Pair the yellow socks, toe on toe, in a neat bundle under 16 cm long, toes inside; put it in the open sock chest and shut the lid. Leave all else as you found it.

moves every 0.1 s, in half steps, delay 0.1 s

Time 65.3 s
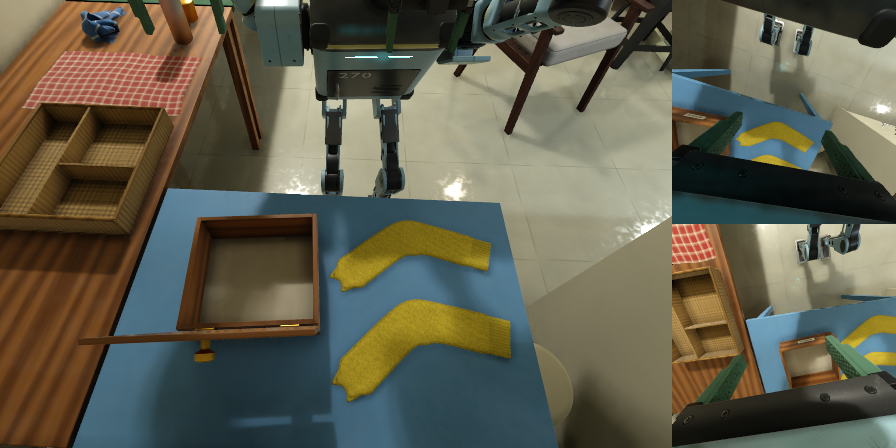C559 R441585395499600500600501502110e421561463 L545600405501600499600499501110e615576413

hold
B504501501
B514502505
B528504510
B541507514
B551509517
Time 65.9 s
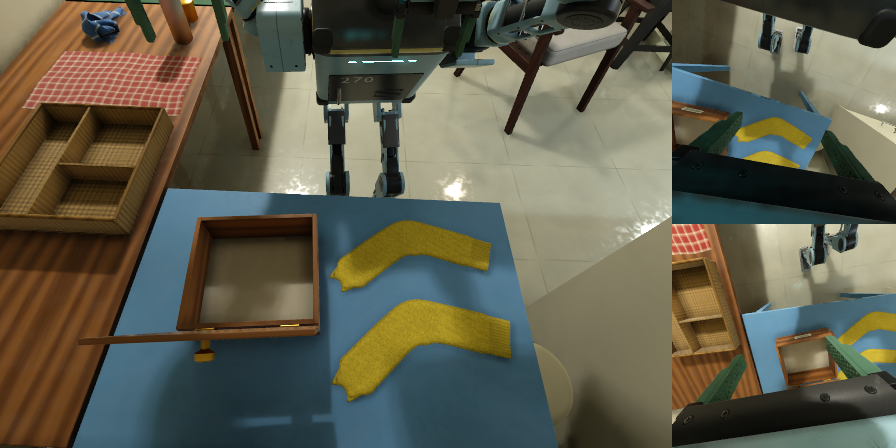C559 R445584386500600500600501504110e423561455 L548599398501600499600499503110e617576408

B557510519
B559510520
B557510519
B552509517
B543507515
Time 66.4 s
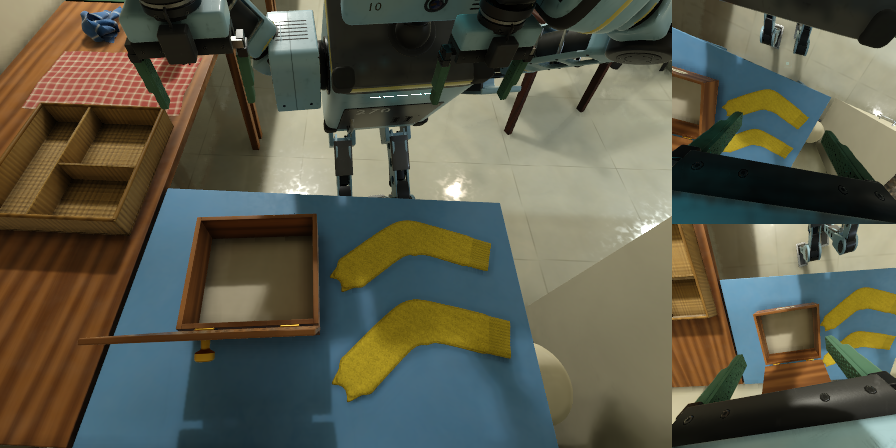C559 R460585347499600500599501511110e432561417 L562600367501600500599499511110e629576384

B531505511
B518503506
hold
hold
B500500500
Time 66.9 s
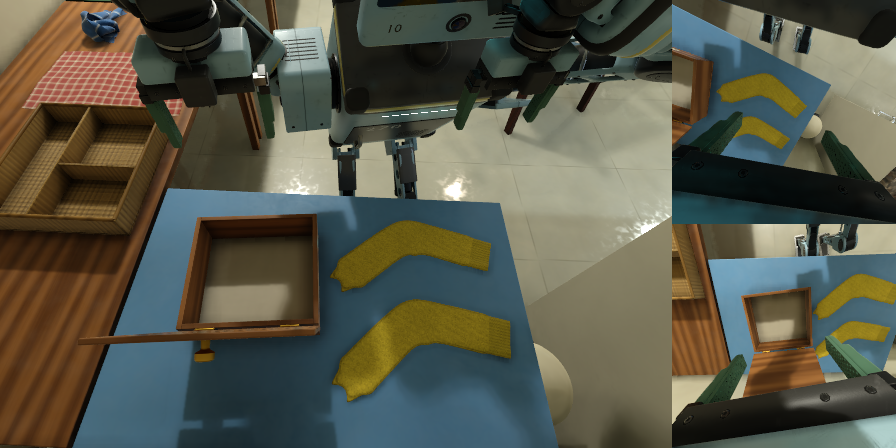C559 R466585333499600501599501514110e438561399 L568600356501600500599499513110e636576373

hold
R496502496
R490502503500502498500
R484500512498504496500
R478500514496506496500e488504521
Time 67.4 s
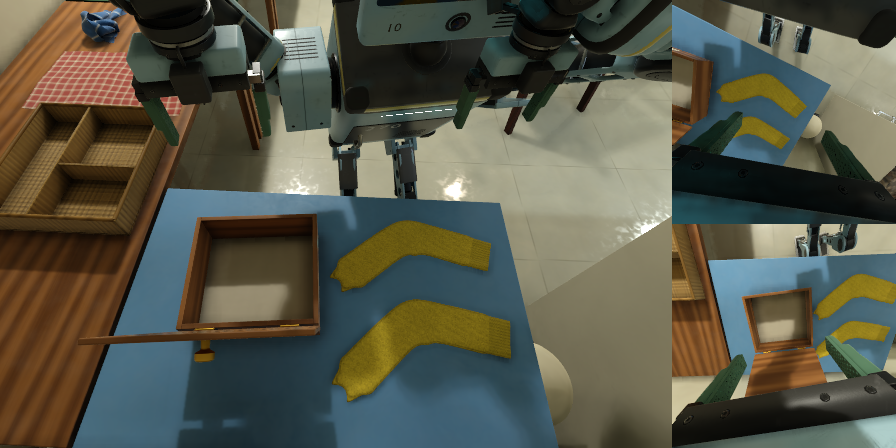C559 R464585334500600500599500513110e437561399 L568600356501600500599499513110e636576373

R474502513496506496500e485506526
R472502517497506494500e479512526
R465504520497508492500e474516529
R461508522497508490500e472518533
R461512524497508488500e470522535
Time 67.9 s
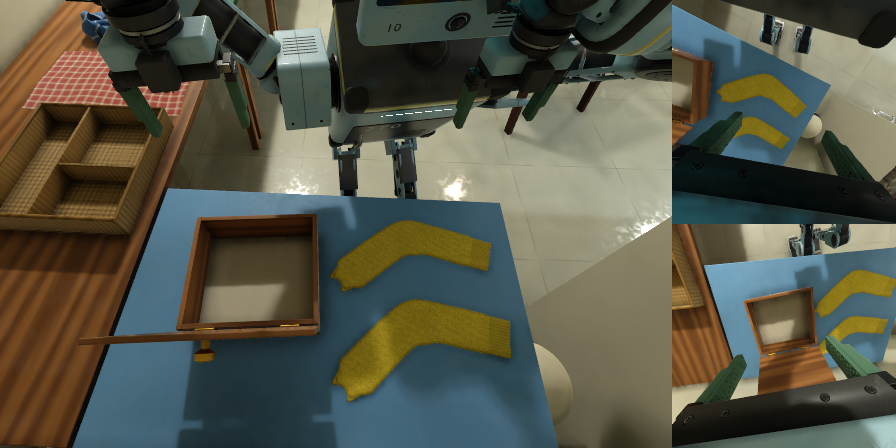C559 R455586339508600496600492506110e430565408 L568600356501600500599499513110e636576373

R461516524497508488500e466528536
R461518526496508485500e466532536
R463522526496508483500e463538538
R465528526498506484500e464544534
R469532523498504482500e464548532
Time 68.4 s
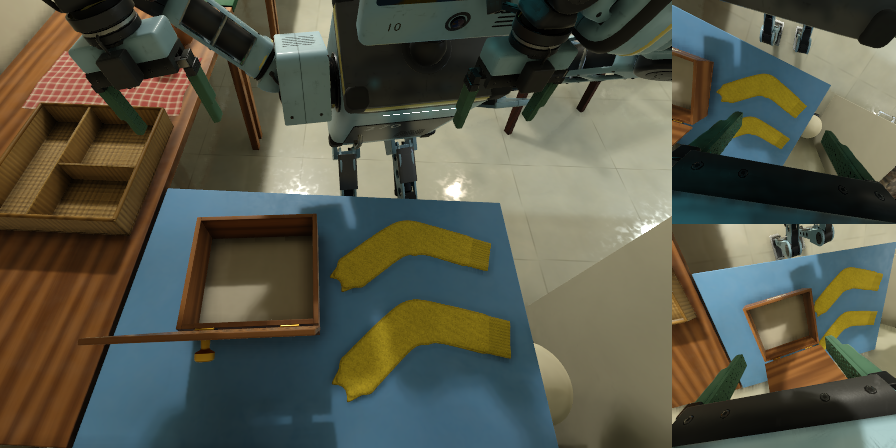C559 R445590346521598492598479499110e422573416 L568600356501600500599499513110e636576373

R475536521496504479500e462552530
R482540520496502479500e463556526
R488542517498498480500e466560518
R495544511499496478500e469562510
R505544507499494478500e469566504
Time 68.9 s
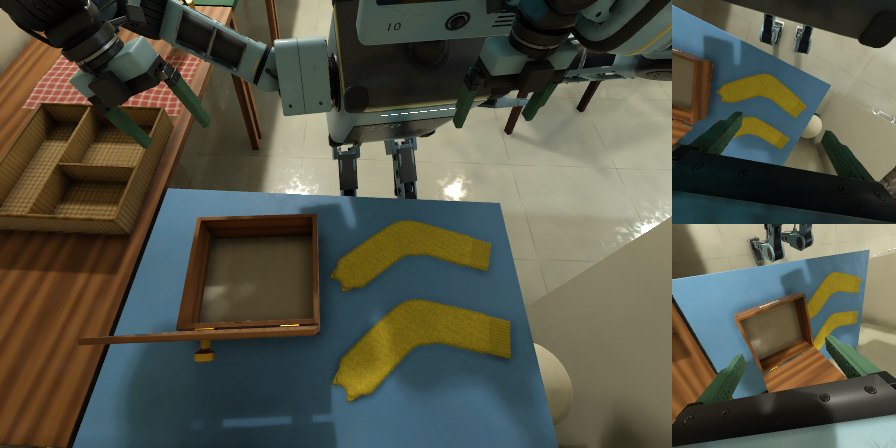C559 R440601351539591489592460499110e411588424 L568600356501600500599499513110e636576373

R513544506499492478500e472564499
R522542503498488480500e477562491
R530538500498486482500e480562484
R539536494498484482500e481562472
R544532489494476483500e484558462
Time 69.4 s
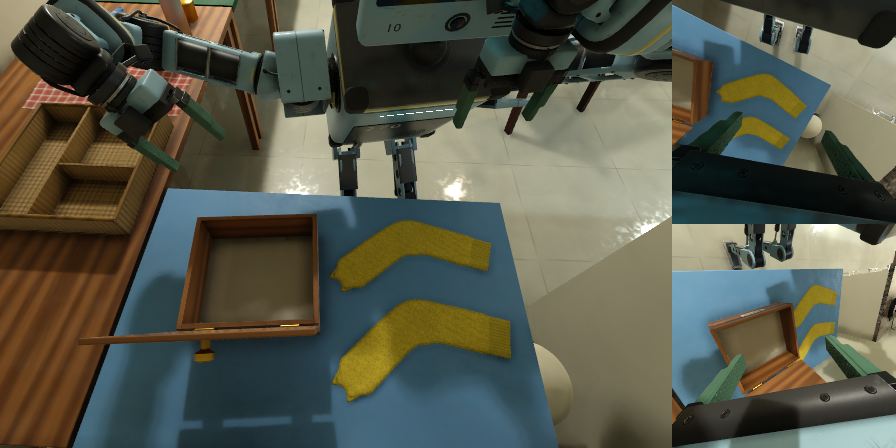C559 R445613352558581492581443508110e404606423 L568600356501600500599499513110e636577373

R551530480486466486500e488558448
R558526473479458489500e494552431
R566520469475454491500e497548423
R572514470473454493500
R577506475470454497500
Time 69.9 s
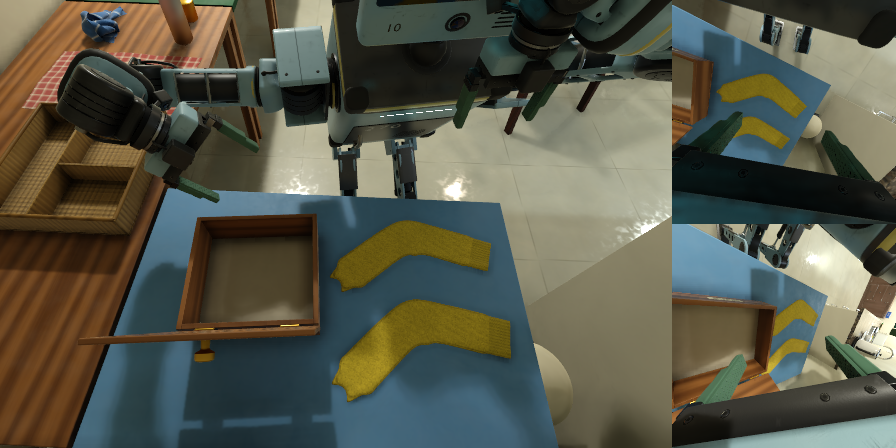C559 R461620345568573503564438546110e402621407 L568600356501600499599499513110e636576373

R579504481472454499500e517512421 Le500500500
R576498487472454501500e523504426
R578494491471456503500e525492428 Le500500500
R575496495475458503500e530486435
R568494500475462505500e529478441 Le500500500
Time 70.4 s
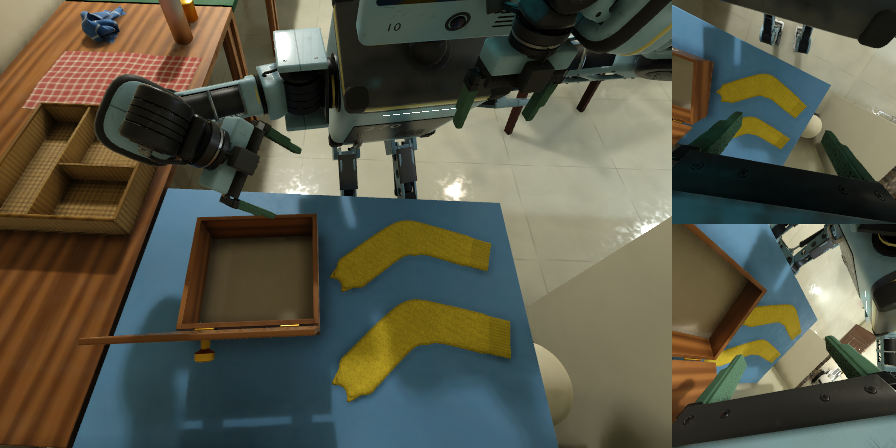C559 R483620341565575512536456582110e407623385 L568600356501600500599499513110e636576373

R564494503475464507500e530474447
R560494505477466507500e530470453
R554494506479470508500e529470459
R547496508481472508500e526470467
R539498507483476508500e523474473
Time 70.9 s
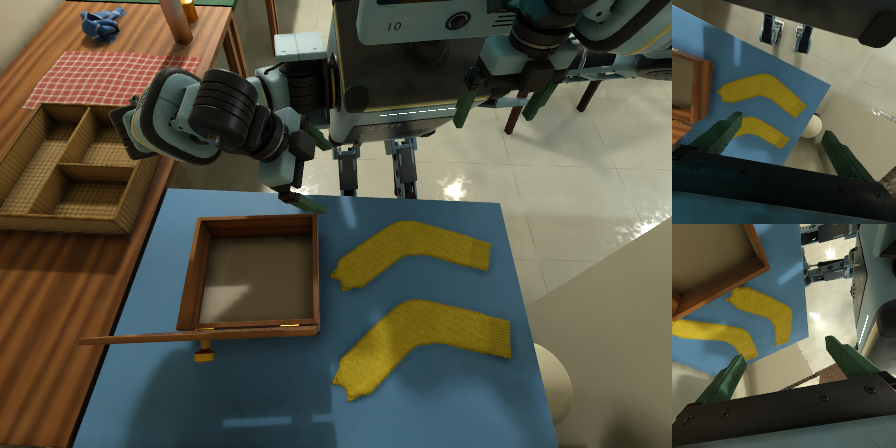C559 R499619343555583515508477597110e415616371 L568600356501600500599499513110e636576373

R533498508485478506500e523476477
R529498507489482507500e518478482
R523498507491486505500e520476484
R518500504491488505500e513480491
R512500503494492503500
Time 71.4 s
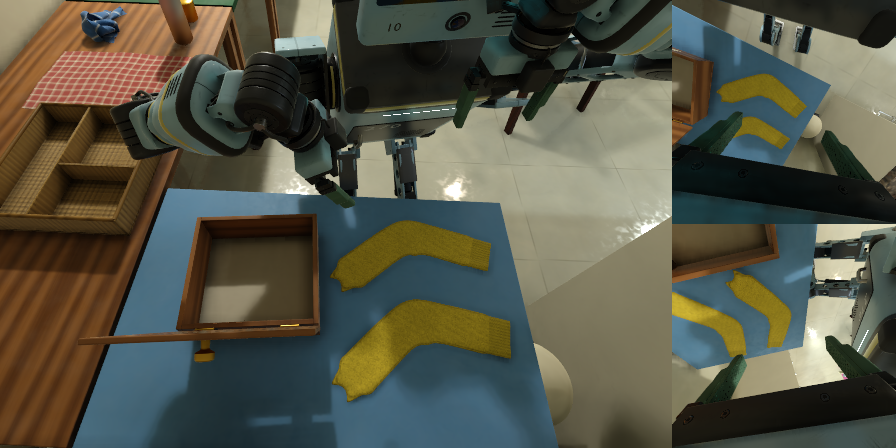C559 R508618344547587514491489599110e421609365 L568600356501600499599499513110e636576373

R508500503496496502500
hold
R500500500
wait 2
R509514477499498506460 L507522479500486500460
R519530454496498514460 L513546455500472500460
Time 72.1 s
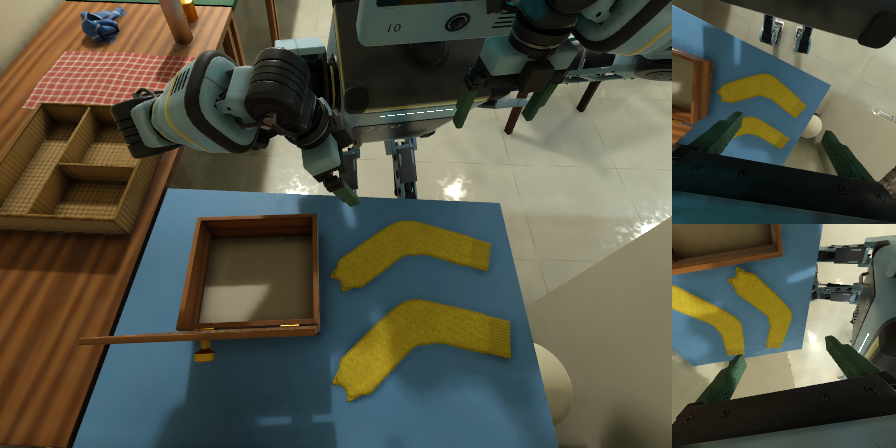C559 R509618345545588513488491599110e423607364 L568600356501600499599499513110e636576373

R528544433494496519460 L520562436500462500460
R531550423491496523500e558488450 L520570430500458500460
R534554419491496525460e564486451 L521574428500454502460
R534554417491496527460 L521574426500454502472
R534556415493494527460 L521574426500454500500
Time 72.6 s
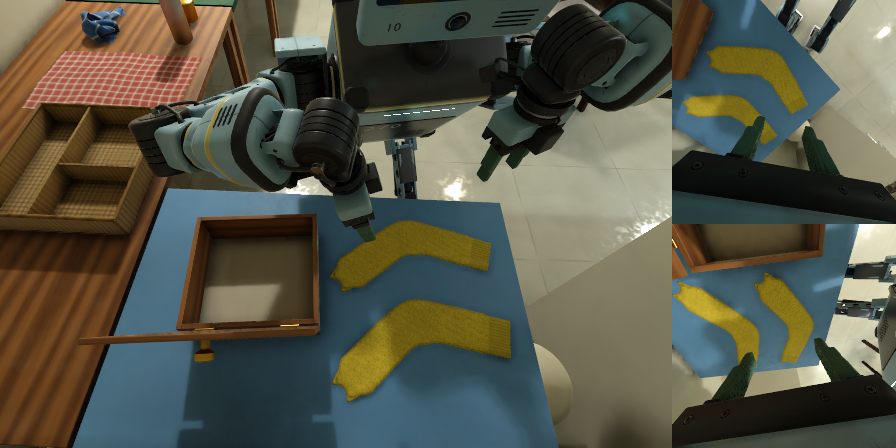C559 R516630327528596510485494599074e436605352 L572617340501600500588499547046e640584368

R534554415491494525472 L521576424500454500500e504530484
R532554417491496525500 L521576426498454500500
R528554417491496525500 L521574428498454500500
R522558414493496525500e582506471 L521574426500454502500
R514560413493496523500e577510477 L521574424500454502500
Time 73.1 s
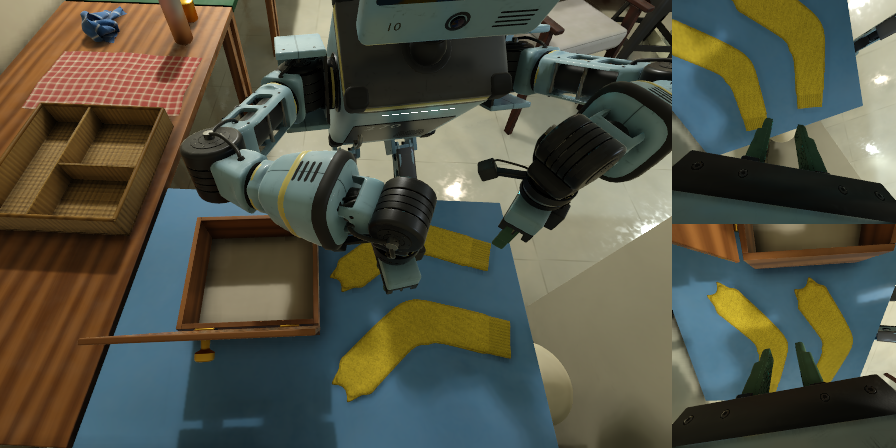C559 R525645304503600504481497598032e459607340 L578638320501600500559499581032e641594363

R500560413492496519500e565516481 L521574426498454500500
R488562414492498515500 L521574426498454500500
R473564418495498511500 L519574426498454500500
R463564421495498509500 L519574426500454500500
R458560427493500507500 L519572426500454500500
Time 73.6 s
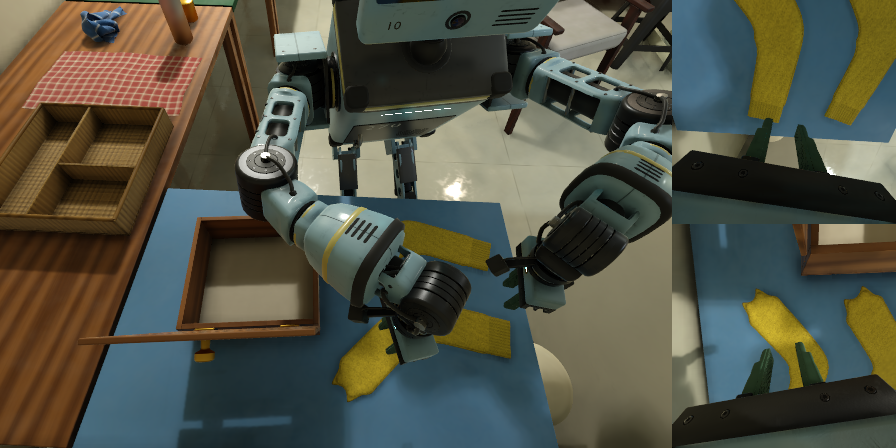C559 R524663281486599499479497598032e476612334 L585658299500600500518500598032e636605357

R458554433495500505500 L518570430498456500500
R464544445496500504500 L515560439498462500500
R474532461 L514546451498470502500
R486516478498500502500 L505524474498484502500
L501506492
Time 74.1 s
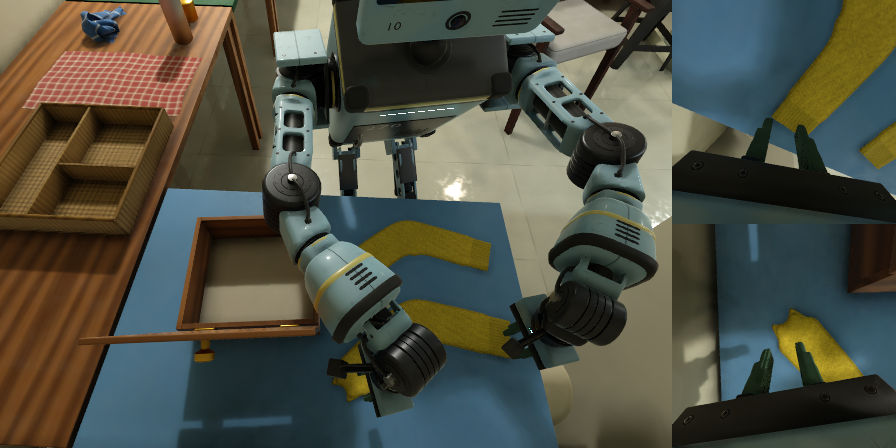C559 R514676265481598496479499598032e484621333 L590676282500600501481499598032e623618351

hold
R498498500
L498500500
hold
hold
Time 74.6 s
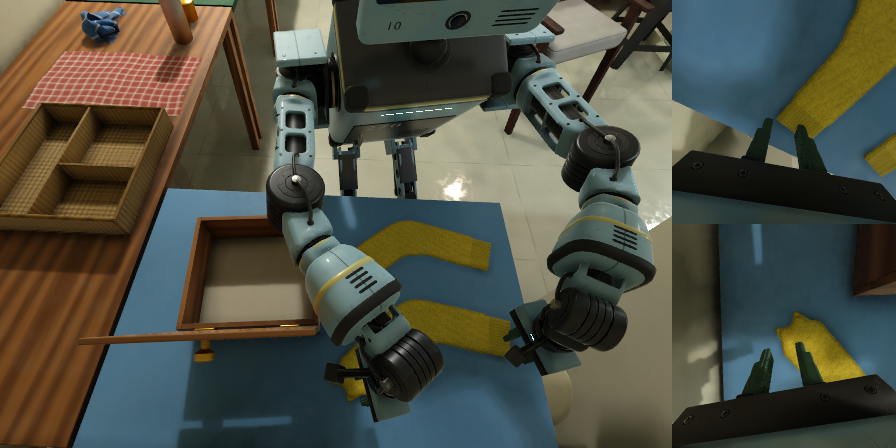C559 R514677264480598496479500598032e485621333 L590677281500600500479500598032e622618351

L498500500
hold
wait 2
E494509
E479532
E460562
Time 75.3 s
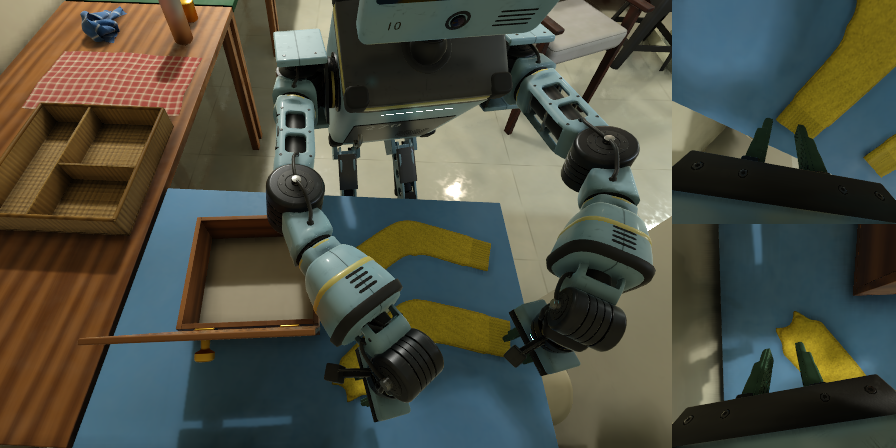C559 R514677265480598496479500598032e485621333 L589677281500600500479500598032e622618351

E446585
E444588
E457568
hold
hold
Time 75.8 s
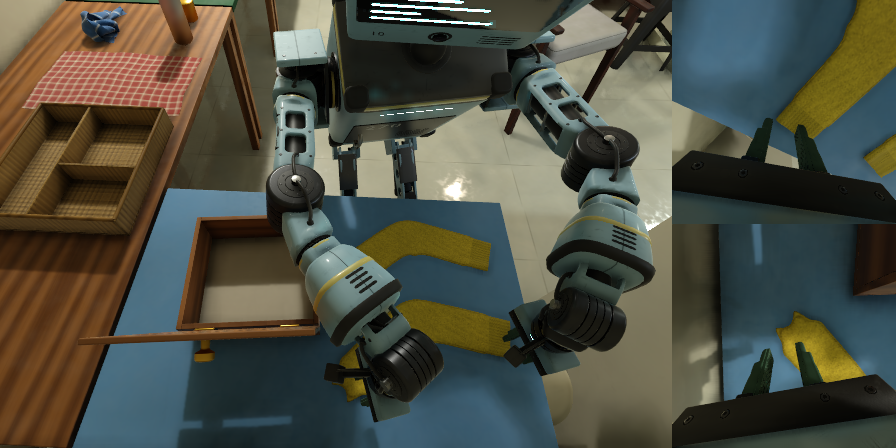C559 R514677265480598496479500598032e485621333 L589677281500600500479500598032e622618351

hold
hold
hold
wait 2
R500518500 L500518500
R500538500 L500538502
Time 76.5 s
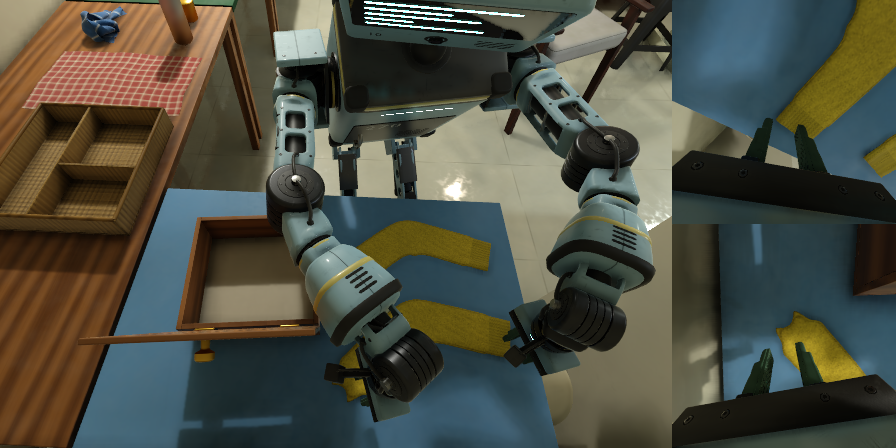C559 R514677265480598496479500598032e485621333 L589677281500600500479500598032e622618351

R500548500 L500550502
R500548500 L500548502
R498544502 L500544502
R498536502e496510501 L500536502
R500520500 L500522502
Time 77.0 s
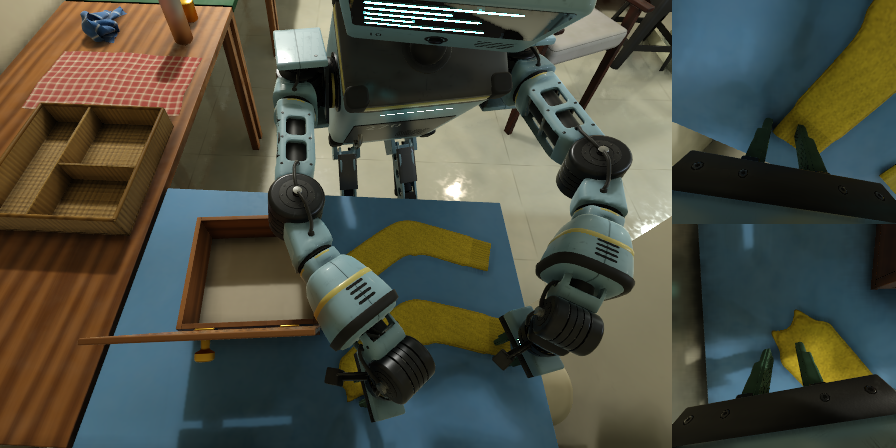C559 R514689265480598496479500598032e485628333 L589689281500600500479500598032e623624351

hold
hold
hold
R500512500500500500468 L500516500500500498468
hold
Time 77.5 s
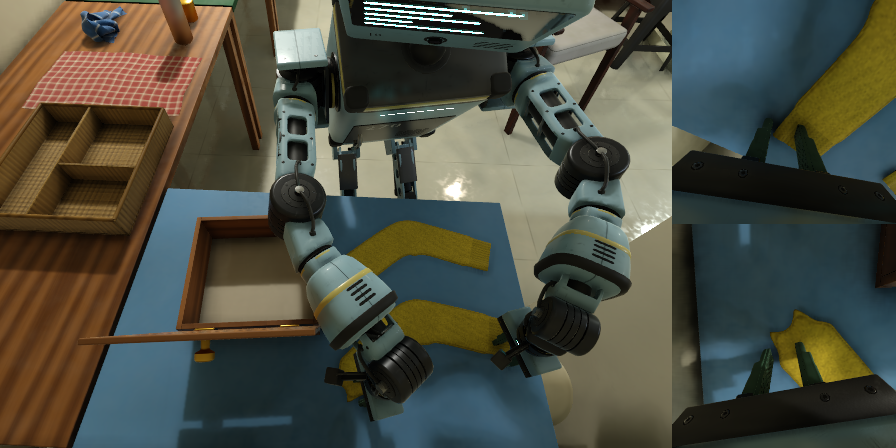C559 R514690265480598496479500598032e485627333 L589689282499600500479500598031e623625351

hold
L503516495500500500500
hold
R499512496
hold
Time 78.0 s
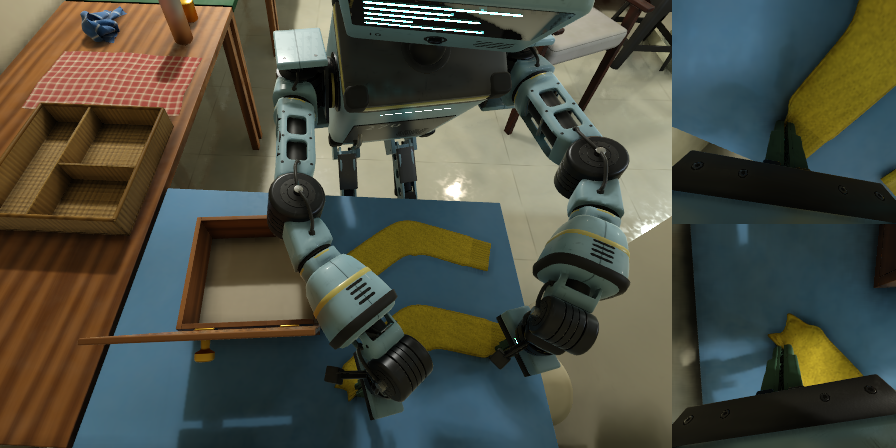C559 R514690265481598496479500598002e485627333 L589689282500600500479500598003e623625351

hold
R509490503 L511496502
R516468509 L520472509
R525440518 L527440516500502500500e541454513
R529420529500502500500 L529418525
R528418542 L527416540502502500500
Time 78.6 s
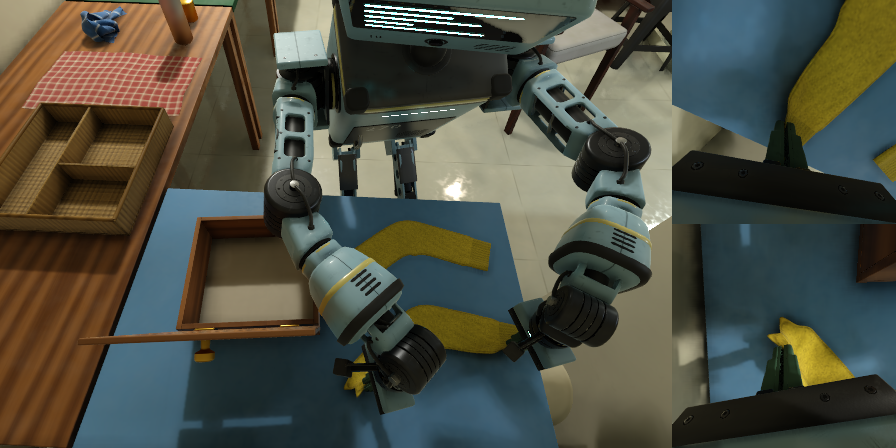C559 R518680268480598496479500598002e484623333 L594681284500600500480500598002e629620352

R522426555504502497500 L523424553
R516438570506504497500e457460507 L517434566502502500500
R510446583508504497500e453460512 L509444578504502499500
R505452590508502497500 L504450584504502499500
R502458593508502497500 L505456586506502499500
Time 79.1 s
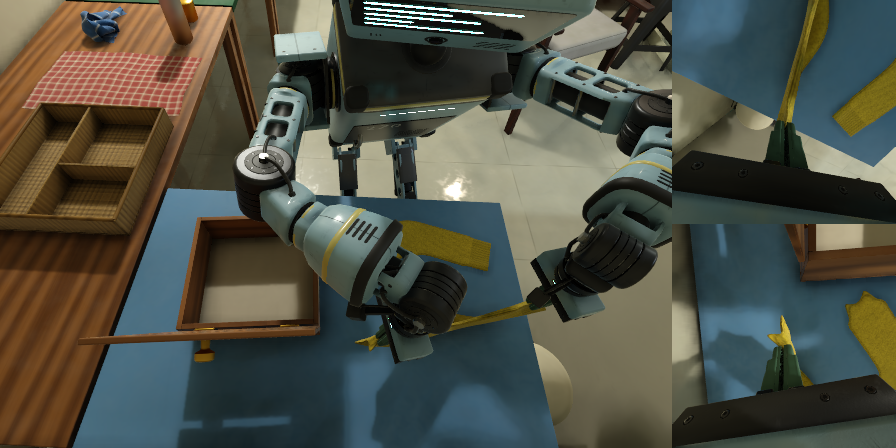C559 R523662286483598499481498598002e474611335 L598662302501600501481499598002e645606360

R504458593508504497500 L504456584506502499500
R504458593510504498500e465466518 L501458587504502499500e539468538
R500464595510502498500e465456522 L499462589504502499500e535468539
R495470598508502497500e461466523 L496470592506502499500e530474535
R489482599508504497500e457484520 L488480593506502499500
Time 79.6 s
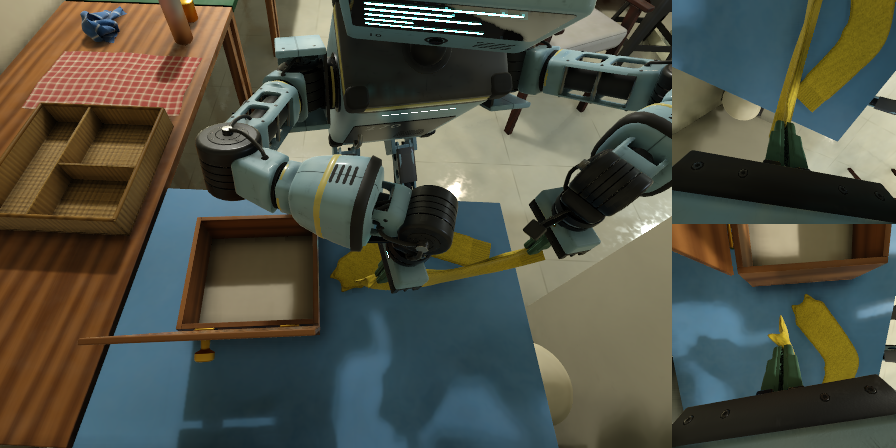C559 R523650315485599505483493598002e460602341 L599650328502600504483496599002e659597373

R485492600510504496500e456496518 L483490592506502499500
R478504599510502496500e453498520 L479502591
R474514598510502496500 L473512590504502499500
R472518598510504496500 L469516591504502497500e503514495
R470520596510504496500 L469520589506502497500
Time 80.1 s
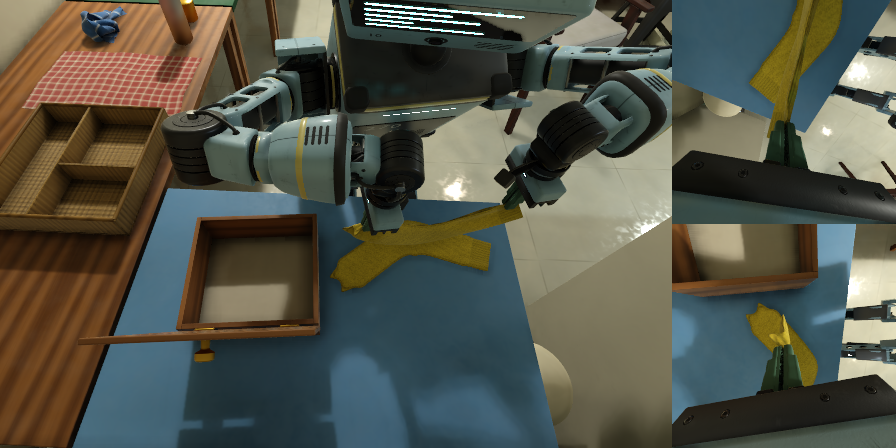C559 R518650339489599511485487598002e450601345 L593650351503600506485494599002e663594378

R471520590508502497500 L472522584506502499500
R474520584508502499500 L473518578
R480516570508502499500 L477514565
R484512551 L484512547504502499500
R493506528 L492508524
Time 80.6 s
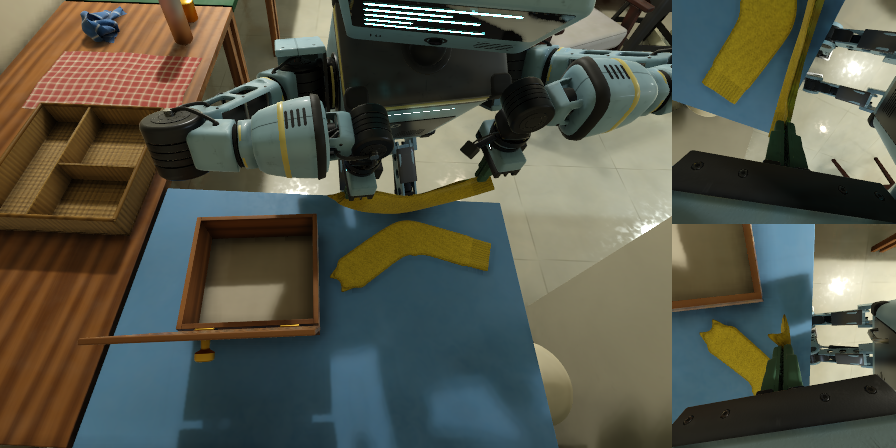C559 R511655361491598517487482598002e440604350 L586655372504600508486492599002e661595376

R497502509 L497502507
hold
hold
hold
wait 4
R503516481498500498500 L501514482498500500500
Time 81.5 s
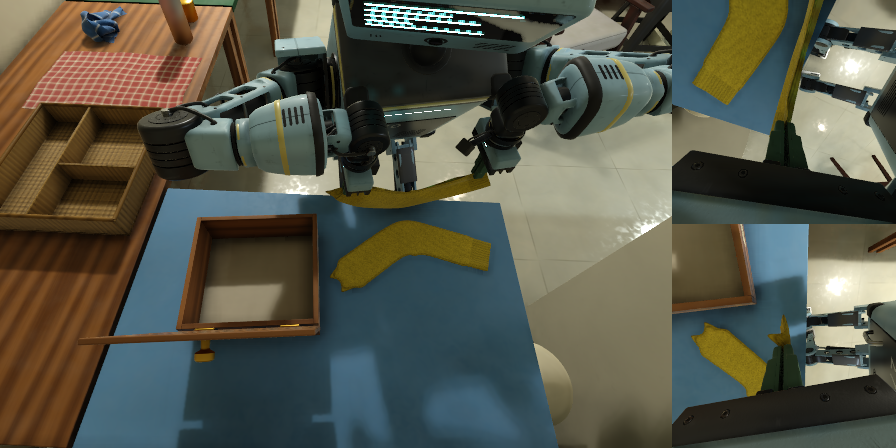C559 R510656364491598517487481597002e438604351 L586656373504599510487491599002e660595375

R503530461495500497500 L503530461e505514493
R503540449495502497500 L505540446496500503500
R505542446493500495500 L504542442
R507544444491500495500 L506544442494500501500
R505544444491500497500 L506544442494500501500
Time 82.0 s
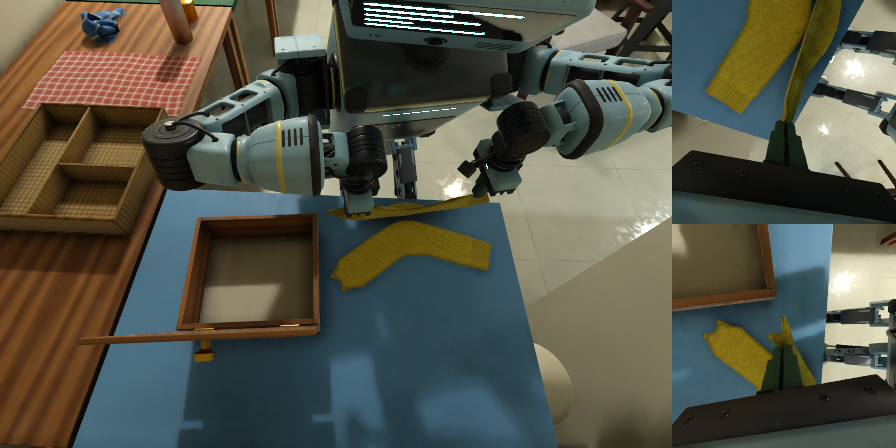C559 R511664354494599514487485598002e438610349 L586663363503600508487492599002e661600373

R505544444491500497500 L504544442494500503500
R507544444491500495500 L504544442e496522489
R507544444491500495500 L506542442496500501500
R504544442491500495500e507516495 L504542442494500501500
R504544442493500497500 L504544442494500501500
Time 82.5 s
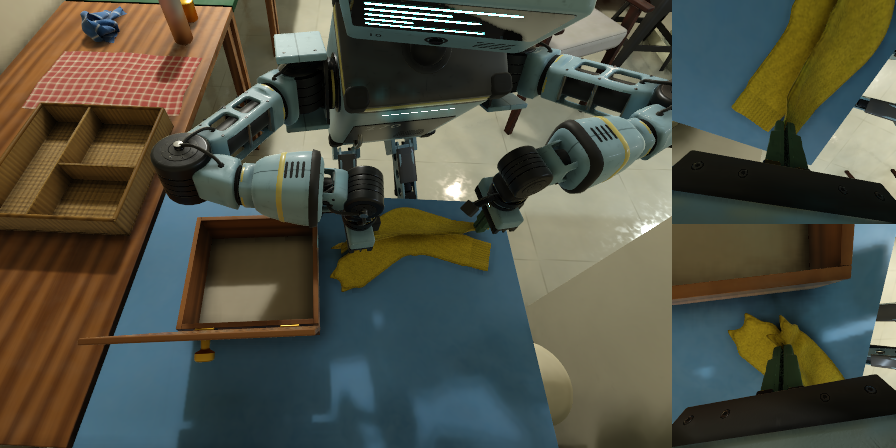C559 R513677336497600506487494599002e439618347 L588677345501600504487496599002e659610368

R505542444493500497500 L505542444494500503500
R506538452493500497500 L506536450
R504530463493500497500 L503528461496500501500
R503516479 L503516479
hold
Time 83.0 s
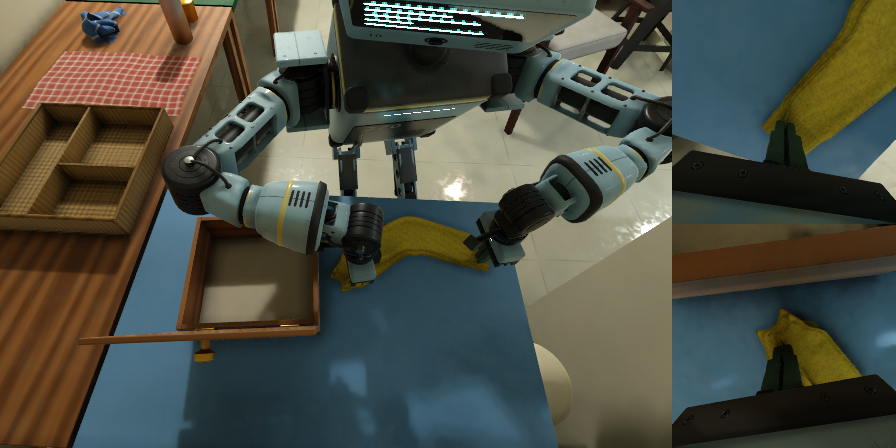C559 R514687324499600501486499599002e441623345 L589686333500600501487499599003e657615366

L500500500
hold
R498500500500500500522 L500500500500498500522
hold
R500500500 L500500500500500500500
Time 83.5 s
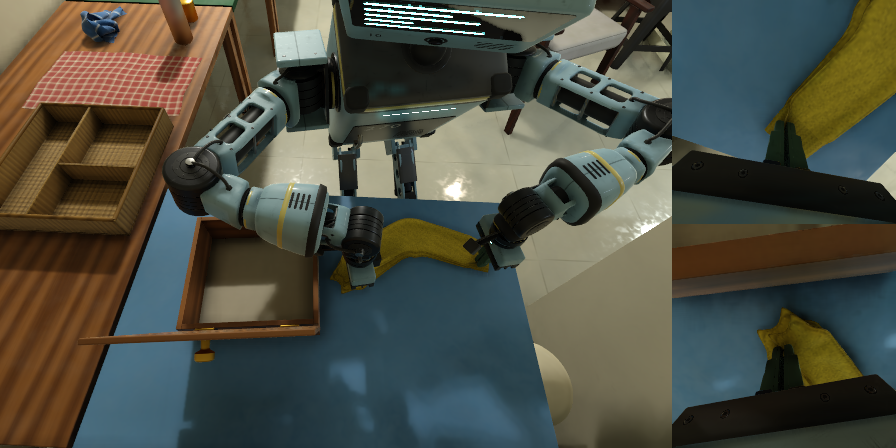C559 R514688324500600500486500599011e441623345 L589687332500600500487500599007e657615366

hold
hold
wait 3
L500500502
hold
hold
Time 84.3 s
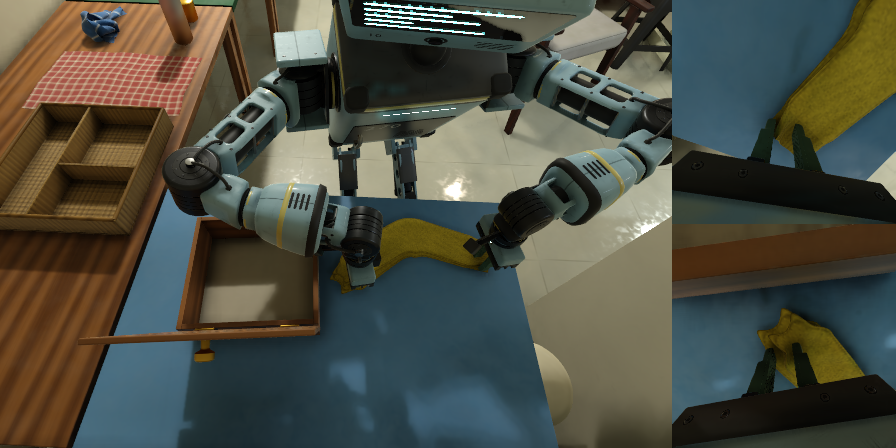C559 R514688324500600500486500599024e441623345 L589687333500600500487500599025e657615366

R500478500 L502478500
R500456500500504500500 L502456500500498500500
R505444503500522498500 L501444504500480502500e506470511
R509446505501540496500e502470502 L503444508503460504500e509466515
R513460504504556497500e506474501 L506458509505444503500e513474516
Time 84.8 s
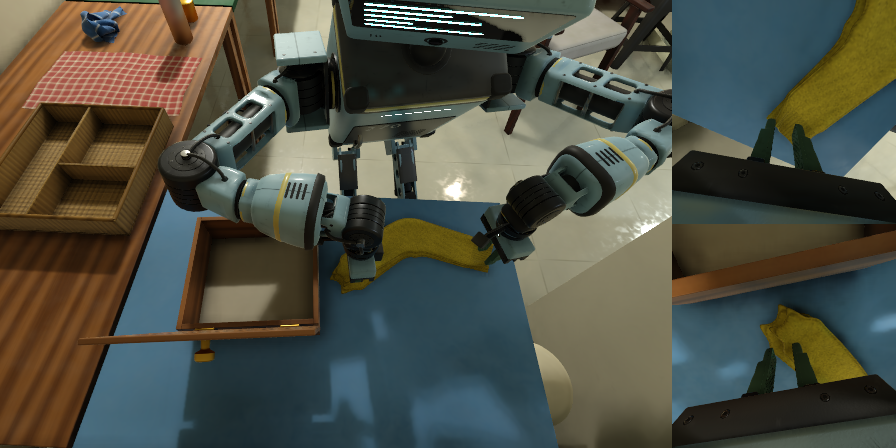C559 R514678324501600500498500600024e441620346 L590678333499600500476500597025e658612367

R517474503504566497500e508484497 L506474509505434505500e513486514
R517484503506568497500e506492497 L504486511505432505500e513488514
R515488504505568495500e506490499 L504488511505432503500
R513492506506566497500 L506492509507436503500
R513492504506560499500 L506494509507440503500
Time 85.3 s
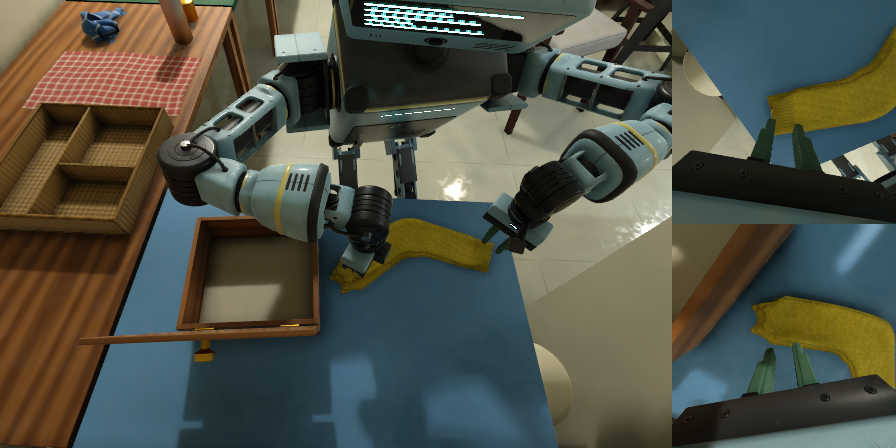C559 R518672325505600503557494582024e442615345 L591671336494600502424494565025e661606371

R513494502506548499500 L505494507505452503500
R509496503504536497500 L503494506504466501500
R502498502502520498500 L501498504502480500500
hold
R500500500 L500500500500500500500
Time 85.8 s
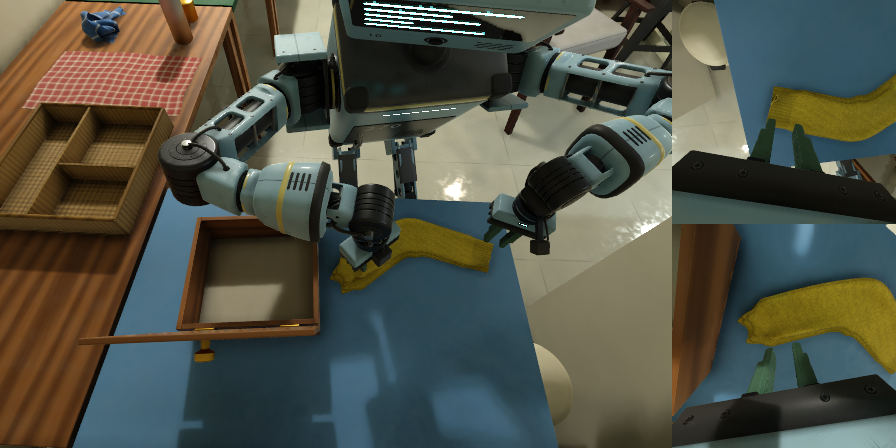C559 R521671326508600505581491558024e443614345 L592670338492600503407491535025e663605373

hold
L500502500500500500538
L500518500
L500536500500502500500
L498546502
L498548502500502500500
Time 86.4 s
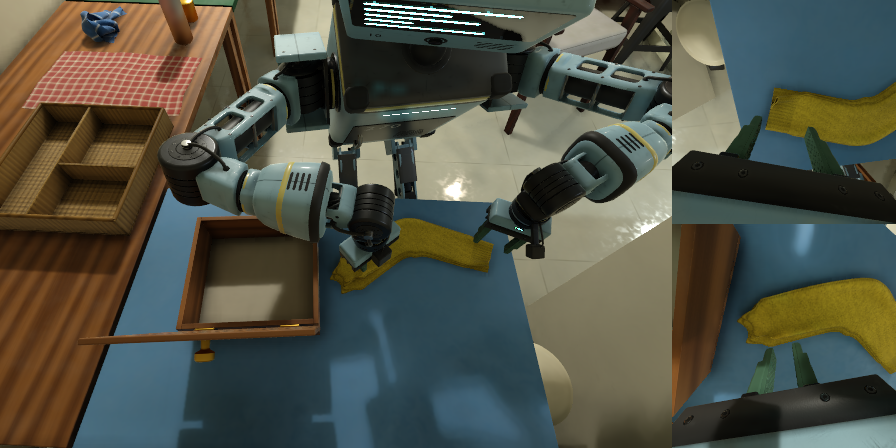C559 R521671326508600505581491558024e443614345 L592675338492600503407491536063e664607373

L498550502500502500500
L496548503500502500500e494516491
L498542502500502500500
L498534500
L500520500
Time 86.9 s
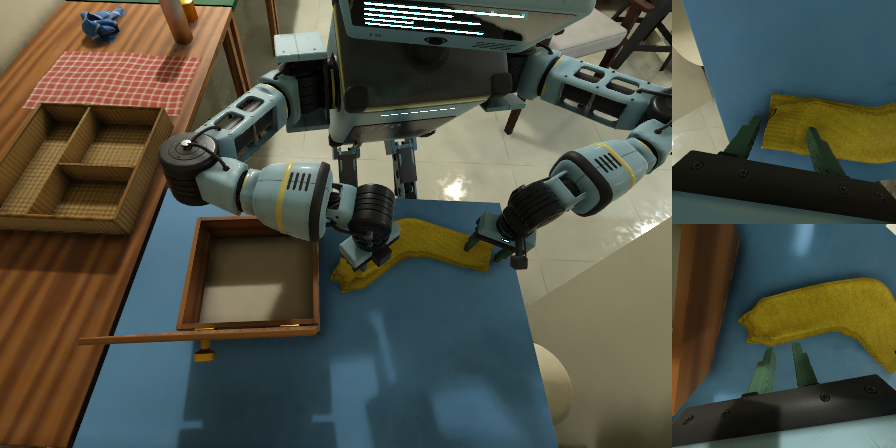C559 R521671326508600505581491558024e443614345 L591689338492600504408491538062e662614370

hold
hold
L500508500500500502460
L500508500500500502460
L498508500502500502460
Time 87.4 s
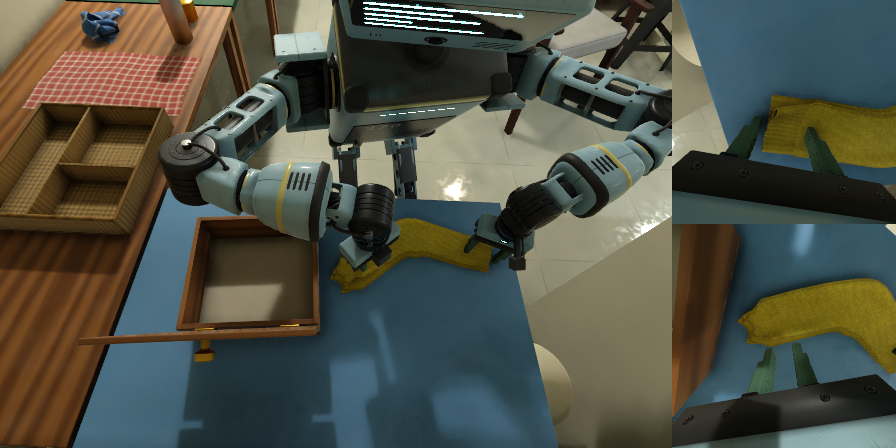C559 R521671326508600505581491558024e443614345 L592689338493600502408492538052e662614370

L494506503502500502490
L496504503500500502490
L502506502500500502490
L502506500500500502490
L502504500500500500490
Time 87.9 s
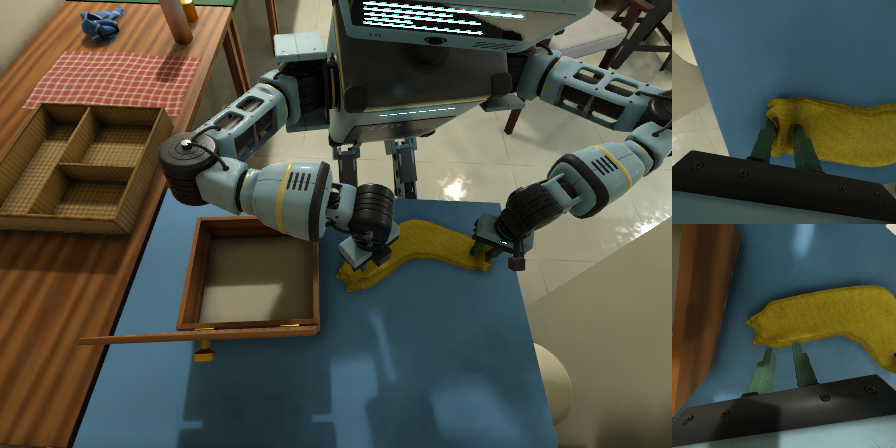C559 R521671326508600505581491558024e443614345 L591689338491600503408491538025e663614370

L502506500500500498490
L502506502500500498492
L502506502502500500492
L504506499502500500495
L504506499500500498495
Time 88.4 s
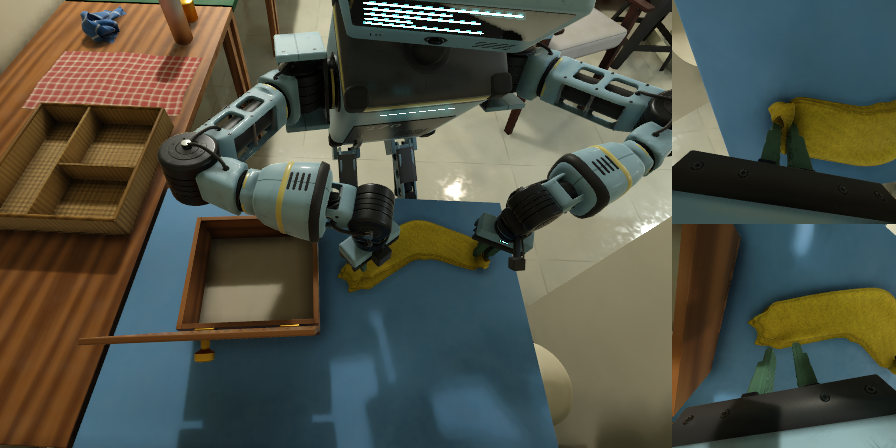C559 R521671326508600505581491558024e443614345 L591689338491600503408490538007e663614370

hold
hold
hold
L510498500
L518492501
L524492500
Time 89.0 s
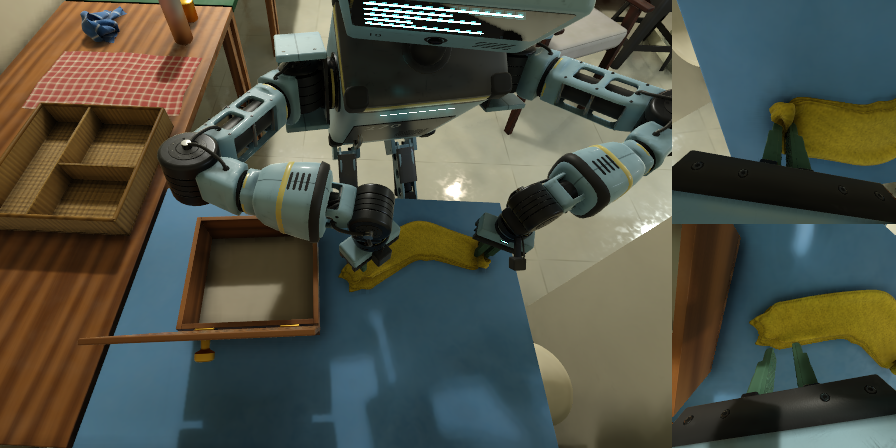C559 R521671326508600505581491558024e443614345 L592689338492600503408491538007e663614371

L524496500
L516498499
hold
hold
hold
R497518496500504500538
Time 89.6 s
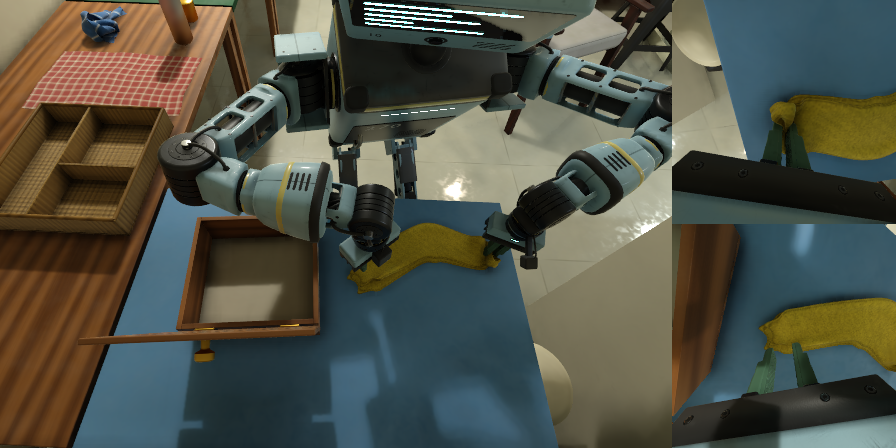C559 R521671326508600505581491558024e443614345 L596687338492600503408491538007e666614373

R495536493500508500500
R492548491500510500500
R493552493500508500500e500520498
R495552497500506500500e502516498
R498548498 L500500500
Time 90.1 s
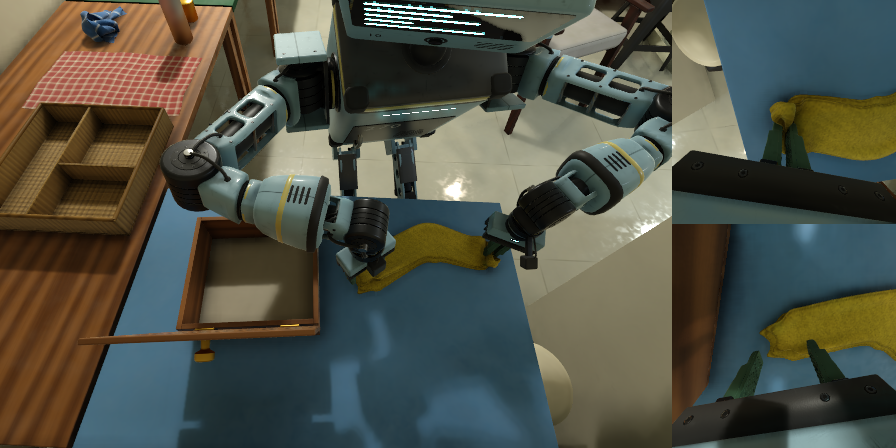C559 R519681324508600505584491553062e442619345 L596687338492600503408491538007e666614373

R500542500
R500532500
R500518500
hold
hold
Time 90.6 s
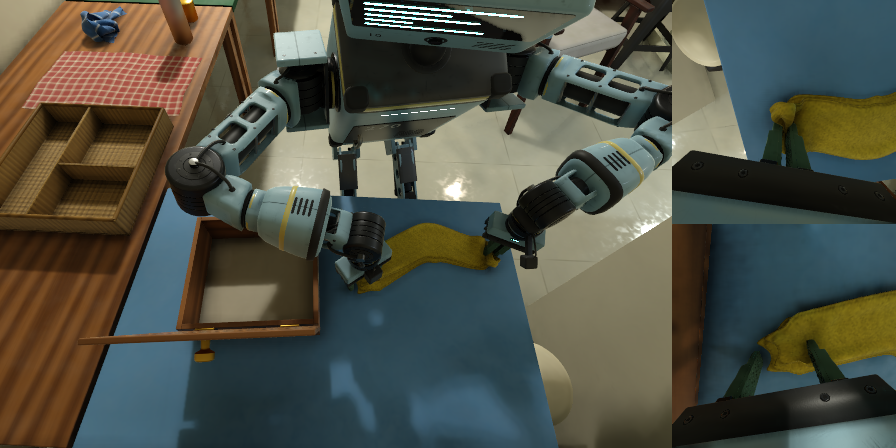C559 R519689324507600504585492552062e442622344 L596687338492600503408491538007e666614373

R500512500502500498460
R500512500502500498460
R502512500502500498460
R507510505502500498460
R500510502502500500490
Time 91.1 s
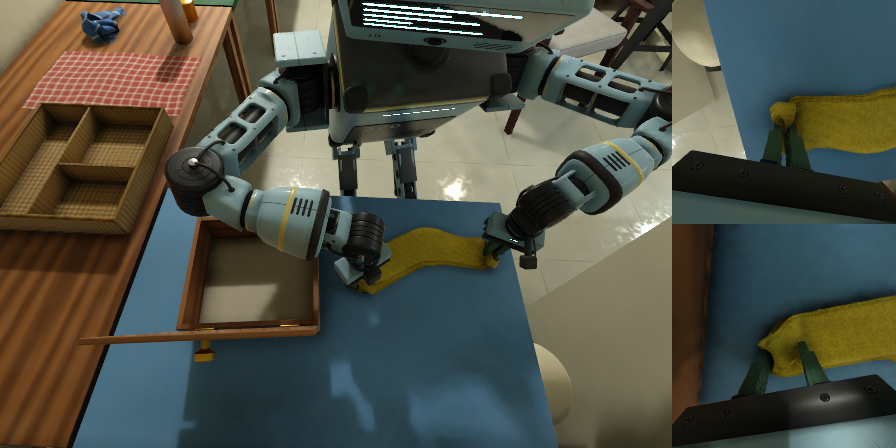C559 R519689324507600504585492552031e443622344 L596687338492600503408491538007e666614373

R494512499502500500492
R494512499500500502495
R496512499500500502500
hold
hold
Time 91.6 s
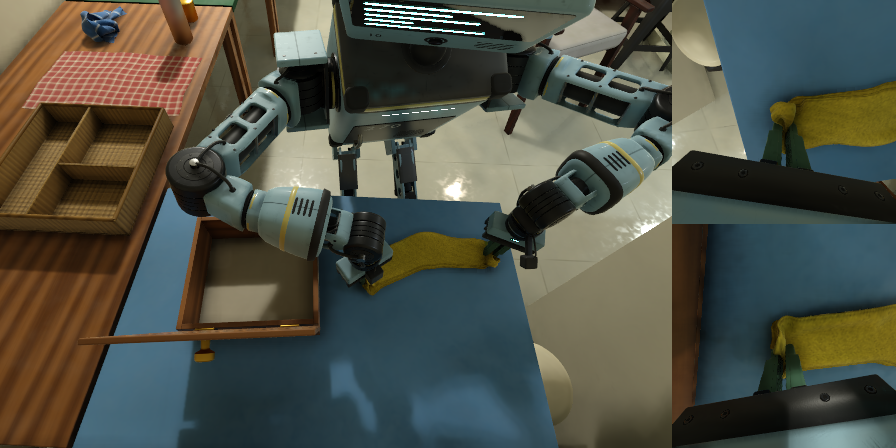C559 R520689324508600504585490552005e443623344 L596687338492600503408491538007e666614373

R496512501
hold
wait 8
R503494504499500506500
R509474507495500509500
R522452510494502511500
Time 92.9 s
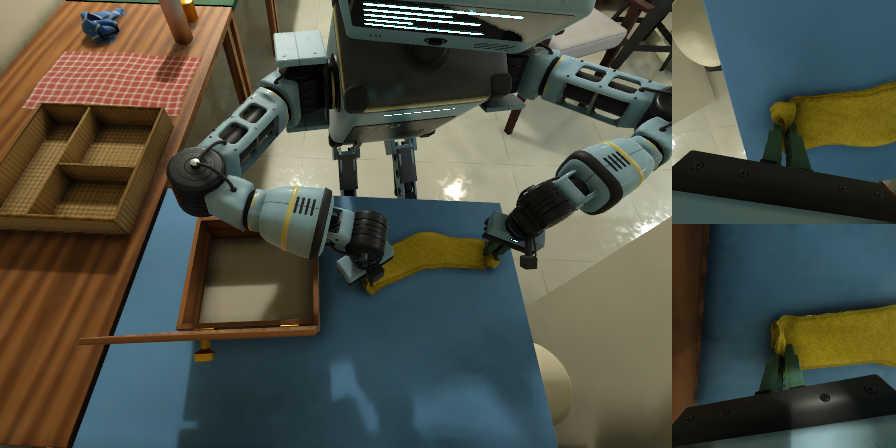C559 R520688324506600504585493552005e443622344 L596687338492600503408491538007e666614373

R533440515492506514500
R544446519493510515500e561452479
R552460521494512515500e571458478
R552482521494512513500e574474479
R548506520492512512500e570486482
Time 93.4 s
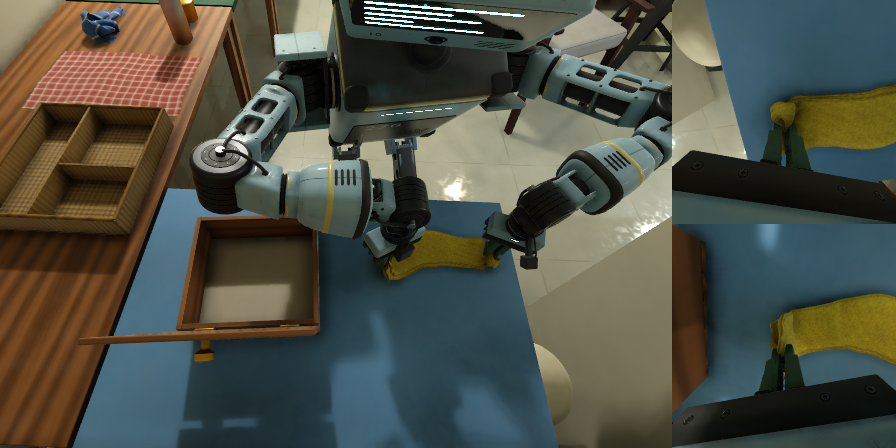C559 R531675329493600497589507545005e457612339 L596687338492600503408491538007e666614373

R542526517492508512500e570498484
R539536516494506511500
R531538513495506509500
R522528508497504507500
R511516504
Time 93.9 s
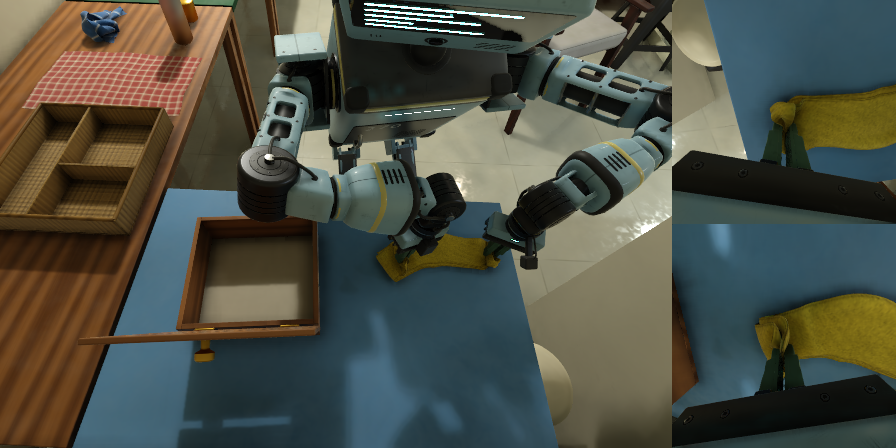C559 R542682334483598493590519538005e475612335 L596687338492600503408491538007e666614373

hold
R500500500
hold
R500500500498500500515
hold
hold
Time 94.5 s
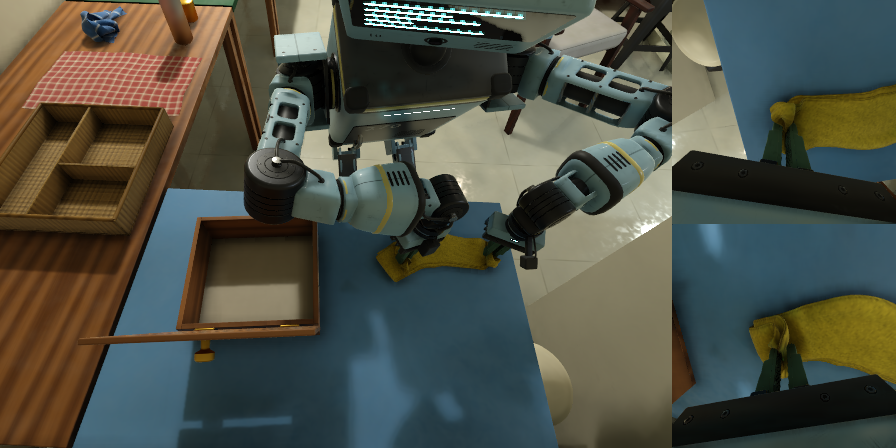C559 R542684334482598492590520538017e478613334 L596687338492600503408491538007e666614373

hold
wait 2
R520496509
R535492516
R533476513
R517460507502498500500
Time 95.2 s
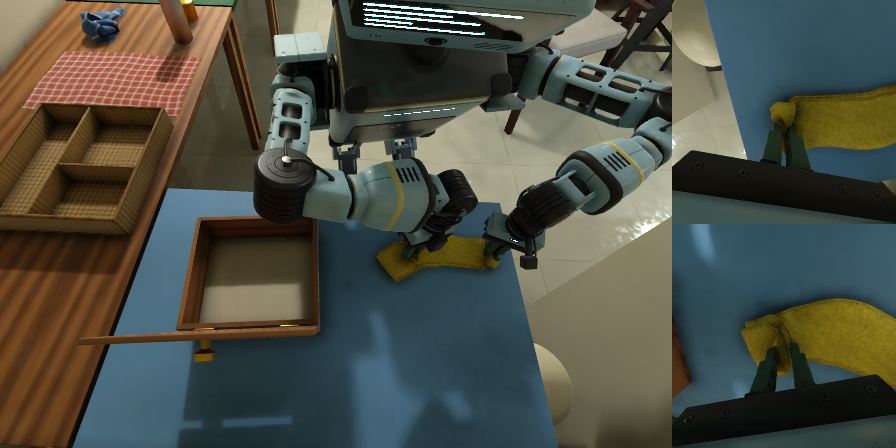C559 R547682336482598492590520538020e482612334 L596687338492600503408491538007e666614373

R498444502502492500500e493468507
R481438497504484499500e475462510
R456442491508466499500
R433452487513450496500
R418456484515440493500
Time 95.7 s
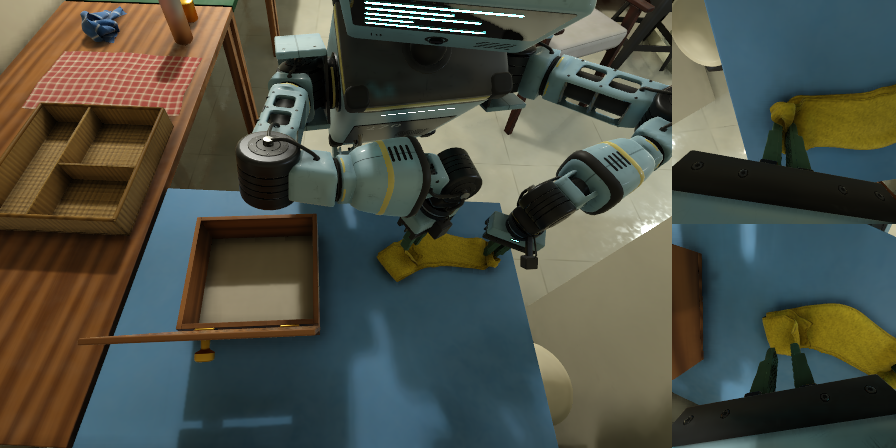C559 R542667335485599493581517556020e476605336 L596687338492600503408491538007e666614373

R409456481513434494500
R409456481511432494500
R409458481511432494500e404506541
R411458481509432494500
R418460482507436495500
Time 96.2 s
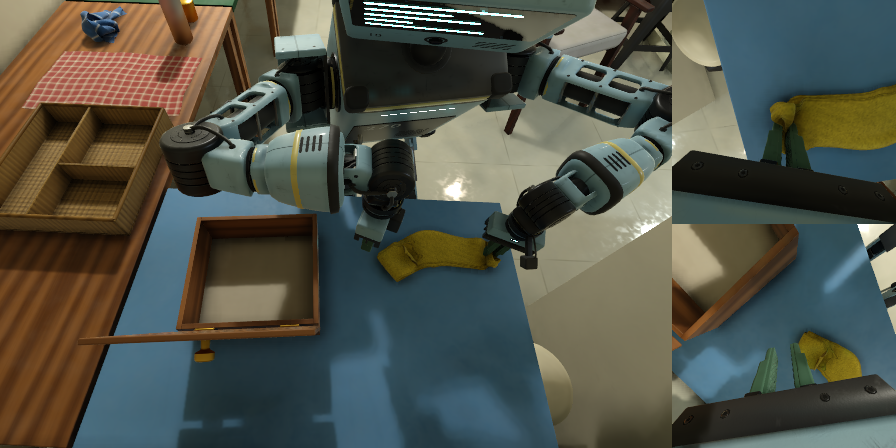C559 R517655330495600498533504594020e447607344 L596687338492600503408491538007e666614373

R433468485505448495500
R450476490503462495500
R473486495502478498500
hold
hold
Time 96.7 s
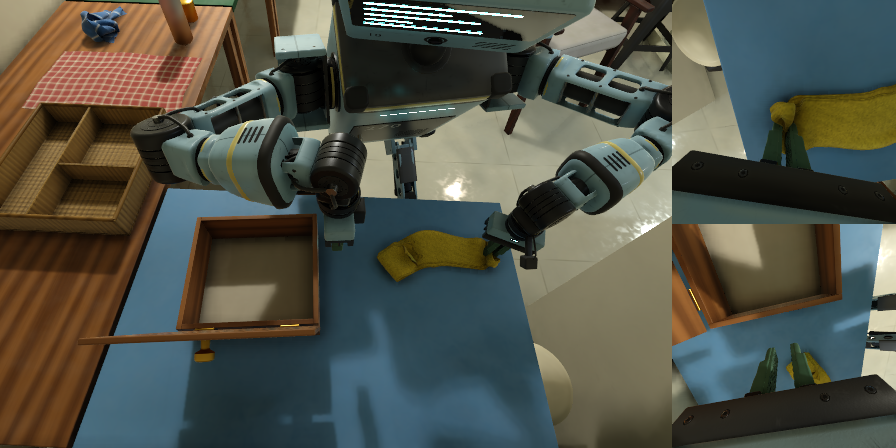C559 R503648327500600500497500600020e433610353 L596687338492600503408491538007e666614373

hold
hold
hold
L490478500500500498500
L478454502499500496500
L468434503497500494500e472454489
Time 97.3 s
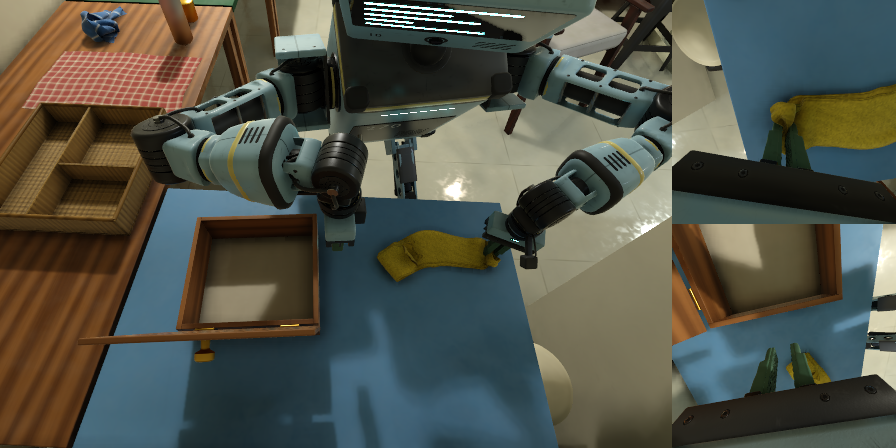C559 R503648327500600500497500600020e433610353 L596686338492600503408492538007e666613373

L464424504497500492500
L458420503497494494500
L450422503499486496500
L438428505500474498500
L428436506498462502500
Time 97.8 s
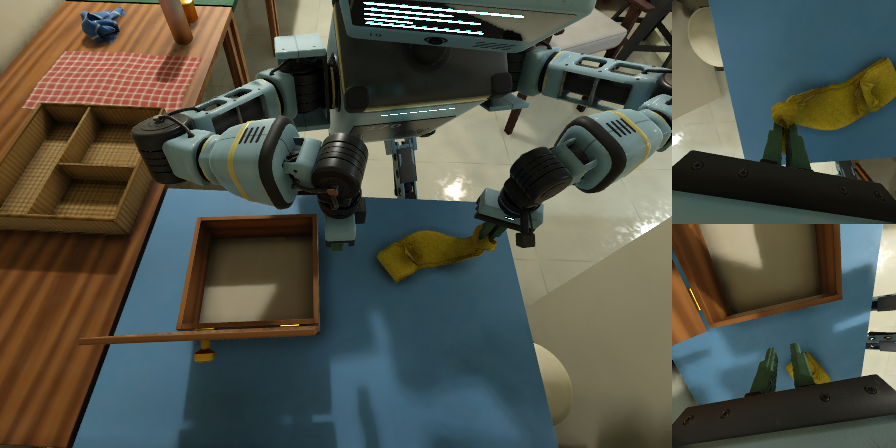C559 R503648327500600500497500600020e433610353 L585665339497600500406497533007e656600370

L420444506499450506500e443452489
L413452503499444508500e435454489
L408466498500444512500e434470485
L407480488500448514500e441502474
L409496477501456516500e444518469
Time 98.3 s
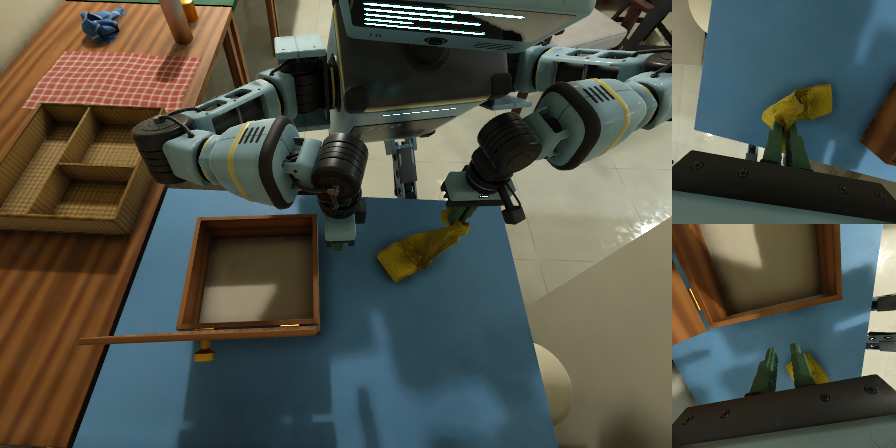C559 R503648327500600500497500600020e433610353 L562651339492600497401492488007e640589365

L413512468501464518500
L419522463499472518500
L422530461497478519500
L428530460497482517500
L437528462498484514500
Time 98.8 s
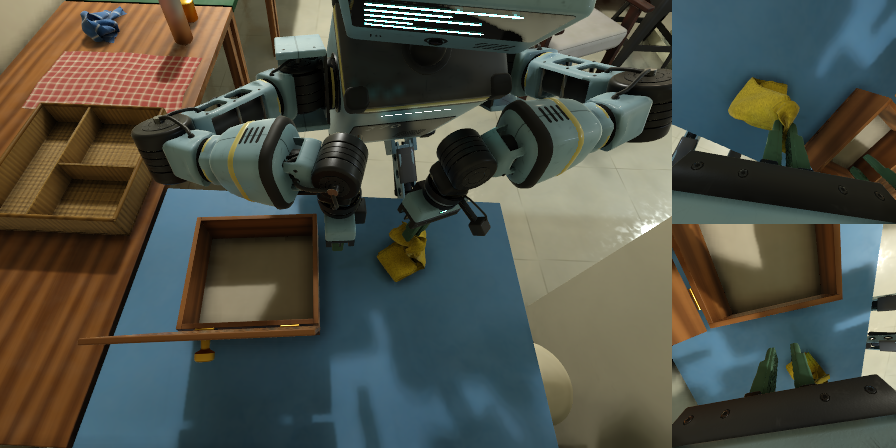C559 R503648327500600500497500600020e433610353 L538654331478597492413477457007e624594358

L455526475500486510500
L478526490501490504500
L507532505501496496500
L531538517504498489500
L543544523506500485500
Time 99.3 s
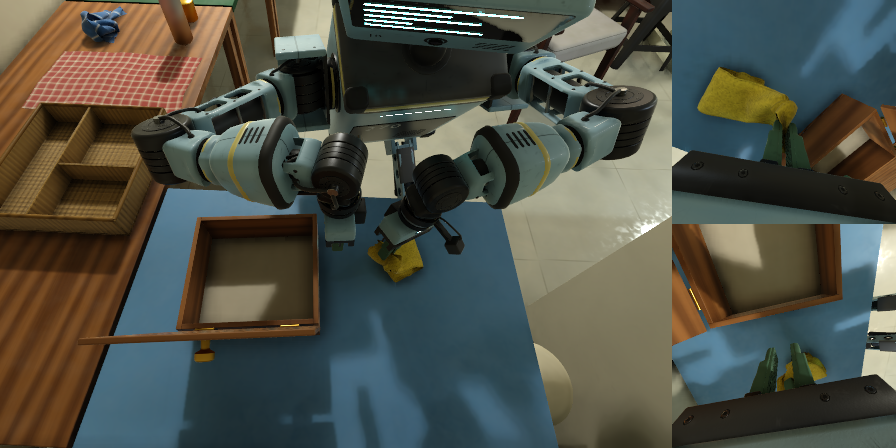C559 R503648327500600500497500600020e433610353 L530663327475596491419474448007e618599355

L545548527505500483500
L546548531505500481500
L546546529505500481500e502496502
L541540523505500483500
L534532519506500487500
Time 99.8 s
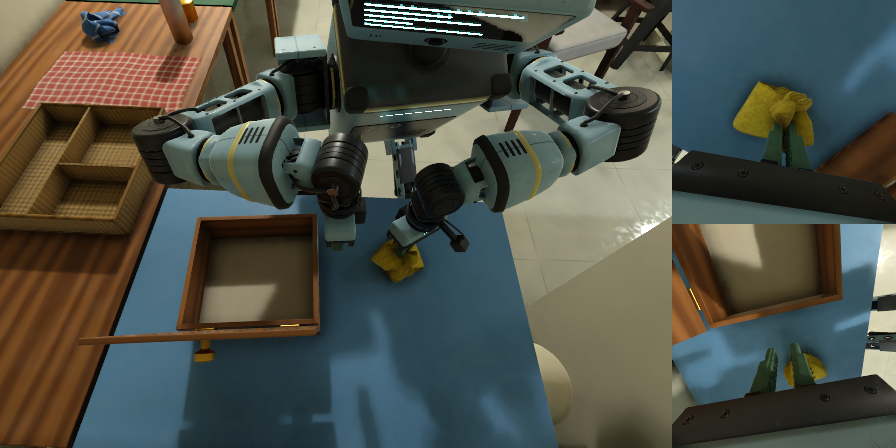C559 R503648327500600500497500600020e433610353 L541675334489599495416488447006e619600355

L518518513
L507506505
L500500500500500498500
hold
hold
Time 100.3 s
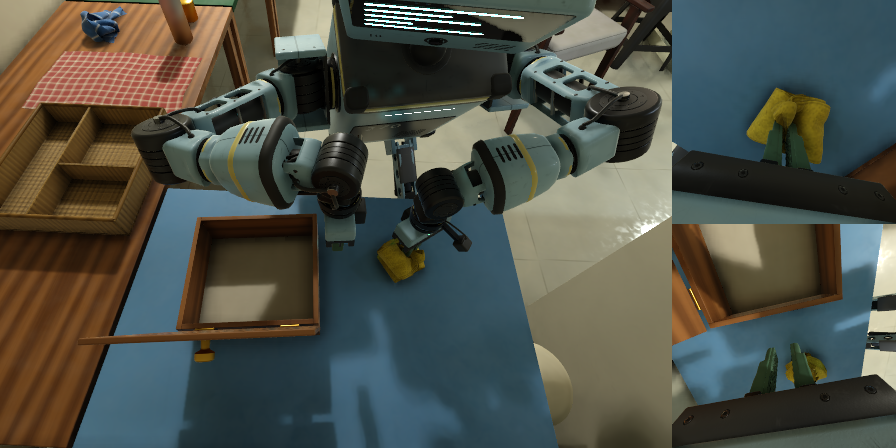C559 R503648327500600500497500600020e433610353 L546679337496600497415495447006e620600355

hold
L507500505500500500540
L514500510
L516500509
L514500508
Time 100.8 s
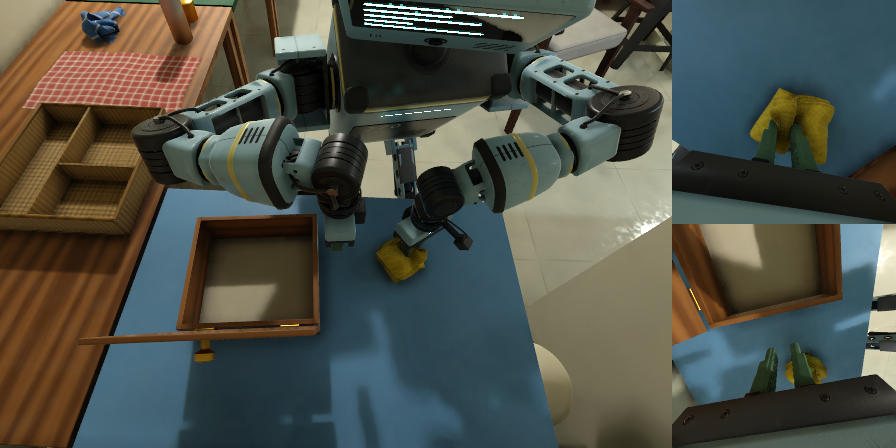C559 R503648327500600500497500600020e433610353 L547679338496600497415495447025e621600355

L509498505
L507492503
L505478505
L505462505
L505450503
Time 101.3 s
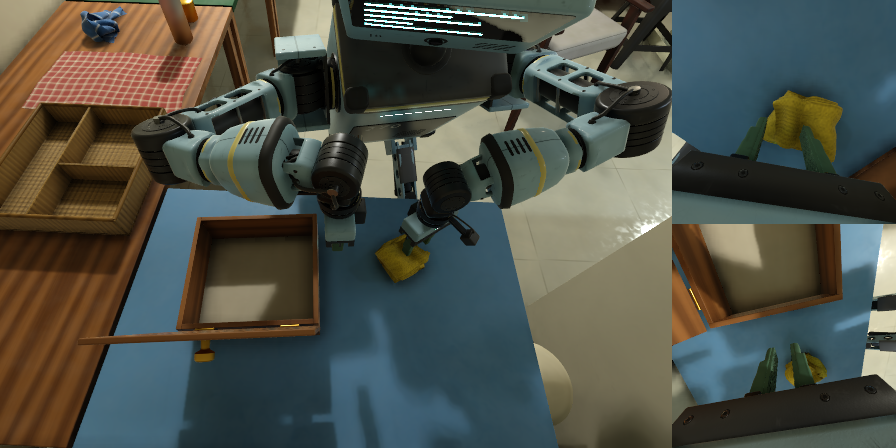C559 R503648327500600500497500600020e433610353 L550676339496600497415495447046e625597357

L505448503
L502468502
L500490500
hold
hold
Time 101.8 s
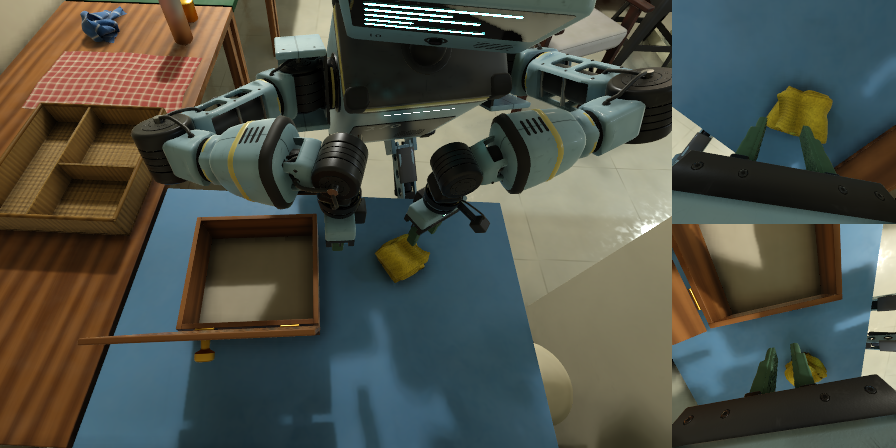C559 R503648327500600500497500600020e433610353 L551667340496600497415495447046e626594359

R517506503500494500540 L521492506500520500500
R538512508500486500540e527494481 L545482515500540498500
R555518511500480500540e534494476 L566474519497558496500
R563520513500476500540 L575468524497570496500
R571524514500472500540 L582466527499576496500e581500535
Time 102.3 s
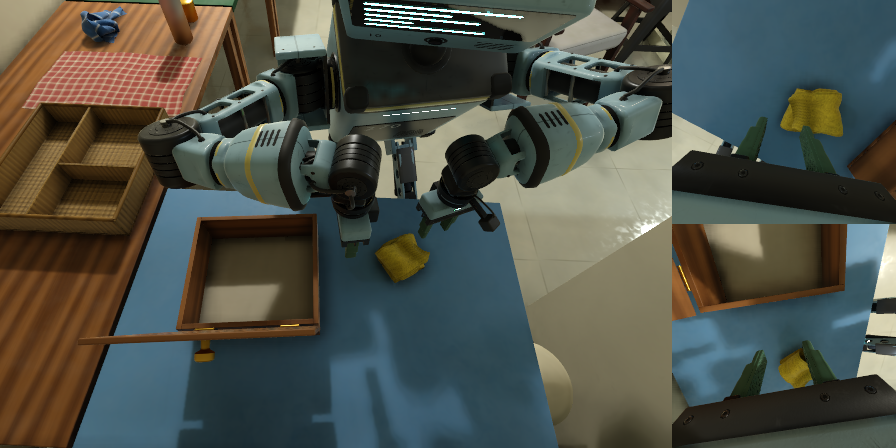C559 R510651328500600500488500599058e438609349 L559664342497600497404496472046e635594361

R575524513500470500538 L584466526499578496500e580504539
R576524515500470500500 L586466526499578496500e578508543
R576526515500470500500 L584466528501578496500e573512544
R569524514500472500500 L582466527502576498500e569516547
R561520514500476500500 L575470524502572498500e563514548
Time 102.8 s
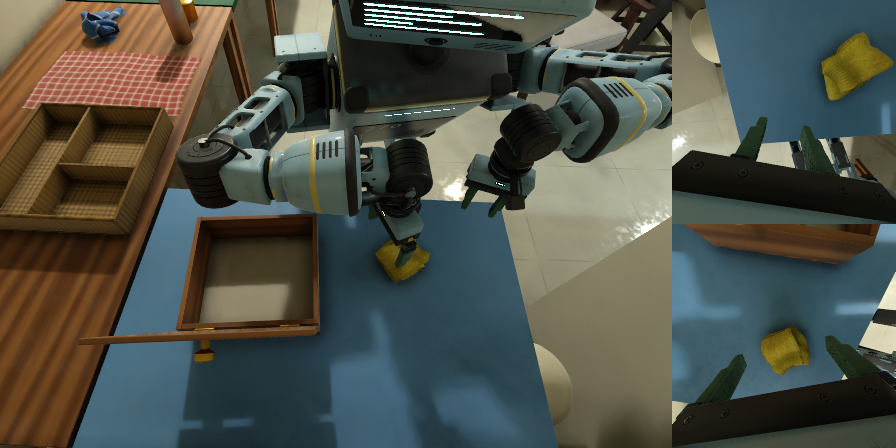C559 R531657332500600500461500592110e455610340 L582654350499600499410499544046e657595372

R548516510500482500500 L560476520502560498500
R536512508500486500500 L545480515500544498500
R519506503 L523490506500524498500
L506498501
L500500500
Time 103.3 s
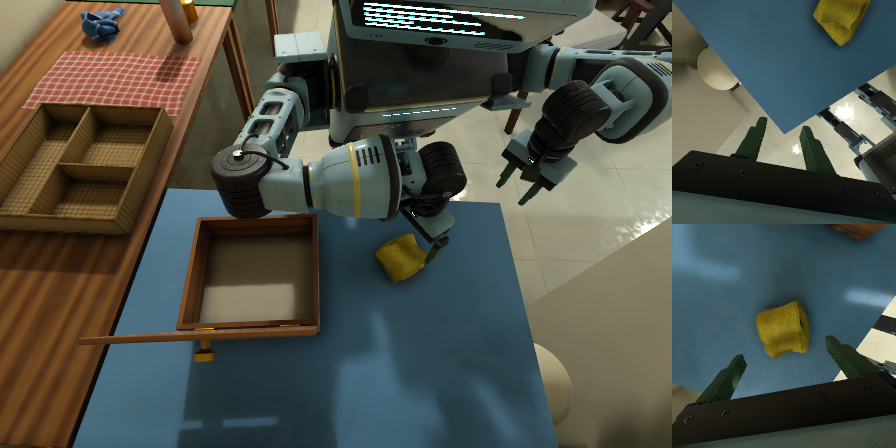C559 R543661335499600500447500585110e467612336 L597648354500600499441500581046e669599382

hold
R500504500 L500500500
R500520500500498500500
R500538498500494500500
R499552496500494500500
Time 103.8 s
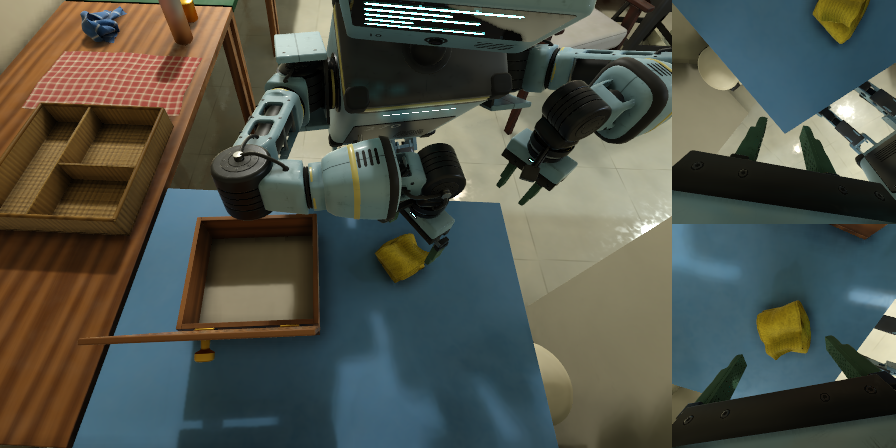C559 R543663335500600500446500584110e467613336 L597648354500600500441500581046e669599382

R499560496500494500500e497528496
R500562498e495530497
R500560498500498500500e502528498
R500558498
R500556500
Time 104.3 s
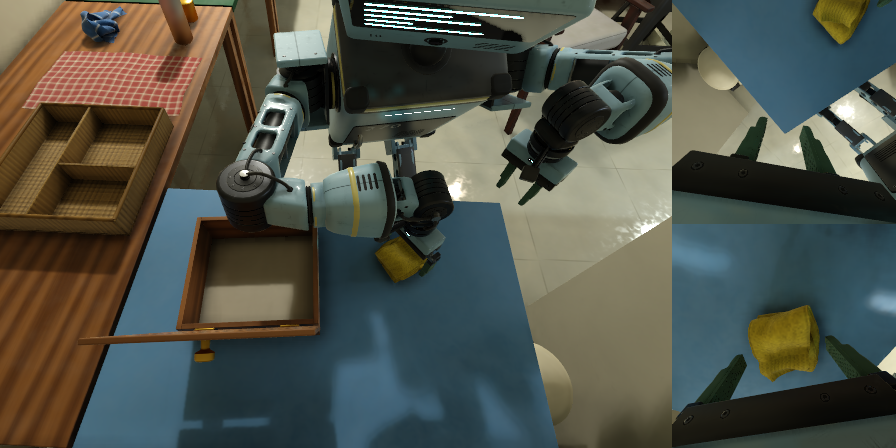C559 R543679334499600500443500582110e466621335 L597648354500600500441500581046e669598382

R500550502
R502536500
R500520498
hold
hold
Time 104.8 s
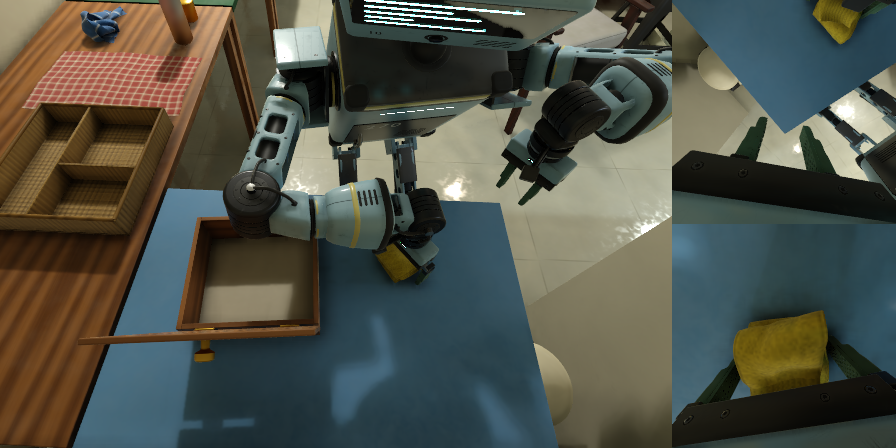C559 R543690334500600500443500582110e467627335 L597648354500600500441500581046e669598382

hold
R500506500500500500497
hold
R500506500500500500497
R500506500500500500497
hold
R498506500500500500497
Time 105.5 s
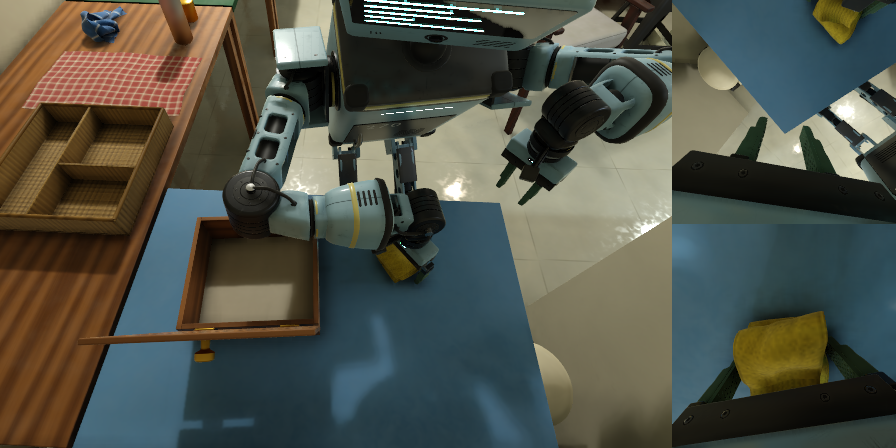C559 R543690334500600500443500582106e467627335 L597648354500600500441500581046e669598382

hold
R500506500500500500497
hold
R500506500498500500497
hold
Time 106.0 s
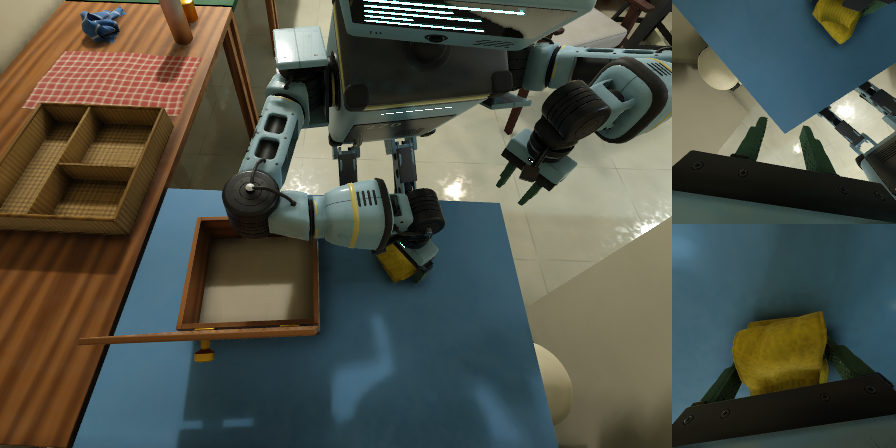C559 R543690334500600500442500582100e466627335 L597648354500600500441500581046e669598382

R500506498500500500497
hold
R500506498500500500497
hold
R500506498498500500497
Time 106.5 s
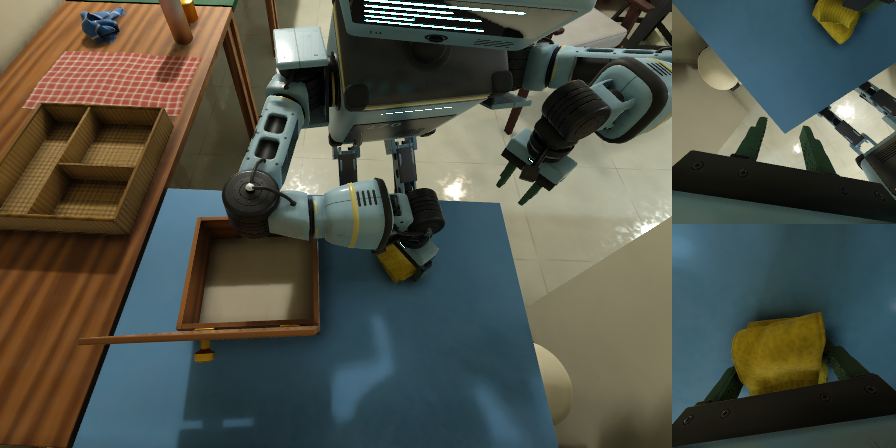C559 R543690334500600500442500582095e466627335 L597648354500600500441500581046e669598382

hold
R500506498500500500497
hold
R500506498498500500497
hold
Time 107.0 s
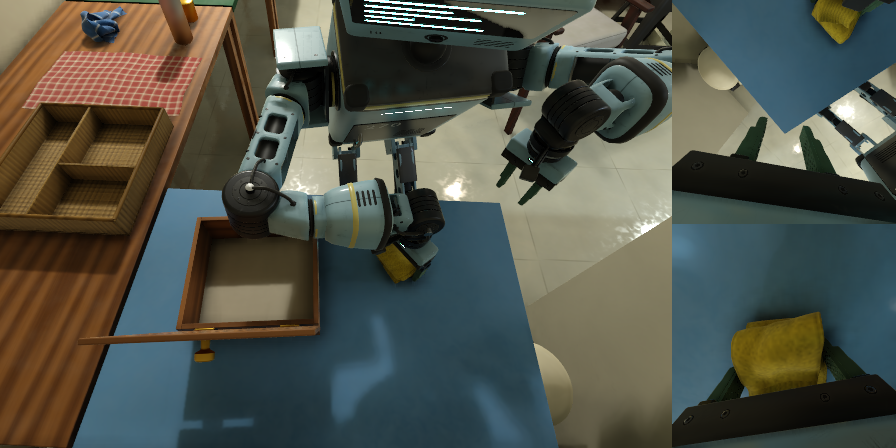C559 R543690334500600500442500582088e466627335 L597648354500600500441500581046e669598382

R500506498500500500497
hold
R500506500498500500497
hold
R500506500500500500497
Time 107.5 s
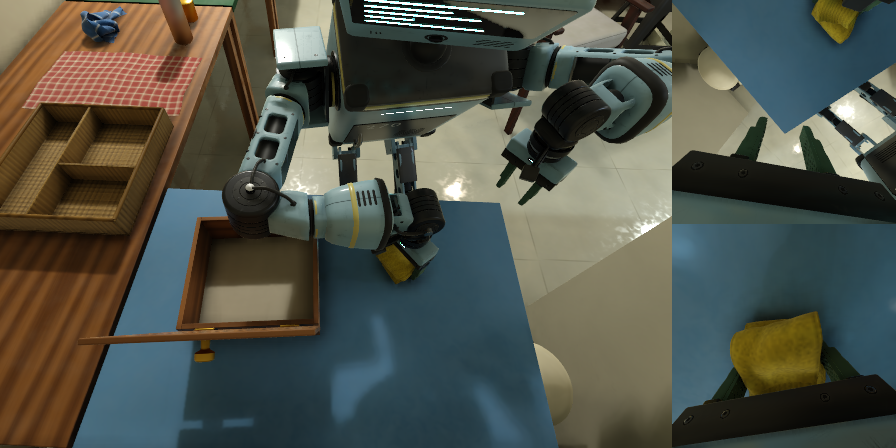C559 R543690334500600500442500582082e466627335 L597648354500600500441500581046e669598382

hold
R500506500500500500497
hold
R500506500498500500497
hold
R500506500500500500497
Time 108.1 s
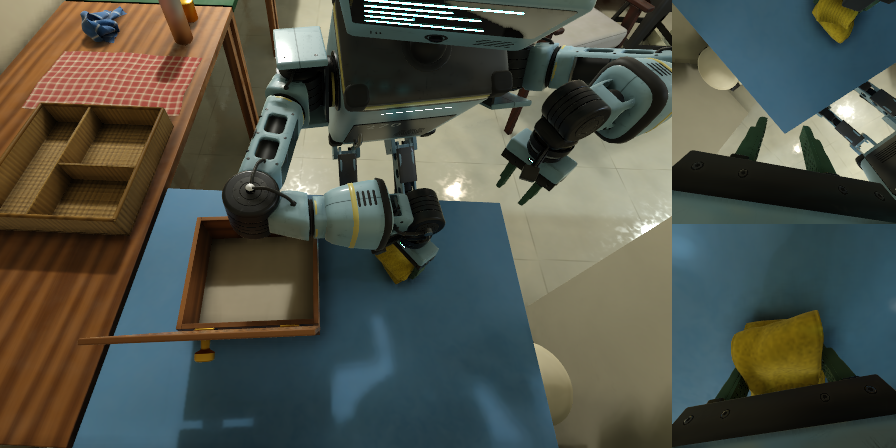C559 R543690334500600500442500582075e466627335 L597648354500600500441500581046e669598382

hold
R500506500500500500497
hold
R500506500500500500497
hold
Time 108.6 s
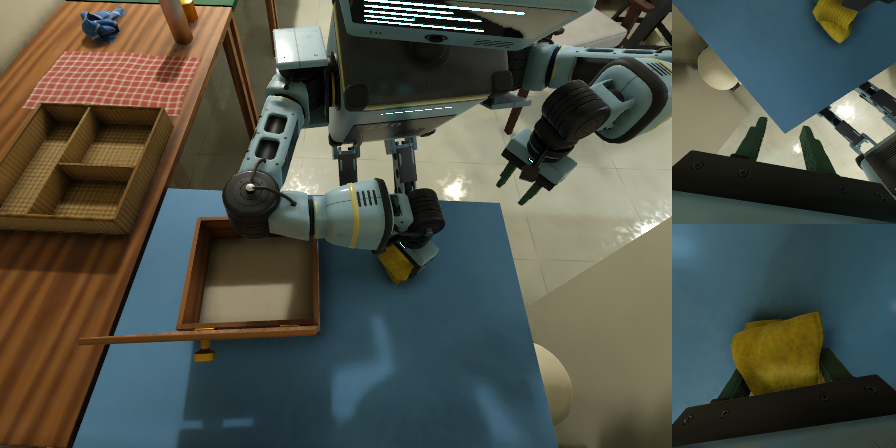C559 R543690334500600500442500582070e466627335 L597648354500600500441500581046e669598382

R500506500498500500497
hold
R500506498500500500497
hold
R500506498500502500497
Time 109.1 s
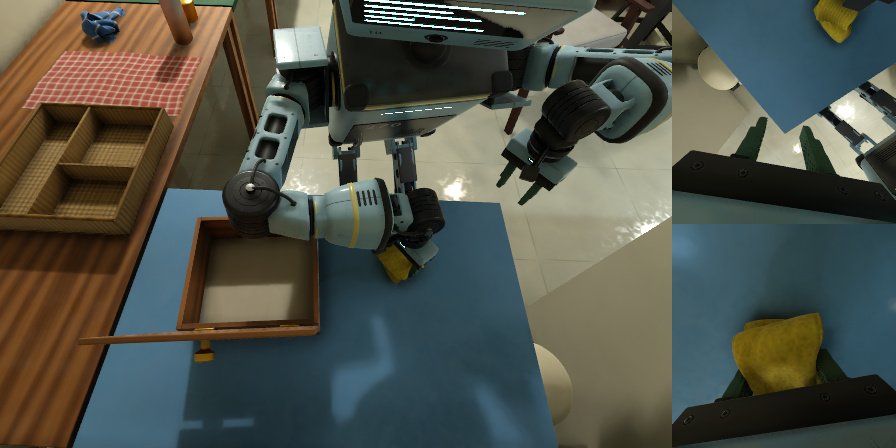C559 R543690334500600500442500582064e466627335 L597648354500600500441500581046e669598382

hold
R500506500498500500497
hold
R500506498500500500497
hold
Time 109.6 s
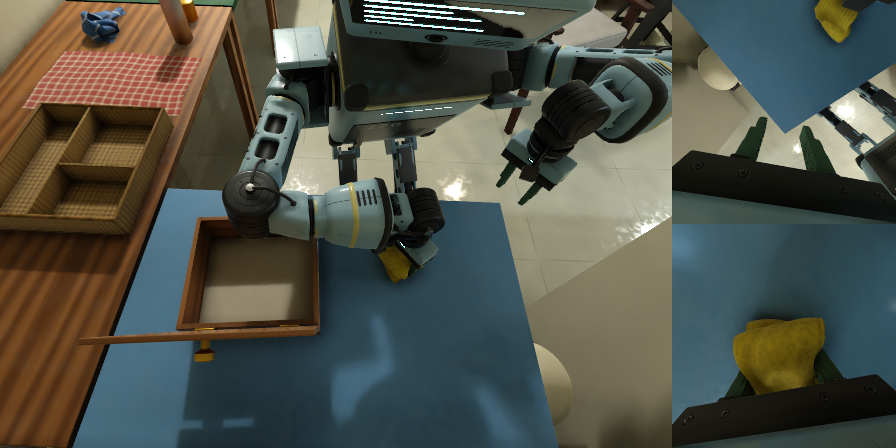C559 R543690334500600500442500582058e466627335 L597648354500600500441500581046e669598382

R500506498498500500497
hold
R500506498500500500497
hold
R500506500500502500497
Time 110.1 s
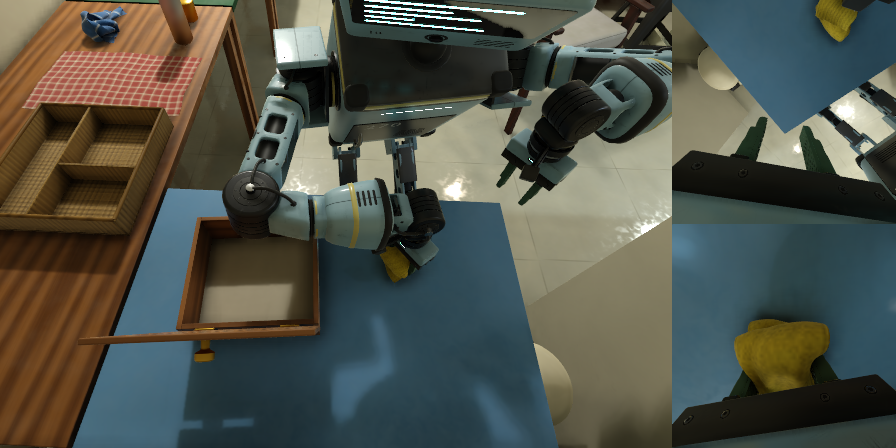C559 R543690334500600500442500582052e466627335 L597648354500600500441500581046e669598382

hold
R500506500498500500497
hold
R500506498500500500497
hold
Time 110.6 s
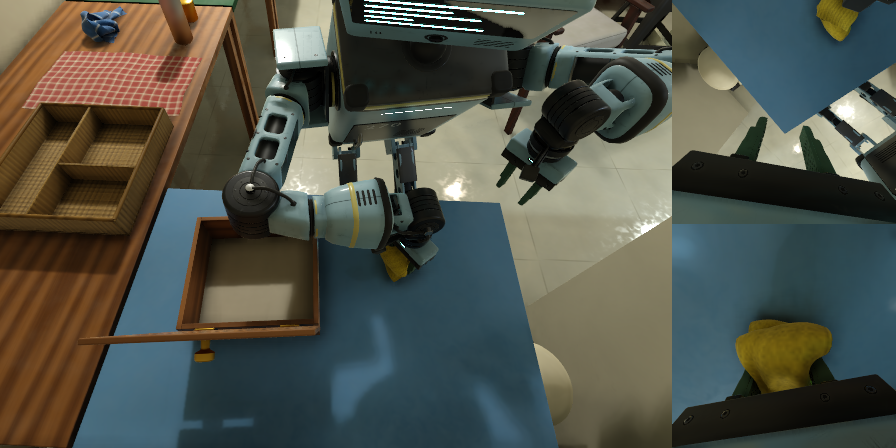C559 R543690335500600500442500582047e466627335 L597648354500600500441500581046e669598382

R500506498498500500497
hold
R500506498500500500497
hold
R500506498498502500497
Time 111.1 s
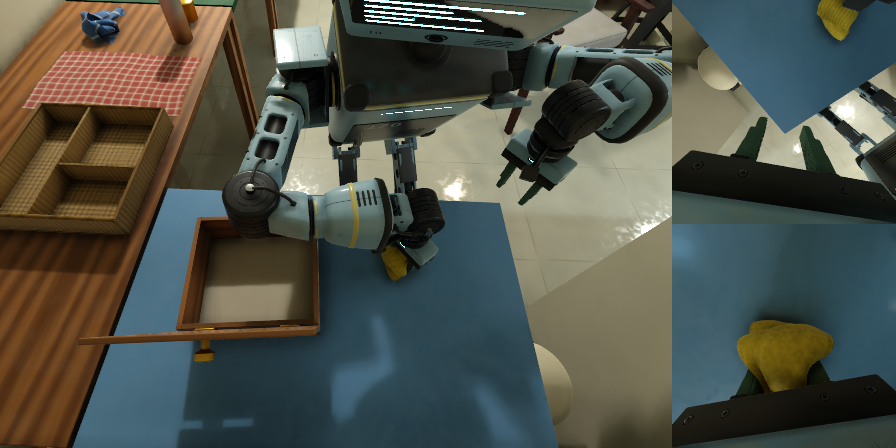C559 R543690334500600501442500582041e466627335 L597648354500600500441500581046e669598382

hold
R502506498500500500497
hold
R500506498498500500497
hold
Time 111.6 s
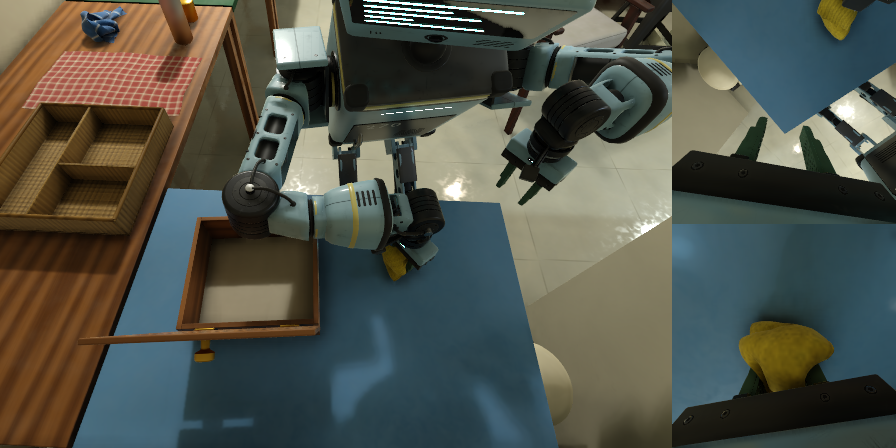C559 R543690334500600500443500582036e466628335 L597648354500600500441500581046e669598382

R502506498500500500497
hold
R500506498500500500497
hold
R500504498498500500497
R500486500
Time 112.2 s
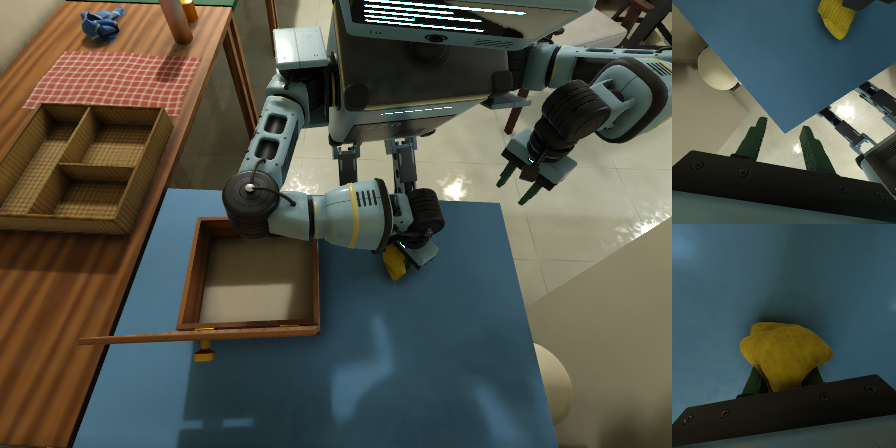C559 R543690334500600500442500582032e466628335 L597648354500600500441500581046e669598382

R500462498500500500497e502470500
R498434498
R492416499500500500497
R471416497
R446426493500500500497
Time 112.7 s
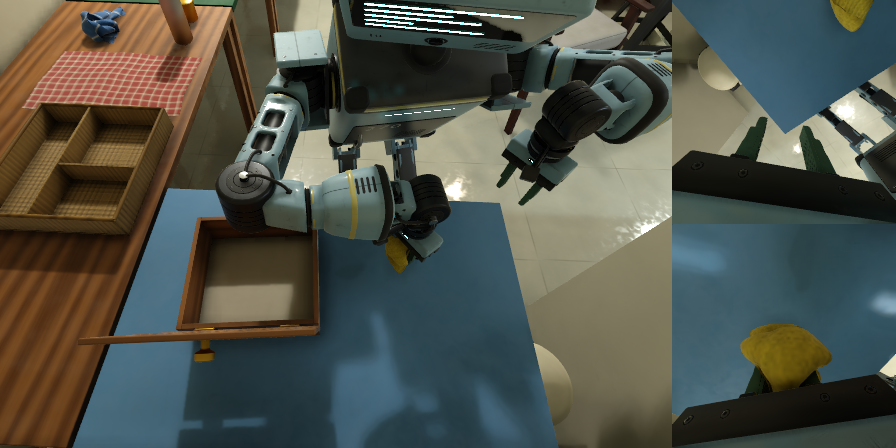C559 R542677334500600500442500582027e465620335 L597648354500600499441500581046e669599382

R427440490
R417450488500500500497
R413458489e424480540
R417462488500500502497
R434468491
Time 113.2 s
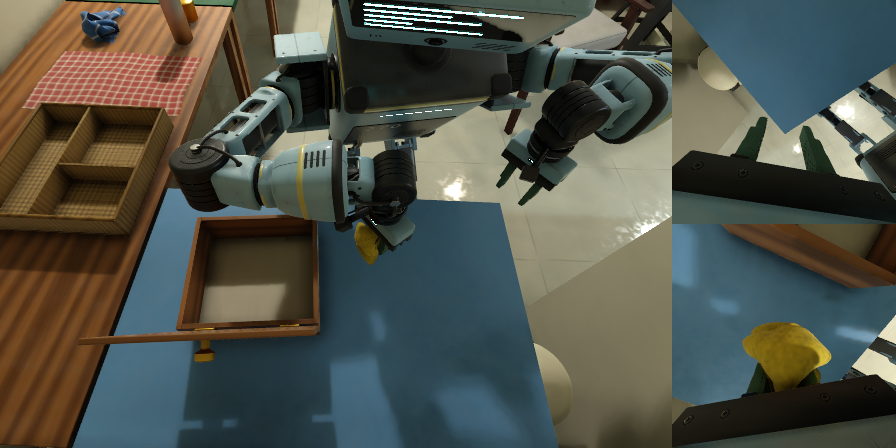C559 R522661331501600500442501582025e447613343 L597648354500600500441500581046e669599382

R450474492500500500497
R471488495502502500497
R489496498500502500497
R500500500500500502497
R502500500500500502497
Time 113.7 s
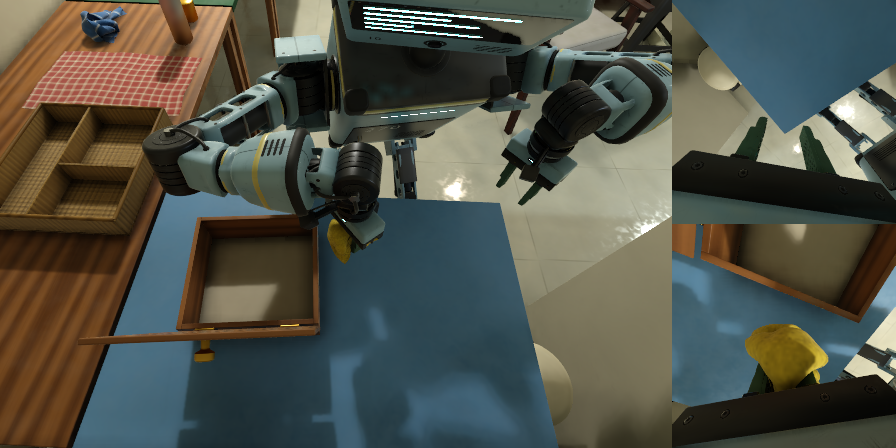C559 R510655329501600500443500582022e437613349 L597648354500600500441500581046e669599382

R500500500500500500497
R500500500500500500497
R500500500500500500497
R500500500500500500497
R487500498500500500497
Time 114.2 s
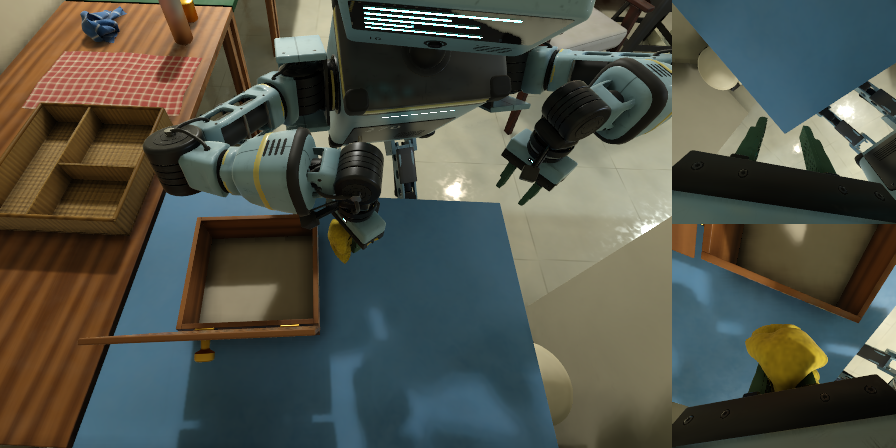C559 R511655329500600500443500582022e437613349 L597648354500600500441500581046e669599382

R462500494500500500497
R436500491500500500497
R413498489500500500497
R399498489500500500497
R394498488500500500497e436516566
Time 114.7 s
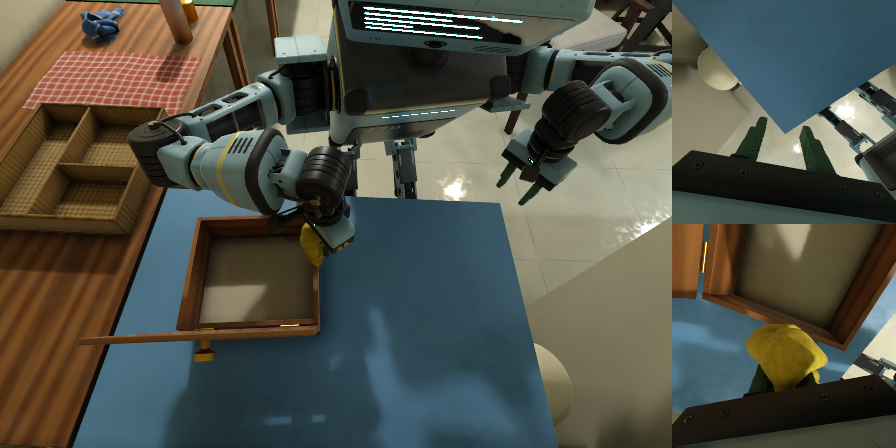C559 R495655327500600500443500582021e428615356 L597648354500600500441500581046e669599382

R394498488500500500497e444510566
R394498486500500500497
R400504487500500500497
R413518489500500502497
R434536491500500502497
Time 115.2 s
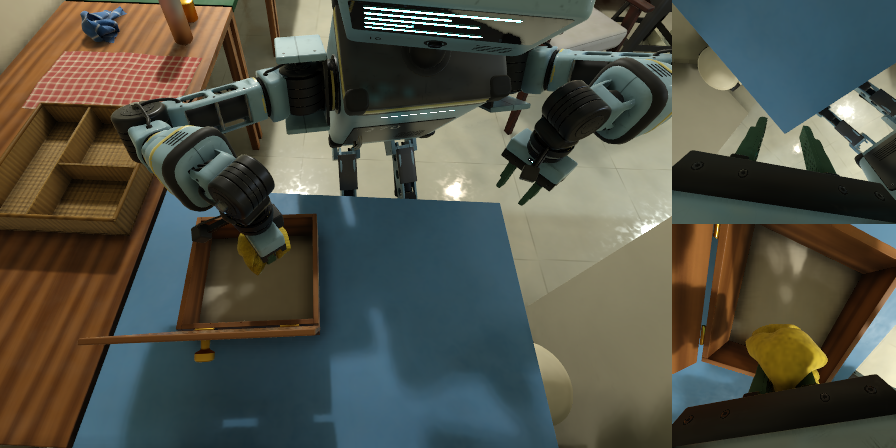C559 R466656324501600500442501582021e413620374 L597648354500600500441500581046e669599382

R459560495500500500497
R477576496500500500497
R491582497500500500497
R500576500500500500497
R502568500500500500497
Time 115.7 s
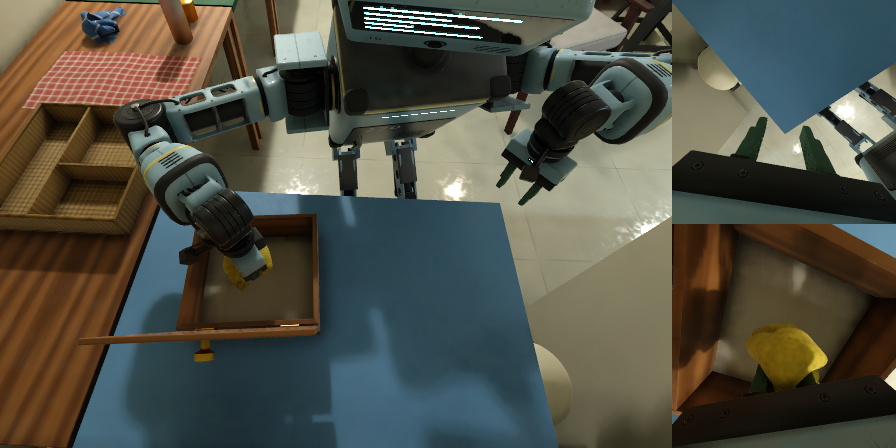C559 R458674323500600500442500582021e409626381 L597648354500600500441500581046e669599382

R500558500498502500497
R500548500498502500497e500504500
R500536500500500500497
R500516500500500500497
hold
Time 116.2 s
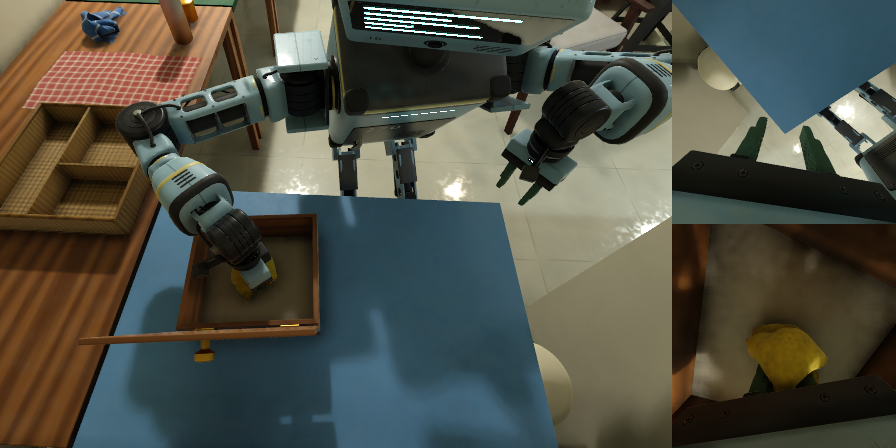C559 R458687323500600500442500582021e409629381 L597648354500600500441500581046e669599382

R500502500500500500497
hold
R500502500500500500540
R500500500500500500540
R500500500500500500540
R500500500500500500540
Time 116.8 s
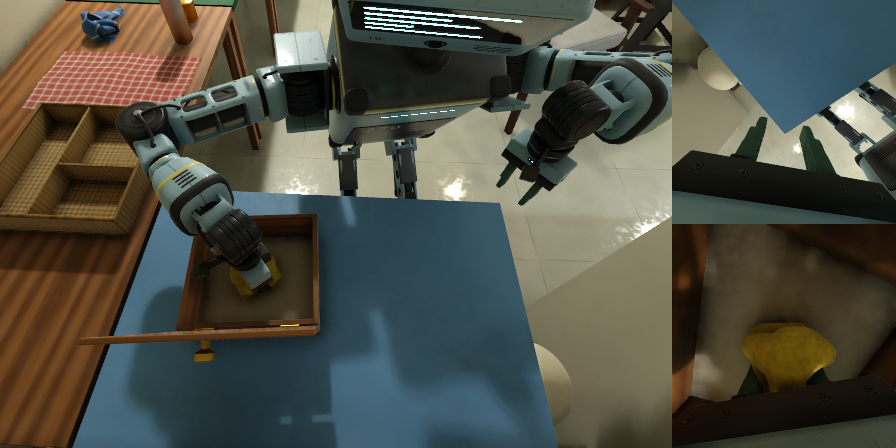C559 R458687323500600500443500582054e408629381 L597648354500600500441500581046e669599382

R500500500500500500529
hold
hold
hold
hold
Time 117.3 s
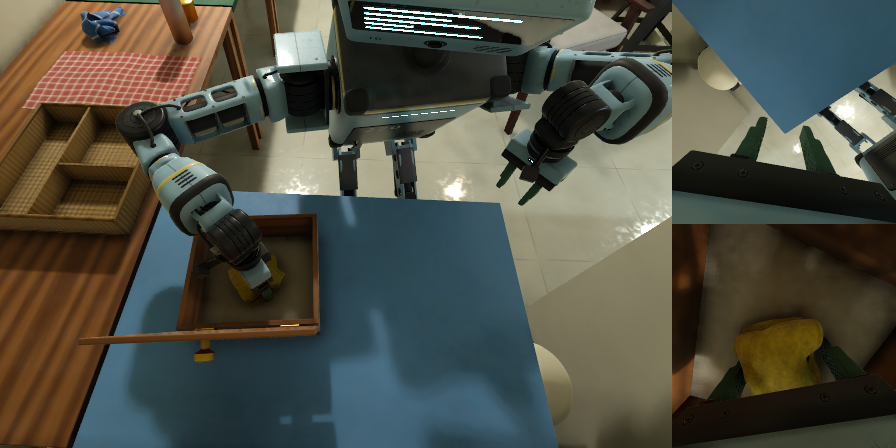C559 R458687323500600500442500582090e408629381 L597648354500600500441500581046e669599382

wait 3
R500480500 L477494482495500507489
R500454500 L449490464490500514500
R500434500 L431486451487500518500
R500422500 L421482443484498523500
R500414500 L416482439482498525500e464496470
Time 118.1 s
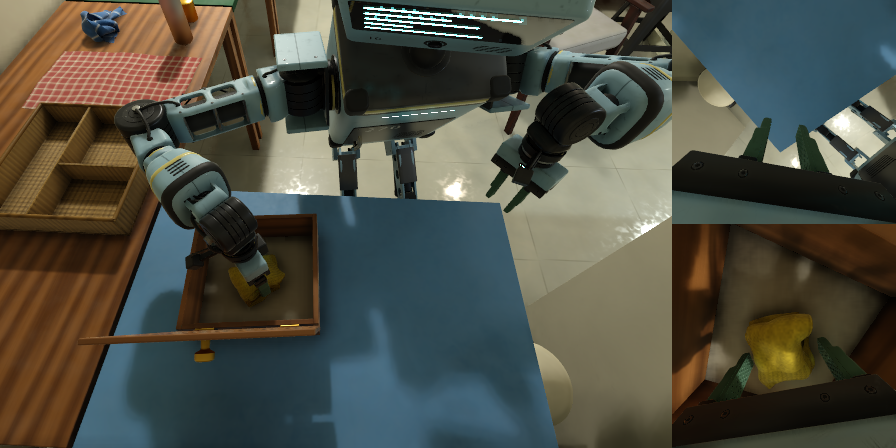C559 R458676323500600500442501582090e408627381 L585646346489599492441500581035e665599377

R498410500 L414482438482500525500e462496470
R490412502 L414480436482500525500
R480418503500500498500 L414480436480498526500
R461434509499500496500 L414482436480498526500
R441448512497500494500 L412482438482500525500
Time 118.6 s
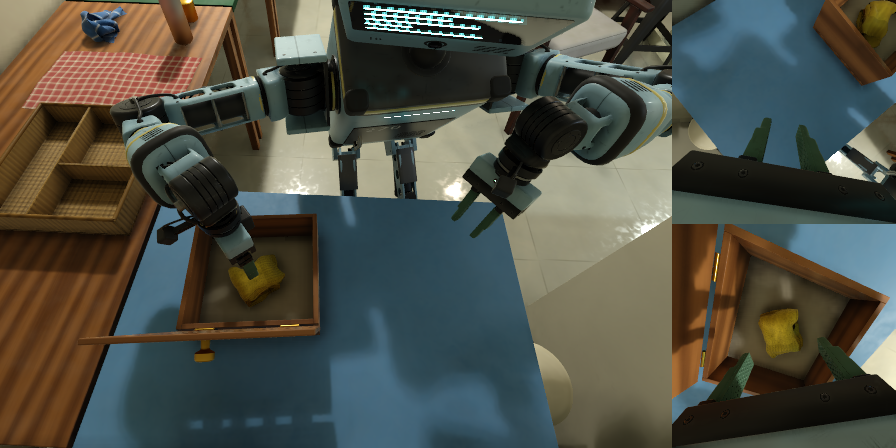C559 R453651323502600499443502582090e409622382 L559640327465590474440499580035e651600366

R427462513497500492500 L412482438482500525500e456510471
R417474514497500492500 L414480438480498526500e457512473
R415478515495500493500 L416482437482498527500e455516473
R416480517495500493500 L416482437482500527500
R415480515497500492500 L416482437480500526500
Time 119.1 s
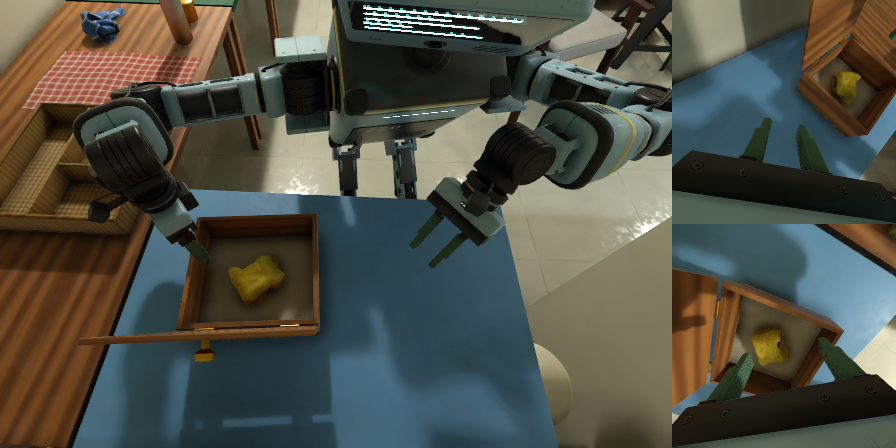C559 R433643327508600495443509582090e405624392 L538636311447576462440498580035e641603360

R419480514497500492500 L419482441482498523500
R443486510497500494500 L444488459489498516500
R471492507 L472494478493500509500
R484496503498500500500 L485494486495500507500
R486496502 L485496486495500507500
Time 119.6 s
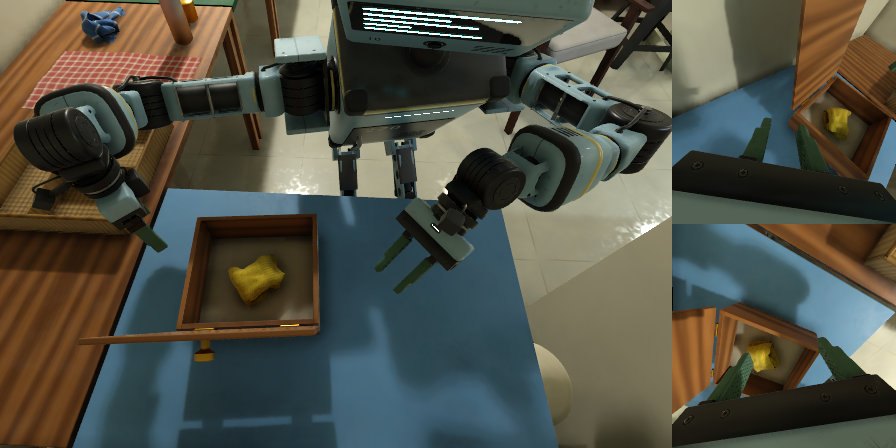C559 R418640330514599493443514581090e403625399 L523633300436562454440498580035e629608354

R484498503 L484496489495500505500
R482498503500500498500 L484498489497500505500
R484498503499500496500 L486496488497498505500
R484496503 L484496489497498505500
R484496503e501498504 L484496489497500505500
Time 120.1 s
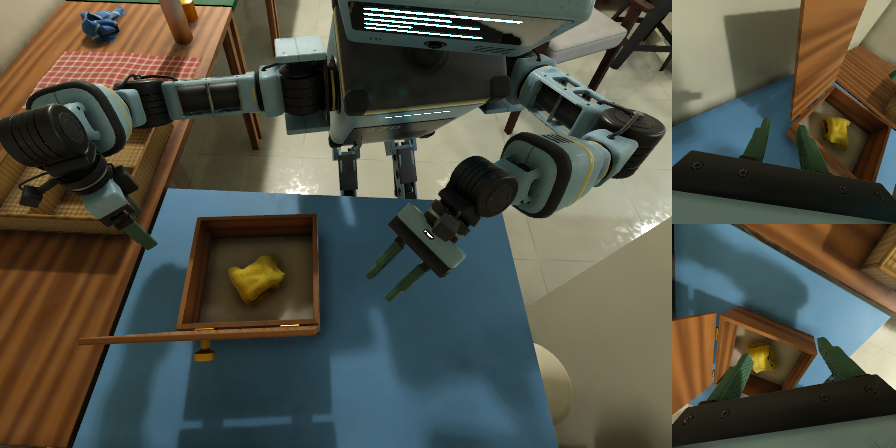C559 R413639331515598492444516581090e403625400 L518631297434557452440498580035e625609353

R484496503498500498500e501498504 L483498487497500505500
R472494505e499498506 L474494480493500509500
R457490507497500496500 L456492469492500514500
R449490509497500494500 L447488460490500514500
R449490511499500494500 L445490461488500514500
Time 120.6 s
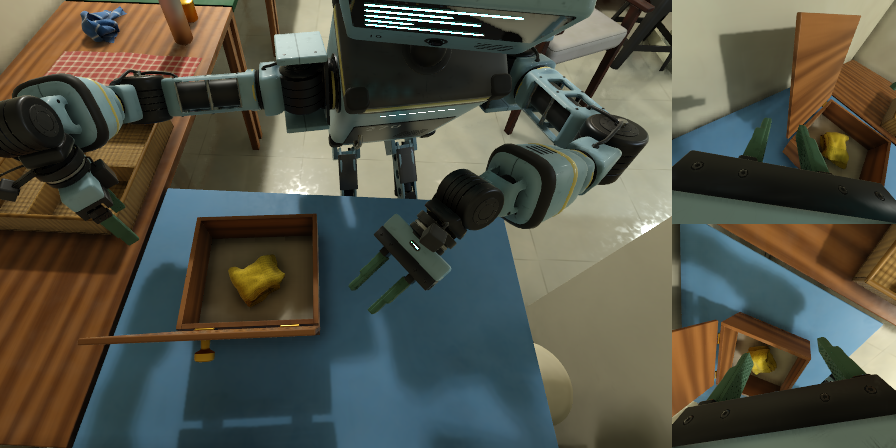C559 R405637332518598489444519581090e402624402 L510630291429549449440497580035e620611352

R455488510499500496500e501484506 L449488464489500516500
R472492505 L469492475492500512500
R490500502e502500500
R500498500500500500500e502500498
Re502502498
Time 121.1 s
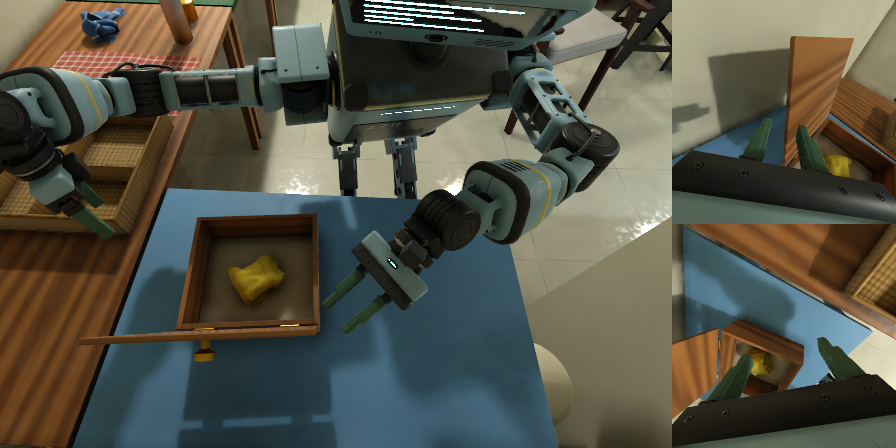C559 R397635334520597489444521581090e402621404 L501628284425539446441497581035e610615350

Re503492506
hold
hold
L498500500
hold
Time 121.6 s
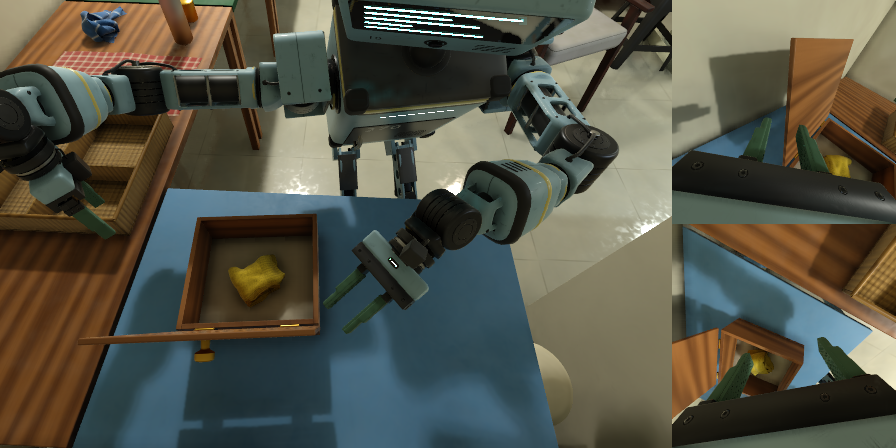C559 R397634334520597489444521580090e402620404 L501628284425539446441497580035e610616350

L484510489
L467518475500498500500
L456522471
L456524471
L467516485493504497500
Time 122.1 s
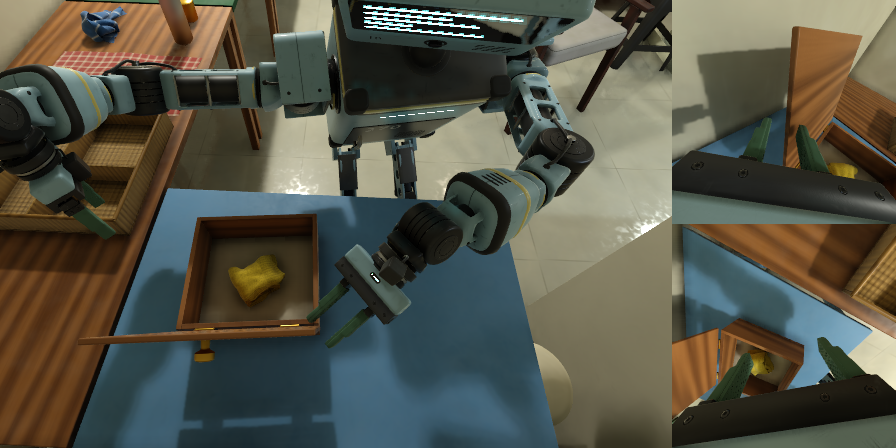C559 R397634334520597489444521580090e402620404 L494632279425539446440497580035e601618350

R500500500 L483506507486512492500
L493496530476522488500
L498490549467530483500e536492496
L499494565460534482500e542488495
L493500578457538483500e544496496
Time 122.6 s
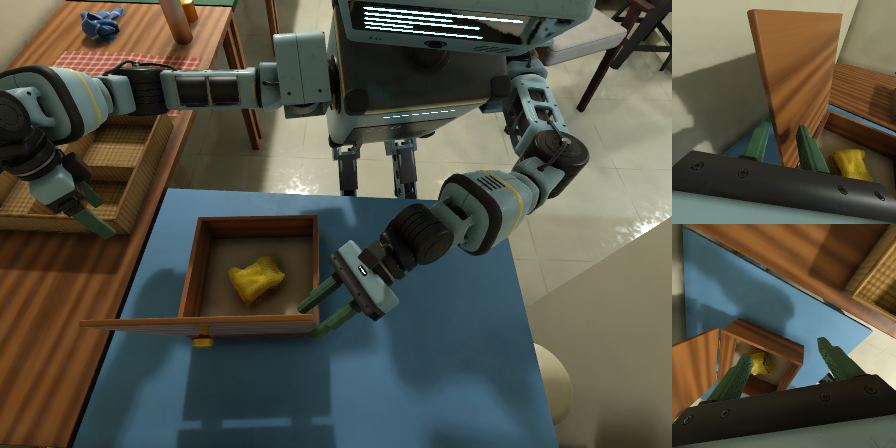C559 R397634333520597489444521580090e402620404 L490632286420537452457521588036e600620350

L490510585455542483500e540504497
Re500500500 L491522587453542484500e536506498
L492530585451540486500e532512499
L496540580452538490500e528514499
L496548570450538492500
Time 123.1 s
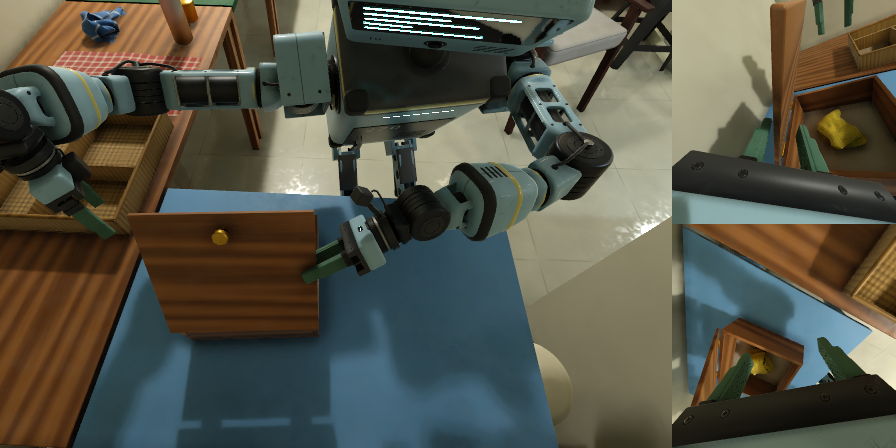C559 R397634334520597489444521580090e402620404 L488637309410531470496563577035e611620350

L498552561450538492500e516520499
L501552551452532494500e512536498
L501548540457528497500e514552500
L501546532459526499500e511580502
L503542528459526499500e508604509
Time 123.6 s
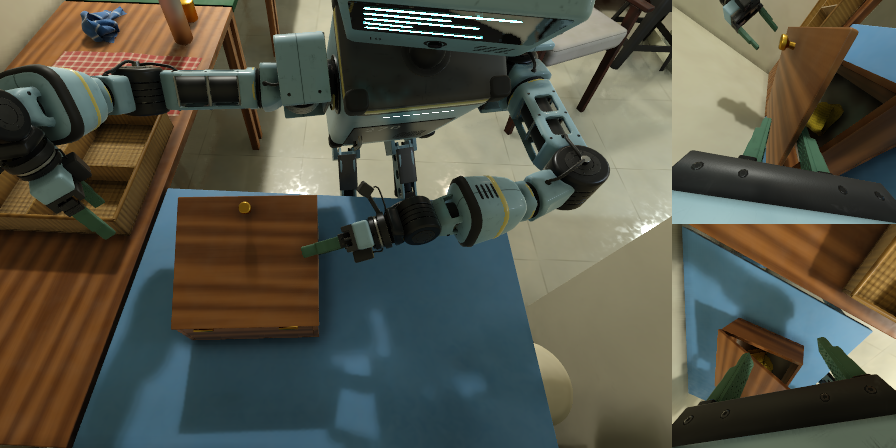C559 R397634334520597489444521580090e402620404 L488651324404526486519590540036e615629349

L506540525459526499500e507602515
L511526516465520500500e509570515
L518510511476514500500
L532500507
L543496503
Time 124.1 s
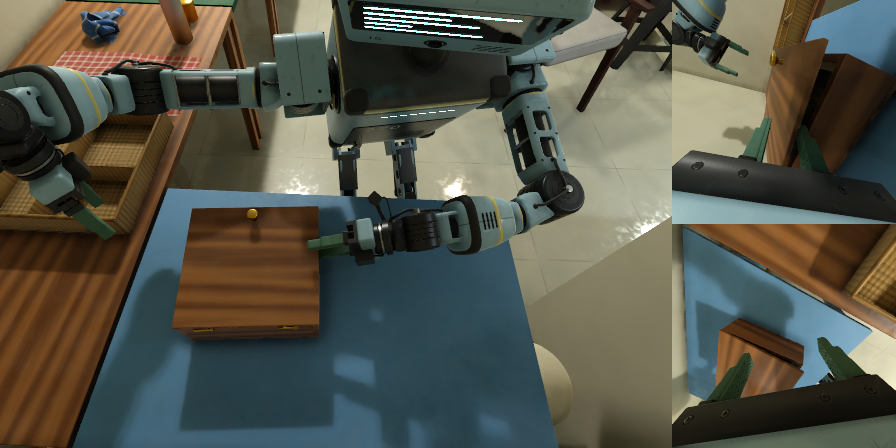C559 R397634334520597489444521580090e402620404 L491658329403524497524597508036e618650352

L555484501
L563476501
L571468502
L576464503
L565468503
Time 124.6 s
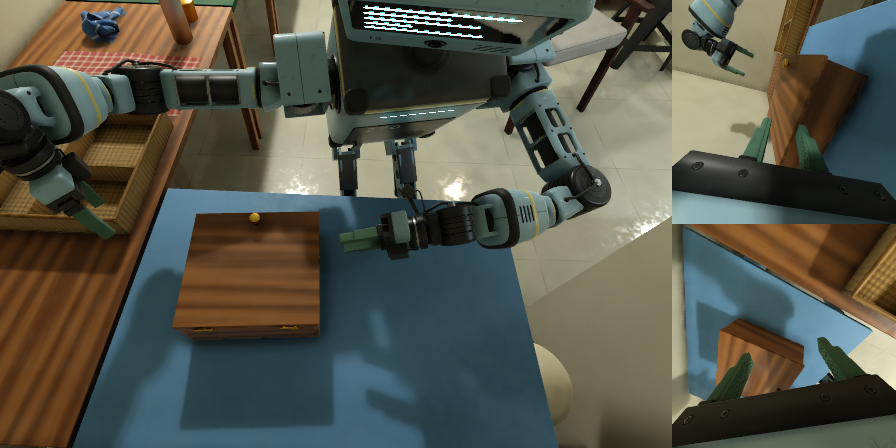C559 R397634334520597489444521580090e402620404 L508652329403524496524597508035e632649355

L545478502
L520490501
hold
L500500500
hold
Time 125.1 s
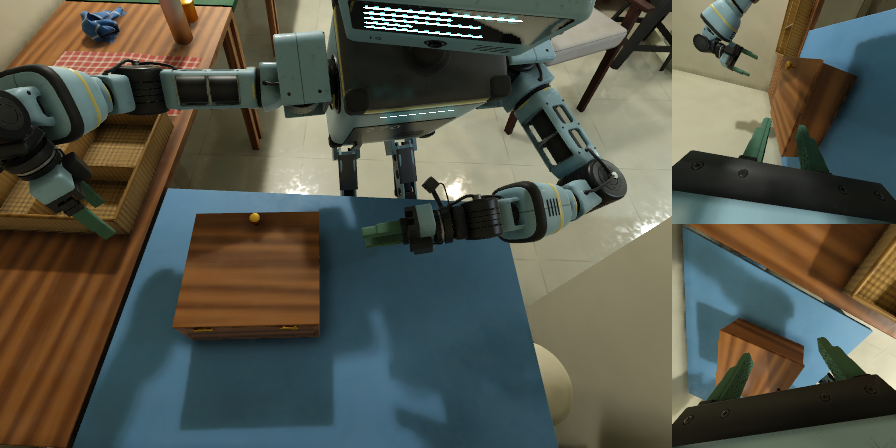C559 R397634334520597489444521580090e402620404 L516648329403524497524597508035e641648358

hold
hold
hold
hold
hold
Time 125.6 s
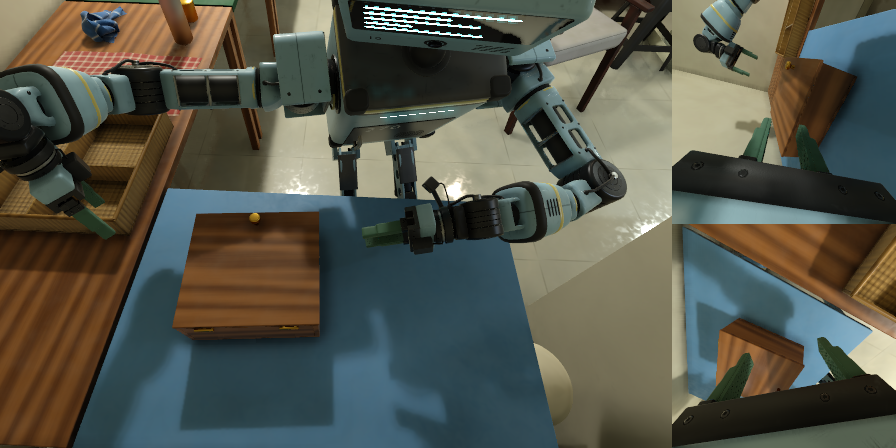C559 R397634334520597489444521580090e402620404 L516648329403524497524597508035e641648358

hold
hold
hold
hold
hold
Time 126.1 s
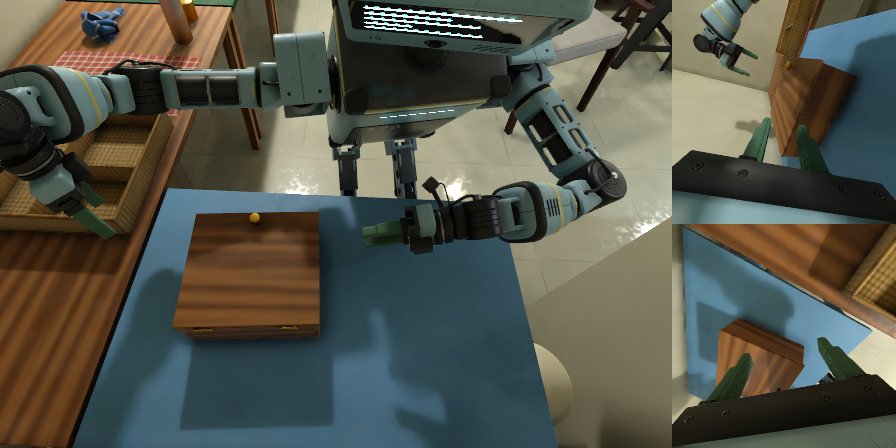C559 R397634334520597489444521580090e402620404 L516648329403524497524597508035e641648358

done
